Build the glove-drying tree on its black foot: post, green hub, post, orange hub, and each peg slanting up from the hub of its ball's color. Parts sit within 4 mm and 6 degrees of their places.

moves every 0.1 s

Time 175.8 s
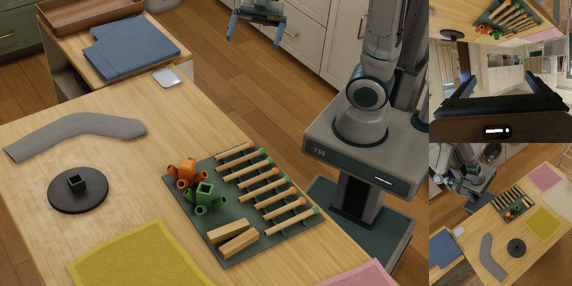C543 R525690548474529408596503473110e605632558

hold
B502500496
B506500484
B513500467
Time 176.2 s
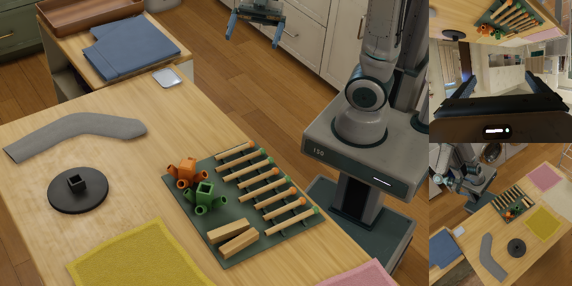C543 R524690549471529409596503471110e604632557

R499500500 B519499451
B523499440
B526498432
R500500501 B529498428
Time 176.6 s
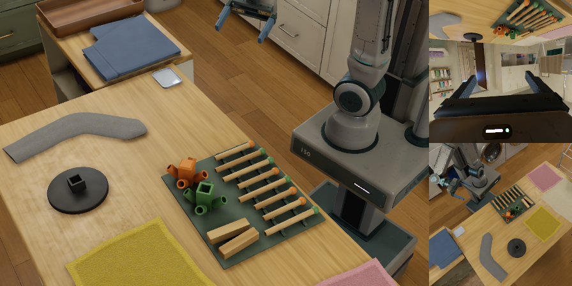C543 R516690558455529416589503454110e597632552

B529498427
B528498431
B525498437
B521499448
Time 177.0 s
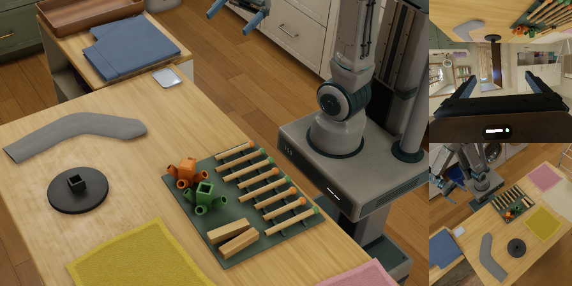C543 R508690570439530426578503437110e586632548

B516499462
R501500500 B510499476
hold
R501500499
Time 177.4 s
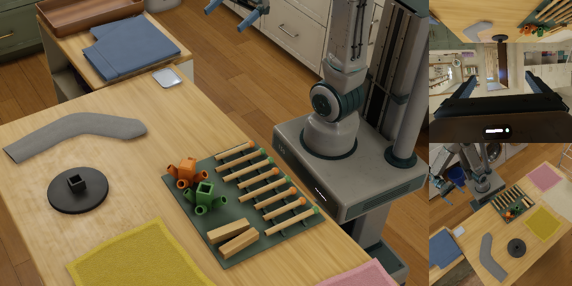C543 R506690574435529430574503432110e582632547

hold
hold
R499500500
hold
hold
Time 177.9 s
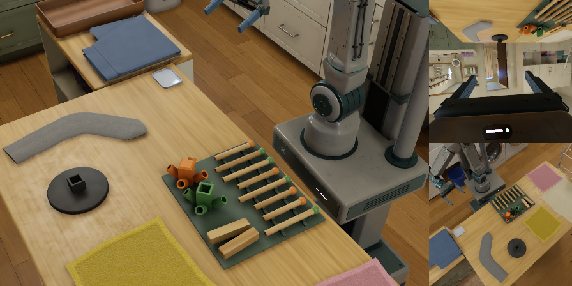C543 R507690573435529430574503433110e582632547

R498503491 B500500500
R496506481502500500500
R493510472506498501500
R490513466510496502491
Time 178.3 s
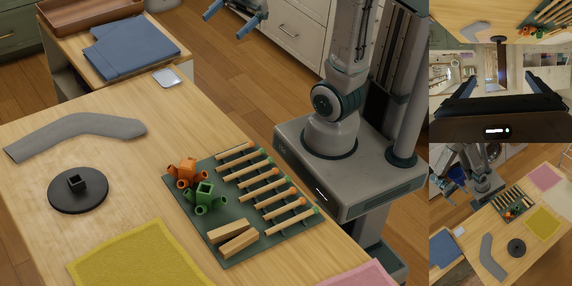C543 R505692566436532430575506434110e585632543

R487516462517494503500
R486517458524491505490
R487517459527487506500
R488517462528485505490
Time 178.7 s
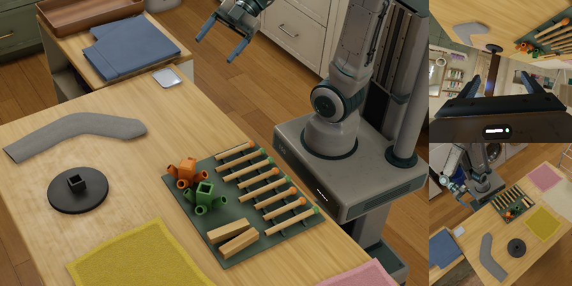C543 R500700549442549435581531450091e592633535

R488516463527484504500
R489515462527483504491
R490515462526481503500
R491515462524480502490
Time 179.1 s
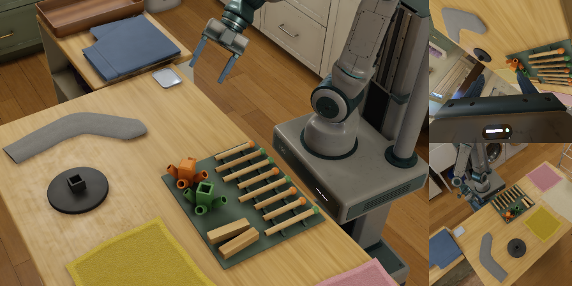C543 R495706533454570445587549489072e596633531

R492514461523479502500e495500497
R493514461522478501490
R495513460521477500500
R496513460520475499491
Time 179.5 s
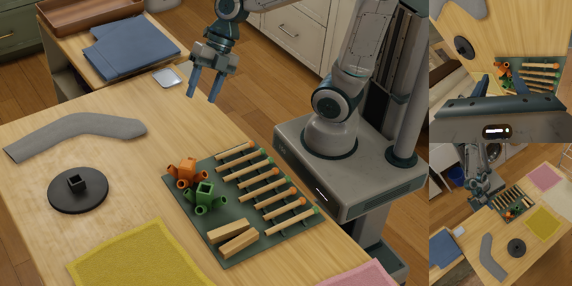C543 R493713516468585458582547534052e593633532

R498512460518474498500
R499511460517474496490
R501510459516473495500
R502510459515472495500
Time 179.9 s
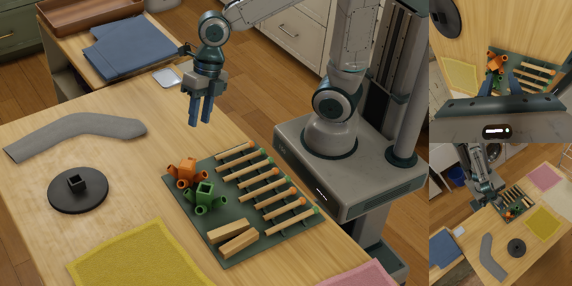C543 R493717499486595473562529573033e580632537

R504510459513472493500
R505509460512472492500
R506509460510472491500
R507508459509471490500e436521498
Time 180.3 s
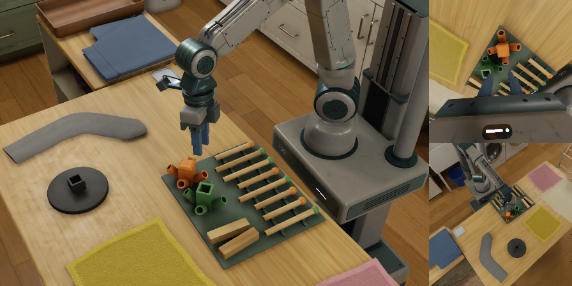C543 R495721482505599490527509596033e556636541

R507508459508471489500
R506508459507472488500
R507509458505472486500
R507510458503473485500
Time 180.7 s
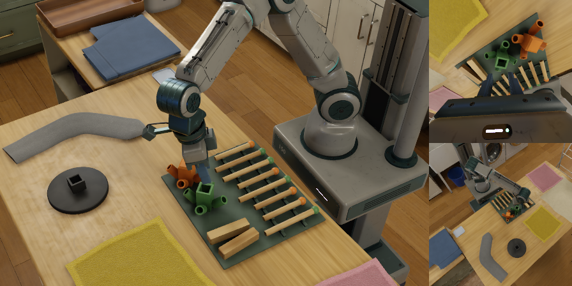C543 R498724464524597507485497599033e530649532

R508514458502476486500
R509517460501481489500
R509519468500488493500
R508519478500494496500
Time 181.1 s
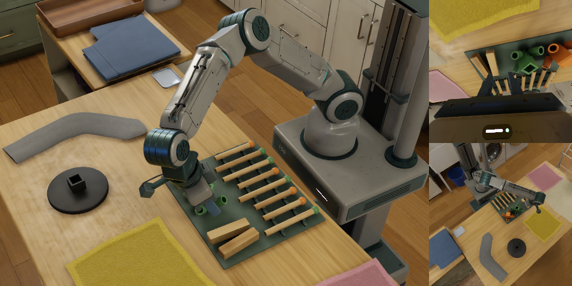C543 R502731447536592518458499591033e518664516

R507518486500497498500e491515488
R505515490
R503509495
hold
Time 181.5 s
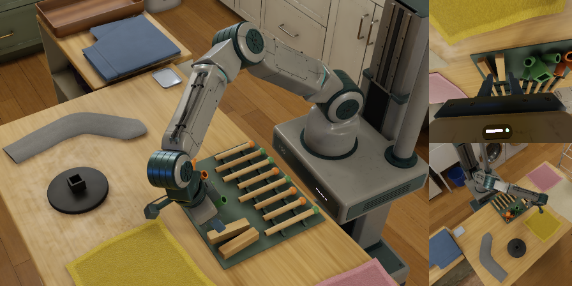C543 R504737443537591519455500589033e515668512

hold
hold
hold
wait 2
R503511503
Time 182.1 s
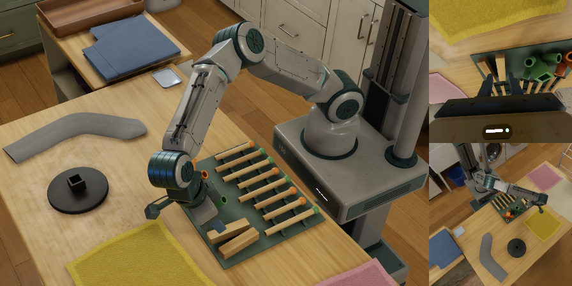C543 R504737443537591519455500589033e515668512

R505521505
R505524504
R504521503
R503516502
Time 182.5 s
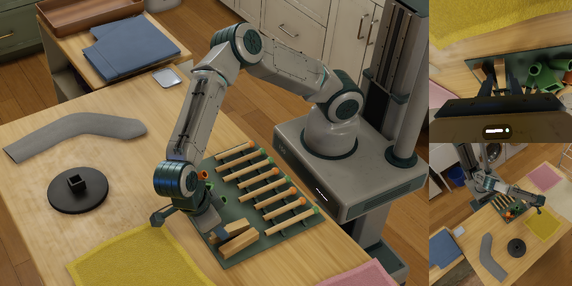C543 R506746444537591519455500589033e514669513

R502511502
R501507501
R501505500
hold
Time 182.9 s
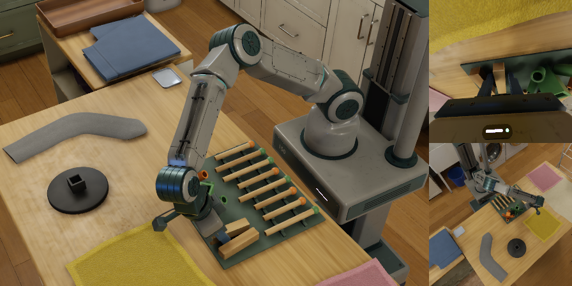C543 R507750445537591519455500589033e513670513

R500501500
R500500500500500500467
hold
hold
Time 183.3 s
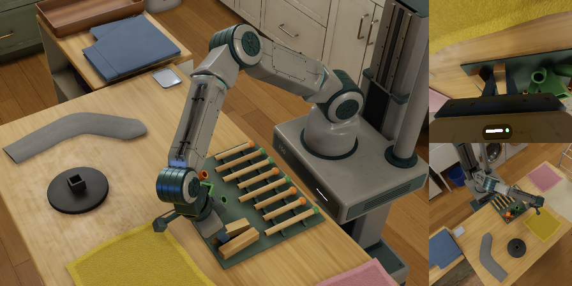C543 R507750445537591519455500589021e513670512

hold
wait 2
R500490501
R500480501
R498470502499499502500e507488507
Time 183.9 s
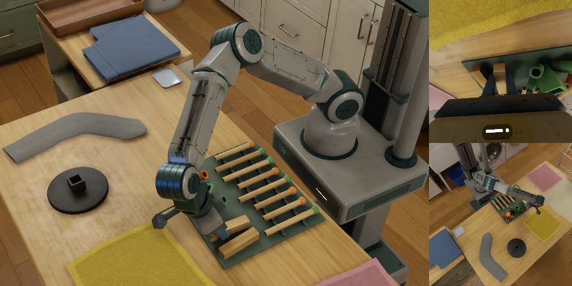C543 R507746445537591519455500589021e514668513

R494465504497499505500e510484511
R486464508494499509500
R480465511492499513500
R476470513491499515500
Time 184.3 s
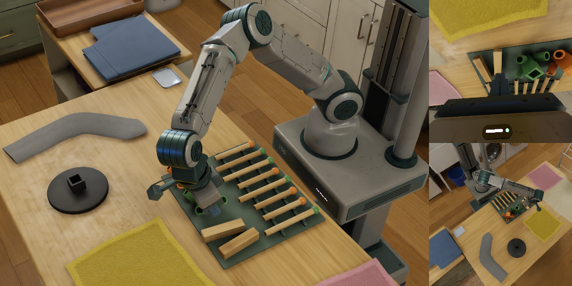C543 R501731448525596512454501589000e521659520

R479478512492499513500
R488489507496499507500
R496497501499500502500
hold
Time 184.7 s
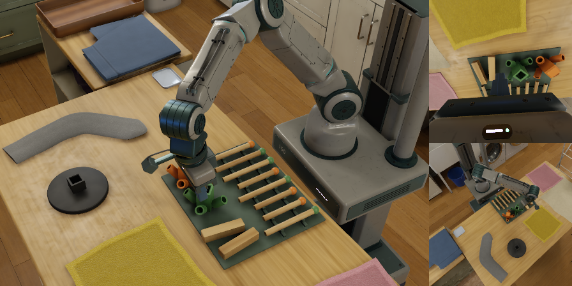C543 R496725451513599505453502588000e526653526

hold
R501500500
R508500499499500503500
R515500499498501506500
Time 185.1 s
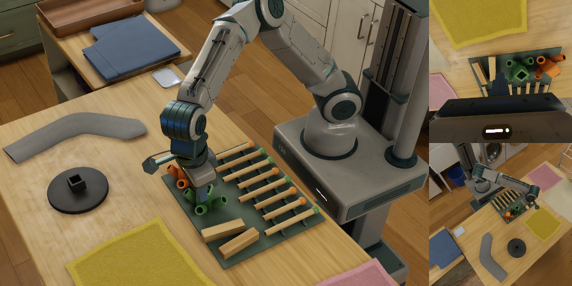C543 R497726450512599504453502588000e527652526

R517501499496502511500
R515503498495503514515
R514503497494503516500
R513503497494503517515
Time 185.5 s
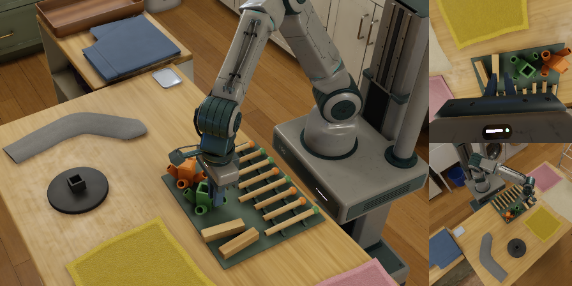C543 R504727450493600497456500590015e540643529

R512505498494503517500
R511506499494503517503
R510508499494503517500
R511509499494503516500
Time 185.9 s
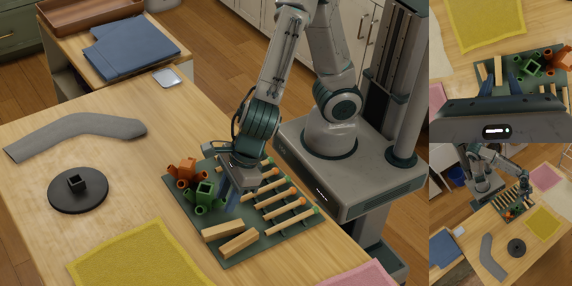C543 R508730449468594488460498592032e556637530

R511510500493503515500
R511510500494502514500
R510512500496501509500
R508512499
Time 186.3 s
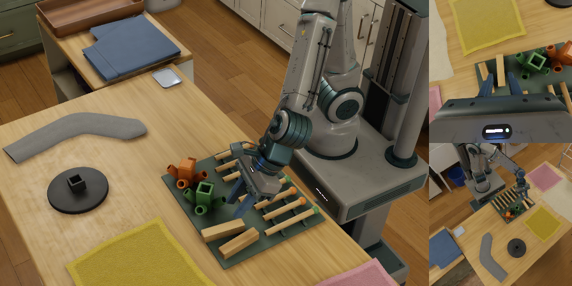C543 R513734449451585481463499593032e565635529

R504508500
R502503500500500500500
hold
hold
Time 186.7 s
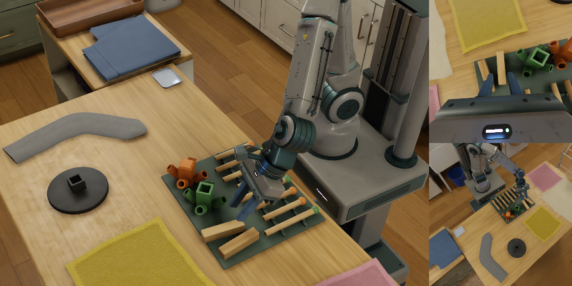C543 R514736449450585481463499593032e565635528

hold
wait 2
R496511500
R493523500500500501500e478507491
R493527499
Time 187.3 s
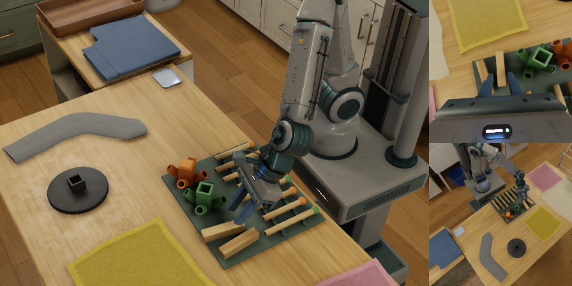C543 R513741449450585481463499593032e560636526

R494523499
R496516499
R497512499
R498507500
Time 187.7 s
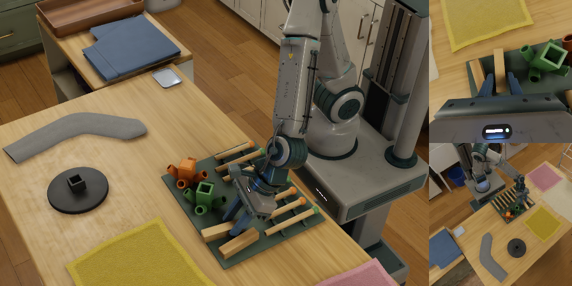C543 R511749448450584481463499593032e554639522

R498505500
hold
hold
hold
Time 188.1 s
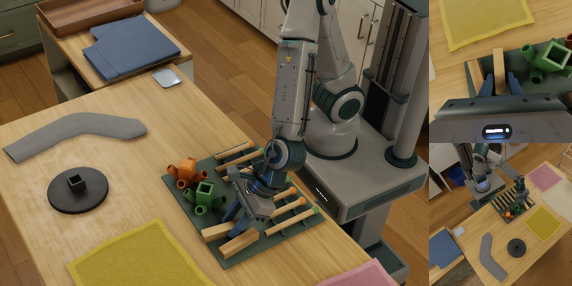C543 R510750448450584481463499593032e553640521

R500500500500500500468
R500500500
hold
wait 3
R500490500
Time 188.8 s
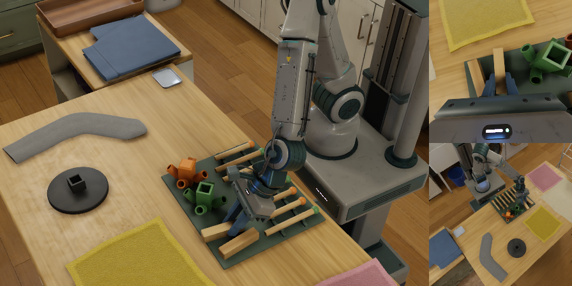C543 R510750448450584481463499593021e553640521

R499479501499501500500
R494470504497504500500
R487466508493509499500
R480467512488516498500
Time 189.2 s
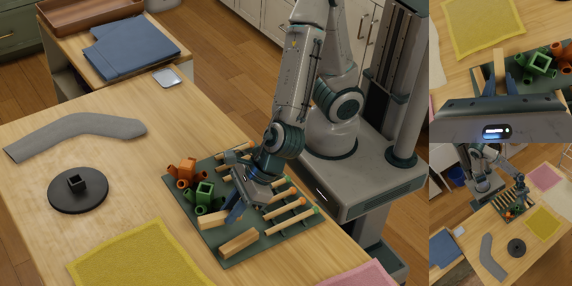C543 R508739450449584480469504595021e560636527

R475469514483522498500
R473474515480525497500
R473478515479525497500
R473481515479524497500
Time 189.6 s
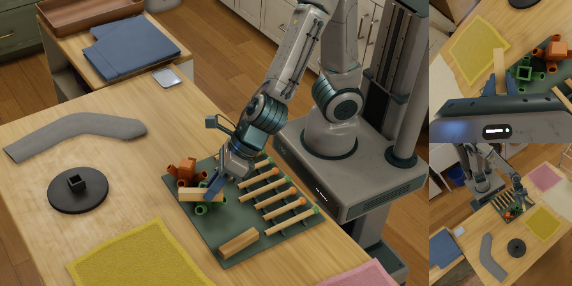C543 R497727456446580476504531595021e569634533

R472483514479524496500
R470484515479524496500
R470486515478523496500
R470487514478523495500
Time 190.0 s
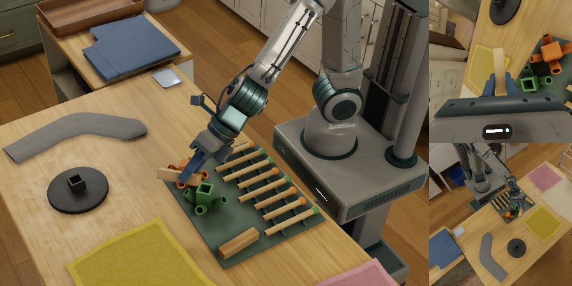C543 R484721462442576471537557573021e571633535

R469488514478523495500
R468489514478522494500
R469490514477521494500
R469490514477521494500
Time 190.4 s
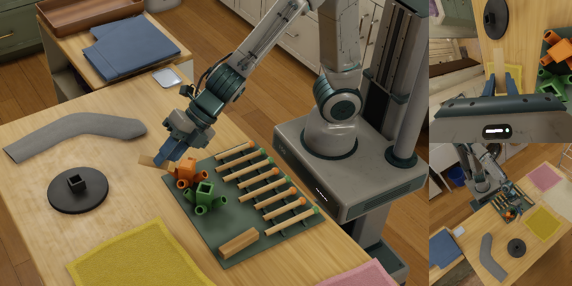C543 R471716467438571466562570535021e567634536

R469491513477521493500
R468492512476521493500
R467493512476520493500
R467493512476520492500
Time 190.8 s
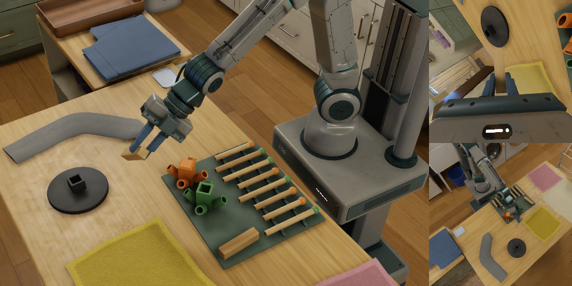C543 R457713472435566462574567489021e561635537

R467495512476519492500
R467497510475519492500
R467499509475519492500
R467502508475518491500
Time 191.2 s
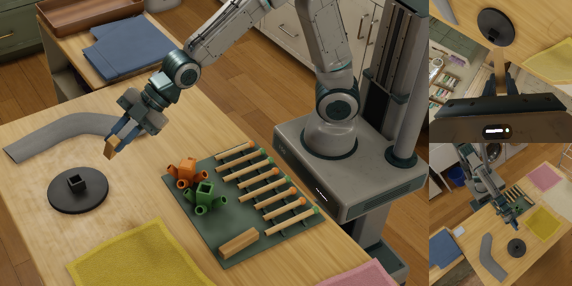C543 R443711476432560458572544446021e551638541

R466505507475517491500
R464510507476516491500
R464514505478514491500
R468516504484510494500
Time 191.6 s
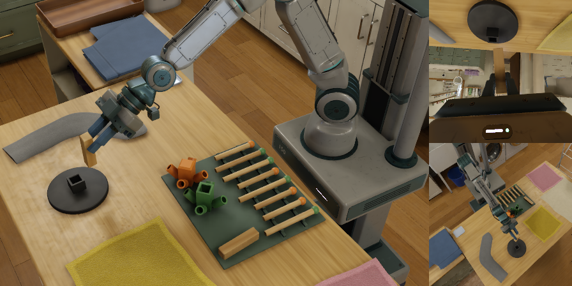C543 R427715478430555454560511421021e536645546

R473516503491506497500
R480513502496503499500
R485511501
R492506501
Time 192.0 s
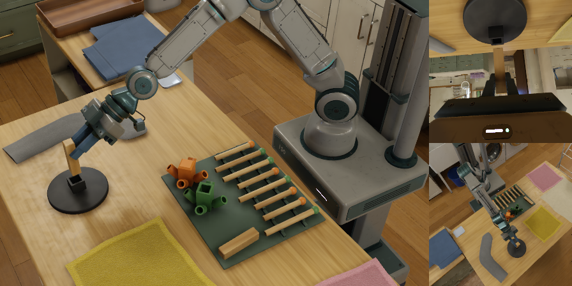C543 R418721479429553454555501417021e527651547

hold
hold
hold
hold
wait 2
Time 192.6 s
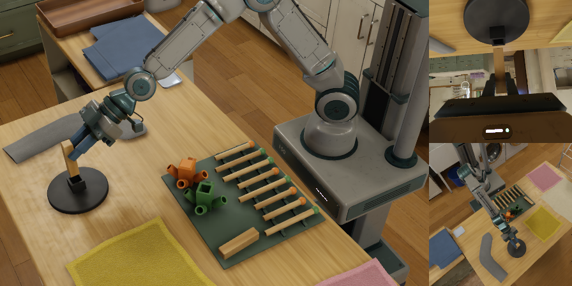C543 R417721479429553454555502417021e526651547

R500507500500499499500
R500514499
R500514499
R500510500499500500500
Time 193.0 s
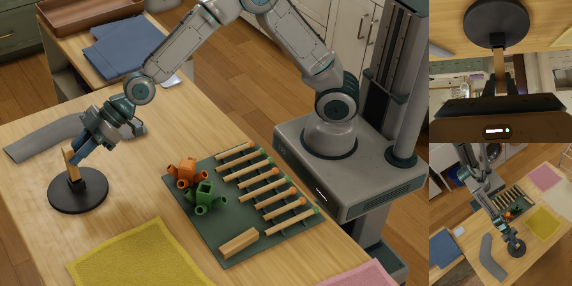C543 R417726479430554453556501417021e524653548

R500508501
R500510501
R500511500
R500511500
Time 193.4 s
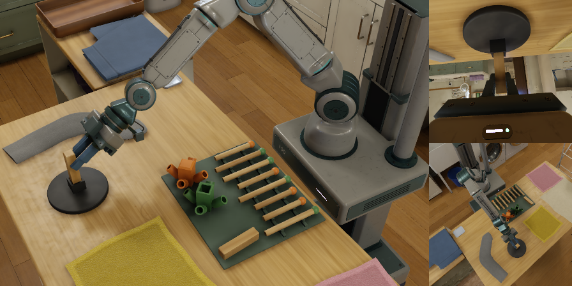C543 R417730479430553453556501417021e522655549

R500511500
R500509500
R500505500
R501502500
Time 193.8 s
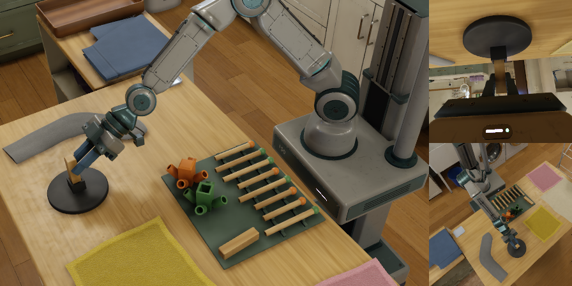C543 R417733479430553453556500417021e520657550

hold
hold
R500501500500500499511
hold
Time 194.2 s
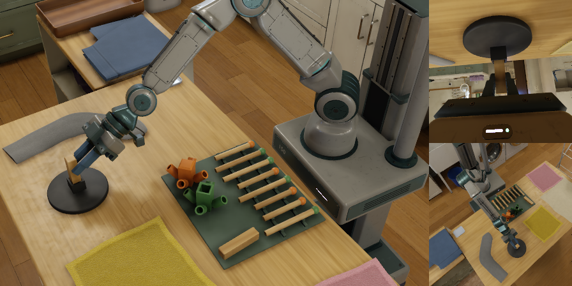C543 R417733479430553453556501417021e520657550

hold
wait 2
R500499500
hold
hold
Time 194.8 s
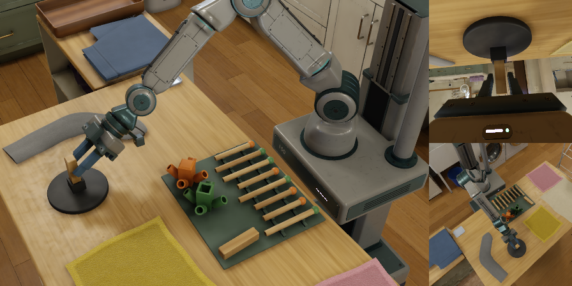C543 R417734479430553453556500417032e520657550

hold
R507495504
R516490508501499500500
R526487509503498499500
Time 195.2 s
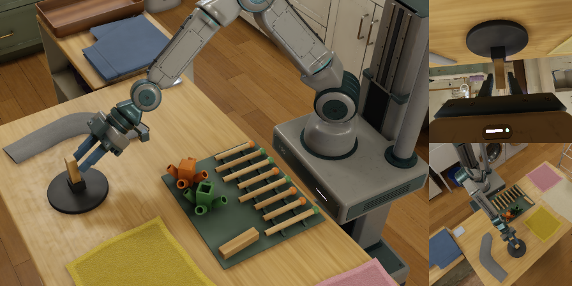C543 R422731481430554453557501418032e523655552

R534488506506495497504
R544491499510490494500
R552494493513486492504
R555498487514484490500
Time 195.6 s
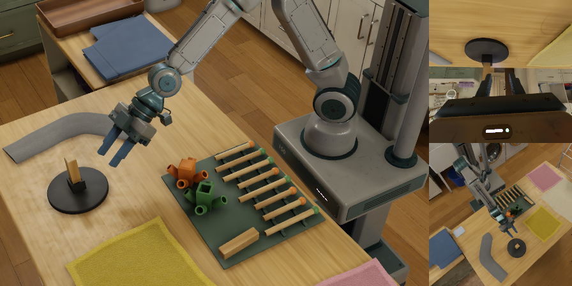C543 R441728481443567452569508428039e536645551

R556500484514482490504
R556501483512481490500e521489497
R557501485511480490500e518492500
R557501486510479490500e516493500
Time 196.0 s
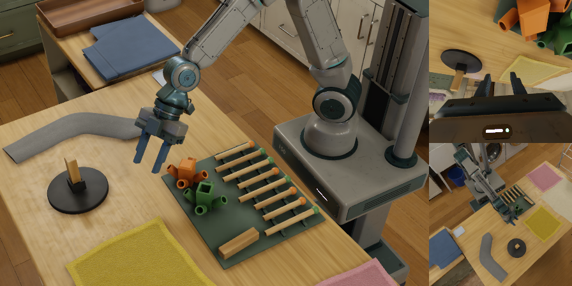C543 R465728475466582453587508452043e546640549

R557500487509479490500e515494500
R555501489506482491500e515494500
R551503491504486493500e517494498
R542504492502492496500e519494496
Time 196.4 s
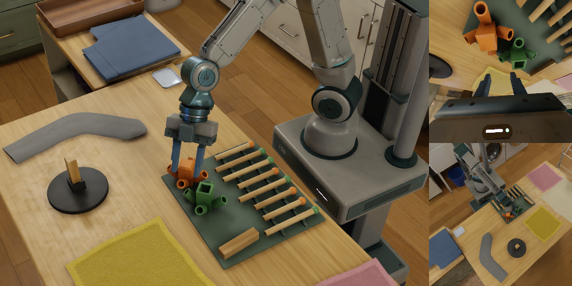C543 R488729471486588456596502474043e554637548

R532504494
R524504496
R518504497
R510502498
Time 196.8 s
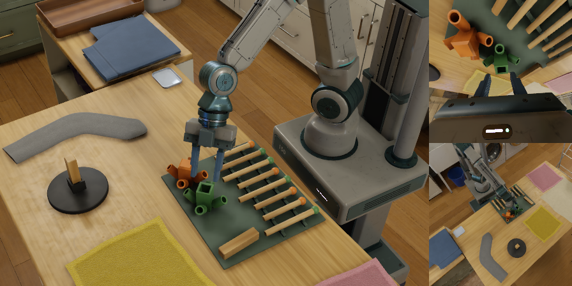C543 R497731470487589456597502475043e562635546

hold
hold
hold
hold
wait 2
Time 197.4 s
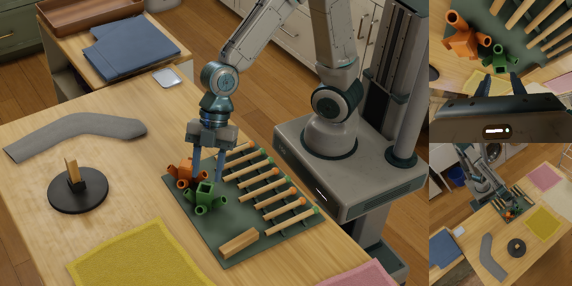C543 R498731470487589456597501475043e562635545

R499511497500500499500
R498522495500499499500
R497523495
R499516496
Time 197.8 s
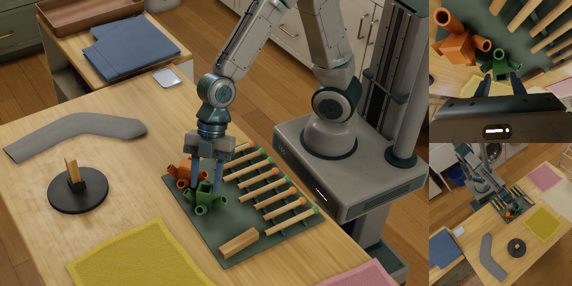C543 R497739468489589455597500476043e554637547

R500510497
R500507498
hold
hold
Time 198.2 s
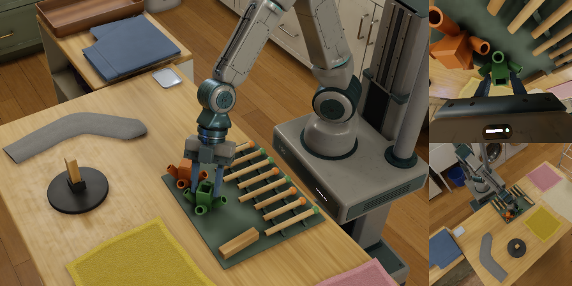C543 R497741467488589455597500476043e551638546

R500500500500500500460
R499500500500500500460
R500500500500500500467
hold
hold
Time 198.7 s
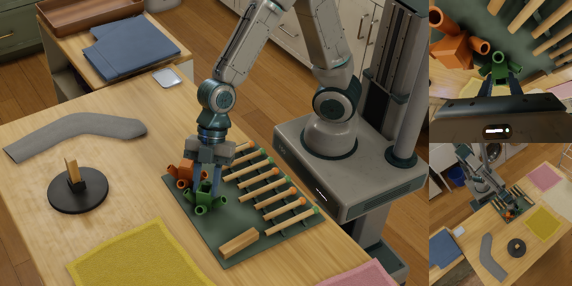C543 R497741467488589455597500476033e551638546

hold
R500490500
R500478501500499500500
R499467503501495503500e523493500
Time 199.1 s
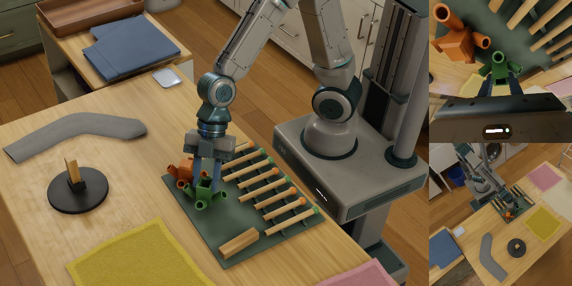C543 R497735467488589455597501477033e555637546

R497462505502489507500e526492500
R496464508503481511500e526493498
R495469511505475514500
R494476512506472516500
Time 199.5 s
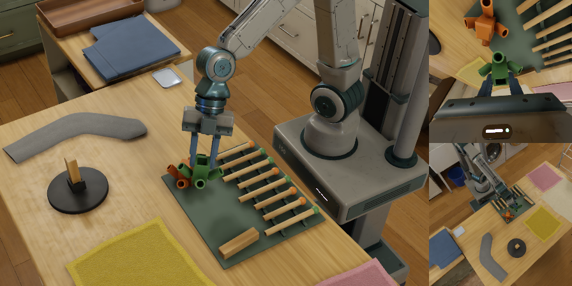C543 R495721471486589457598519507033e566634545

R494481512506471516500
R494484513506471515500e507499505
R494484513506471515500e497502521
R493484515506471516500e493503530
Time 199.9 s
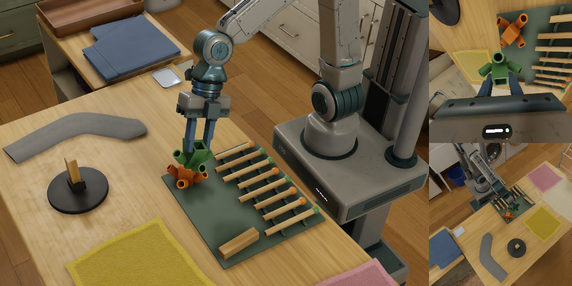C543 R492714476484589458579537549033e570633547

R493485515506472516500e493504528
R493486513507472515500e494504522
R492487513507472515500e493505521
R492488514508472514500
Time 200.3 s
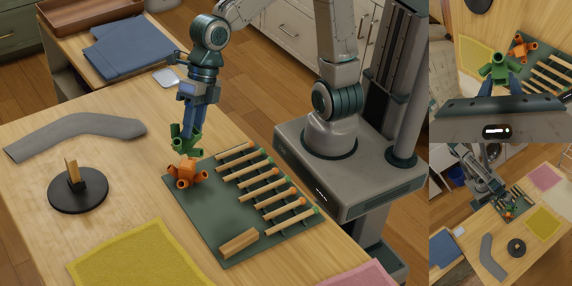C543 R489708482482590460542544579033e567635558

R492487514508472514500
R491487513508471514500
R490488513507471515500
R490488513508471514500
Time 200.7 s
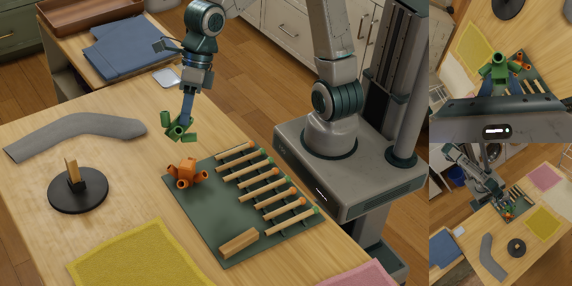C543 R485703488479590461495539592033e562638568

R490488513508472514500
R488488511508472514500
R486488511509472514500
R485489509509471514500
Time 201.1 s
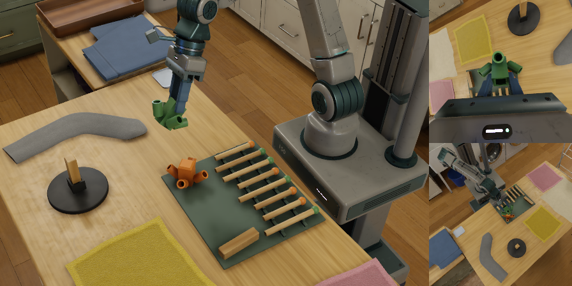C543 R479697492477590463450522584033e556643576

R485490507509471514500
R483491506509472513500
R482492503510472513500
R481494499510471513500
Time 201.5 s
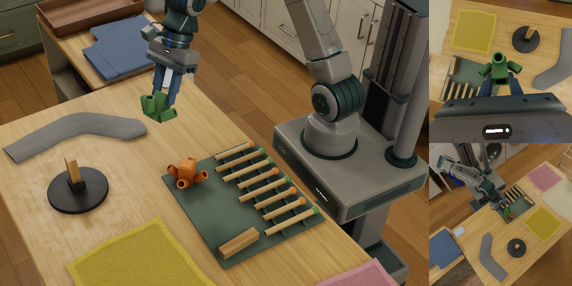C543 R472693494475590465417499556033e547648580

R481495497510471513500
R481496496510472513500
R481497495510472513500e474515499
R481498494510471513500e474515498
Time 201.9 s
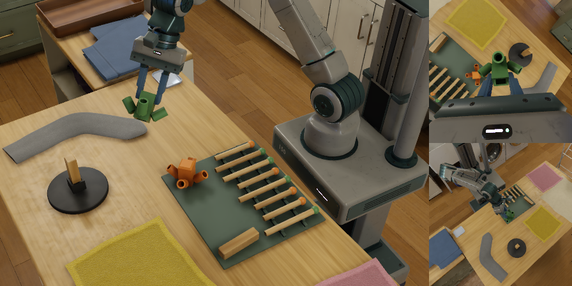C543 R464692492472590467404476515033e536654579

R480500493510471512500e476514495
R481501492510472512500e478513492
R482502492511472512500e479513492
R482503492511471513500
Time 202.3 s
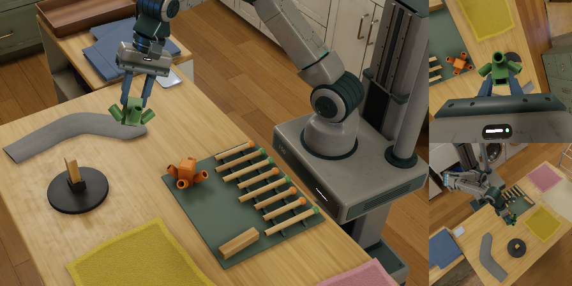C543 R455692489470590469413461470033e525660576

R482503492511471512500
R481504492511471512500
R481505493511471512500
R481505493512472512500
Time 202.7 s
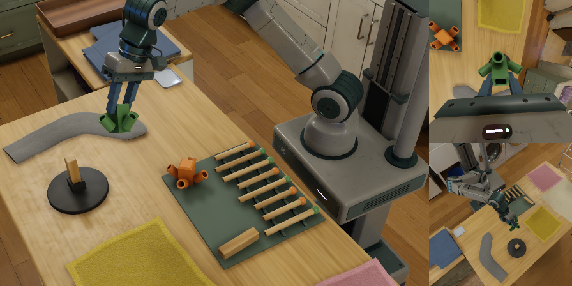C543 R447694485467590470442456431033e518665572

R482506493512472512500e483514489
R482507493512471511500
R482507495512471511500
R482507495512472511500
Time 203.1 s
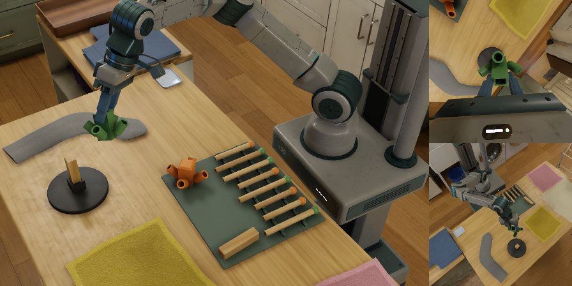C543 R440697482465589472484465408033e511671567

R482507494513472511500
R481509495513471511500e487513489
R480510496513471511500e486515490
R477511496513471510500
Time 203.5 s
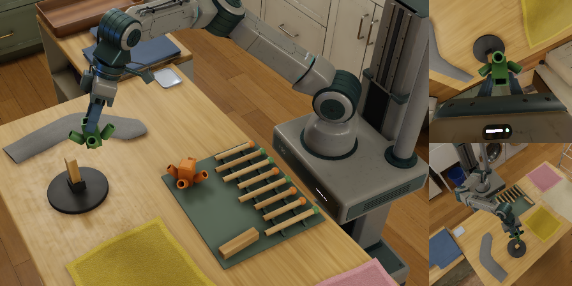C543 R431700480462589473529484406033e506676562

R475513496513473510500
R474516498510479508500
R475516500507485506500
R479515501503492503500
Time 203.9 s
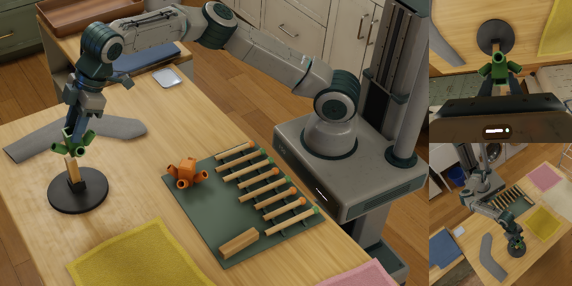C543 R420707479461588474555501417033e501682556

R484512501501497501500
R492506501
hold
R500499500
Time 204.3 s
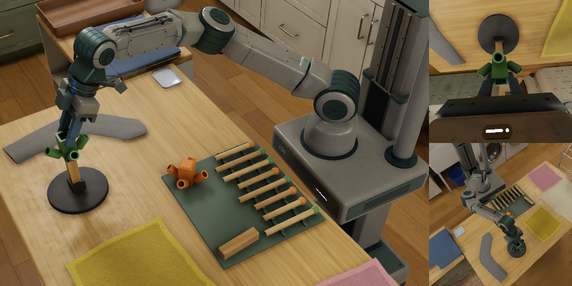C543 R417709479461588474556501417033e499684554

hold
R500500500
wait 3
R500503499
R500506499
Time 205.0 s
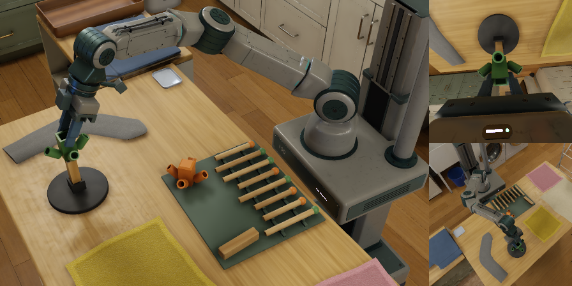C543 R417710479460588474556501417033e499684554

R500507499499500500500
R500507500
R500508500e497507504
R500510500
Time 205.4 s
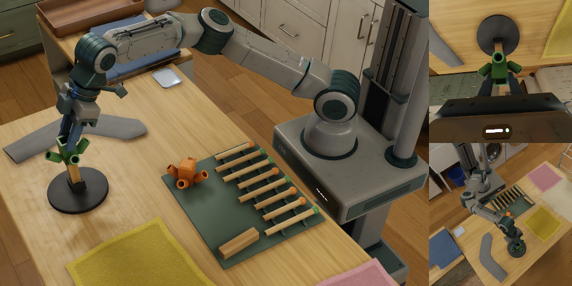C543 R417713479460588473556500417033e498686556

R500511500
R500511500
R500511500
R500510500
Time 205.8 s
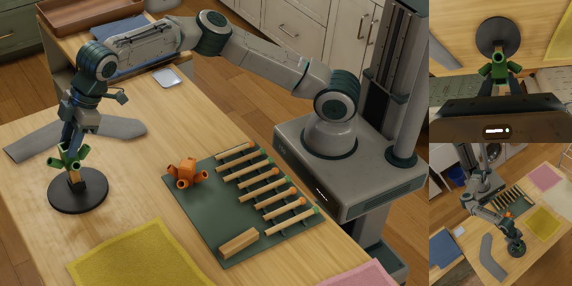C543 R417718479461588473556500417033e498688558

hold
R500501500
hold
hold
R500500500500500500511
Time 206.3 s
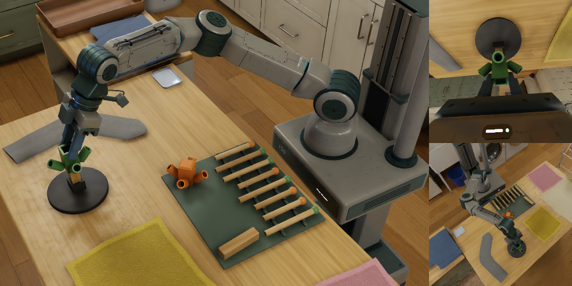C543 R417719479461588473556500417033e498689558

hold
hold
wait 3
R505491502
R511482504500501500500
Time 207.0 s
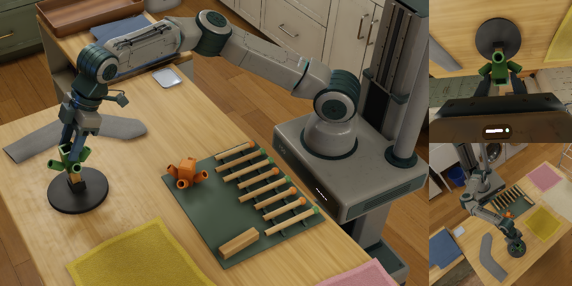C543 R417718479461588473556500417044e498688558

R522477504498505499500
R532479502495510498500e513484519
R539484499491518495500
R542488496487525494497
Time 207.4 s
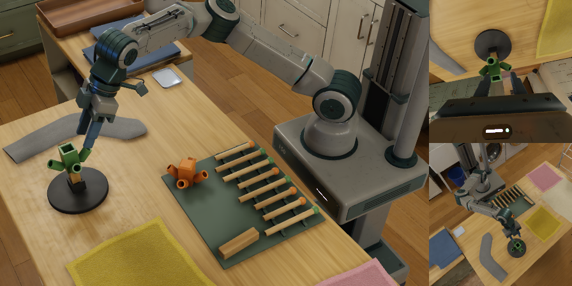C543 R430710480459587473543492410044e504681566

R541491493485528493500
R539494493485529492500e518482514
R537497492484529491500e517484511
R537498491484528492497e518483510
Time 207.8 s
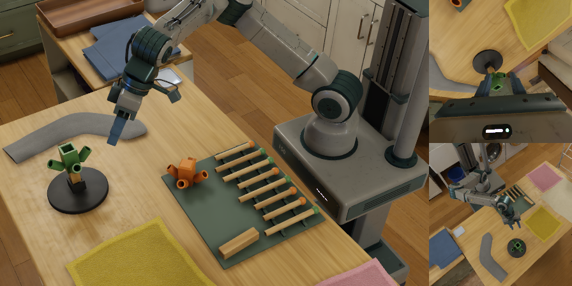C543 R447708478457586471501468405041e512672572

R538499490484528492500e519481507
R537501489484528491500e519480504
R536503488484528491500e519481501
R535505487484528491496e519481498
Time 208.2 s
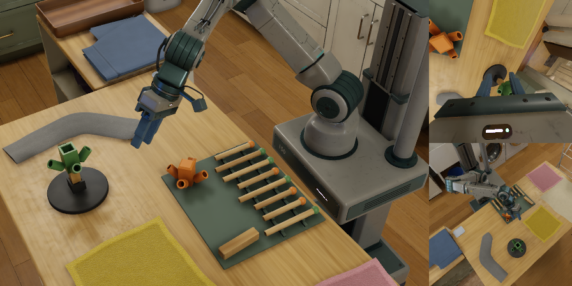C543 R463708474455584469459450423038e520664574

R535508485483528491500e519480495
R534510484483528491500e519479492
R533511484483528491500e519480489
R531512483483528491500
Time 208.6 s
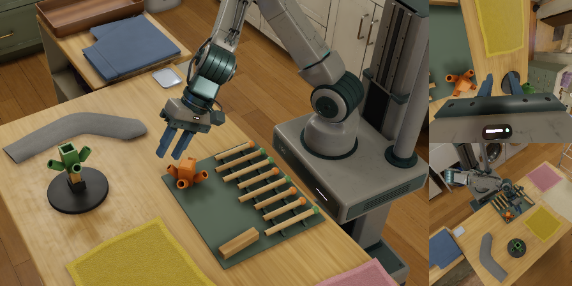C543 R478712467453582467428443461034e529655571

R531513483482527490500
R531514483482527490497
R530516483482527490500
R530516482482526490500
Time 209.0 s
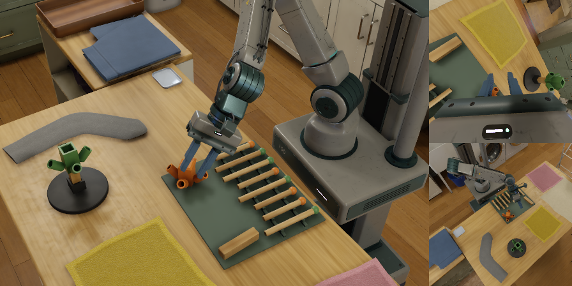C543 R491719460451580466414450508031e539645563

R529516482482526490500e526482472
R529517482482527490500e528483468
R529517482482526490500e532483465
R529518482482525489500
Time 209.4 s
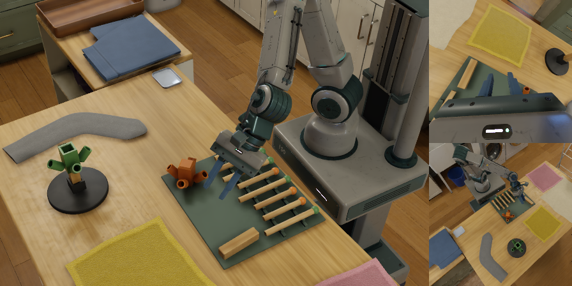C543 R503726453449578464419471551031e552638549

R530520481482524490500e527491464
R532522480483522491500e509498470
R529522483488516493500
R522521487493510495500
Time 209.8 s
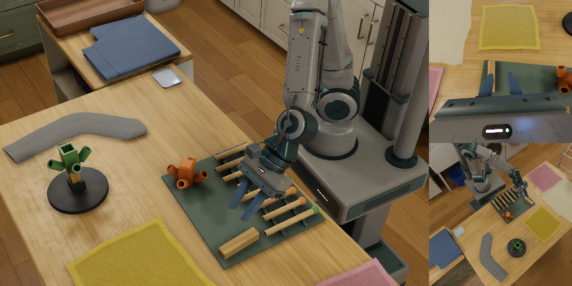C543 R516735446448576462437495577031e557636536

R516519489
R512515492
R506508496
R502503499
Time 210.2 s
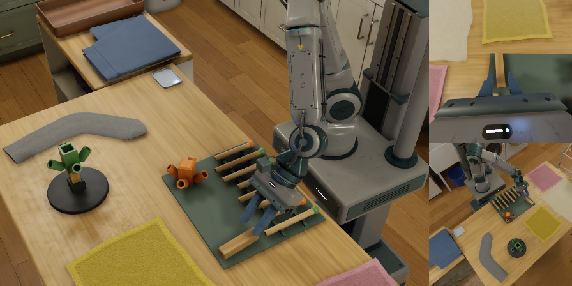C543 R522741442448576462440498580031e550639531

hold
hold
hold
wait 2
R497509498
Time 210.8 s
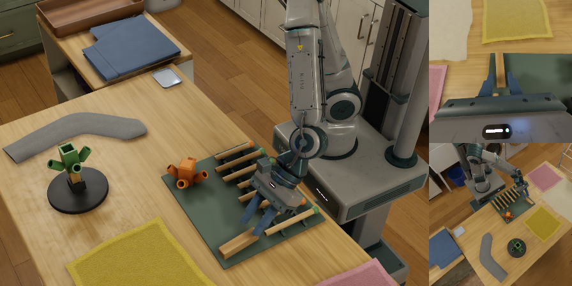C543 R522741442448576462440498580031e550639531

R494518497500501499500
R494520496
R496514497500500500500
R498509499
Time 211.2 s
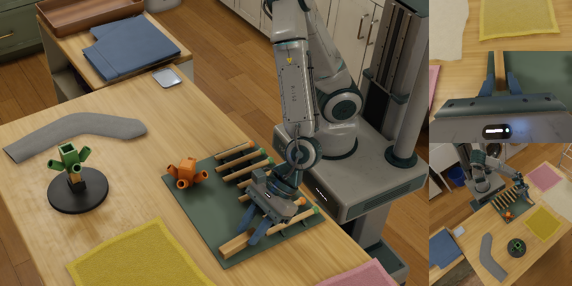C543 R520748441448577462440499580031e542643526

R498506499
hold
hold
hold
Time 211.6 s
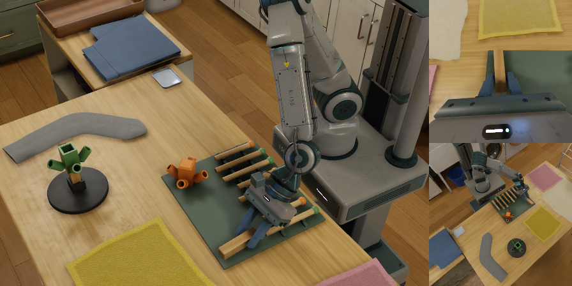C543 R519750440448577462440499580031e540644525

R500500501500500500469
hold
hold
R500500500
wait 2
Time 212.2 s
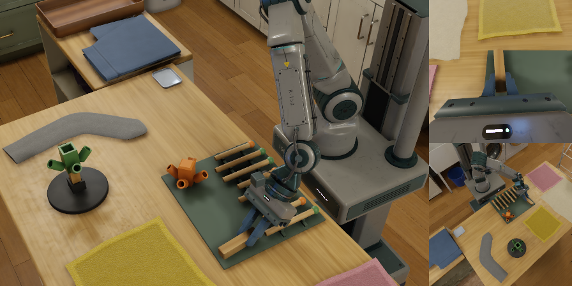C543 R519750441448577462440499580021e540644526

R500490500
R498479502499501500500
R493471507497503499500e527485520
R486469513494507497500e534484525
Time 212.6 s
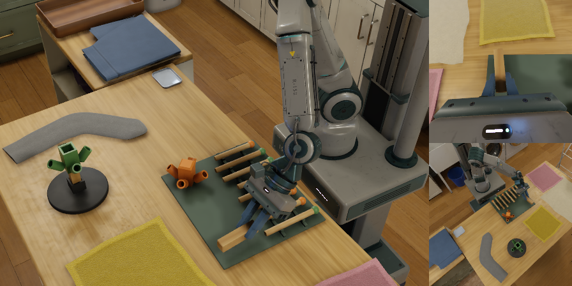C543 R518743442448576462442500581021e547640530

R479469520489514494500
R476470524485520492500
R478476522485520492500
R482483518487518492500
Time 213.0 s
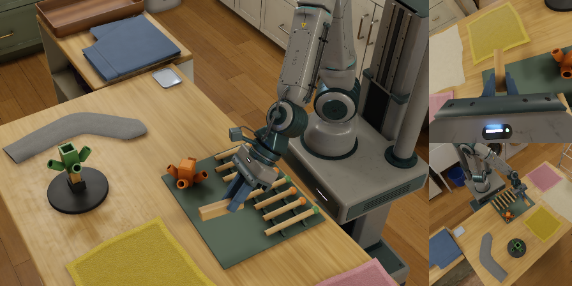C543 R509731451447575461464522591021e568634538

R483487516488517492500
R480486516486519492500e538498485
R478484518484520492500e534501489
R475478518481523492500
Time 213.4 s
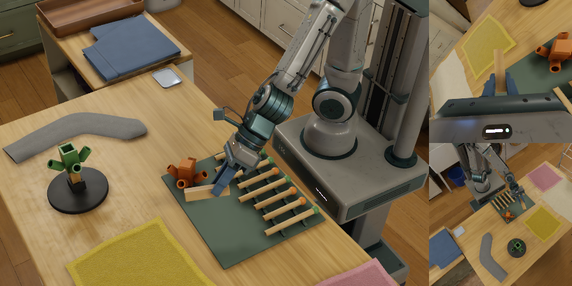C543 R501726457445574461493542590021e582633534

R473478520481524490500
R471483522481524489500
R472483519481524489500
R471483518480524489500
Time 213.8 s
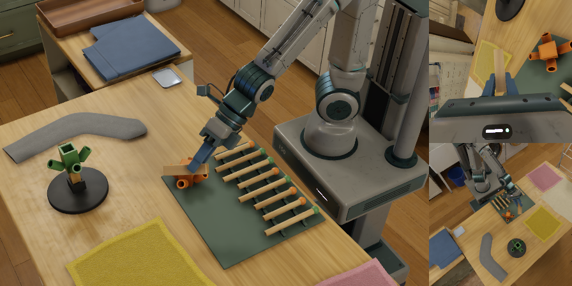C543 R489717465443572460530564571021e582632536

R469484516480524489500
R468484514480523489500
R467485513480523489500
R467485511480523490500
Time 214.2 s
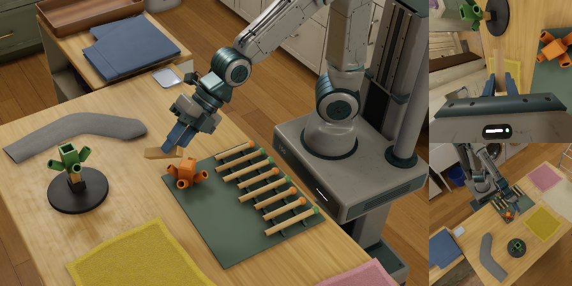C543 R475710471441570459561571534021e577632537

R466486510480522490500
R466486508480522489500
R466487507480522489500
R466487506480522489500
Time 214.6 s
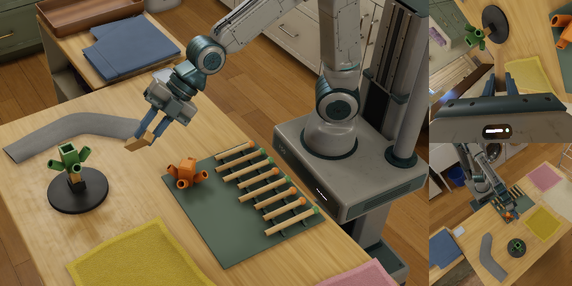C543 R460704474439568459577563491021e568633539

R465487505479522489500
R465487504479522489500
R466487504479522489500
R467487504479521489500
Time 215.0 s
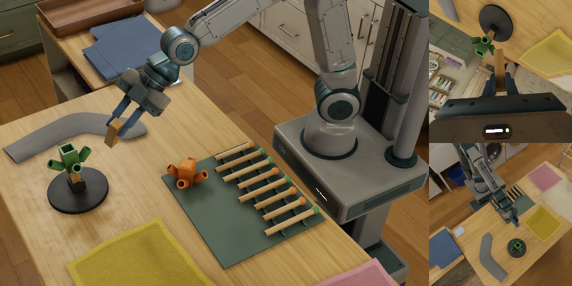C543 R446698476438566459576540449021e557636538

R466487505479521489500
R463489506480520490500
R460492506482518491500
R462499506487513493500
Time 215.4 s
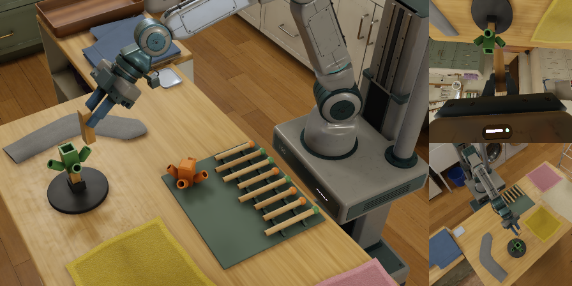C543 R430694478436564458561509421021e546640536

R468505505493507496500
R476507505497503499500
R482507504
R489505503
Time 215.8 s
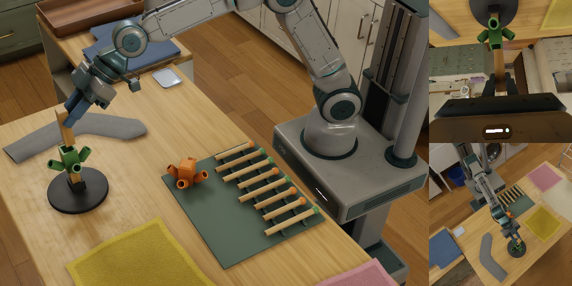C543 R418696479436564458556501417021e536645535

hold
hold
R501499500500501500500
hold
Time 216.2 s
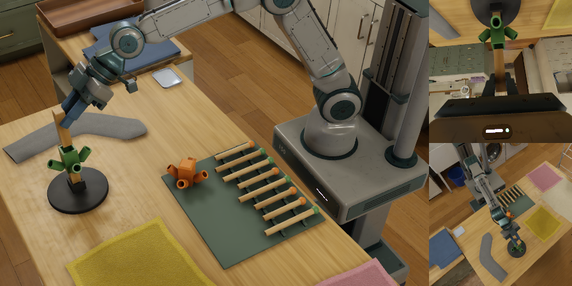C543 R417697480435564458555501417021e536645535

hold
hold
R500504500499499500500
R500508499
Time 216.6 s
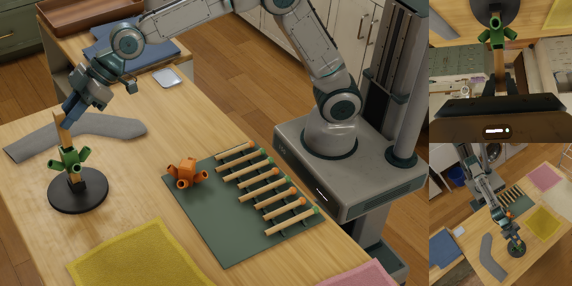C543 R417698480436564458556501417021e536645535

R499509500
R500507499
R501508500
R500510500
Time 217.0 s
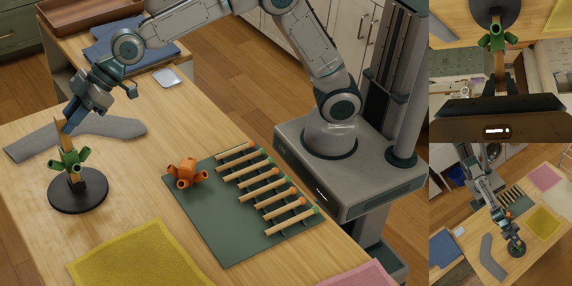C543 R417702480436564457556501417021e535646536

R500511500
R500511500
R500510501
R500510501
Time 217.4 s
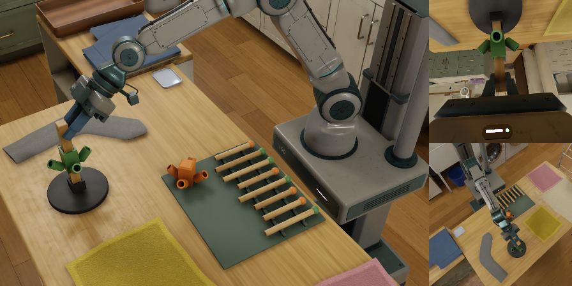C543 R417706480436564457556501417021e533646536

R500506500
hold
hold
R500500500500500500511
hold
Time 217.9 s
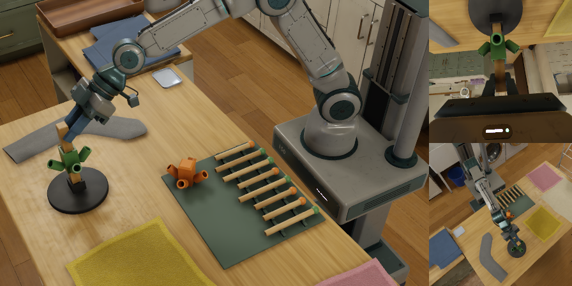C543 R417707479436564457556501417029e533647536

hold
hold
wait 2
R506494504
R513488509501499500500e513492509
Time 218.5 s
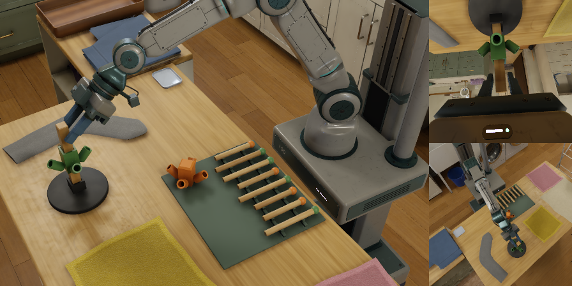C543 R418707480436564457556501417032e534646537

R522486514507495502500
R526489516513492504503
R527497515519488506500
R525504514523485508500
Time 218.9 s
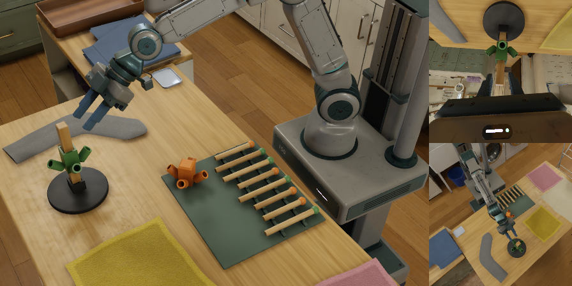C543 R428702486436567462564518425035e544641540

R523510513525483507500
R523511511526483507503
R523512510526482506500
R523512509525482505500
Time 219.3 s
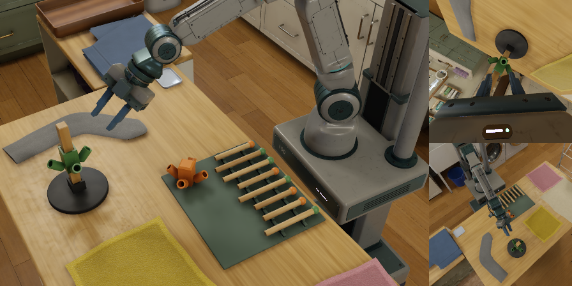C543 R438707492437572471576549457038e552637539

R522513508525482504500
R523513506525482504503
R524512504525482504500
R525511501524481503500
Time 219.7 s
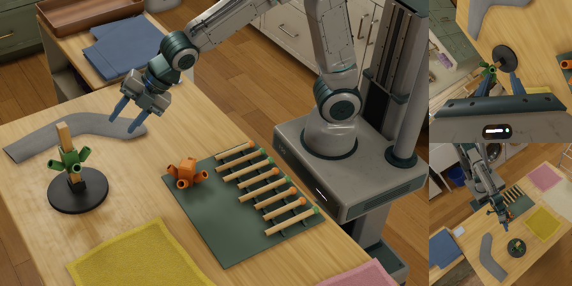C543 R448712495438576482577563499041e559635537

R525511499524481501500
R525511497525481501503
R525511495525481500500
R525511494524481500500
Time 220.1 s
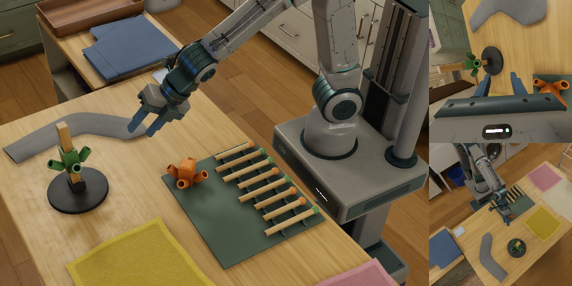C543 R459717494439579493570557543044e564634536

R524511494524480499500
R525511493524480498500
R524511493524480497500
R525511493524480497500
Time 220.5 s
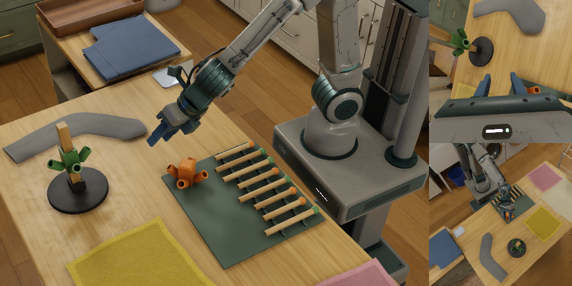C543 R469722491441580504552534578044e567634534

R526511493523480496500
R527511493522482495500
R526511494517486496500
R525512495511490497500
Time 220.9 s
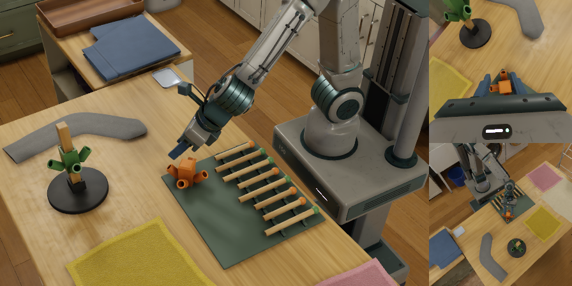C543 R480727489442581514529505595044e568634533

R521511496506495499500
R516509498
R508506499
hold
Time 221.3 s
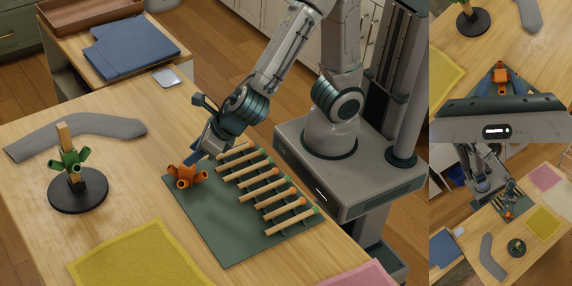C543 R487730488442580516525499597044e569634532

hold
hold
R500500500
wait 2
R497511500500500499500
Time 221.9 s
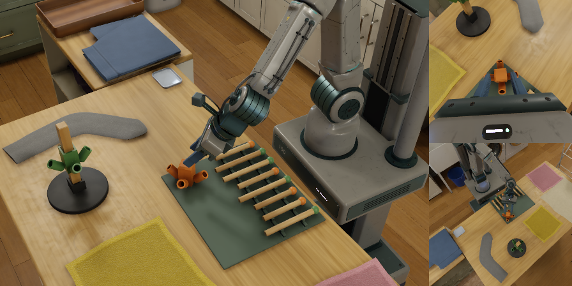C543 R487731488442580515525499597044e569634532

R494521501e481504497
R493522502500500499500
R496515502
R498509500
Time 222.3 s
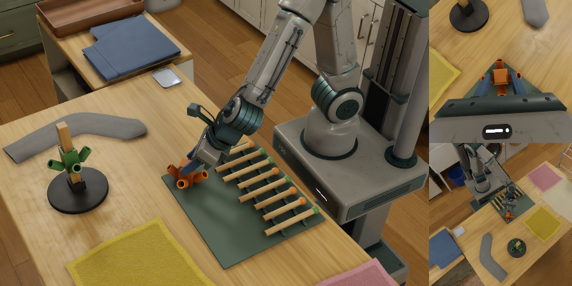C543 R485739488443581515525499597044e562635531

R498506500
hold
R500501501
hold
R500500500500500500460
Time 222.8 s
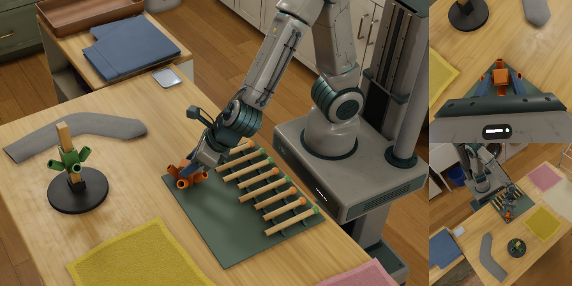C543 R485740488443581515525499597044e561636530

R500500500500500500460
R500500500500500500461
hold
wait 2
R498490500
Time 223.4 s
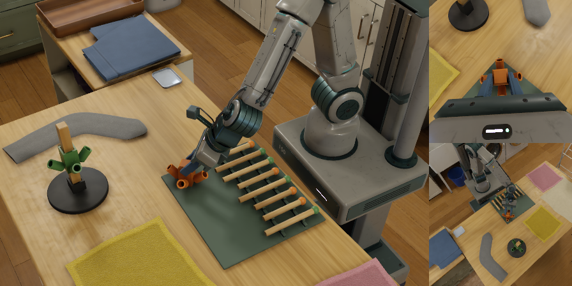C543 R485740488444581515525499597033e561636530

R495480499
R488472497500497499500
R479468495500494499500
R471463494500490498500
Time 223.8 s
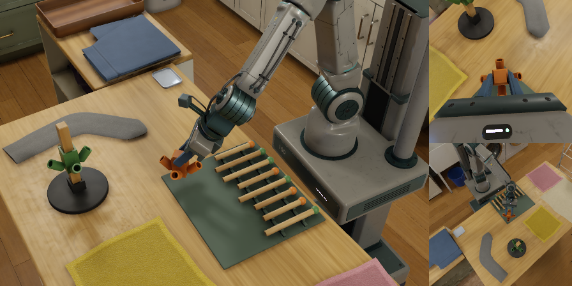C543 R479729487444582513521499598033e564635532

R466461493499485497500
R463460492499482497500
R462460491500481499500
R461461490500481500500
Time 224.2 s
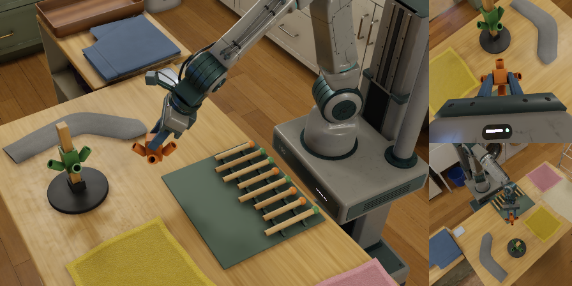C543 R464712483446584499497499600033e561635535

R461461490500481500500
R460462490499481500500
R459463490499481501500
R458464494499482502500
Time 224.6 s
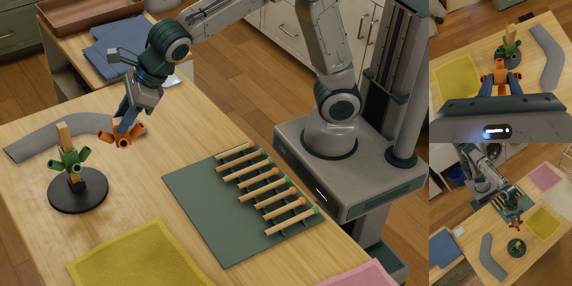C543 R447696478448584484470500595033e550639536

R458465499499482503500
R458469503499483504500e461518511
R458476506499486504500
R462487506499491503500
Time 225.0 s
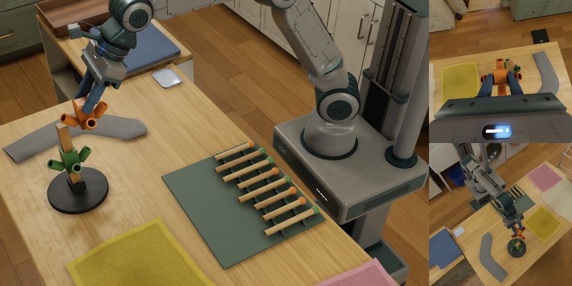C543 R429683478451582471448499585033e533646540

R468496504500495502500
R476501502
R482505501
R490503501
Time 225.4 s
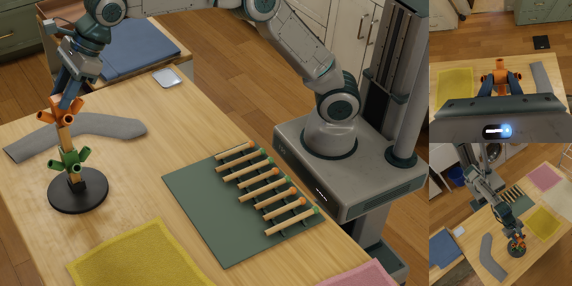C543 R418683479451581469444498583033e523654538

hold
hold
R501500500
hold
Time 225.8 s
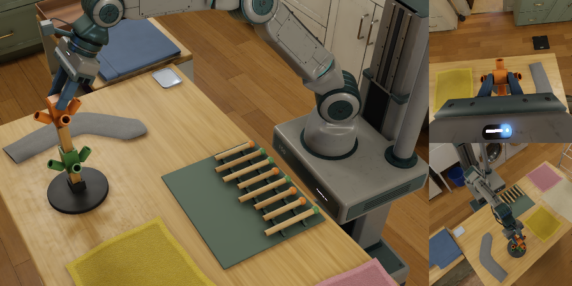C543 R417683480450581469444498583033e522654538

hold
hold
R500504500
R499508499
R499509500499499500500
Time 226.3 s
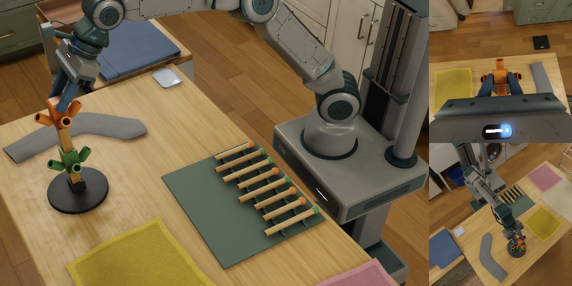C543 R417685479451581469444498583033e522654538

R499507500
R500508501
R500509500
R500511500
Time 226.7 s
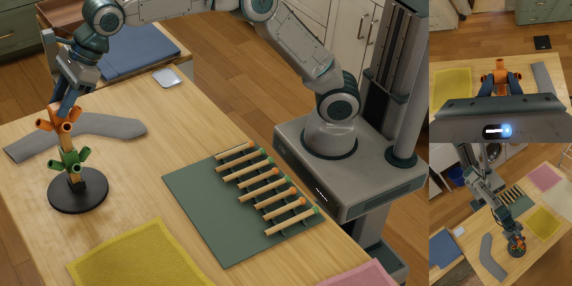C543 R417689479451581468444499583033e523654539

R500511500
R500510500
R501509500
R501505500
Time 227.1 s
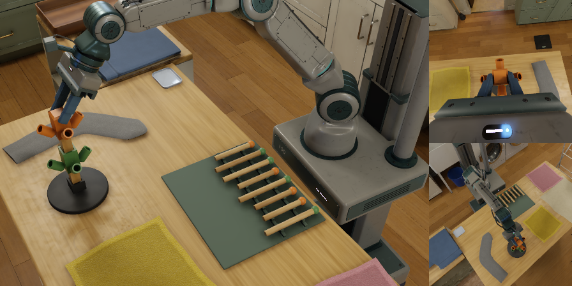C543 R417693479451581468444499583033e523654540

R500502500
hold
hold
R500500500500500499511
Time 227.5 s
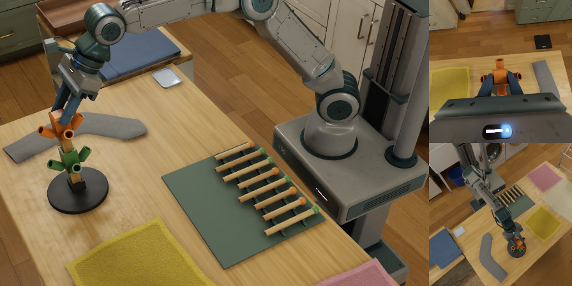C543 R417694479451581468444499583033e523654540

hold
hold
hold
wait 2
R507494503
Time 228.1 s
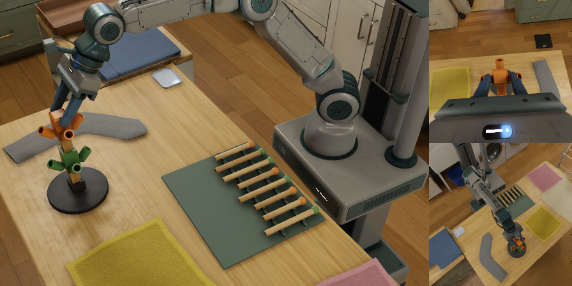C543 R417694479452581468444499583044e522654540

R515489506
R525493509501500499500
R533503509502500497497
R542512509504501493500
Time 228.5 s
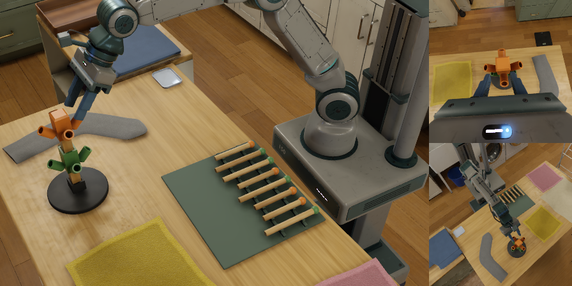C543 R427692483453582469444499583044e531648543

R549518510507501489493
R552522510508501486500
R552523510509501484497e519491501
R552523511509501484500
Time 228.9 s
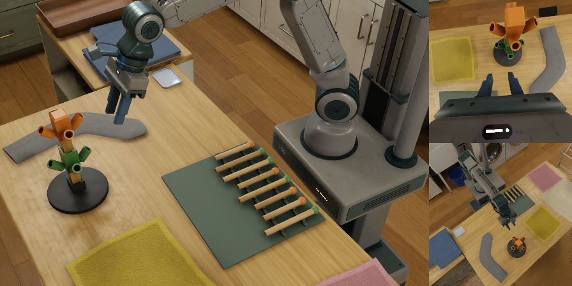C543 R448701487468593479445500584034e542641543

R551524510509501484496
R552525509509501484500
R551525510509501484497
R551526510509501484500
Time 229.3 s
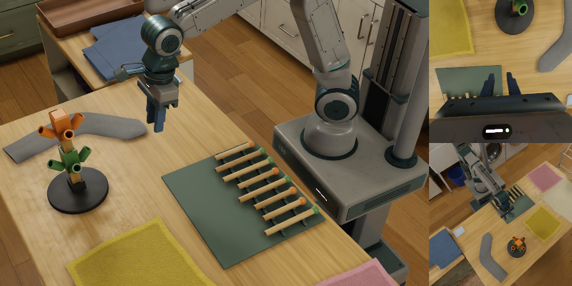C543 R470711492489599493447500585027e550638542

R550527510509501484500
R549527509510501484500
R548527510510501485500
R548528509509501485500
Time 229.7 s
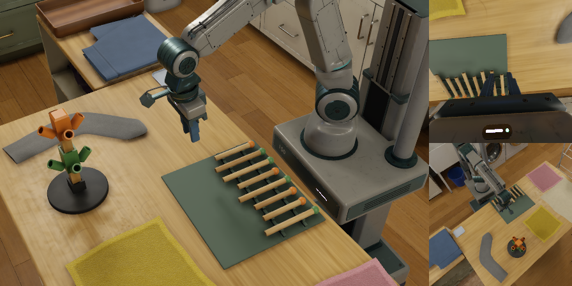C543 R491723497511599507448500586027e552637541

R547529509509501485500
R544528509508500487500e495501500
R540526508506500491500e498500501
R533521507503501494500e503499500
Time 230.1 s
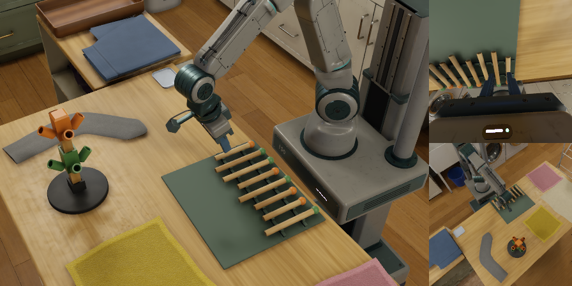C543 R510735501528594518449499586027e552637540

R526517505
R518514504
R513511503
R506507502
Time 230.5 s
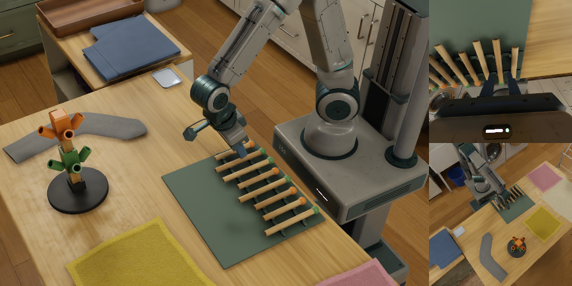C543 R519742503531593519449499586027e555637540

hold
R500500500
hold
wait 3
R501509500501499500500
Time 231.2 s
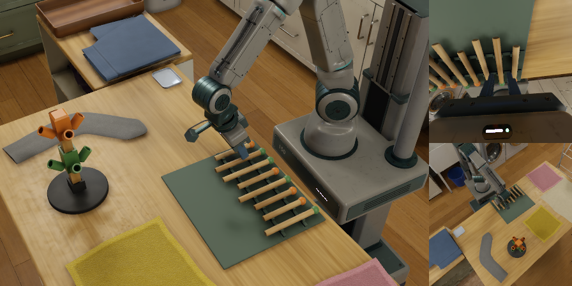C543 R519742504531593519449499586027e555637540

R503518501501499499500
R503519501
R502513501
R502508501
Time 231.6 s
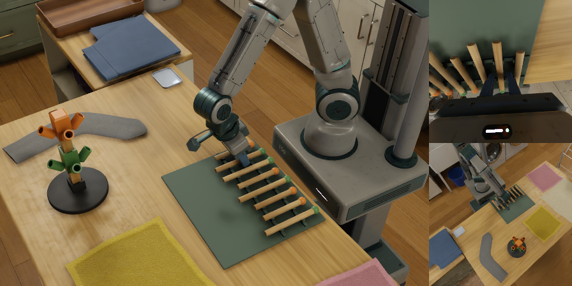C543 R520749504532593520449499586027e550638539

R501506501
hold
hold
R500500500500500500473
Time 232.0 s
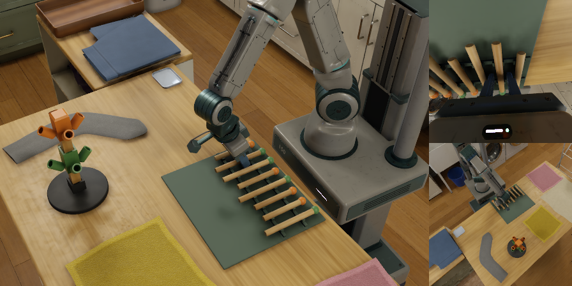C543 R520751504531593520449499586027e549639539

hold
hold
hold
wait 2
R499490499
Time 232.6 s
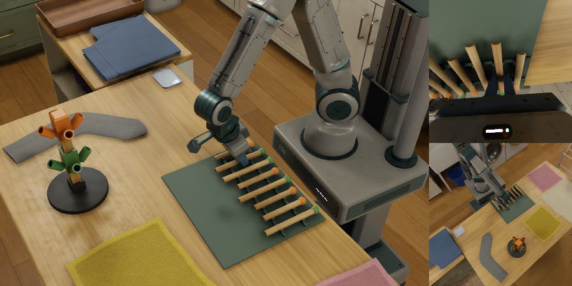C543 R520750504532593520449499586013e549639539

R496480498500499501500
R489474492499497502500
R479473485499493503500
R468474479501484505500
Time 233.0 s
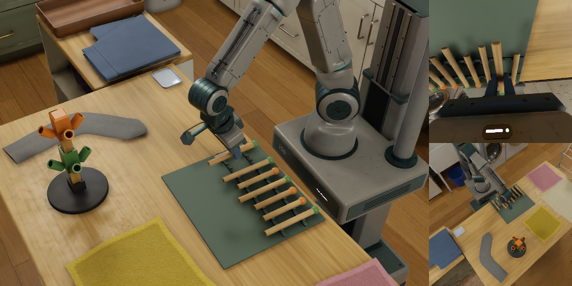C543 R514739500526594521442498581013e552637539

R462476476502476508500
R462480475503472509500e483507492
R463482477504471509500e483507491
R464484477506470509500e483508488
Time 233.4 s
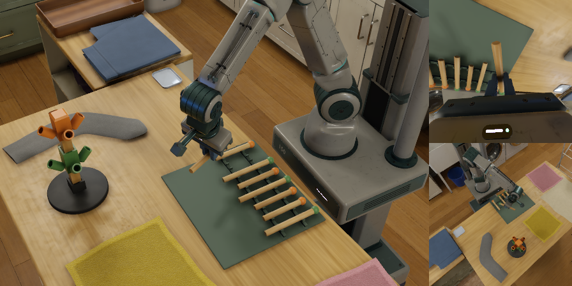C543 R498730489503594533415486551013e545640535

R464484477508469508500e483510486
R464485477510470507500e481512483
R463485478512471507500e481513481
R463485477514471506500
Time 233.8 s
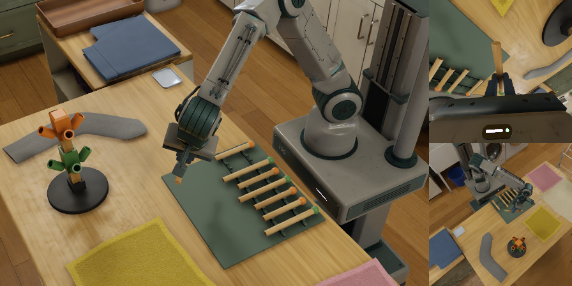C543 R482723479477587543404472506013e537645528

R464485477516472505500
R463485478518473504500
R463485478520474503500
R463485478522475503500
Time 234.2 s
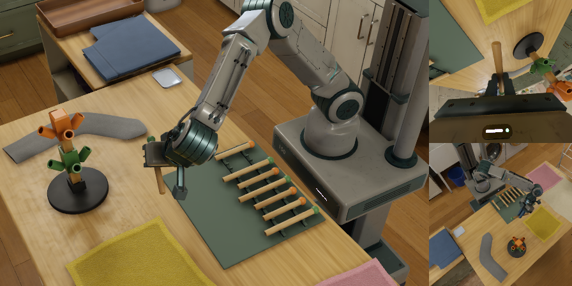C543 R467717468454573551412472461013e530652517

R463485479523477503500
R461485480524478502500
R459486482526479501500
R458487487528481501500e487524478
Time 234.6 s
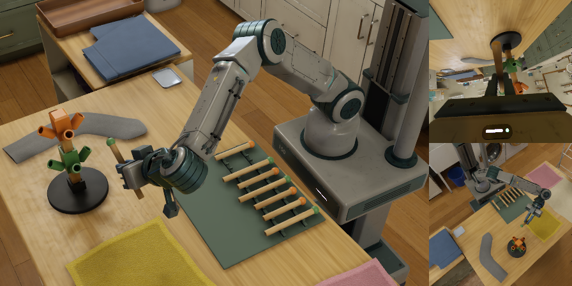C543 R450710459435551557430491429013e526661505

R457488492528483501500
R455489498529486500500
R454489500530487500500
R454490502531489500500
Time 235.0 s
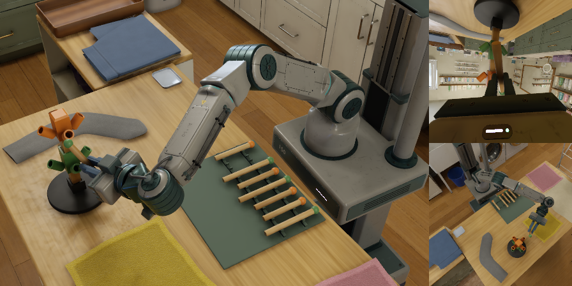C543 R431705458423525559445524420013e521672497

R454491505532491500500
R454492506532493500500
R453493507532495500500
R452496509528497500500
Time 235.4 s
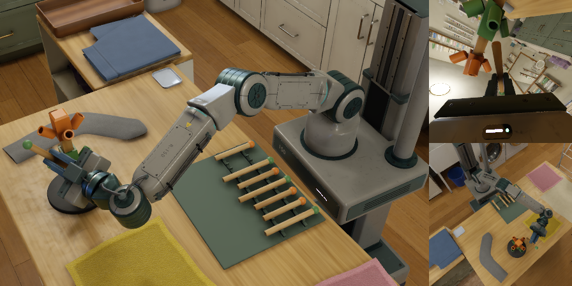C543 R412702459419497558451558435013e516684491

R452500511523498500500
R459505513515499500500
R468508514508500500500
R477509512504500500500
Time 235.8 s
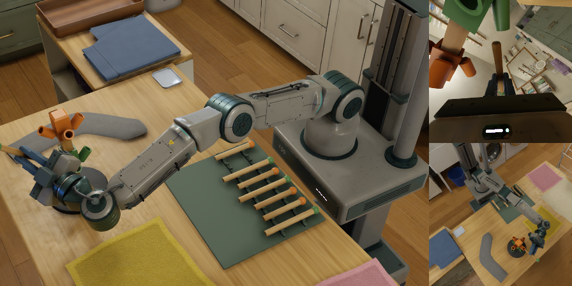C543 R396704464419485556451570448013e509700489

R484508510
R491505506
hold
hold
hold
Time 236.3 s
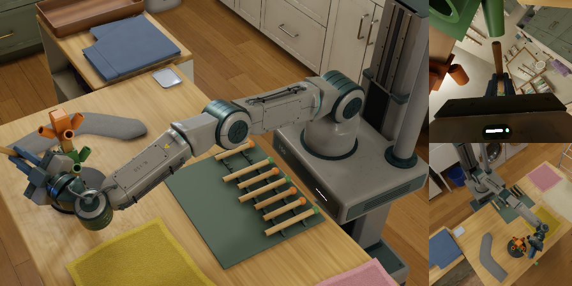C543 R392706466418485556451570448013e507705489

hold
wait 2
R503503501
R505506502
R505506502e500490507
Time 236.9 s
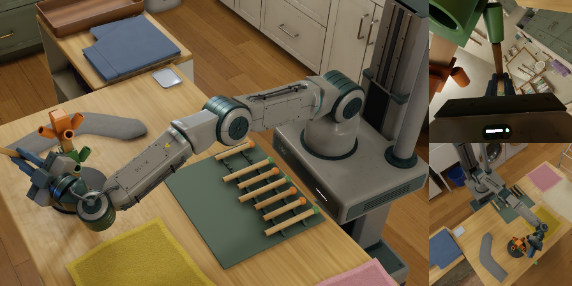C543 R394707466418485556451570448013e508703490

R503504502500500500500
R503502502
R504500501
R504501502500499501500
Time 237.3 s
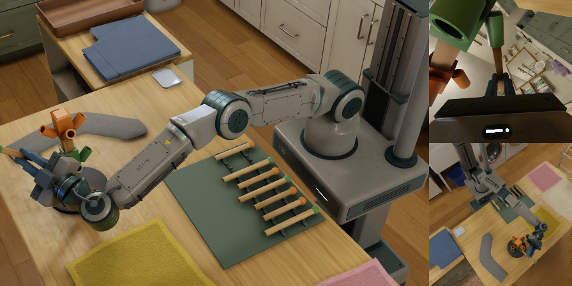C543 R395708467418485555451570448013e508700491

R504504503
R505507504
R507509505
R508511506500501499500
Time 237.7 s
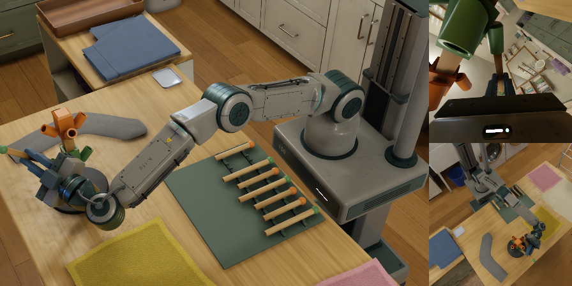C543 R397710468418483554451570447013e508696493

R509512506
R509512506
R509512506
R506509504
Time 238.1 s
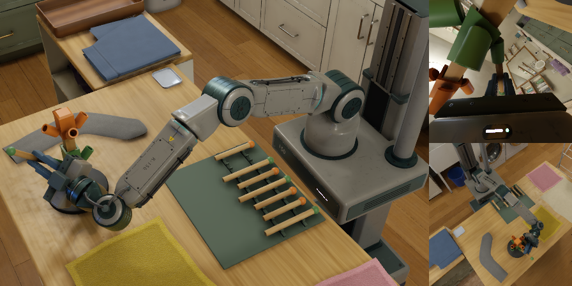C543 R400713470418483554451569447013e509693494

R503508503
R500506501
R498503499
R498502500
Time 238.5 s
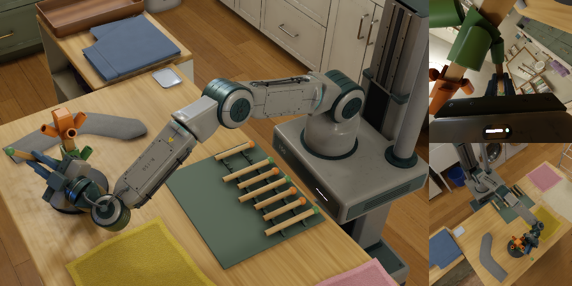C543 R399713470418484555451570448013e508694494

R500502499
hold
hold
hold
R500502500500500500513
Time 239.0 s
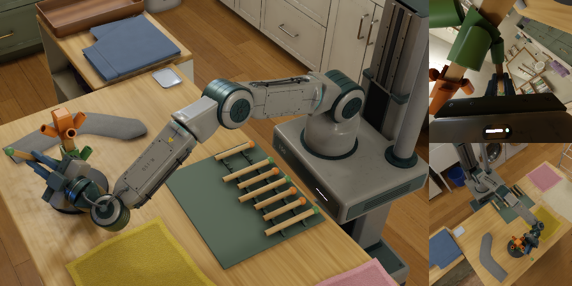C543 R399713470418484555451570448015e508694494

hold
hold
hold
hold
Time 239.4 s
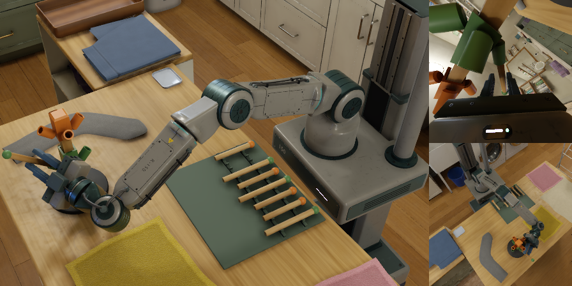C543 R399713470418484555451570448026e508694493

hold
hold
hold
hold
R509501496
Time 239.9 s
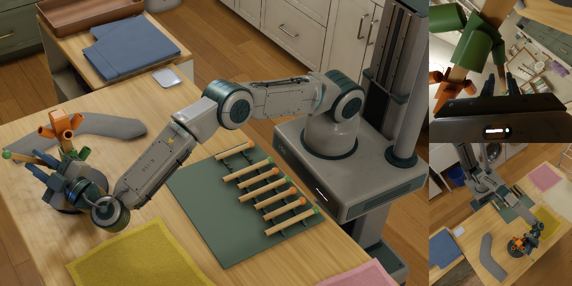C543 R399713469418484555451570448026e508694493

R520502492500500499500
R531501491499500498500
R538501493497500495500e514469506
R545501495495500490500e516462512
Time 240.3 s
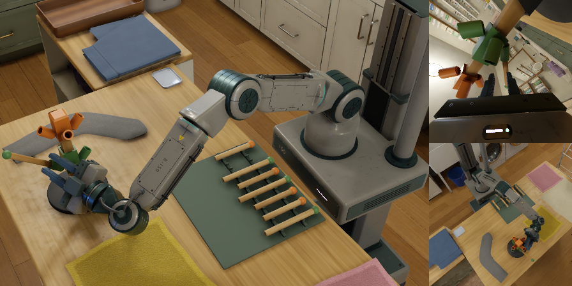C543 R411714466417488555454571446026e513685494

R549502497493500485500
R549502498491499483500
R548503500490499482500
R547504501490499481500
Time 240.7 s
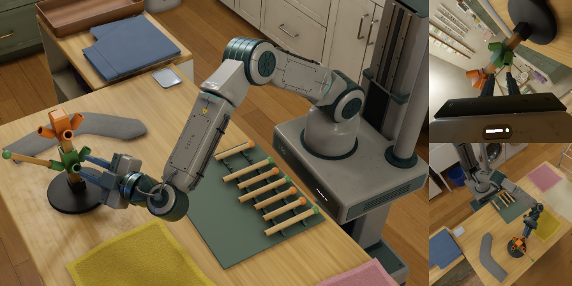C543 R432716466416513553472573438026e522667501

R546504501491499481500
R546505503491498482500e519471525
R546506503490498482500
R546506504490498482500
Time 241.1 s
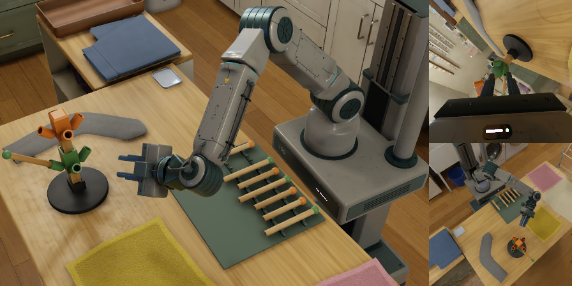C543 R452718467422541547493569428026e530655511

R547506504490497482500
R547506505490496482500
R546506505489496482500
R546507504489496482500
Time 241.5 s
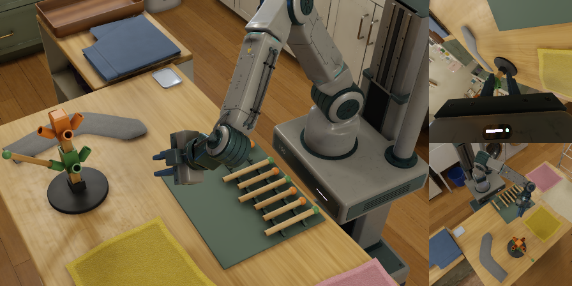C543 R472721470433565535514558420026e542644522

R547508504489496482500
R547508504489496482500
R546508503489495483500
R546509502489495483500
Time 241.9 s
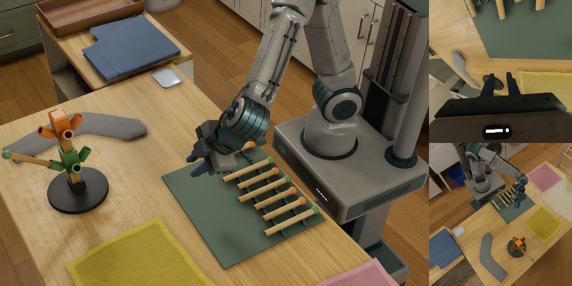C543 R492724472450584521532540414026e556637531

R547510501488495483500
R546512500488495484500
R546514500488495485500
R546518501489495486500
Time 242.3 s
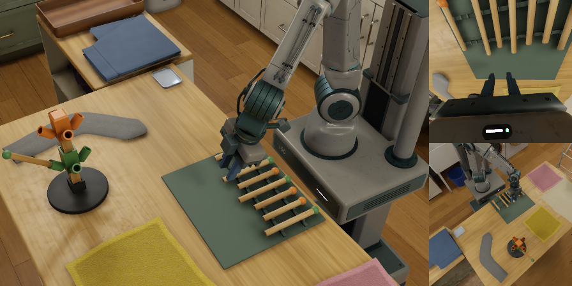C543 R512730473471596503545517412026e573633535

R544521503490495488500
R536522505493497491500
R527520507497499495500
R519518507
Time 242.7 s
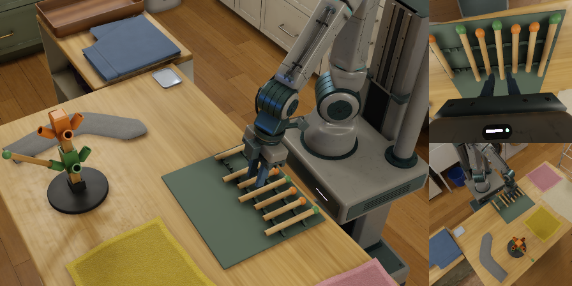C543 R527739476484598493550502414026e585632535

R513514506
R507508503
hold
hold
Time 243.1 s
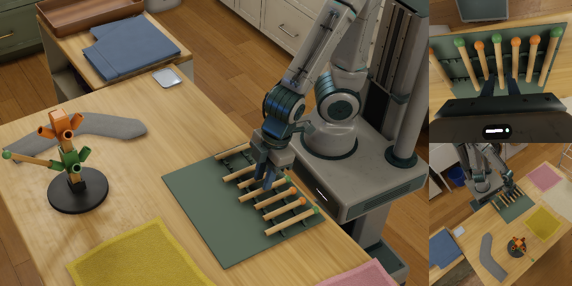C543 R531743477484598493550502414026e586632535

hold
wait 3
R498509500499499499500
R497518500
R497519500
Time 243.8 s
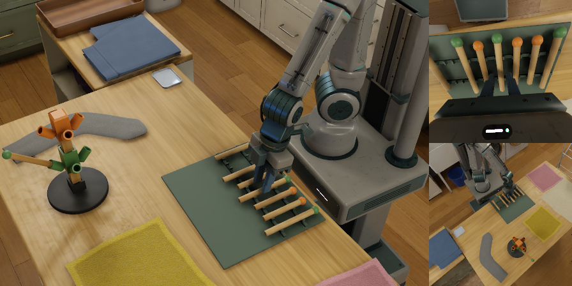C543 R530747477485599492551501414026e581632535

R499513500
R501509500
R500506499
hold
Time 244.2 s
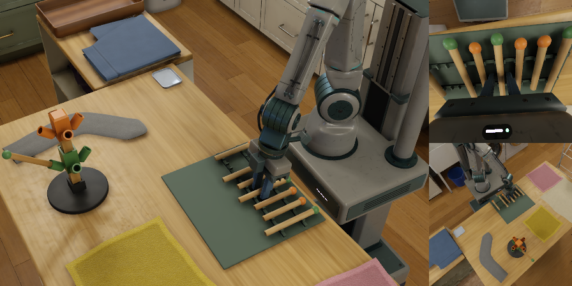C543 R530751477485599492551500414026e574633535

R500500500
hold
R500500500500500500474
R500500500
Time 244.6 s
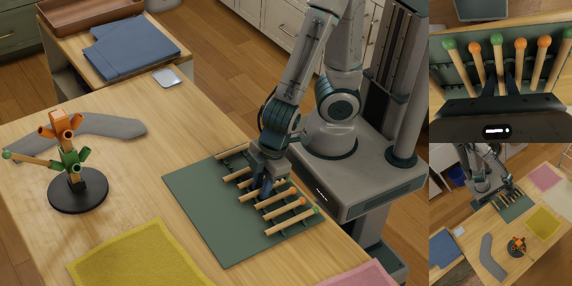C543 R530751477485599492551500414013e574633535

hold
hold
hold
hold
R498490501
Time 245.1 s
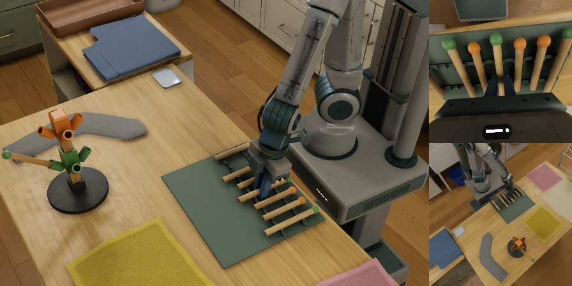C543 R530751477485599492551500414013e574633535

R494480502500501500500
R484474504498505501500
R473474507496510502500
R466475509493519502500e516500497
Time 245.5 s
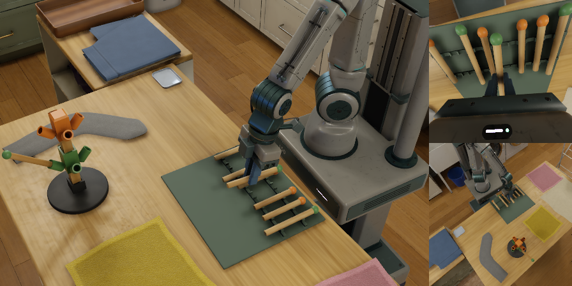C543 R521740479482598489542497409013e583632535

R464477511490526503500e514501496
R467480511489530504500
R470483511488530504500
R472485511486530503500
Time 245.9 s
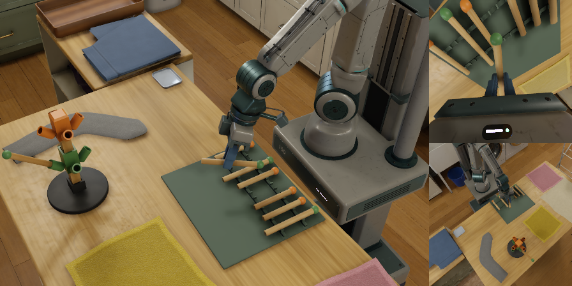C543 R508732483472594482500482402013e588633534

R472486512485529502500
R472486513485529501500
R471487513484529501500
R471488512483528501500
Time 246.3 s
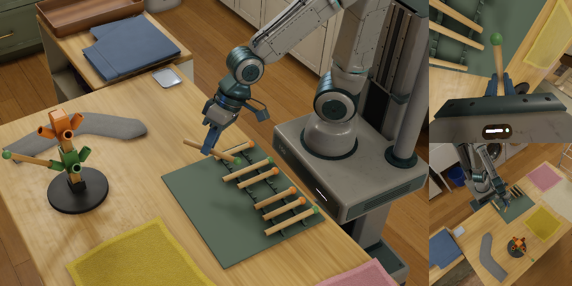C543 R496726488461589475460459418013e589633534

R471488513482527500500
R471489513481527499500
R471489512480527499500
R471490512480526498500
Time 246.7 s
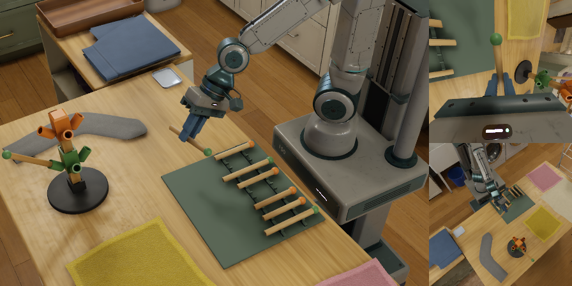C543 R483721493451581468433442454013e586632535

R470490512479525498500
R469491511478524497500
R469491510478523497500
R470492509478523497500
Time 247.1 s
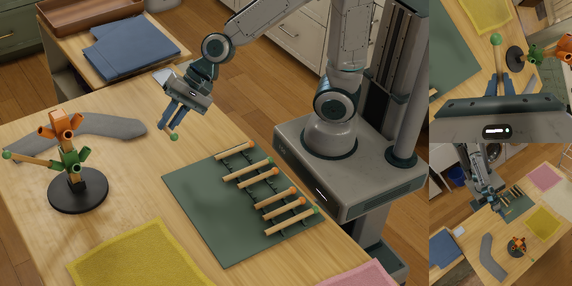C543 R470718498443572462421438501013e579632538

R470492508476522496500
R469492508475521496500
R468492508475521495500
R468492507475520495500
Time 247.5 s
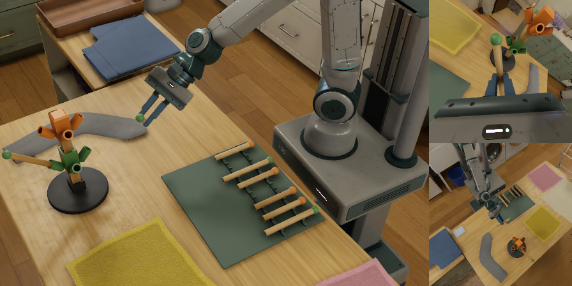C543 R457714500435562457425453546013e570633542

R468492506474519495500e476504514
R468493506473518494500e475505516
R468493506472517494500e475507515
R469494504472516494500e475508513
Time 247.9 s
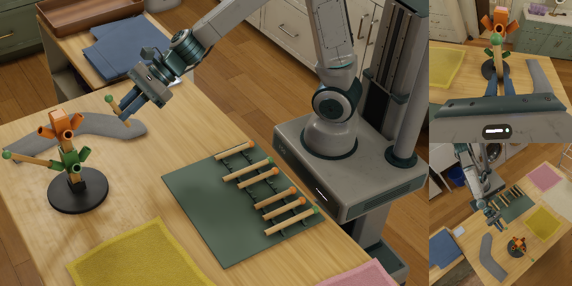C543 R443712502428551452438485577013e559636548

R468494504472516493500e474509513
R468494504471515493500
R468495503470513493500
R468496501470512492500
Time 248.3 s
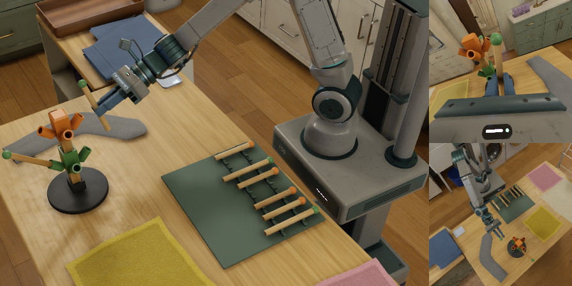C543 R429710503423538449457528586013e547640553

R466497500471511492500
R463498498472510493500e467520515
R459499497474509493500
R462501497481506495500
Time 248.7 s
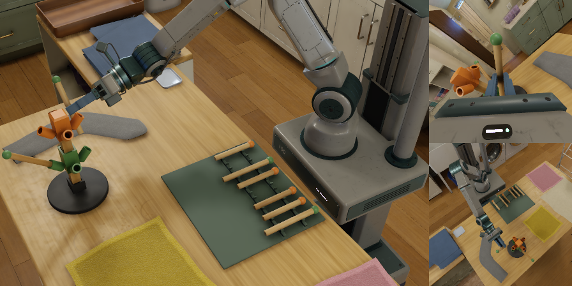C543 R412709502420527447474564572013e533648559

R468502493489503497500
R476503493
R482503494499500500500
R490501498
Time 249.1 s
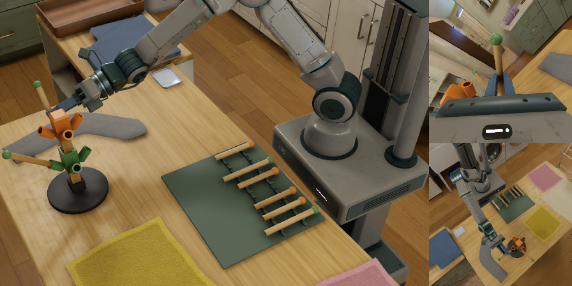C543 R403710499419525446476569568013e523656560

R497500499
hold
hold
hold
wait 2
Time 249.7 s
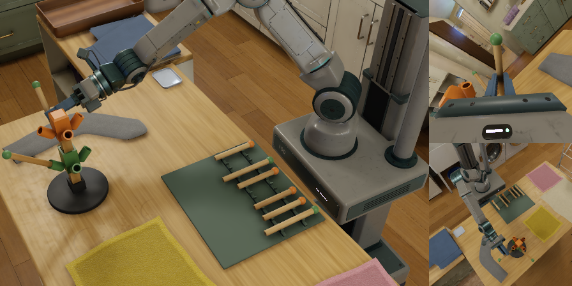C543 R403710499419525446476569568013e523656560

R501502497
R502505495
R502505495
R502504497501500501500
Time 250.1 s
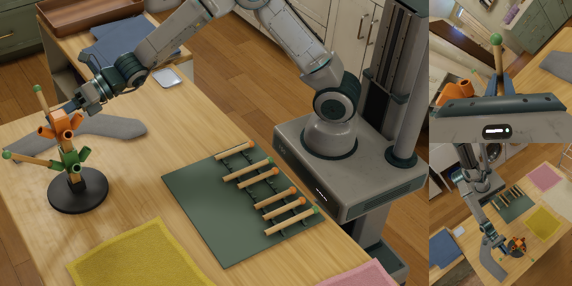C543 R403712498419525446476569569013e522656558

R502501497
R503500496
R503502497e500499499
R503504496e499500498
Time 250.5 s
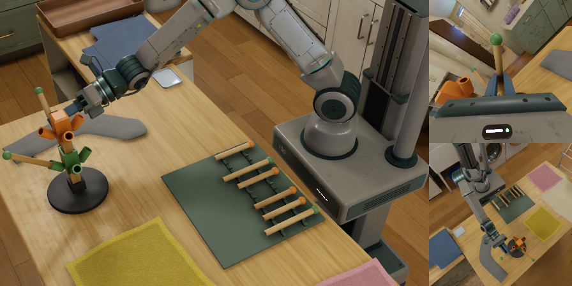C543 R404713496419525446475568569013e523655557

R503507495e499500496
R505509493500500500500e499500494
R506510491e499500493
R506513490e498501493
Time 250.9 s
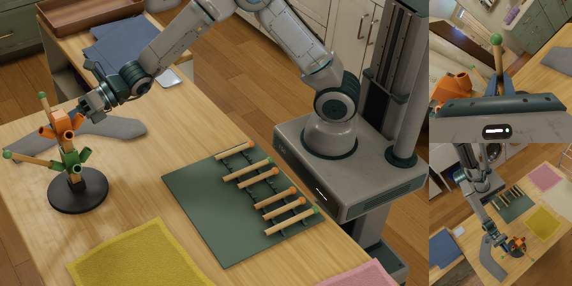C543 R406715494419524447475568569013e522655554

R506514489
R506513489
R505509492
hold
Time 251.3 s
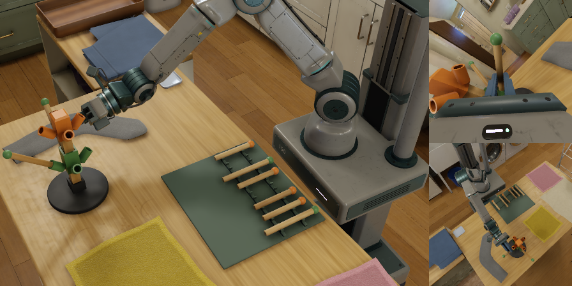C543 R407718492418523447475568568013e522655552

R500503498
R498501500
R499500501
R500500501
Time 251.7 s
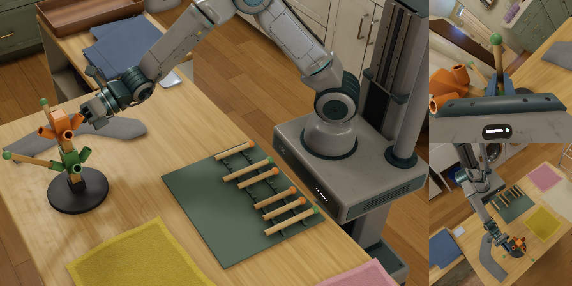C543 R407718492419524447475568569013e522655552

hold
R500500500
R500500501
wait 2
R500500500
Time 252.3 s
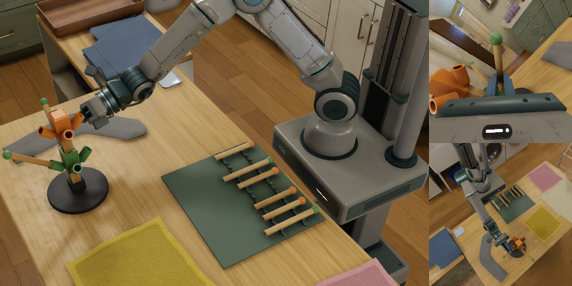C543 R407718492419525446475568569013e522655553

R500500500500500500513
hold
R500500499
hold
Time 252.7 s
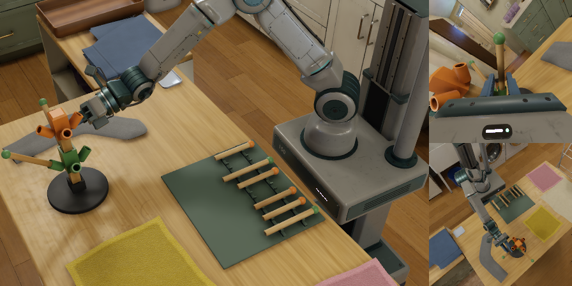C543 R407718493419525447475568569026e522656553

hold
hold
hold
hold
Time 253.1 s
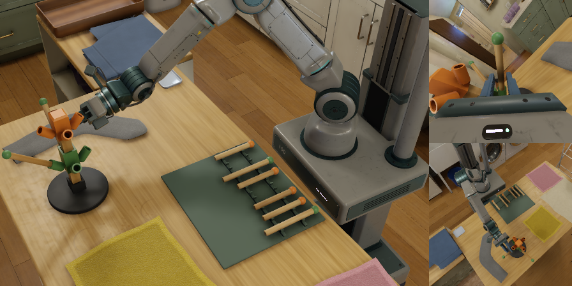C543 R407718492419525447475568569026e522656553

hold
R509497505
R518495511
R528492516502500499500e524483508
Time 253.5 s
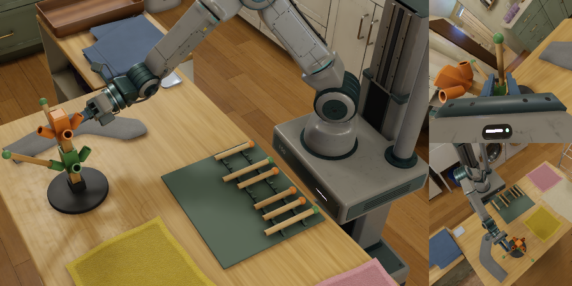C543 R412716496419525447475568569026e525653553

R533492519505499497500
R542494519510498495500
R550497517515497493500
R554501511518495491500e549476499
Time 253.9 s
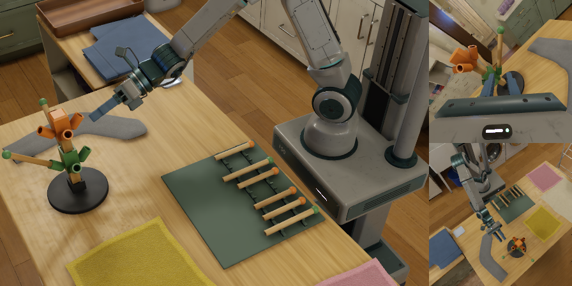C543 R431714504423540450478557579026e542643555

R553505508518495490500e546481499
R550509505517495490500e541484491
R547512500516494491500e537486477
R547515498516494490500e535489469
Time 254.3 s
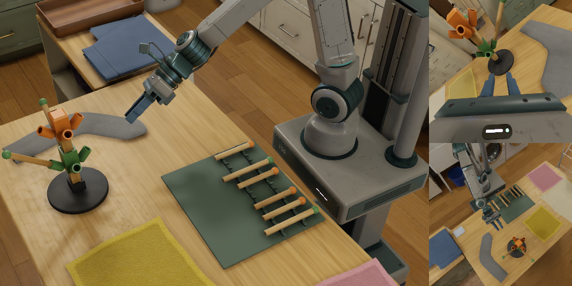C543 R452718506433561457477539589026e560635550

R551517495517493489500
R554517494518492488500
R556518493518491488500
R557518491517490487500
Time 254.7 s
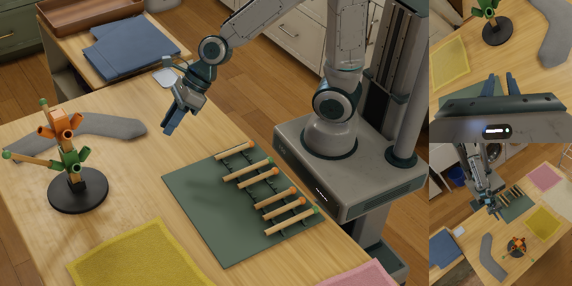C543 R475726504449580468471519594026e575632540

R558515490517490486500
R558513489517489486500
R558512487516489486500
R557512486514489485500e522502487
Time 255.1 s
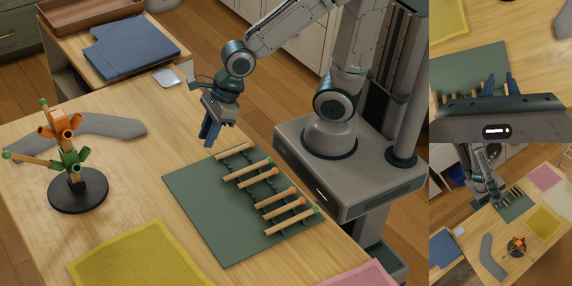C543 R499731499469594483459504591026e588633534

R554513486512490486500
R548516487509491489500
R538518490506494493500
R526519492503497496500
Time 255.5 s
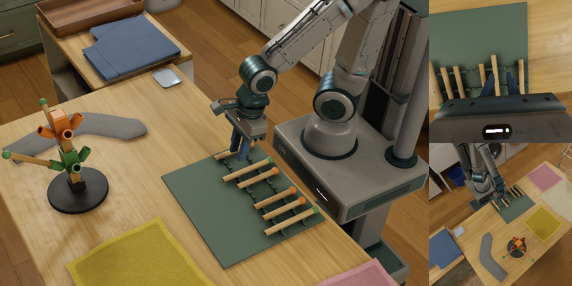C543 R517738495483598492450498587026e594633531

R517517494
R511514497
R506507499
hold
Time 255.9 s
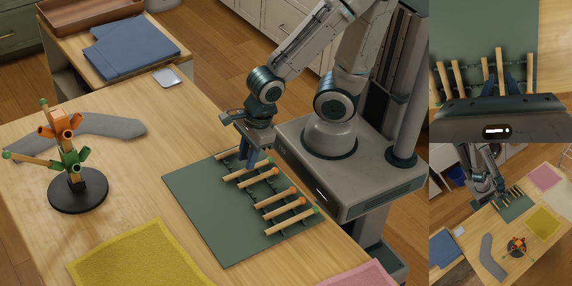C543 R522743494484598492449499586026e594633531

hold
hold
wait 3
R498510499
R496519499500500499500
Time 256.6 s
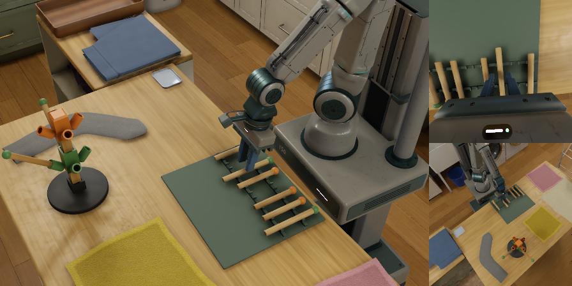C543 R521746494484598492449499586026e592633531

R496519499
R498513499
R501508499
R500505500
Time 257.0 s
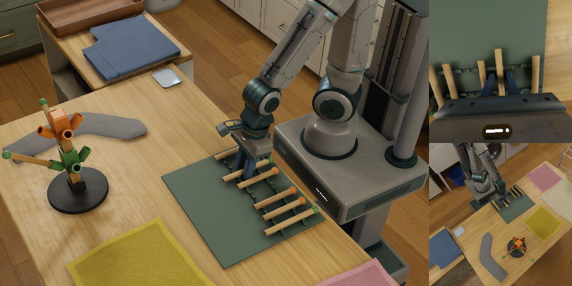C543 R520751494485599492449499586026e582632534

hold
R500501500
hold
R500500500500499500474
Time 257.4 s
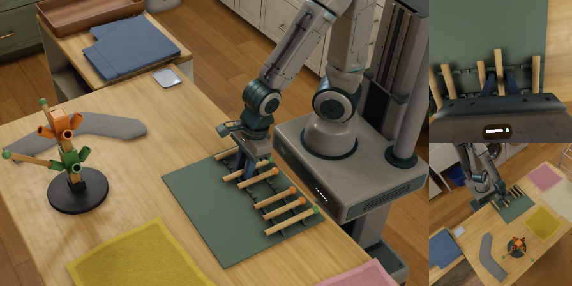C543 R520751494485599492449499586026e581632535

hold
hold
hold
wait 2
R498491499
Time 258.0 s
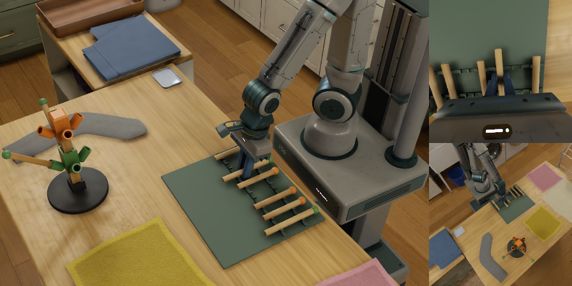C543 R520751494485599492449499586013e581632535

R496482496500501500500
R489476490498504501500
R480475483496508502500
R473476478491516504500e498500498
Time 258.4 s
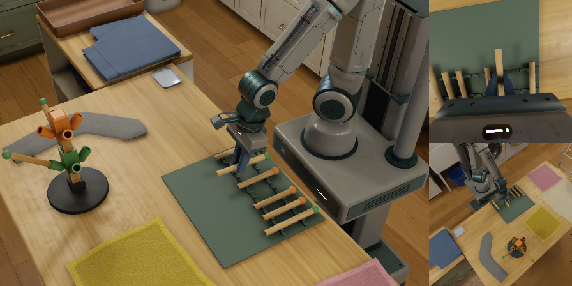C543 R516742489483598490454501589013e585633533

R470478476487523506500e497500498
R469479477485526506500e495500500
R468481478483526505500e491500502
R468482479482526504500
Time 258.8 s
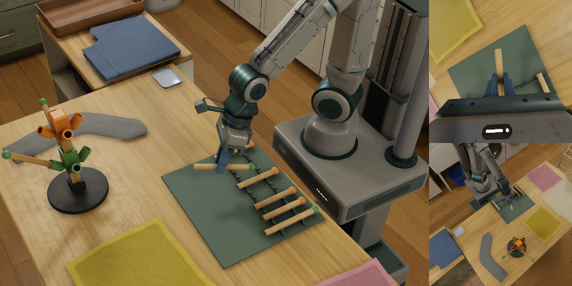C543 R503733479470593478488519597013e582633533

R468483480481525503500
R467484482480525502500
R466485483480524501500
R465485483479523500500
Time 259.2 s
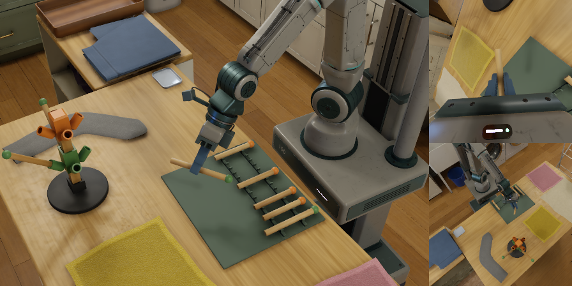C543 R489726471458584466521545587013e573633539

R464486483478523500500
R464487485477522499500
R465487485476521498500
R464487487475520498500
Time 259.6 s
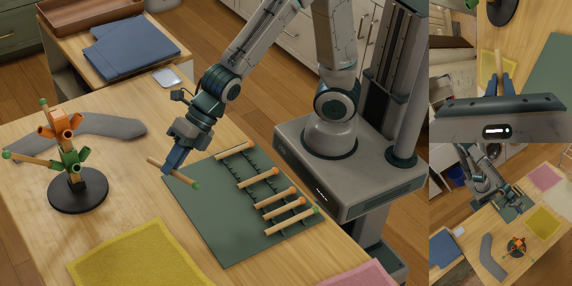C543 R474720464447572455546569556013e562634540

R464487488475519497500
R463486489475518497500
R462486490474517496500
R462486492473516495500
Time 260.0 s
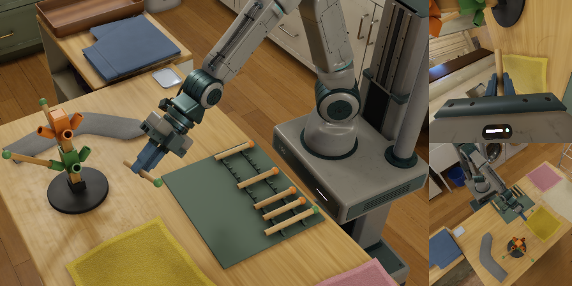C543 R458714458438557446560579513013e553637538

R461486495472514495500e471511507
R460488499474512496500e468514511
R460491501477510496500
R463495505484507497500
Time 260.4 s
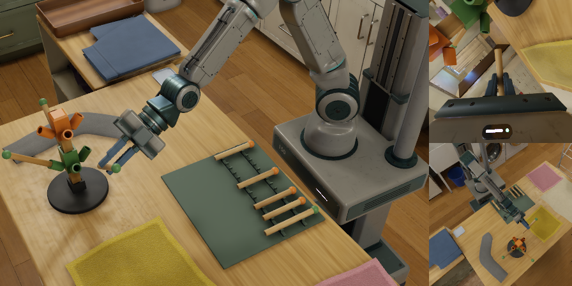C543 R441709456431540440565571472013e539643542

R470500505491504498500
R477502505496501499500
R483503504498500500500
R491503503
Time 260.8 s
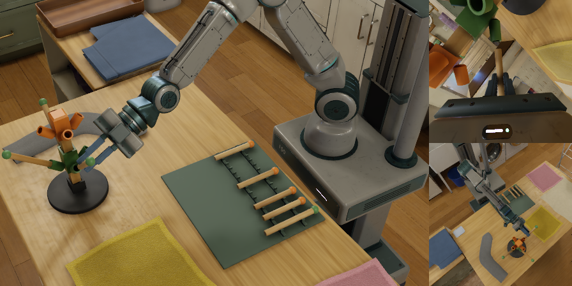C543 R430710458430537439566566464013e530649546

R498501500
hold
hold
hold
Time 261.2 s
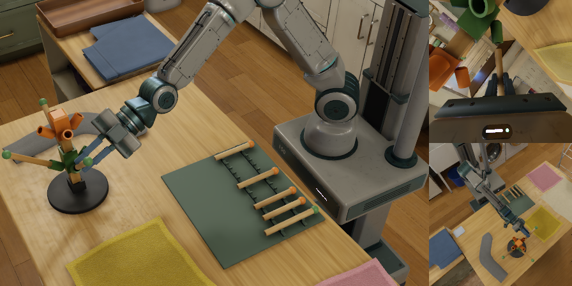C543 R430710458430536439566566464013e529649546

R500500500
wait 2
R498503502
R497506504
R496506504
R498504503
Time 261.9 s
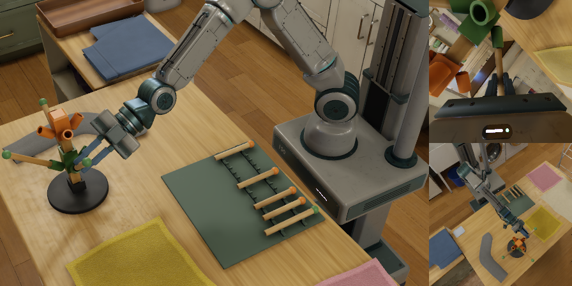C543 R428712459430536439566566464013e528650547

R499502502501500501500
R499501503
R498502503
R498505504500500501500
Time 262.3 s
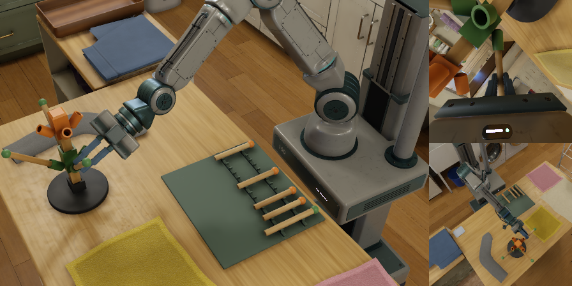C543 R428713460429536439565567465013e527651548

R497507506
R495510508
R493512510
R492515512
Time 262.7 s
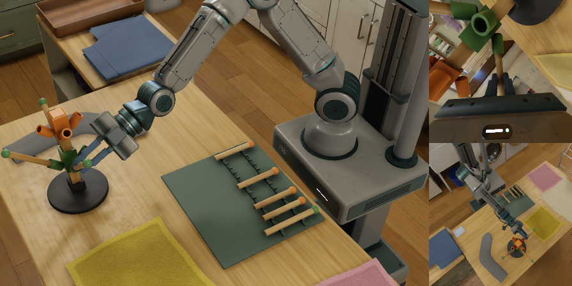C543 R427714462429534438564568465013e525652550

R491516514
R492515514
R493511511
R495507507
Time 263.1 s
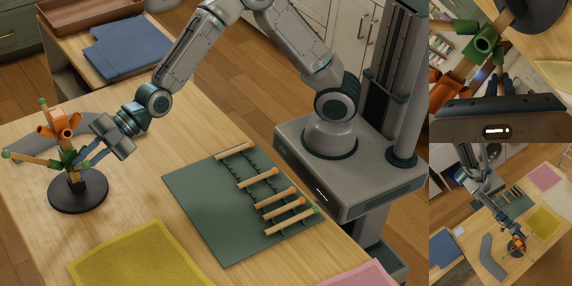C543 R426718464430534438564568465013e523655553

R497504503
R499502501
R500501501
R500501501
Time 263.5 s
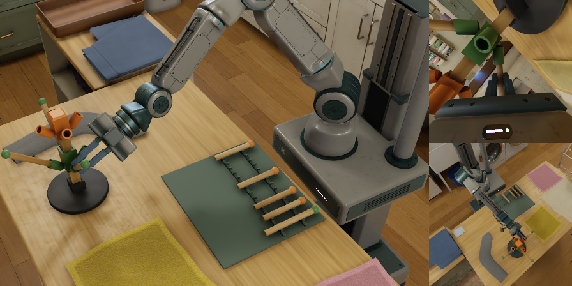C543 R425718464429535438564568465013e523654552

hold
R499501501
hold
R500501501
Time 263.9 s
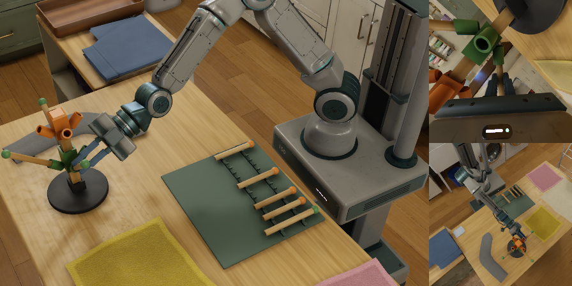C543 R425718464429535439564568464013e524654552

R500501501501500500513
hold
hold
R499501501
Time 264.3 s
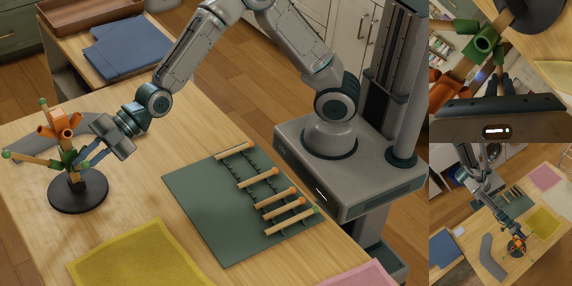C543 R426718464429535439564568465013e524654551

hold
R499501501
hold
hold
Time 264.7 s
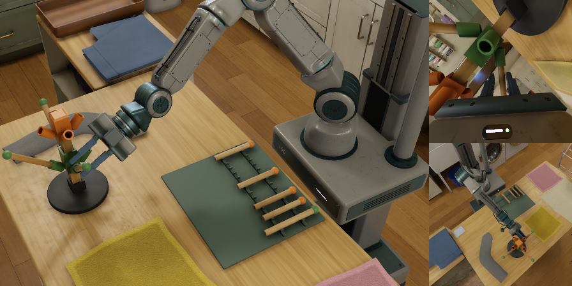C543 R425718464429536439564568465026e524654551

hold
hold
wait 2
R507497505
R516493510
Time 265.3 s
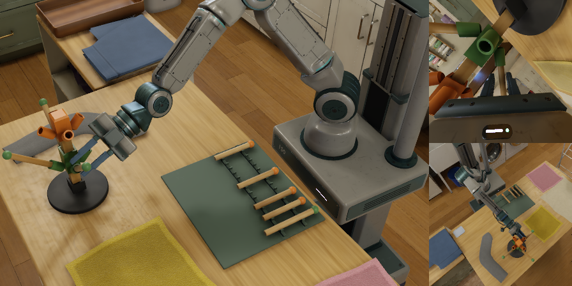C543 R426718465429536439565568465026e524653552

R526489510502499501500
R533488504506498502500
R541487495513495505500
R547487488519492508500
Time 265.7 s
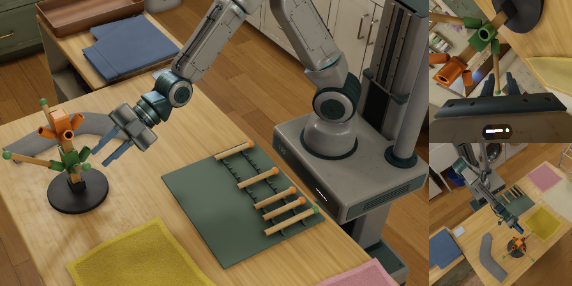C543 R440713467430539440563574474026e538644551

R549488484524490509500
R549489483527488509500
R549491483527487510500
R548494484526486509500
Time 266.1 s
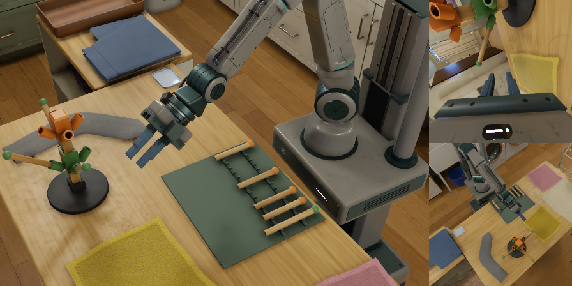C543 R461709461433550445551585514026e560635540

R542496487522488507500
R534499491518489506500
R531501493517490505500
R536503495519489506500
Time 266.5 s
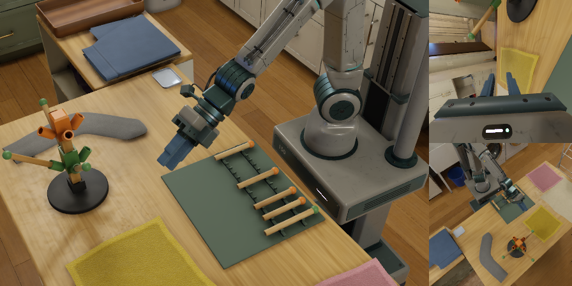C543 R477708457437558449537580546026e574633536

R545506496522486507500e528498504
R549511499524483507500
R553517500527480507500
R552519502526480506500
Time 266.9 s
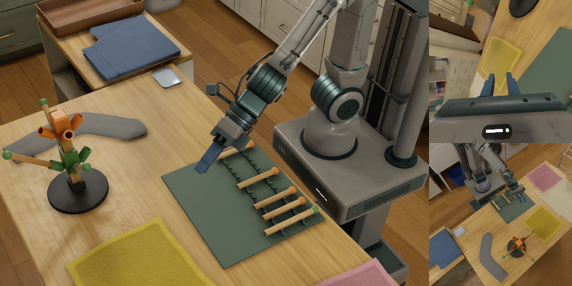C543 R497712457440567456514562577026e586632539

R547522501524480505500
R546525499523479505500
R546526498523479504500
R545526496523478503500
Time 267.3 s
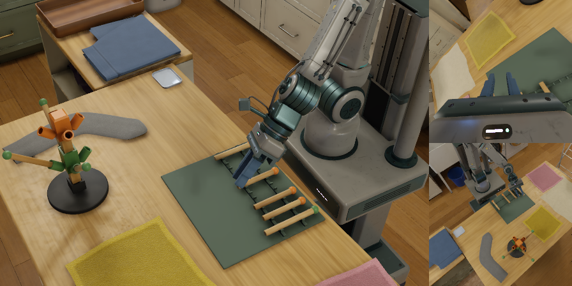C543 R517722458446576464483532593026e591632541

R544527495522477503500
R544528494519479502500
R542528493515483501500
R535525493510489501500
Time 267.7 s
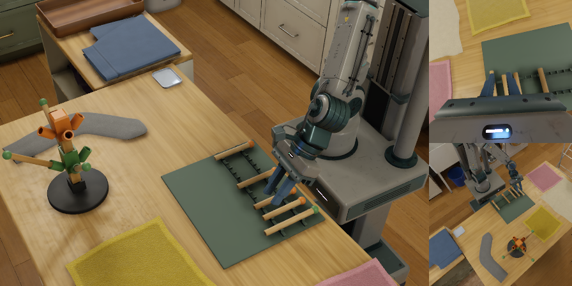C543 R536733456452583472455504589026e588632538

R527521494506494500500
R520517495503497499500
R514514496
R508510497
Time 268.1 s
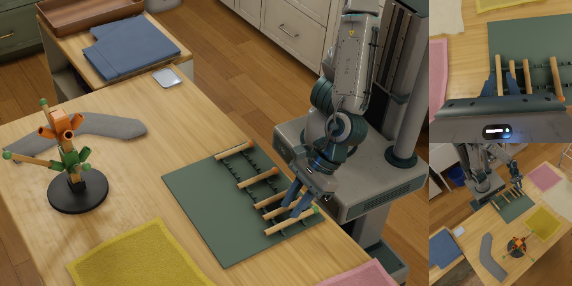C543 R545741454453585474449498586026e582633533

hold
hold
hold
hold
hold
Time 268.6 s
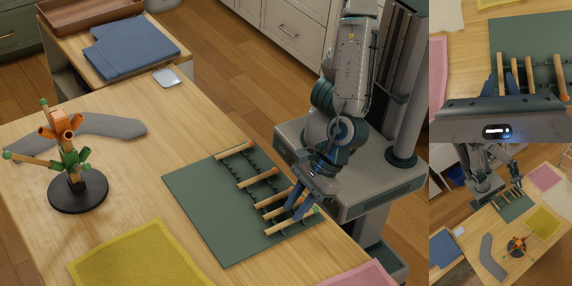C543 R546742453454585474449499586026e581633532

hold
R498509499
R496517498
R495518497
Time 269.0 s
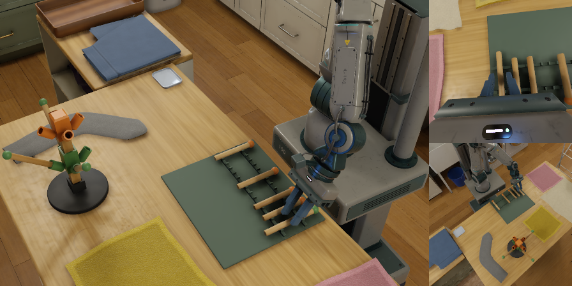C543 R544747453454585474449499586026e577633529

R497513498
R498508499
R498505500
hold
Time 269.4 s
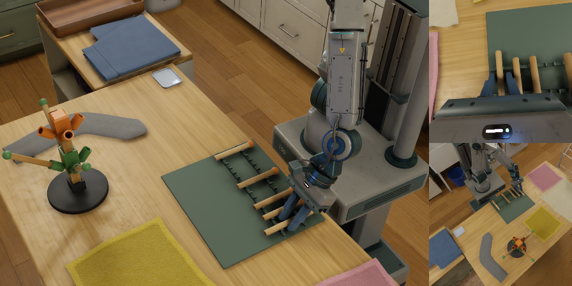C543 R544750452454585474449499586026e573634525

hold
hold
R500500500500500501474
hold
hold
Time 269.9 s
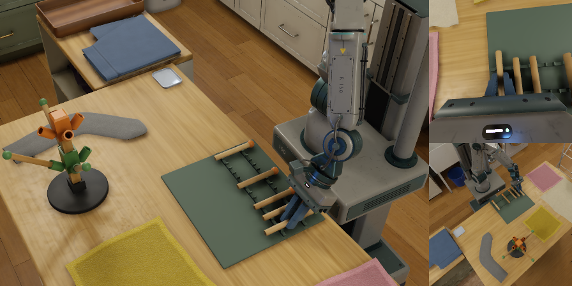C543 R544750452453584474449498586013e573634525

hold
hold
hold
R498490501
R495480502
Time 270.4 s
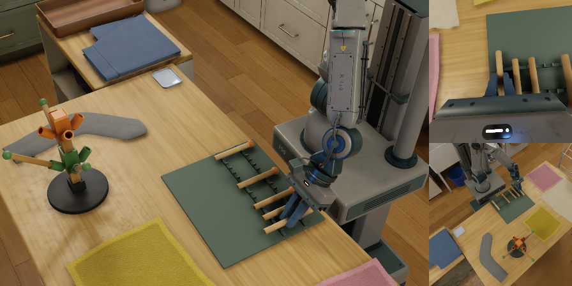C543 R543747453453584474449498586013e574634527

R485473505502499501500
R473473509506497502500
R461473513512494504500
R454474517518492506500
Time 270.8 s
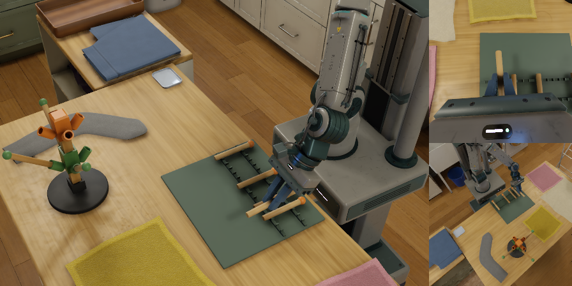C543 R530736457451585481444486582013e581633533

R449477520523490507500
R447480521525490507500
R447482522525490507500
R447482522525490506500
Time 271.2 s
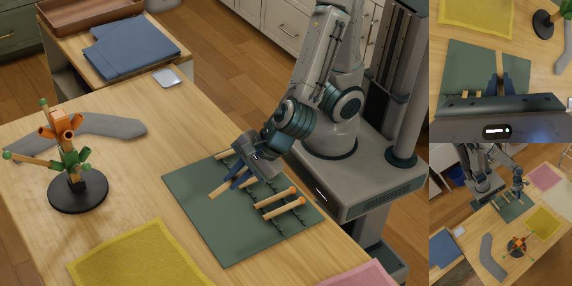C543 R508727465443582504437454562013e574633531

R447483523525490505500
R447484523525490504500
R447484523525491503500
R448483522525492502500
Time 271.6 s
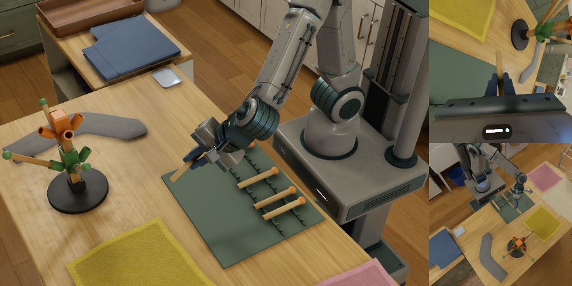C543 R485720474437574525433433532013e563636527

R448483522526492502500
R448483522526492501500
R447483522526493500500e467513492
R448483522525494500500e467515492
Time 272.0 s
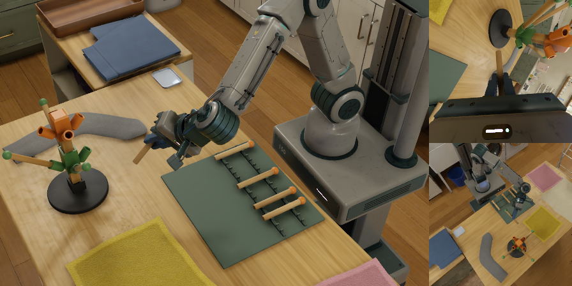C543 R462712483433560544432427497013e550640523

R450485522523495499500
R454488521520496499500
R461494519513497500500
R469499516506498500500
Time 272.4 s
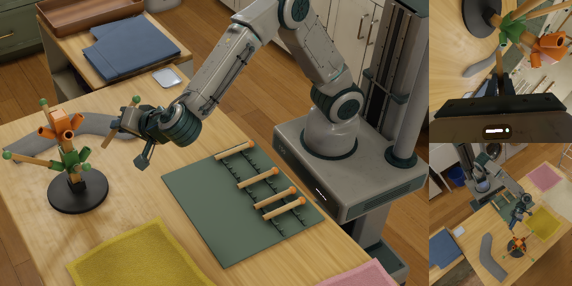C543 R443709491431549554432431476013e539646520

R477502512502499500500
R483503508501500500500
R490503505
hold
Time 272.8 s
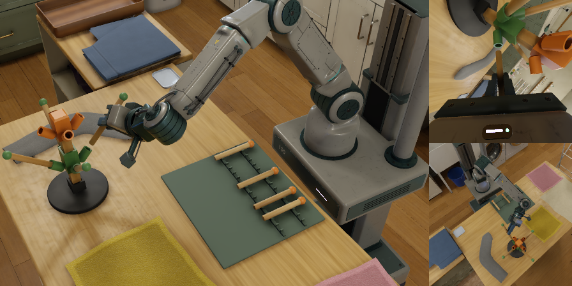C543 R437710494431548554432431475013e535649520

hold
hold
hold
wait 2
R498502497
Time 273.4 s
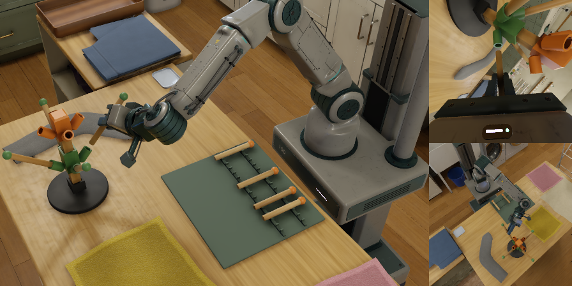C543 R437710494431548554432431475013e535649520

R496505495
R495505496
R496504498500500501500
R497502499
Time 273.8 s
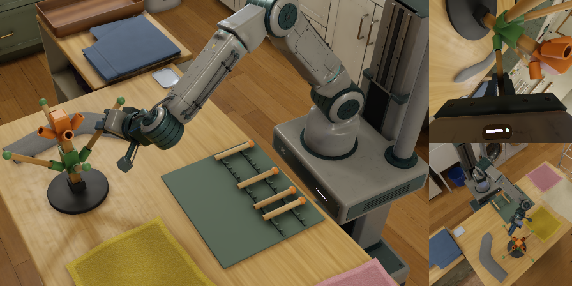C543 R435712493431547554433430475013e533650519

R498501498
R497502498
R496504498
R494507497
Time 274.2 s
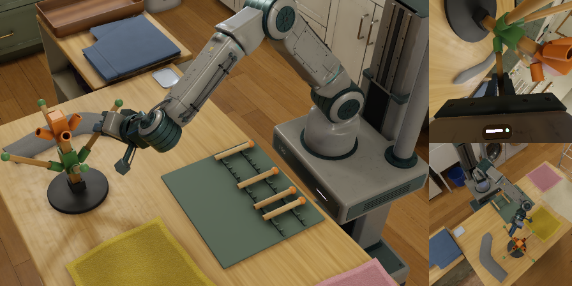C543 R434712492431547554433430475013e531651518

R494508496
R492511495500500500500
R491513494
R490514493
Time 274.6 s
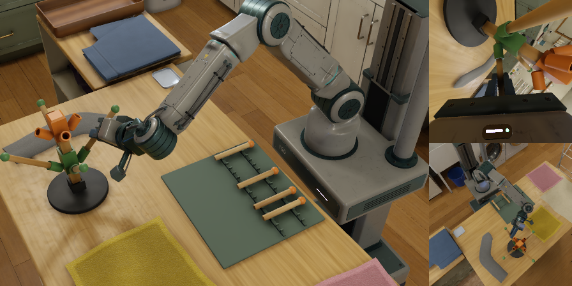C543 R431716490431547555433430475013e528654516

R491513494
R493510496
R496505498
R499503500
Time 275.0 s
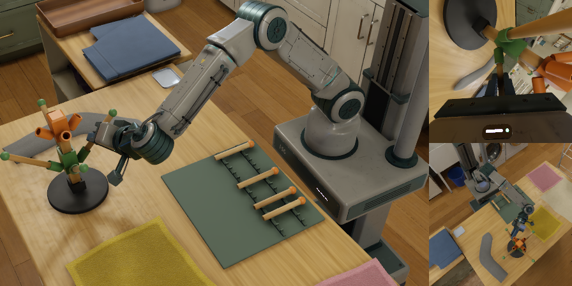C543 R430717489431547555433430475013e526656514

R502500501
R502500501
hold
hold
R500499500500500500513
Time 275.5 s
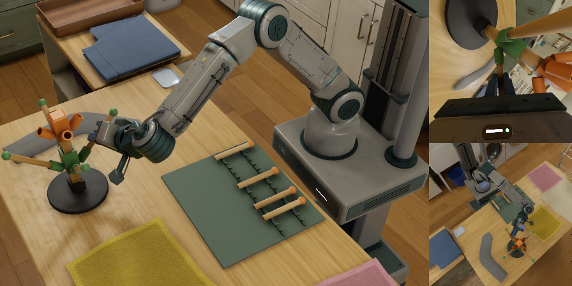C543 R431717489431547555433430475013e527655515

hold
hold
hold
hold
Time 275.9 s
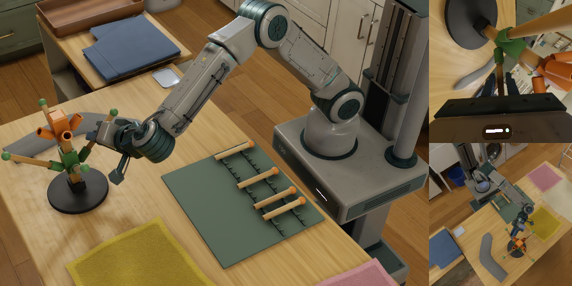C543 R431717489431547555433430475026e528655515

hold
hold
hold
hold
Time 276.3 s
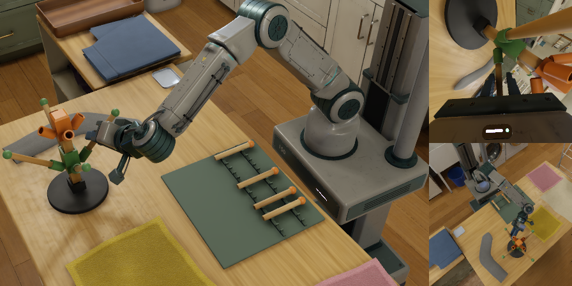C543 R431717489431547555433430475026e528655515

hold
R508496496
R517492491500500499500
R529492491502497494500e514488505
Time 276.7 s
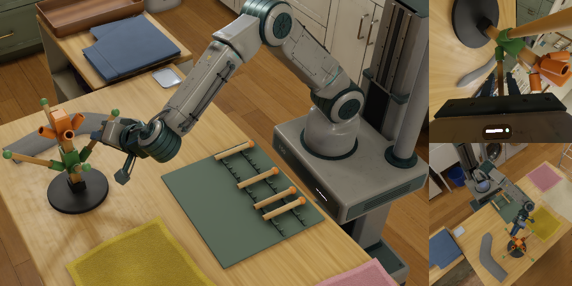C543 R436715487431548554432431474026e530654515

R537494494504494489500e519483510
R542497498507490482500e523481514
R544500500508486476500e524481517
R543502501508483473500
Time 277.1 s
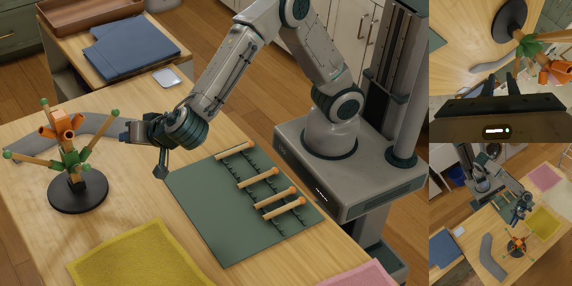C543 R454714487438561549422456455026e539646521

R541502503508481473500
R541504502507479474500
R541505502506479475500
R541506502505478476500
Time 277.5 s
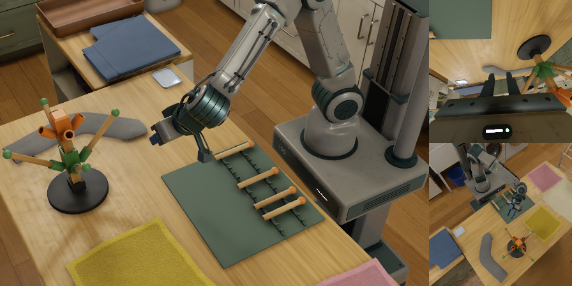C543 R471716488450577540430491429026e549639528

R541507502504477476500
R541508502503476477500
R540509501502475478500
R540512499501473480500
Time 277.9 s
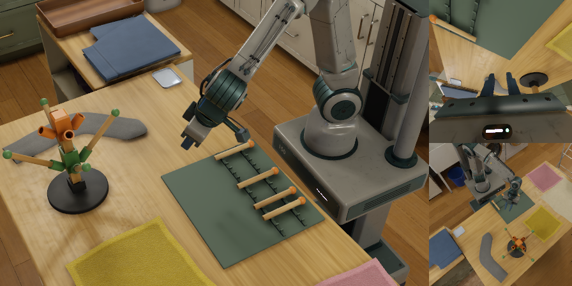C543 R489720489465589528461514409026e561635534

R540513498500473481500
R539515497498472481500
R537517496497472482500
R537518496496471483500
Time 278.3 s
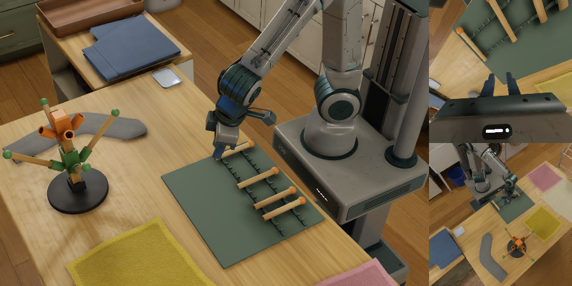C543 R505727488481597515505517401026e571633536

R537519495495471484500
R537522495494472486500
R536523495494474488500
R533521497495481492500
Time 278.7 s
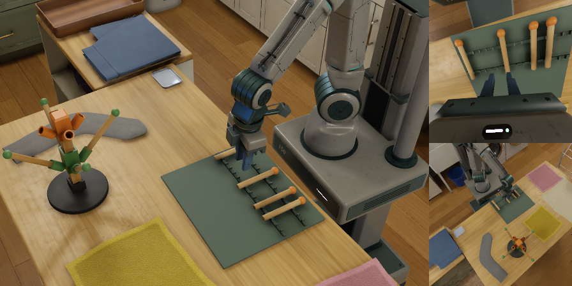C543 R521737487496600503544505411026e577632536

R528519500496488495500
R521516503
R514513504
R507507503
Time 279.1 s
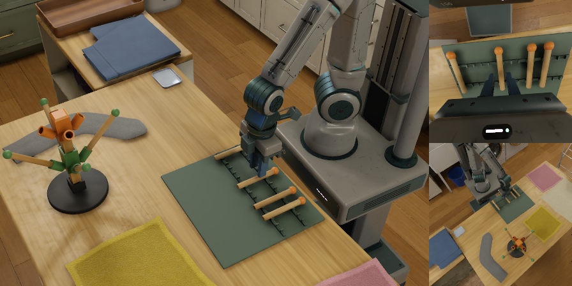C543 R529743488499600501551501414026e581632536

hold
R499500500
hold
hold
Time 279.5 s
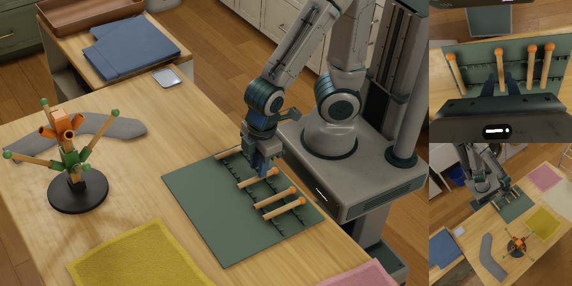C543 R529743488499600501551501414026e581632536

hold
hold
R500510500500499500500
R500519499
R500519499
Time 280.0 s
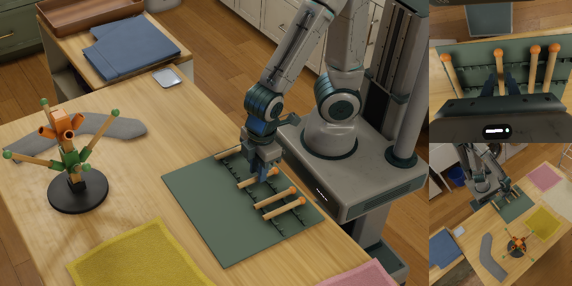C543 R529748488499600501551501414026e577633536

R501513500
R501508501
R499505500
R499503500
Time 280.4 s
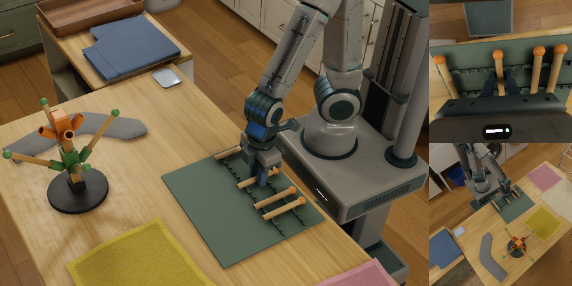C543 R529751488499600501551501414026e572633535

hold
hold
R500500500500500499474
hold
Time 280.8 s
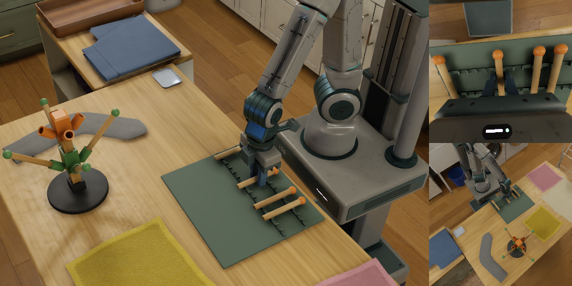C543 R529752488500600501551501414013e572633535

R500500500500500500500
hold
hold
hold
R497491499
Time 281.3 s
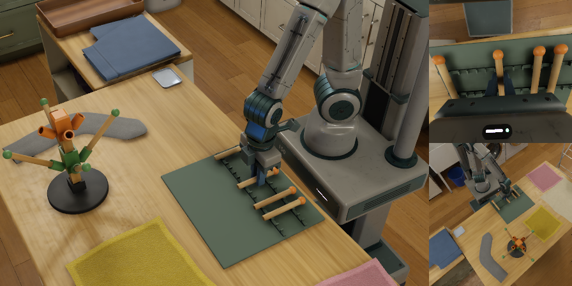C543 R529752488500600501551501414013e572633535

R492482497
R483477493500503501500
R474476490499507501500
R465475486498514503500
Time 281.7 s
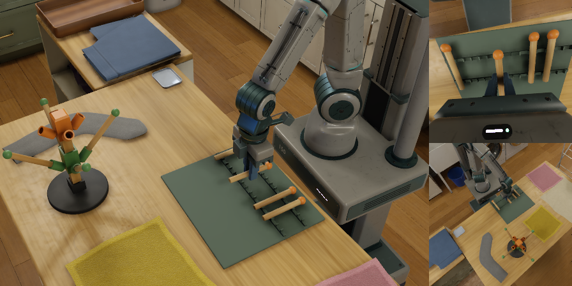C543 R522743485499600500547501412013e573633536

R459474484498521505500
R458475484497526506500
R460476486495529507500
R462477486494531507500
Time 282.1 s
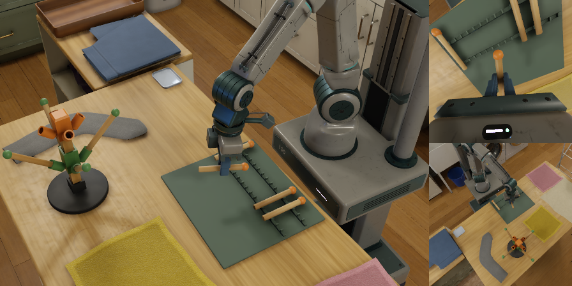C543 R505732478490599497513498401013e566634535

R463478486494531506500
R462479486493531506500
R462478486492530506500
R462478486491530506500
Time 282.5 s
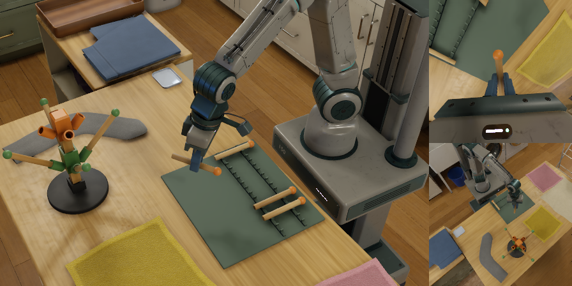C543 R489722471479598493468487406013e559636534

R462479486490530505500
R463478486489530505500e483506497
R462478487488530505500
R462478487487529505500
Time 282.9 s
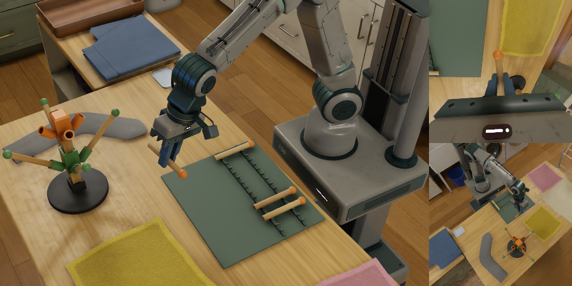C543 R473713465469594489433470432013e552638532

R463478486487529504500
R463478486486529504500
R462478486485528504500
R463478486485527504500
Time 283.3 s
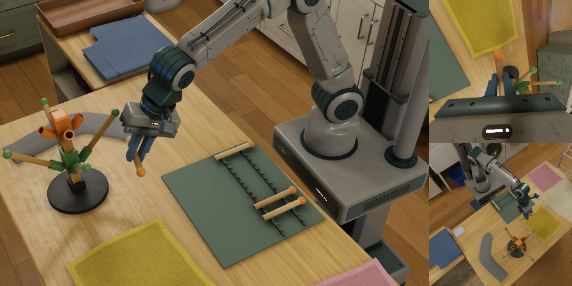C543 R457703459459590485414456473013e545642527

R463478487484527503500
R463478488483527503500
R462478489482527503500
R462479491481526503500
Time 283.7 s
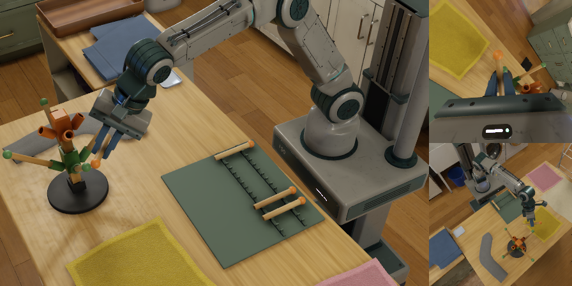C543 R441694453449584482414452520013e538647520

R461481493481525503500
R459482498480525502500
R458484503479524502500
R457488510479523502500
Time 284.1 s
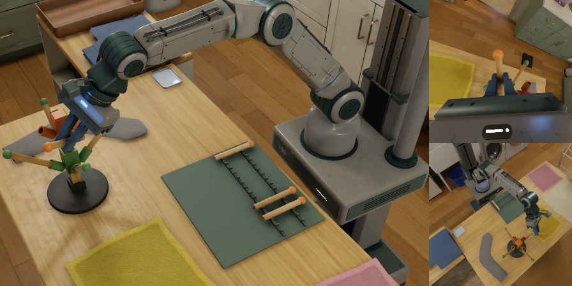C543 R424686451440577479431463562013e529654515

R457491516479523501500
R458494522481519501500
R460498524485514501500
R466500524491509501500
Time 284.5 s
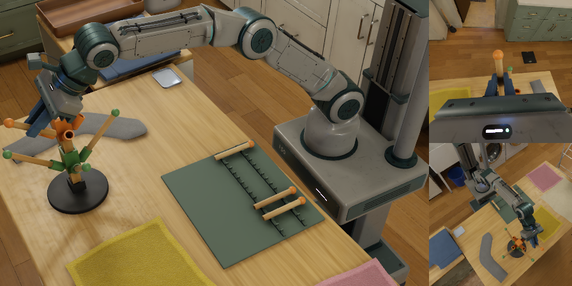C543 R406683460433571477452483586013e519662515

R472502518496505501500
R481504514
R487505511499500500500
R493503507
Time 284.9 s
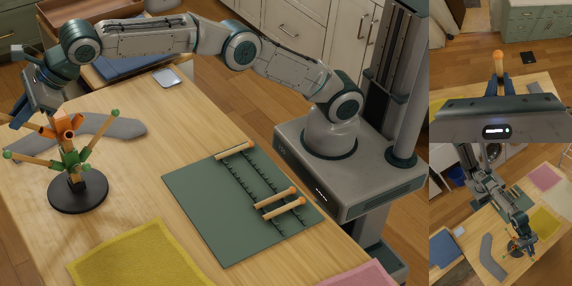C543 R397685466432569476456487589013e512670516

R498501503500500500500
hold
hold
hold
hold
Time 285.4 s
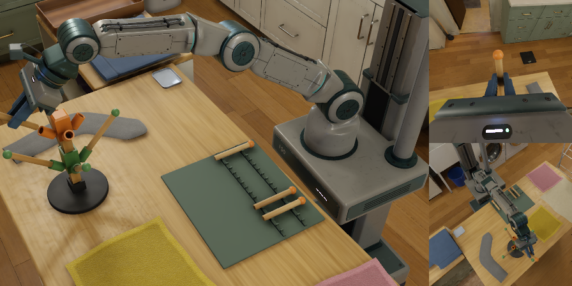C543 R396685467432569476456487589013e512670516

hold
R500503499
R501506499
R502505500
R503503502
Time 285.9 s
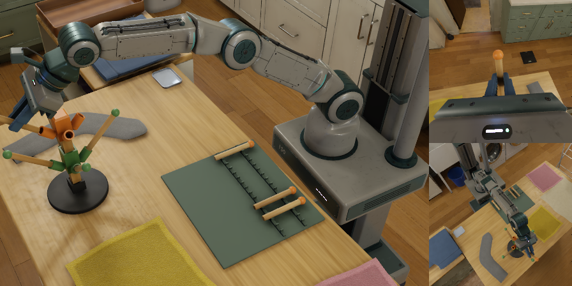C543 R396687466432570477456487589013e513669516

R503503502
R503503502
R506501504499500502500
R509498506498500503500
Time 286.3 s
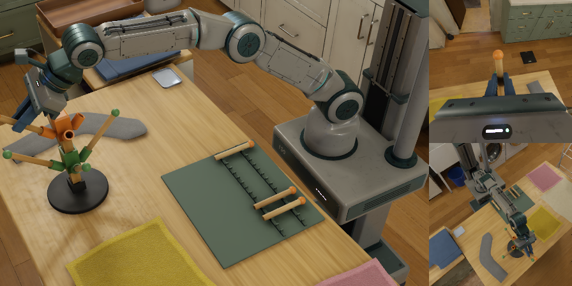C543 R398688467431569476456487589013e516664519

R512498508498500504500
R511501508498500503500
R510506507499500502500
R508511506
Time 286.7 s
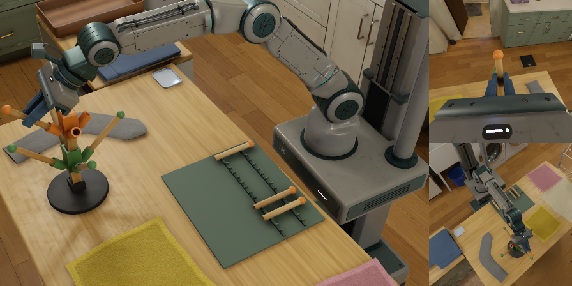C543 R402687470427564474457487589013e524656523

R507514505
R508517506
R508517506
R508517506
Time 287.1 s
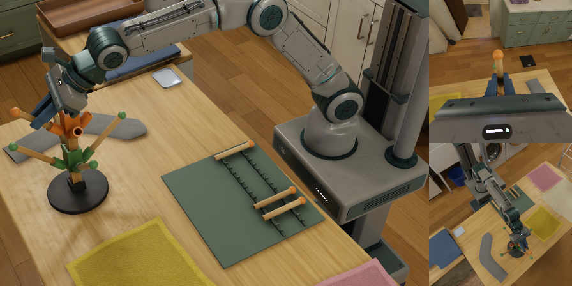C543 R405691472427563474457487589013e527652525

R505514504
R501510502501500497500
R495509498503500494500
R490508495504500492500
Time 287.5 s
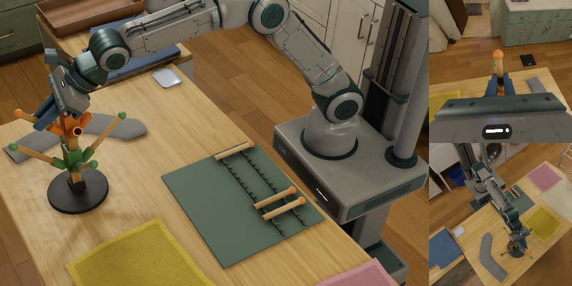C543 R406692472428565474456487589013e527653525

R490506493503500494500
R492503494
R495502497
hold
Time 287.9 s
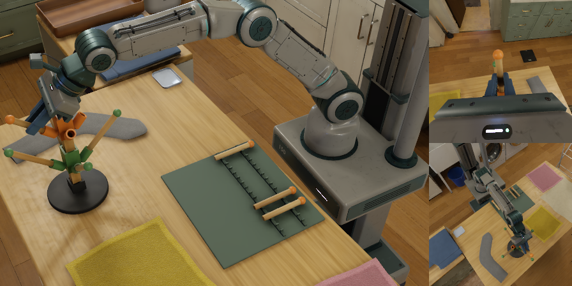C543 R402693470432569476456487589013e521658522

hold
hold
R499501500500500500513
hold
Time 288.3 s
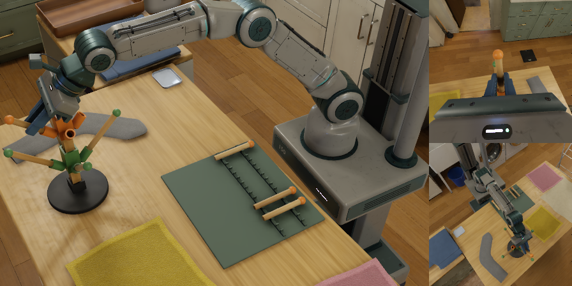C543 R402694470432569476456487589026e521658522

hold
hold
hold
hold
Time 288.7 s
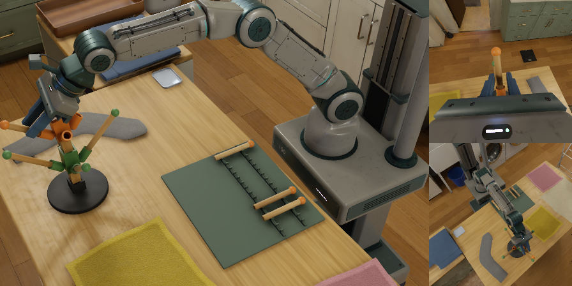C543 R402694470432569476456487589026e521658522

R507493502
R516485504
R527480508
R534481511
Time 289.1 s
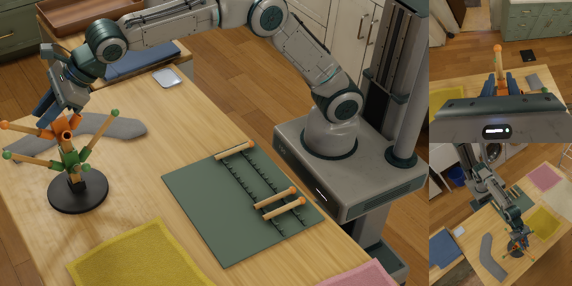C543 R410688473432569476456487589026e527653524

R543487514501500497500
R551495516502500493500
R554506518504500489500
R554516518505500486500
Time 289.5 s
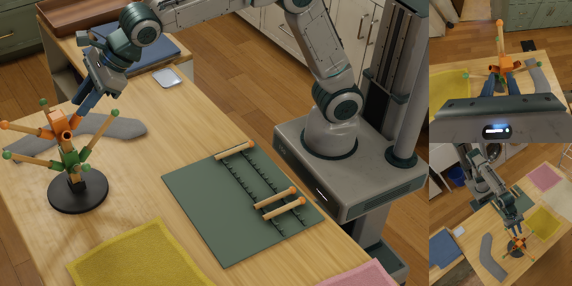C543 R431687481439577479455488588026e544642531

R553524517506499484500
R552528517506499484500
R551530517505500484500
R551531517505500483500
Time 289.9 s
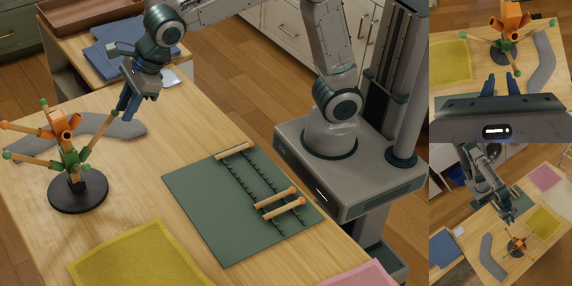C543 R453699488458590486452491587026e555637534

R550532517506500483500
R549532517506500484500
R549532517505500484500
R550532517505499483500
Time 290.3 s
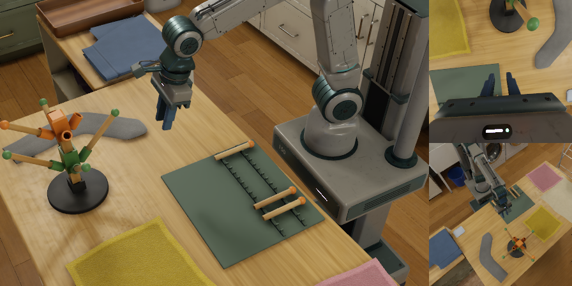C543 R474713496480598494450495587026e562635536

R549531517505499484500
R549530517505500485500
R548531518504500489500
R545531517503500493500
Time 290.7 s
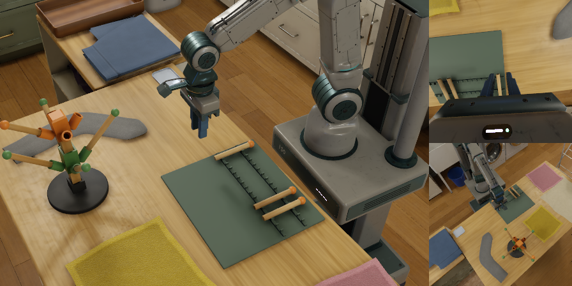C543 R495726504498600500449499586026e568634537

R542531517
R539530515
R532526513
R525522510
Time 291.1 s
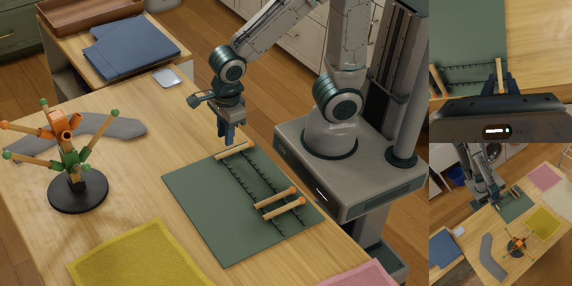C543 R510738510499600501449499586026e578632539

R518517508
R514513506
R508507503
hold
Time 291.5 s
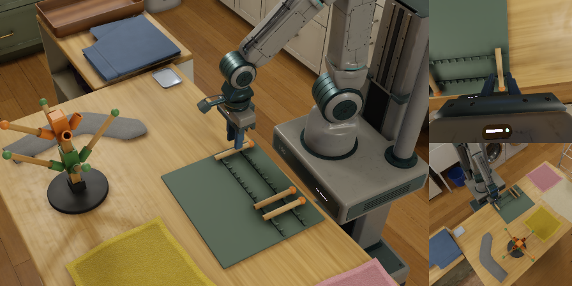C543 R515743512499600501449499586026e580632540

hold
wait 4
R500510500499500499500
R499519499
R499519500
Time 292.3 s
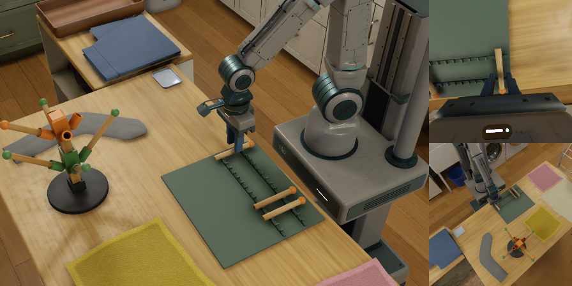C543 R515747512500600500449500586026e577632539

R500513500
R500509500
R500506500
R500503500
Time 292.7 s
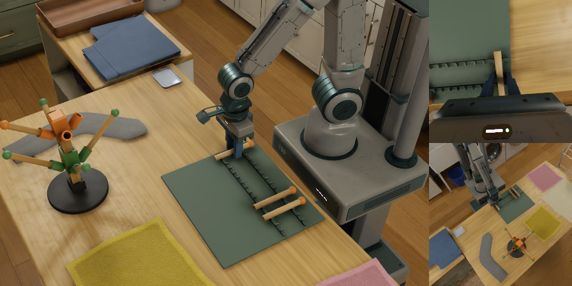C543 R515751512500600500449500586026e573633538

hold
hold
R500500500500499500474
hold
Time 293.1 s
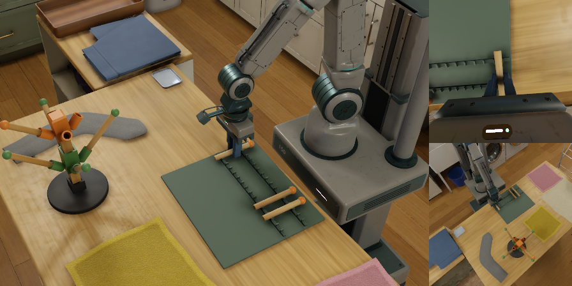C543 R515752512500600500449500586013e573633538

R500500500500500500500
hold
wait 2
R498490500
R494479499
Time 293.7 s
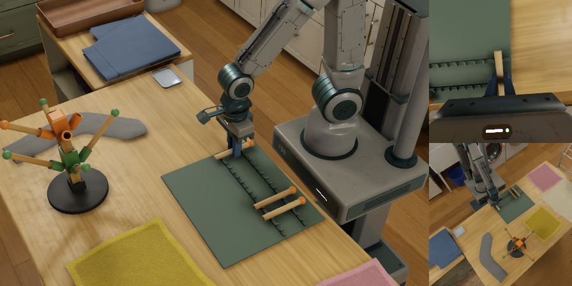C543 R515750512500600500449500586013e574633538

R485471498501497501500
R475468497501492503500
R466465496503485506500
R461462496505478510500
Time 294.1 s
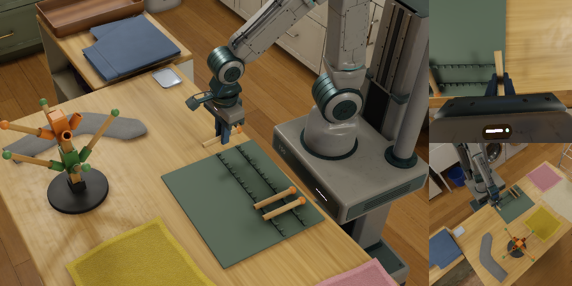C543 R505737511495600502439496579013e576632539

R457461496507472511500
R455461496509470512500
R453462496511471512500
R453463496512471511500
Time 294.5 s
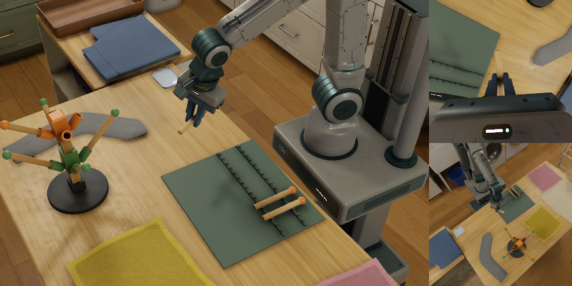C543 R486720509477597508414475546013e574633538

R452465496514471510500
R451466496515472510500
R451467496516473510500
R450467496517473509500
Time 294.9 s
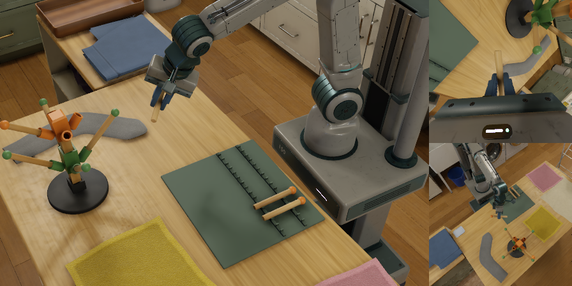C543 R465705506458590515409458500013e566634536

R449469496519474509500e473506498
R448471496520475508500
R447472497521476508500
R446474496522477507500
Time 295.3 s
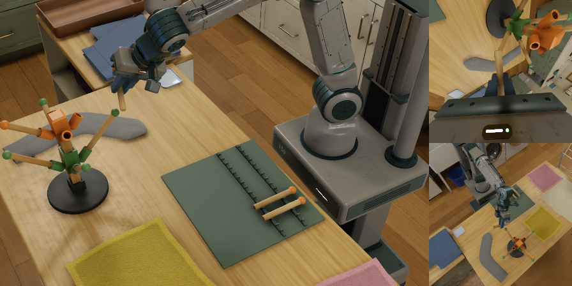C543 R443692504442579521423455455013e553637534

R445477496523478507500
R444482496521481506500
R445489497516486505500
R447496497511491503500
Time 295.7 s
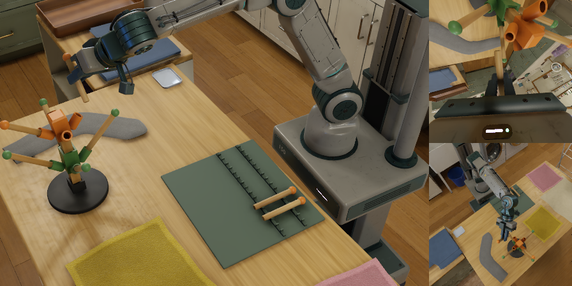C543 R420684502429566525443468425013e537645530

R456501497506496502500
R465504496
R475504496
R481504497
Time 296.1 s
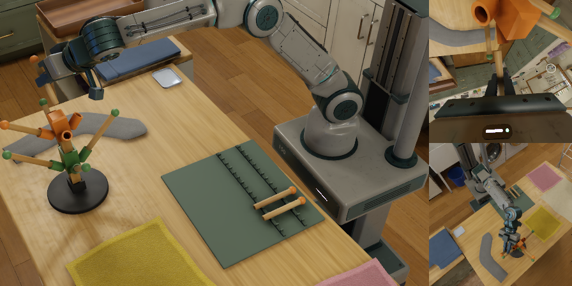C543 R404685500428564526446471421013e523655526

R490503498
R497501499
hold
hold
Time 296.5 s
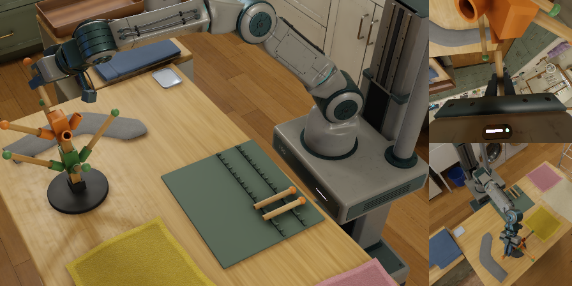C543 R401685500427564526446471421013e521658524

hold
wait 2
R501503498
R501505495
R502505495
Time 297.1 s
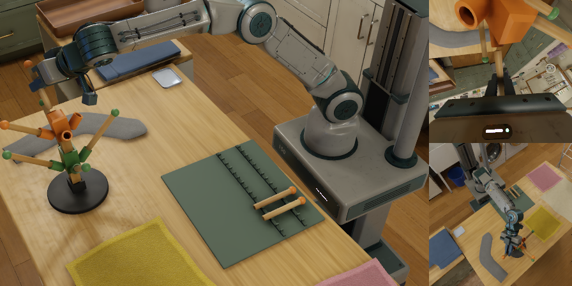C543 R401687498427564526446471421013e521658524

R502504496501500501500
R504501494501499502500
R506499491502498503500
R508499489503498504500
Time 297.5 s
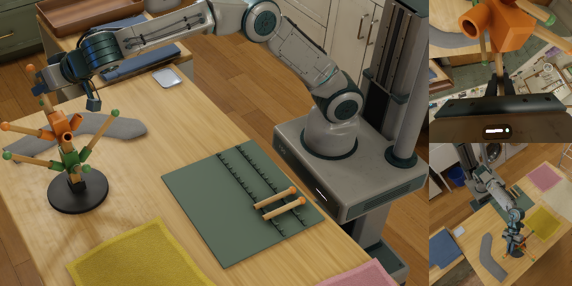C543 R403687496425561526449471419013e523656523

R508500488503498504500
R507505489
R505510491500499501500
R505513491
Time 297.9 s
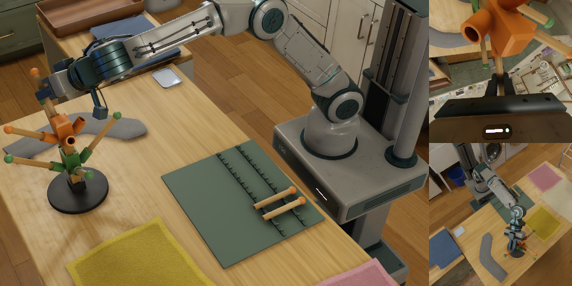C543 R406688493422557526451470418013e527653522

R506515490
R506517490
R505517489
R504513491
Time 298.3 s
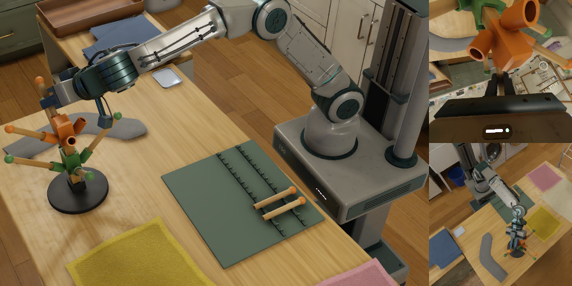C543 R408692490421556526451469418013e528653521

R501509495500500498500
R498507502497501497500
R495506508494501496500
R495504511494501497500
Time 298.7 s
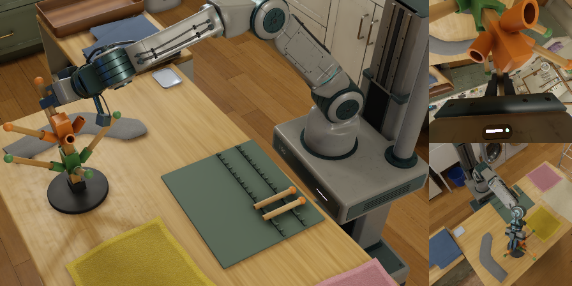C543 R407692492423560524449467420013e527653522

R496502510497501499500
R498501506499501500500
hold
R499500502
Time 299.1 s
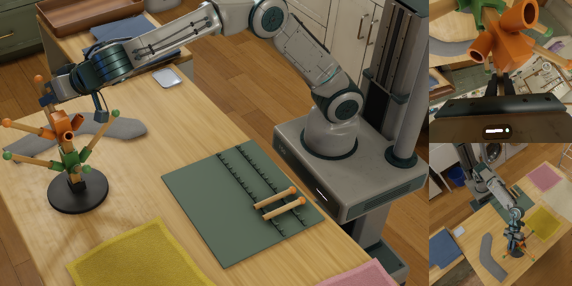C543 R406693493424560523449466421013e527653523

hold
hold
hold
R500500500500500500513
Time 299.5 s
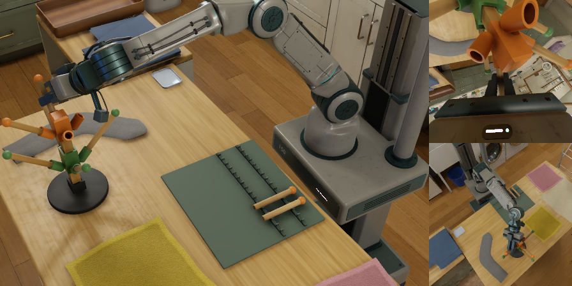C543 R406693494424560523449466421014e527653523

hold
R500500499
hold
hold
hold
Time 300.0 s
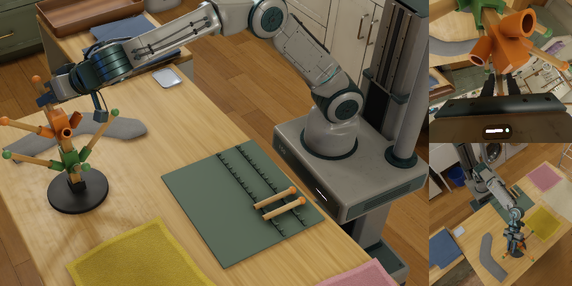C543 R406693494424560523448466421026e527653523

R508494498
R518489495
R529487492501499499500
R537491491502498497500
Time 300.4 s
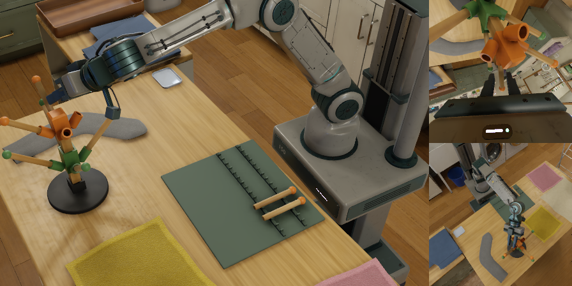C543 R415689492424561523449467421026e532649524

R545498490504495493500
R552506489505492490500
R555512490506489488500
R555516490507488486500
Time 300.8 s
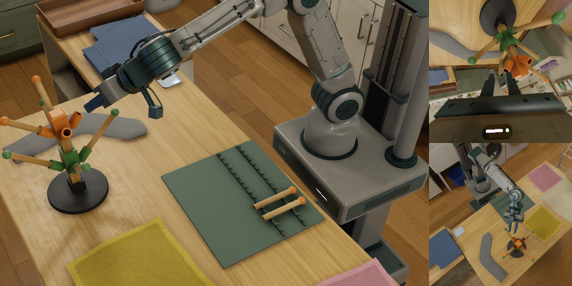C543 R437692488431569519456481412026e546641527

R554518491507487486500
R554520490507486486500
R555521490506485486500
R554521490505485486500
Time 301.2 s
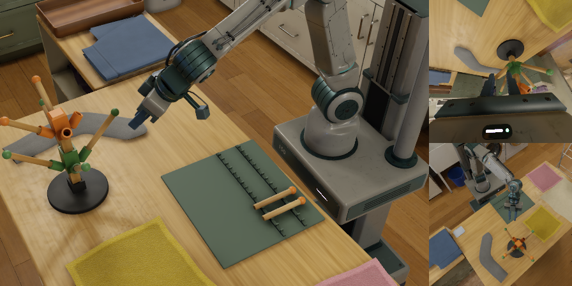C543 R461701484442580514474497404026e558636531

R553522491504485487500
R553522491504484487500
R553522491504484487500
R553523491503484488500
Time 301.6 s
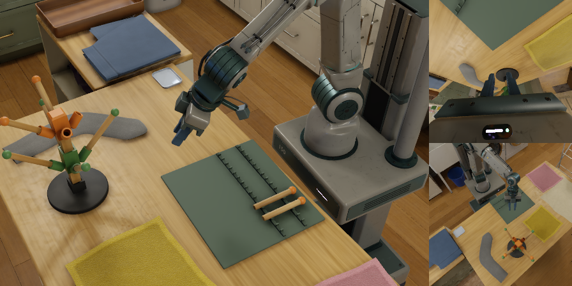C543 R483710481455589507497507400026e569634534

R553524490502483488500
R553524490502483489500
R552525491501483489500
R551526491500482489500
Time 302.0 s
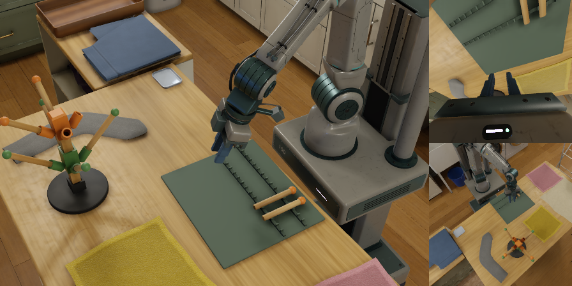C543 R506721477468595500524508403026e579632536

R550527491500482490500
R549528491499483491500
R547529492499486492500
R543528492499489494500
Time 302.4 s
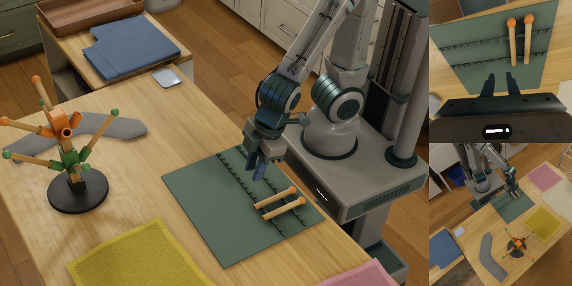C543 R527733474481598494546503411026e585632537

R536524493499493496500
R528520495499496497500
R520516496
R513513496
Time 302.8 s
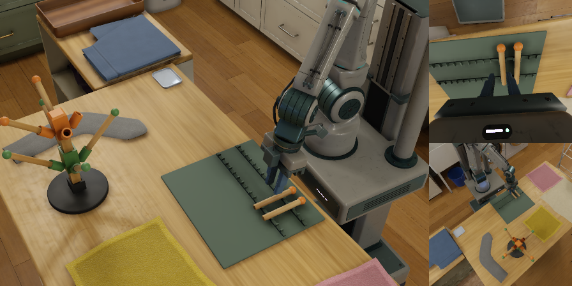C543 R538742472484598492551501414026e585632537

R507507497500500500500
hold
hold
hold
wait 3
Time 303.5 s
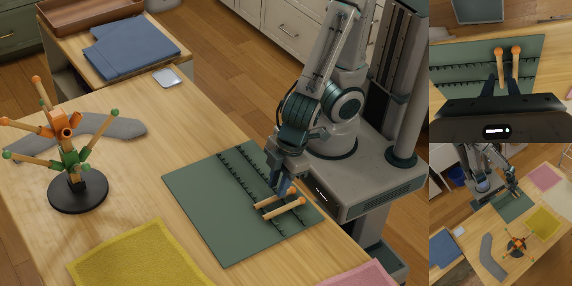C543 R539743472484598492551501414026e584632537

R499510500
R498518499
R498519499
R499513499
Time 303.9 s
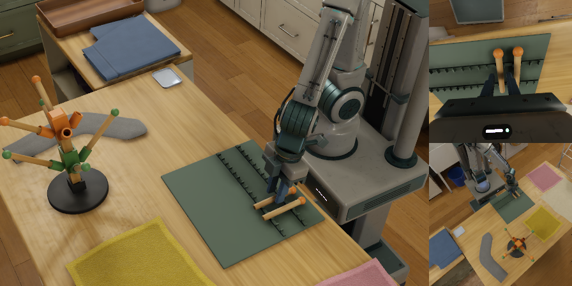C543 R538748471484598492551501414026e579633534

R500508500
R500506500
hold
hold
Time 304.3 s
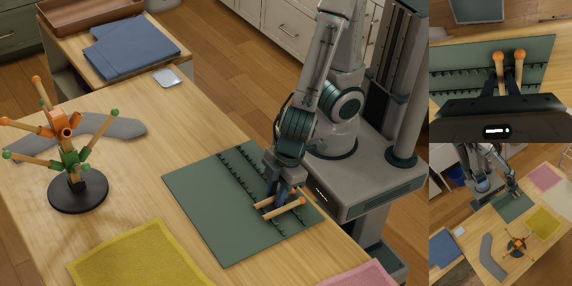C543 R538751471484598492551501414026e576633533

hold
R499500500500500500474
hold
hold
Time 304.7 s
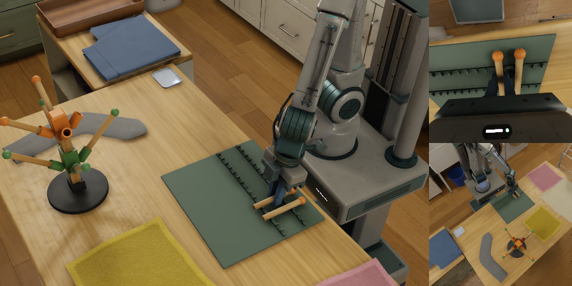C543 R538751471484598492551501414013e576633533

hold
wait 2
R498490500
R494480499
R485474498498502500500
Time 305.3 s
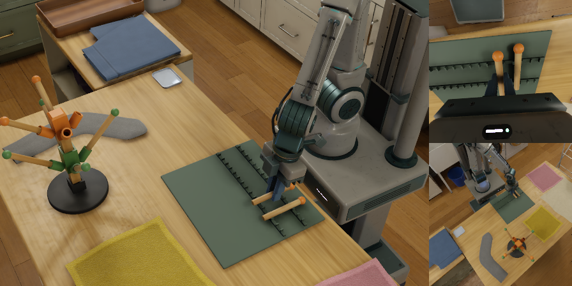C543 R536746471484598491551501414013e579633534

R474472497496506500500
R464469496493512499500
R458467495489519499500
R454468495486524498500
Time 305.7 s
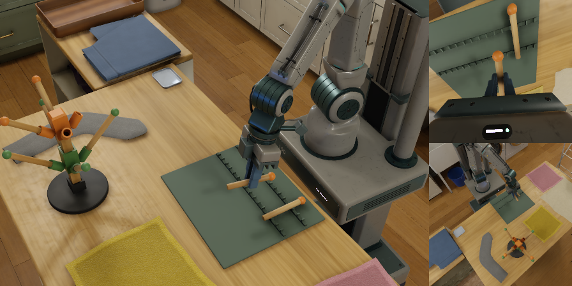C543 R521732469483597482531488406013e581632536

R452469495485526497500
R452469496484526496500
R452470496484526495500
R452470496484526494500
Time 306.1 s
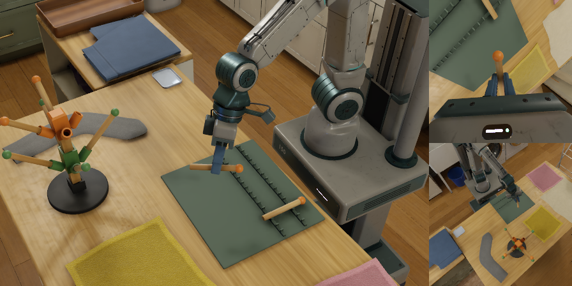C543 R500719466481593467492465407013e576633536

R451470496483525493500
R452470497483525491500
R452470498483525490500
R452470498483524490500
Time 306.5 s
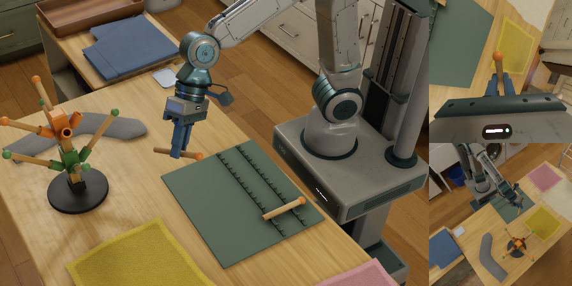C543 R479706464478586453454449428013e566634536

R452470499482523489500e471506504
R452470498482523487500
R451470499482523486500
R452471497482521486500
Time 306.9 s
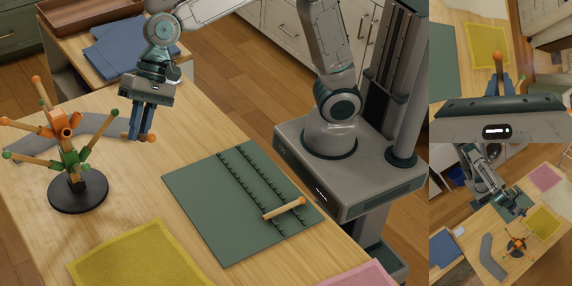C543 R459693463476576440424447463013e553637536

R451472498482520486500
R451476497484518486500
R453481496487514488500
R460489495491509493500
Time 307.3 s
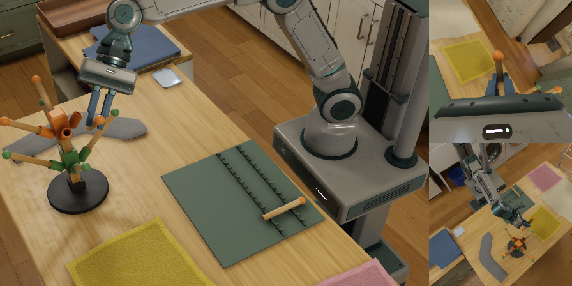C543 R439684461475567431409459493013e536645535

R467496496495505497500
R475500496
R482503497
R490502499500500500500
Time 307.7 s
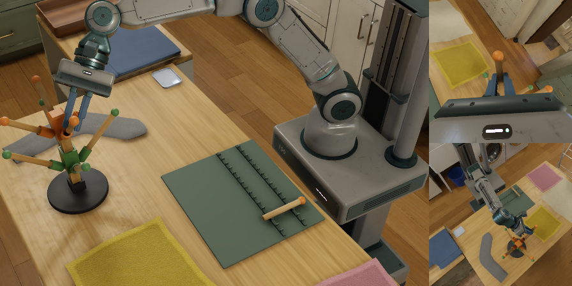C543 R429684460474566429408460496013e526652533

hold
hold
hold
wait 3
R499502500
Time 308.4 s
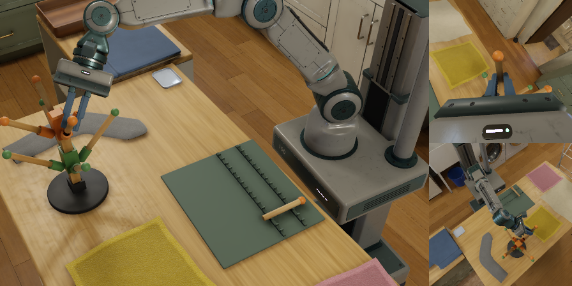C543 R428684460474566429408460496013e525653532

R498504500
R498504500499500500500
R499503501
R499503503
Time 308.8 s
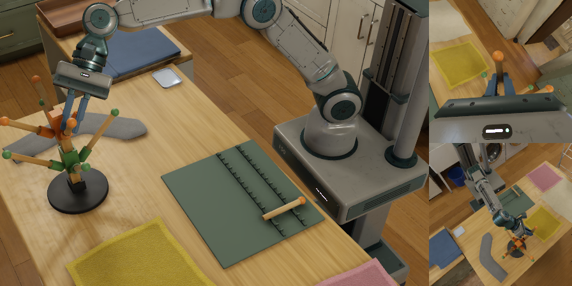C543 R428685460474565429408460497013e524653533

R498503504
R497503505
R496502506500501501500
R495502508500502502500
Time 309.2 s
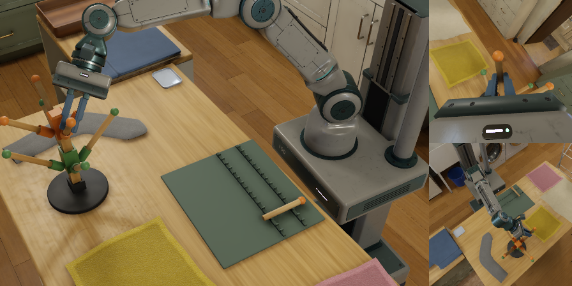C543 R426687462474565429408460497013e524653534

R495503509
R495507509
R495510508500501500500
R495512508
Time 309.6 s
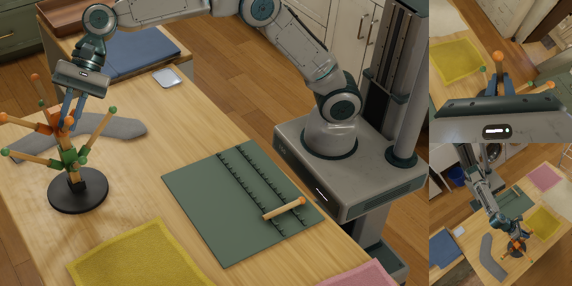C543 R425689465472564429409458499013e524653535

R495512508
R494513509
R494513509
R496509507
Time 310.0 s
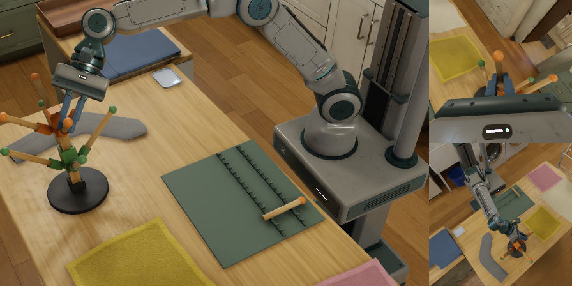C543 R423692468471564429409458499013e523654537

R498507503
R501507498503500501500
R504506494506499503500
R506504492505499503500
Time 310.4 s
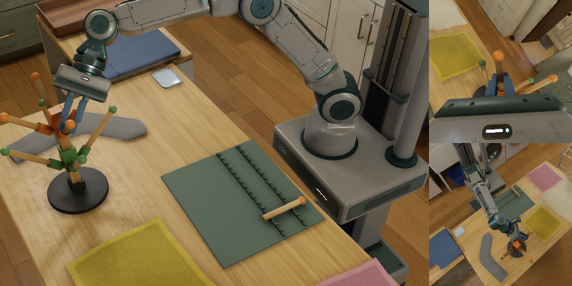C543 R424693467470565431411455497013e524653536

R505502492
R504501495500499500500
R502500497
hold
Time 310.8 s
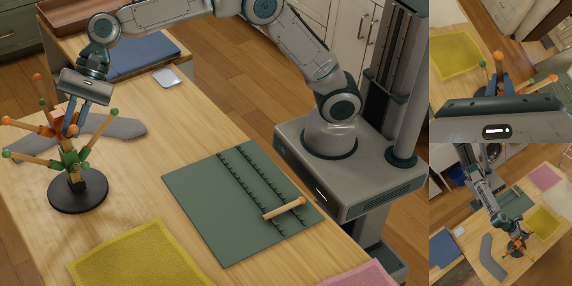C543 R426693465470566431411454495013e526652535

hold
hold
R500500499
hold
hold
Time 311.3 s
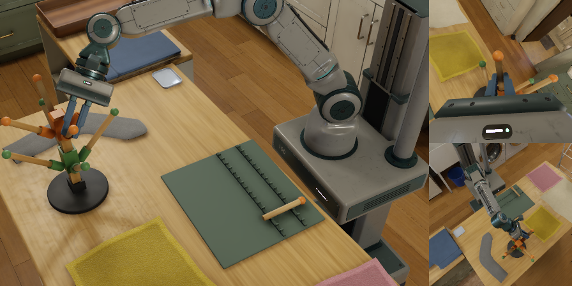C543 R426693464470566431411454495013e525652535

hold
R500500500500500500513
hold
hold
hold
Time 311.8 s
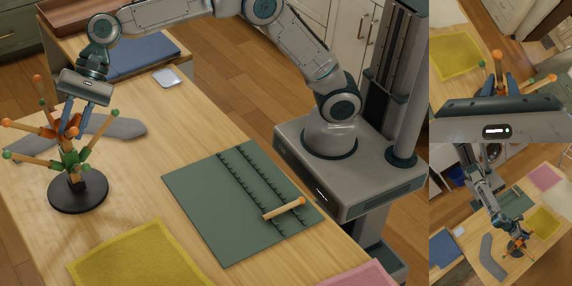C543 R426693464470566431411454495026e525652535

hold
hold
hold
hold
R500500501
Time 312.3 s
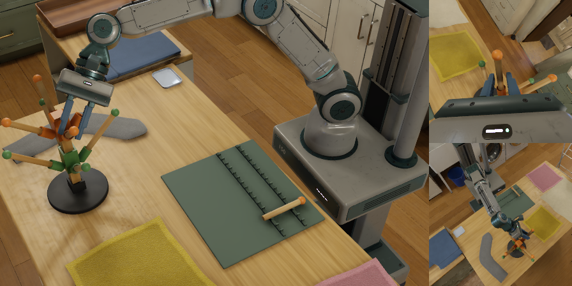C543 R426693464470566431411454495026e525652535

hold
hold
hold
R506494506
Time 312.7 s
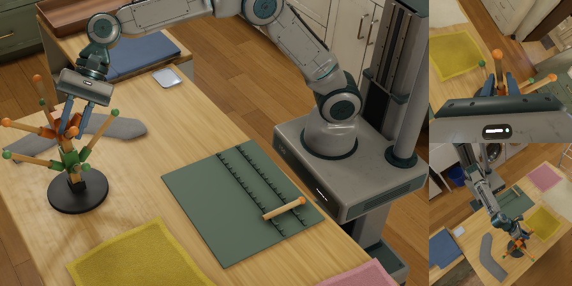C543 R426693465470566431411454495026e525652535

R514490512
R526493511500502499500
R537501505501504497500
R547508499501507494500
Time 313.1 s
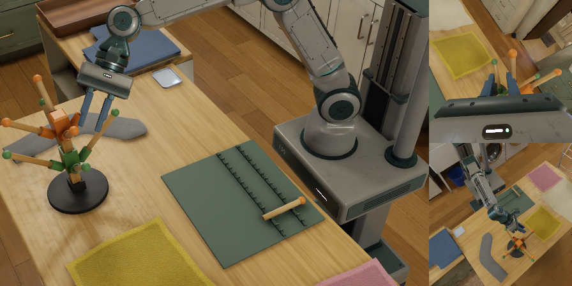C543 R438692468469567433410457498026e536645538

R552513496502510491500
R554517494502513489500
R553519491502515488500
R553519490502516488500
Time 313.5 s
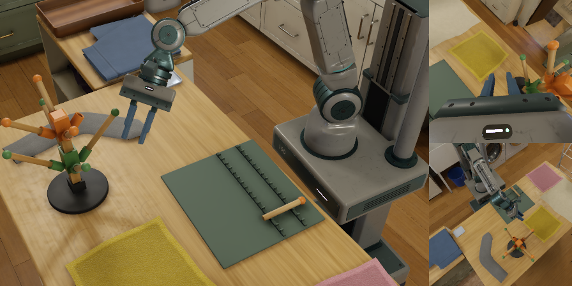C543 R461699466467574441406471517026e555636537

R552520490502516489500
R551521489502516489500
R551522489502516490500
R551523490502517490500
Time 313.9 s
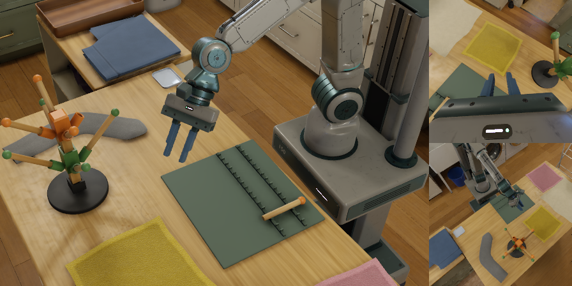C543 R483708462465580452409484539026e571633536

R552523492502517491500
R551524494502518491500
R551524496502518492500
R551525499501518492500
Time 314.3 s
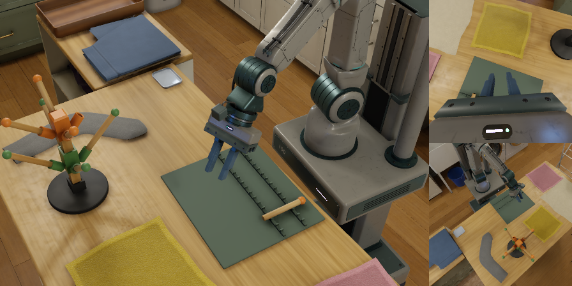C543 R505719460464586463421493560026e582632538

R551525502501519493500
R551526505501519493500
R550526506501519494500
R548526506501517495500
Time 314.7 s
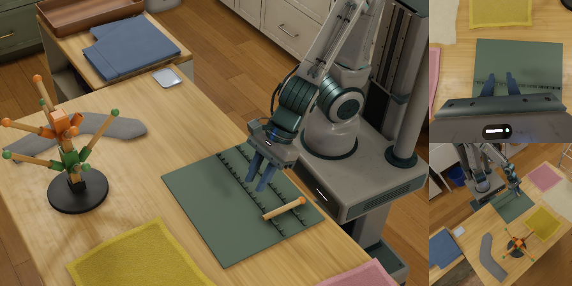C543 R527730463462589474439497580026e591632539

R545526505501514496500e518502497
R538523503500509497500
R529520502500505498500
R520517500
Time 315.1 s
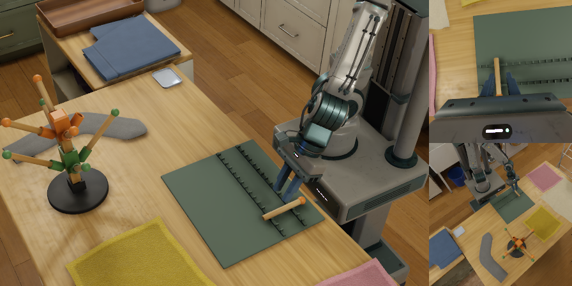C543 R541739465462590480449498586026e597633538

R514515498
R507508498
R502503500
R500500500
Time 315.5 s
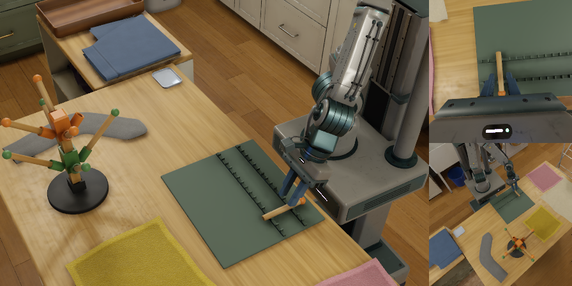C543 R544742464463590479449499586026e596633537

hold
hold
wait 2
R498510499
R496518498
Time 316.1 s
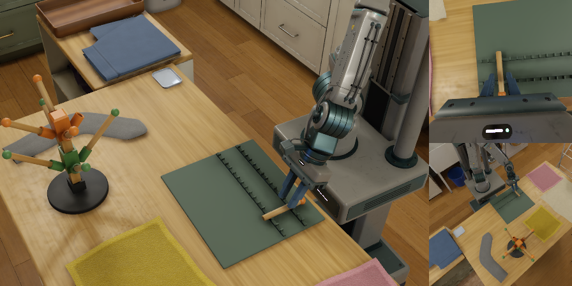C543 R544745464463590480449498586026e594633536

R495518498
R497512498
R499508499
R499506499
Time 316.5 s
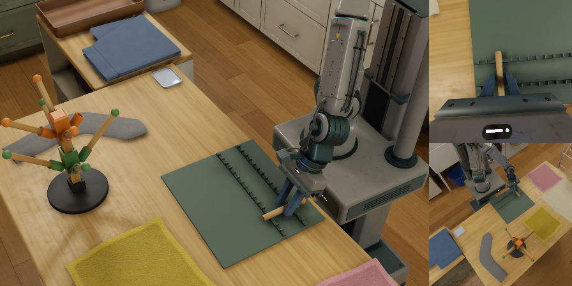C543 R542750463463591479449499586026e581633533

hold
hold
hold
R500500500500500500474
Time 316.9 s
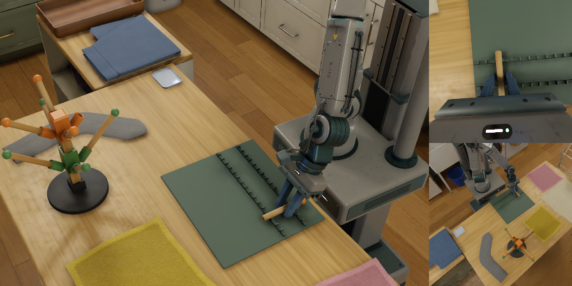C543 R543751463463591479449499586026e578633533

hold
hold
hold
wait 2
R497491502
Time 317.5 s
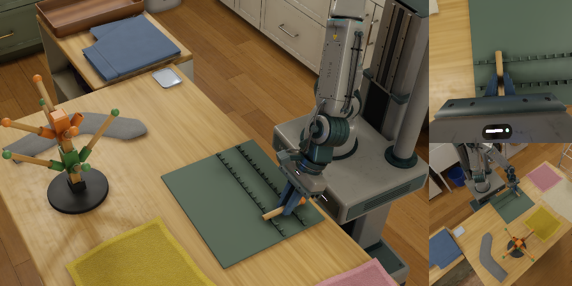C543 R542750463463591479449499586013e578633533

R493481502
R485475504502499501500
R475473506505498501500
R464471511510496502500
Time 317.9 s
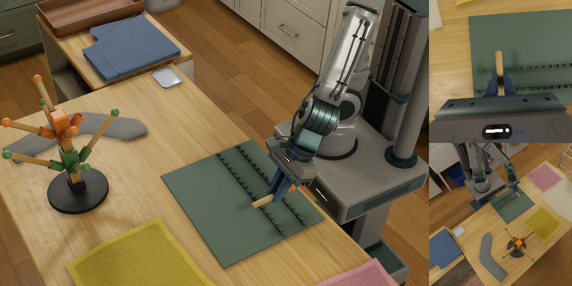C543 R534740465462591483447494585013e592633535

R459468513515493504500
R455468514519492505500
R454469514521492505500
R454470515522491504500
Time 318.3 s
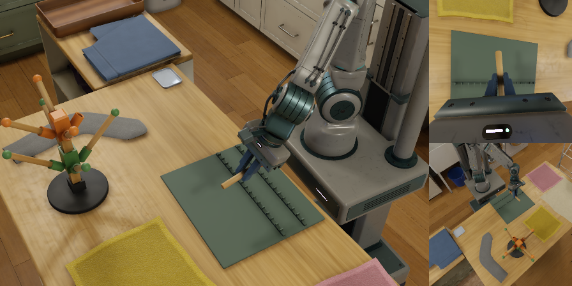C543 R515726470457590504439468573013e583632534

R453470515522491503500
R453470515522492503500
R453470516523492502500
R453471516523492501500
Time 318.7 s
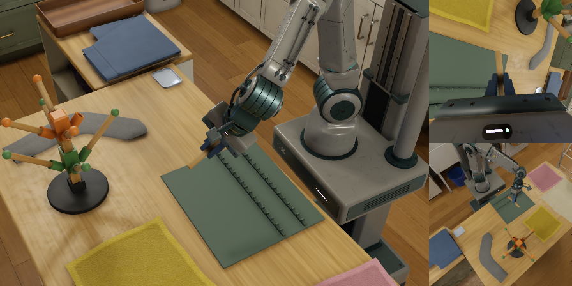C543 R495713476453584527432446550013e566634533

R453471516522492501500
R453471516522492500500
R454471516523493499500
R453472515523494499500
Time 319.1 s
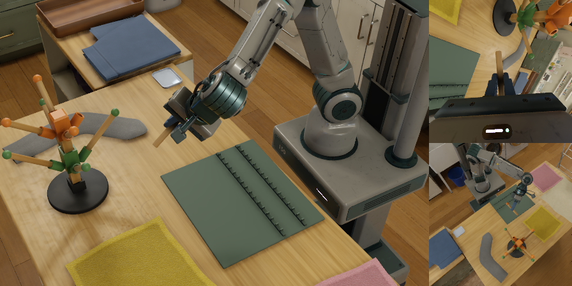C543 R475700483449572548428434523013e550639530

R453471515523494498500
R454470515523494497500
R454471515521494497500
R455474514516496498500
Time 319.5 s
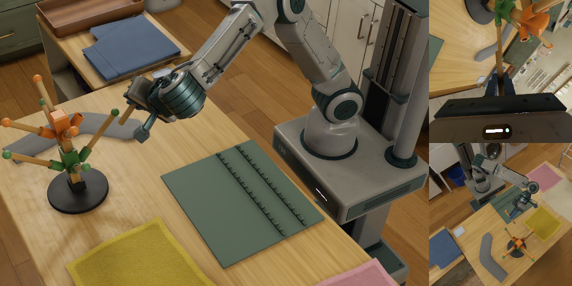C543 R455687489448556564425435496013e537647524

R457478514511497499500e476517493
R462487512506498500500
R468495510
R476500506
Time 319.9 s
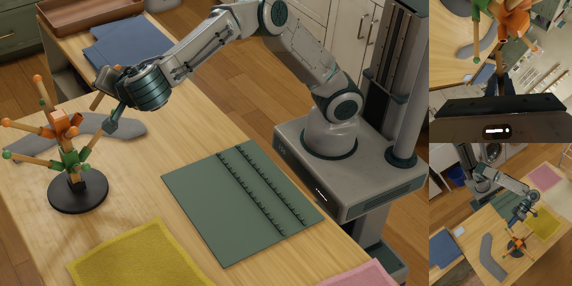C543 R440683493447552567424436490013e528653521

R482503504
R490503502
hold
hold
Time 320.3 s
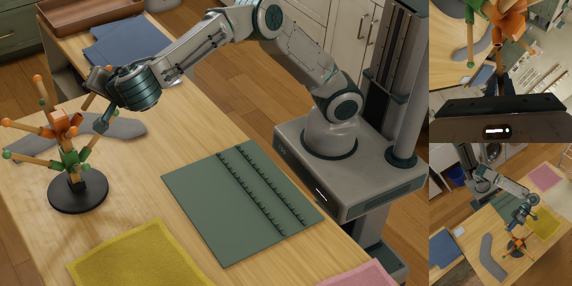C543 R436683494447552567425435490013e525655521

hold
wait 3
R498502498501500500500
R496504496
R496506496
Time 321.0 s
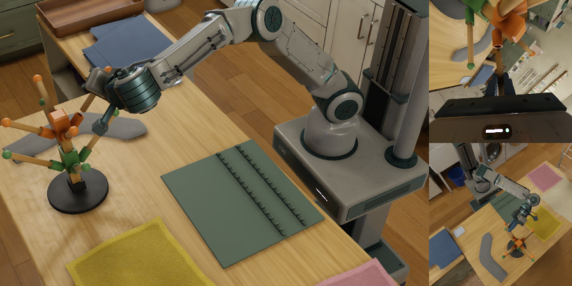C543 R436684493447551567425435489013e524656520

R496505497
R494502497
R491500494501500499500
R489500493502500498500
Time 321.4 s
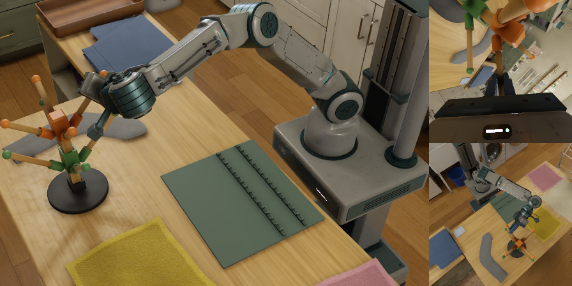C543 R433685491447551568424436489013e522659517

R489502493502500498500
R491506494
R492510495
R492512495
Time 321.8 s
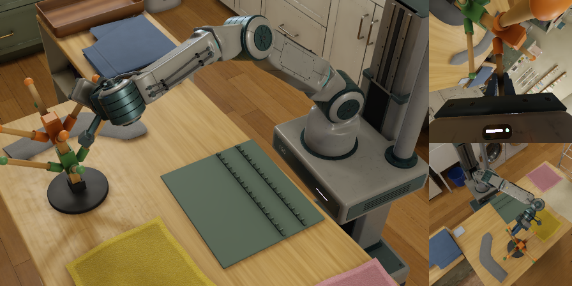C543 R429687489448550569423437488013e519664513

R491514494
R491515494
R491515494
R493512496
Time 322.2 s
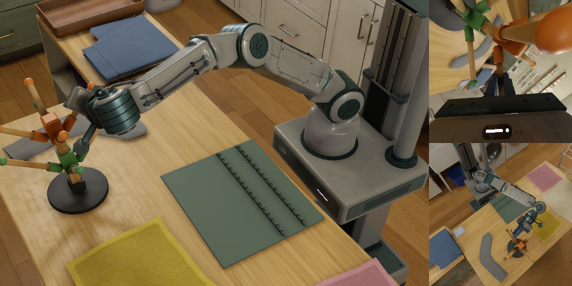C543 R427690487448550569423437488013e517667510

R496508498
R502505502497500502500
R507504505496500504500
R509502507497499503500e507484518
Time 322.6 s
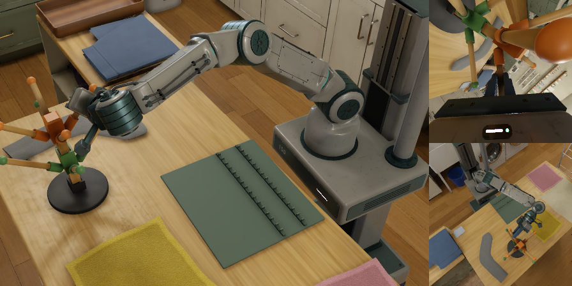C543 R428691488446550568426434490013e518665513

R509501506
R505500504499500500500
hold
hold
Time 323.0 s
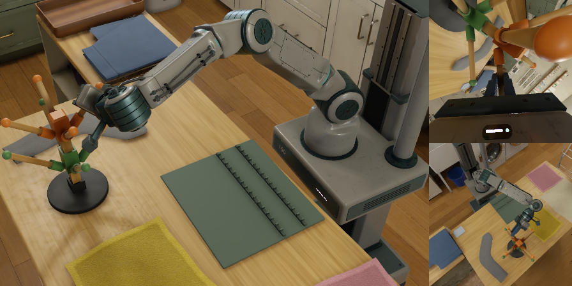C543 R430692489446551567426433491013e520662516

hold
hold
R500500500500500500513
hold
hold
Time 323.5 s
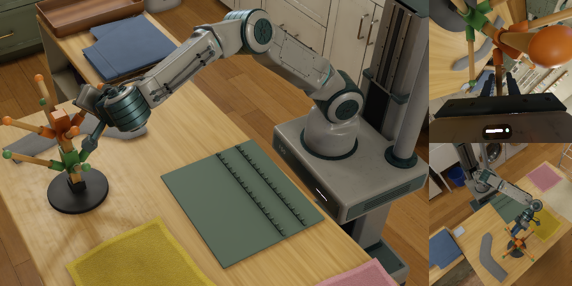C543 R430692489446551567426433491026e520662516

hold
hold
hold
R506495494
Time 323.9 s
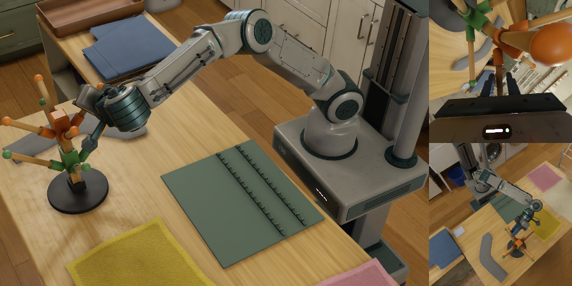C543 R430692489446551567426433491026e520662516

R513490490
R523488490
R531488494500500500508
R539488497
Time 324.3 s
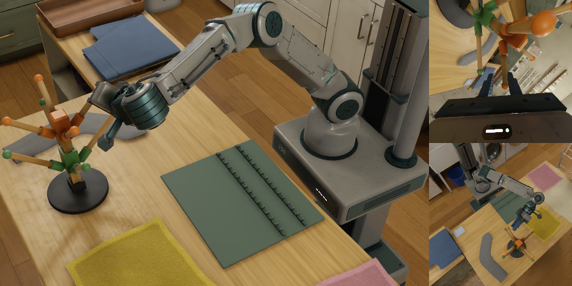C543 R441687486445551567426433490034e525657516

R545488499500500500529
R547489501e526477513
R544491502500501500525
R535494502
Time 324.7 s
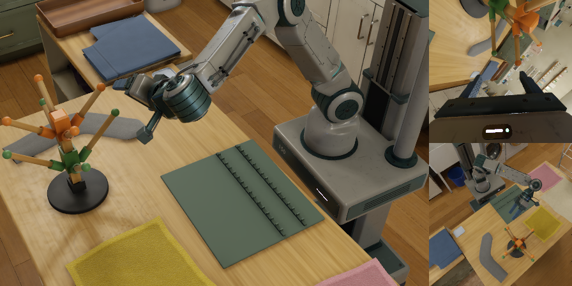C543 R460682487445550567427433490084e536647522

R529496501500501499526
R522497501
R516497502500500500500
R509498501
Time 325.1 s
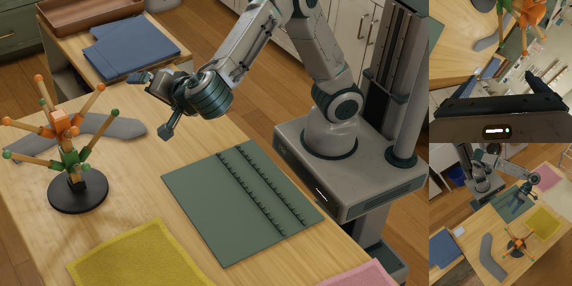C543 R469681487445550567427433490110e543643524

hold
hold
hold
hold
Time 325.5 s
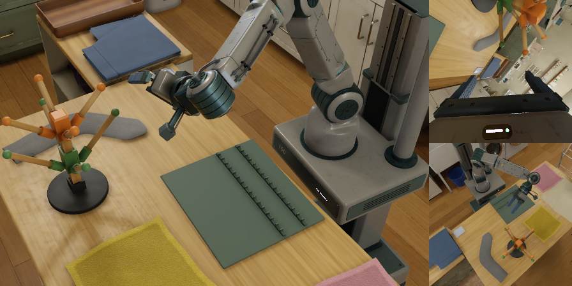C543 R469681487445550567427433490110e544643524

hold
hold
hold
hold
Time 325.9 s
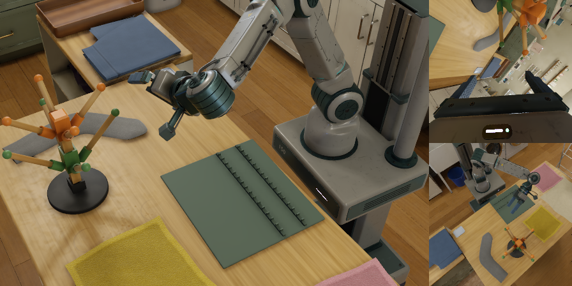C543 R469681487446550567426433490110e544643524

hold
hold
hold
hold
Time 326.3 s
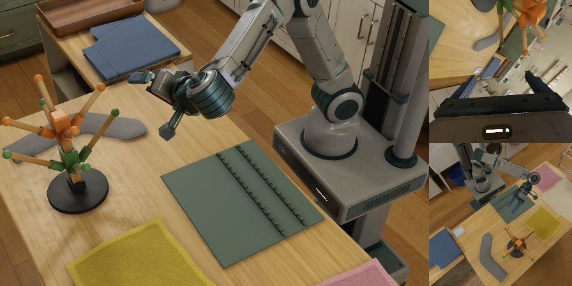C543 R469681487446550567426433490110e544643524

done
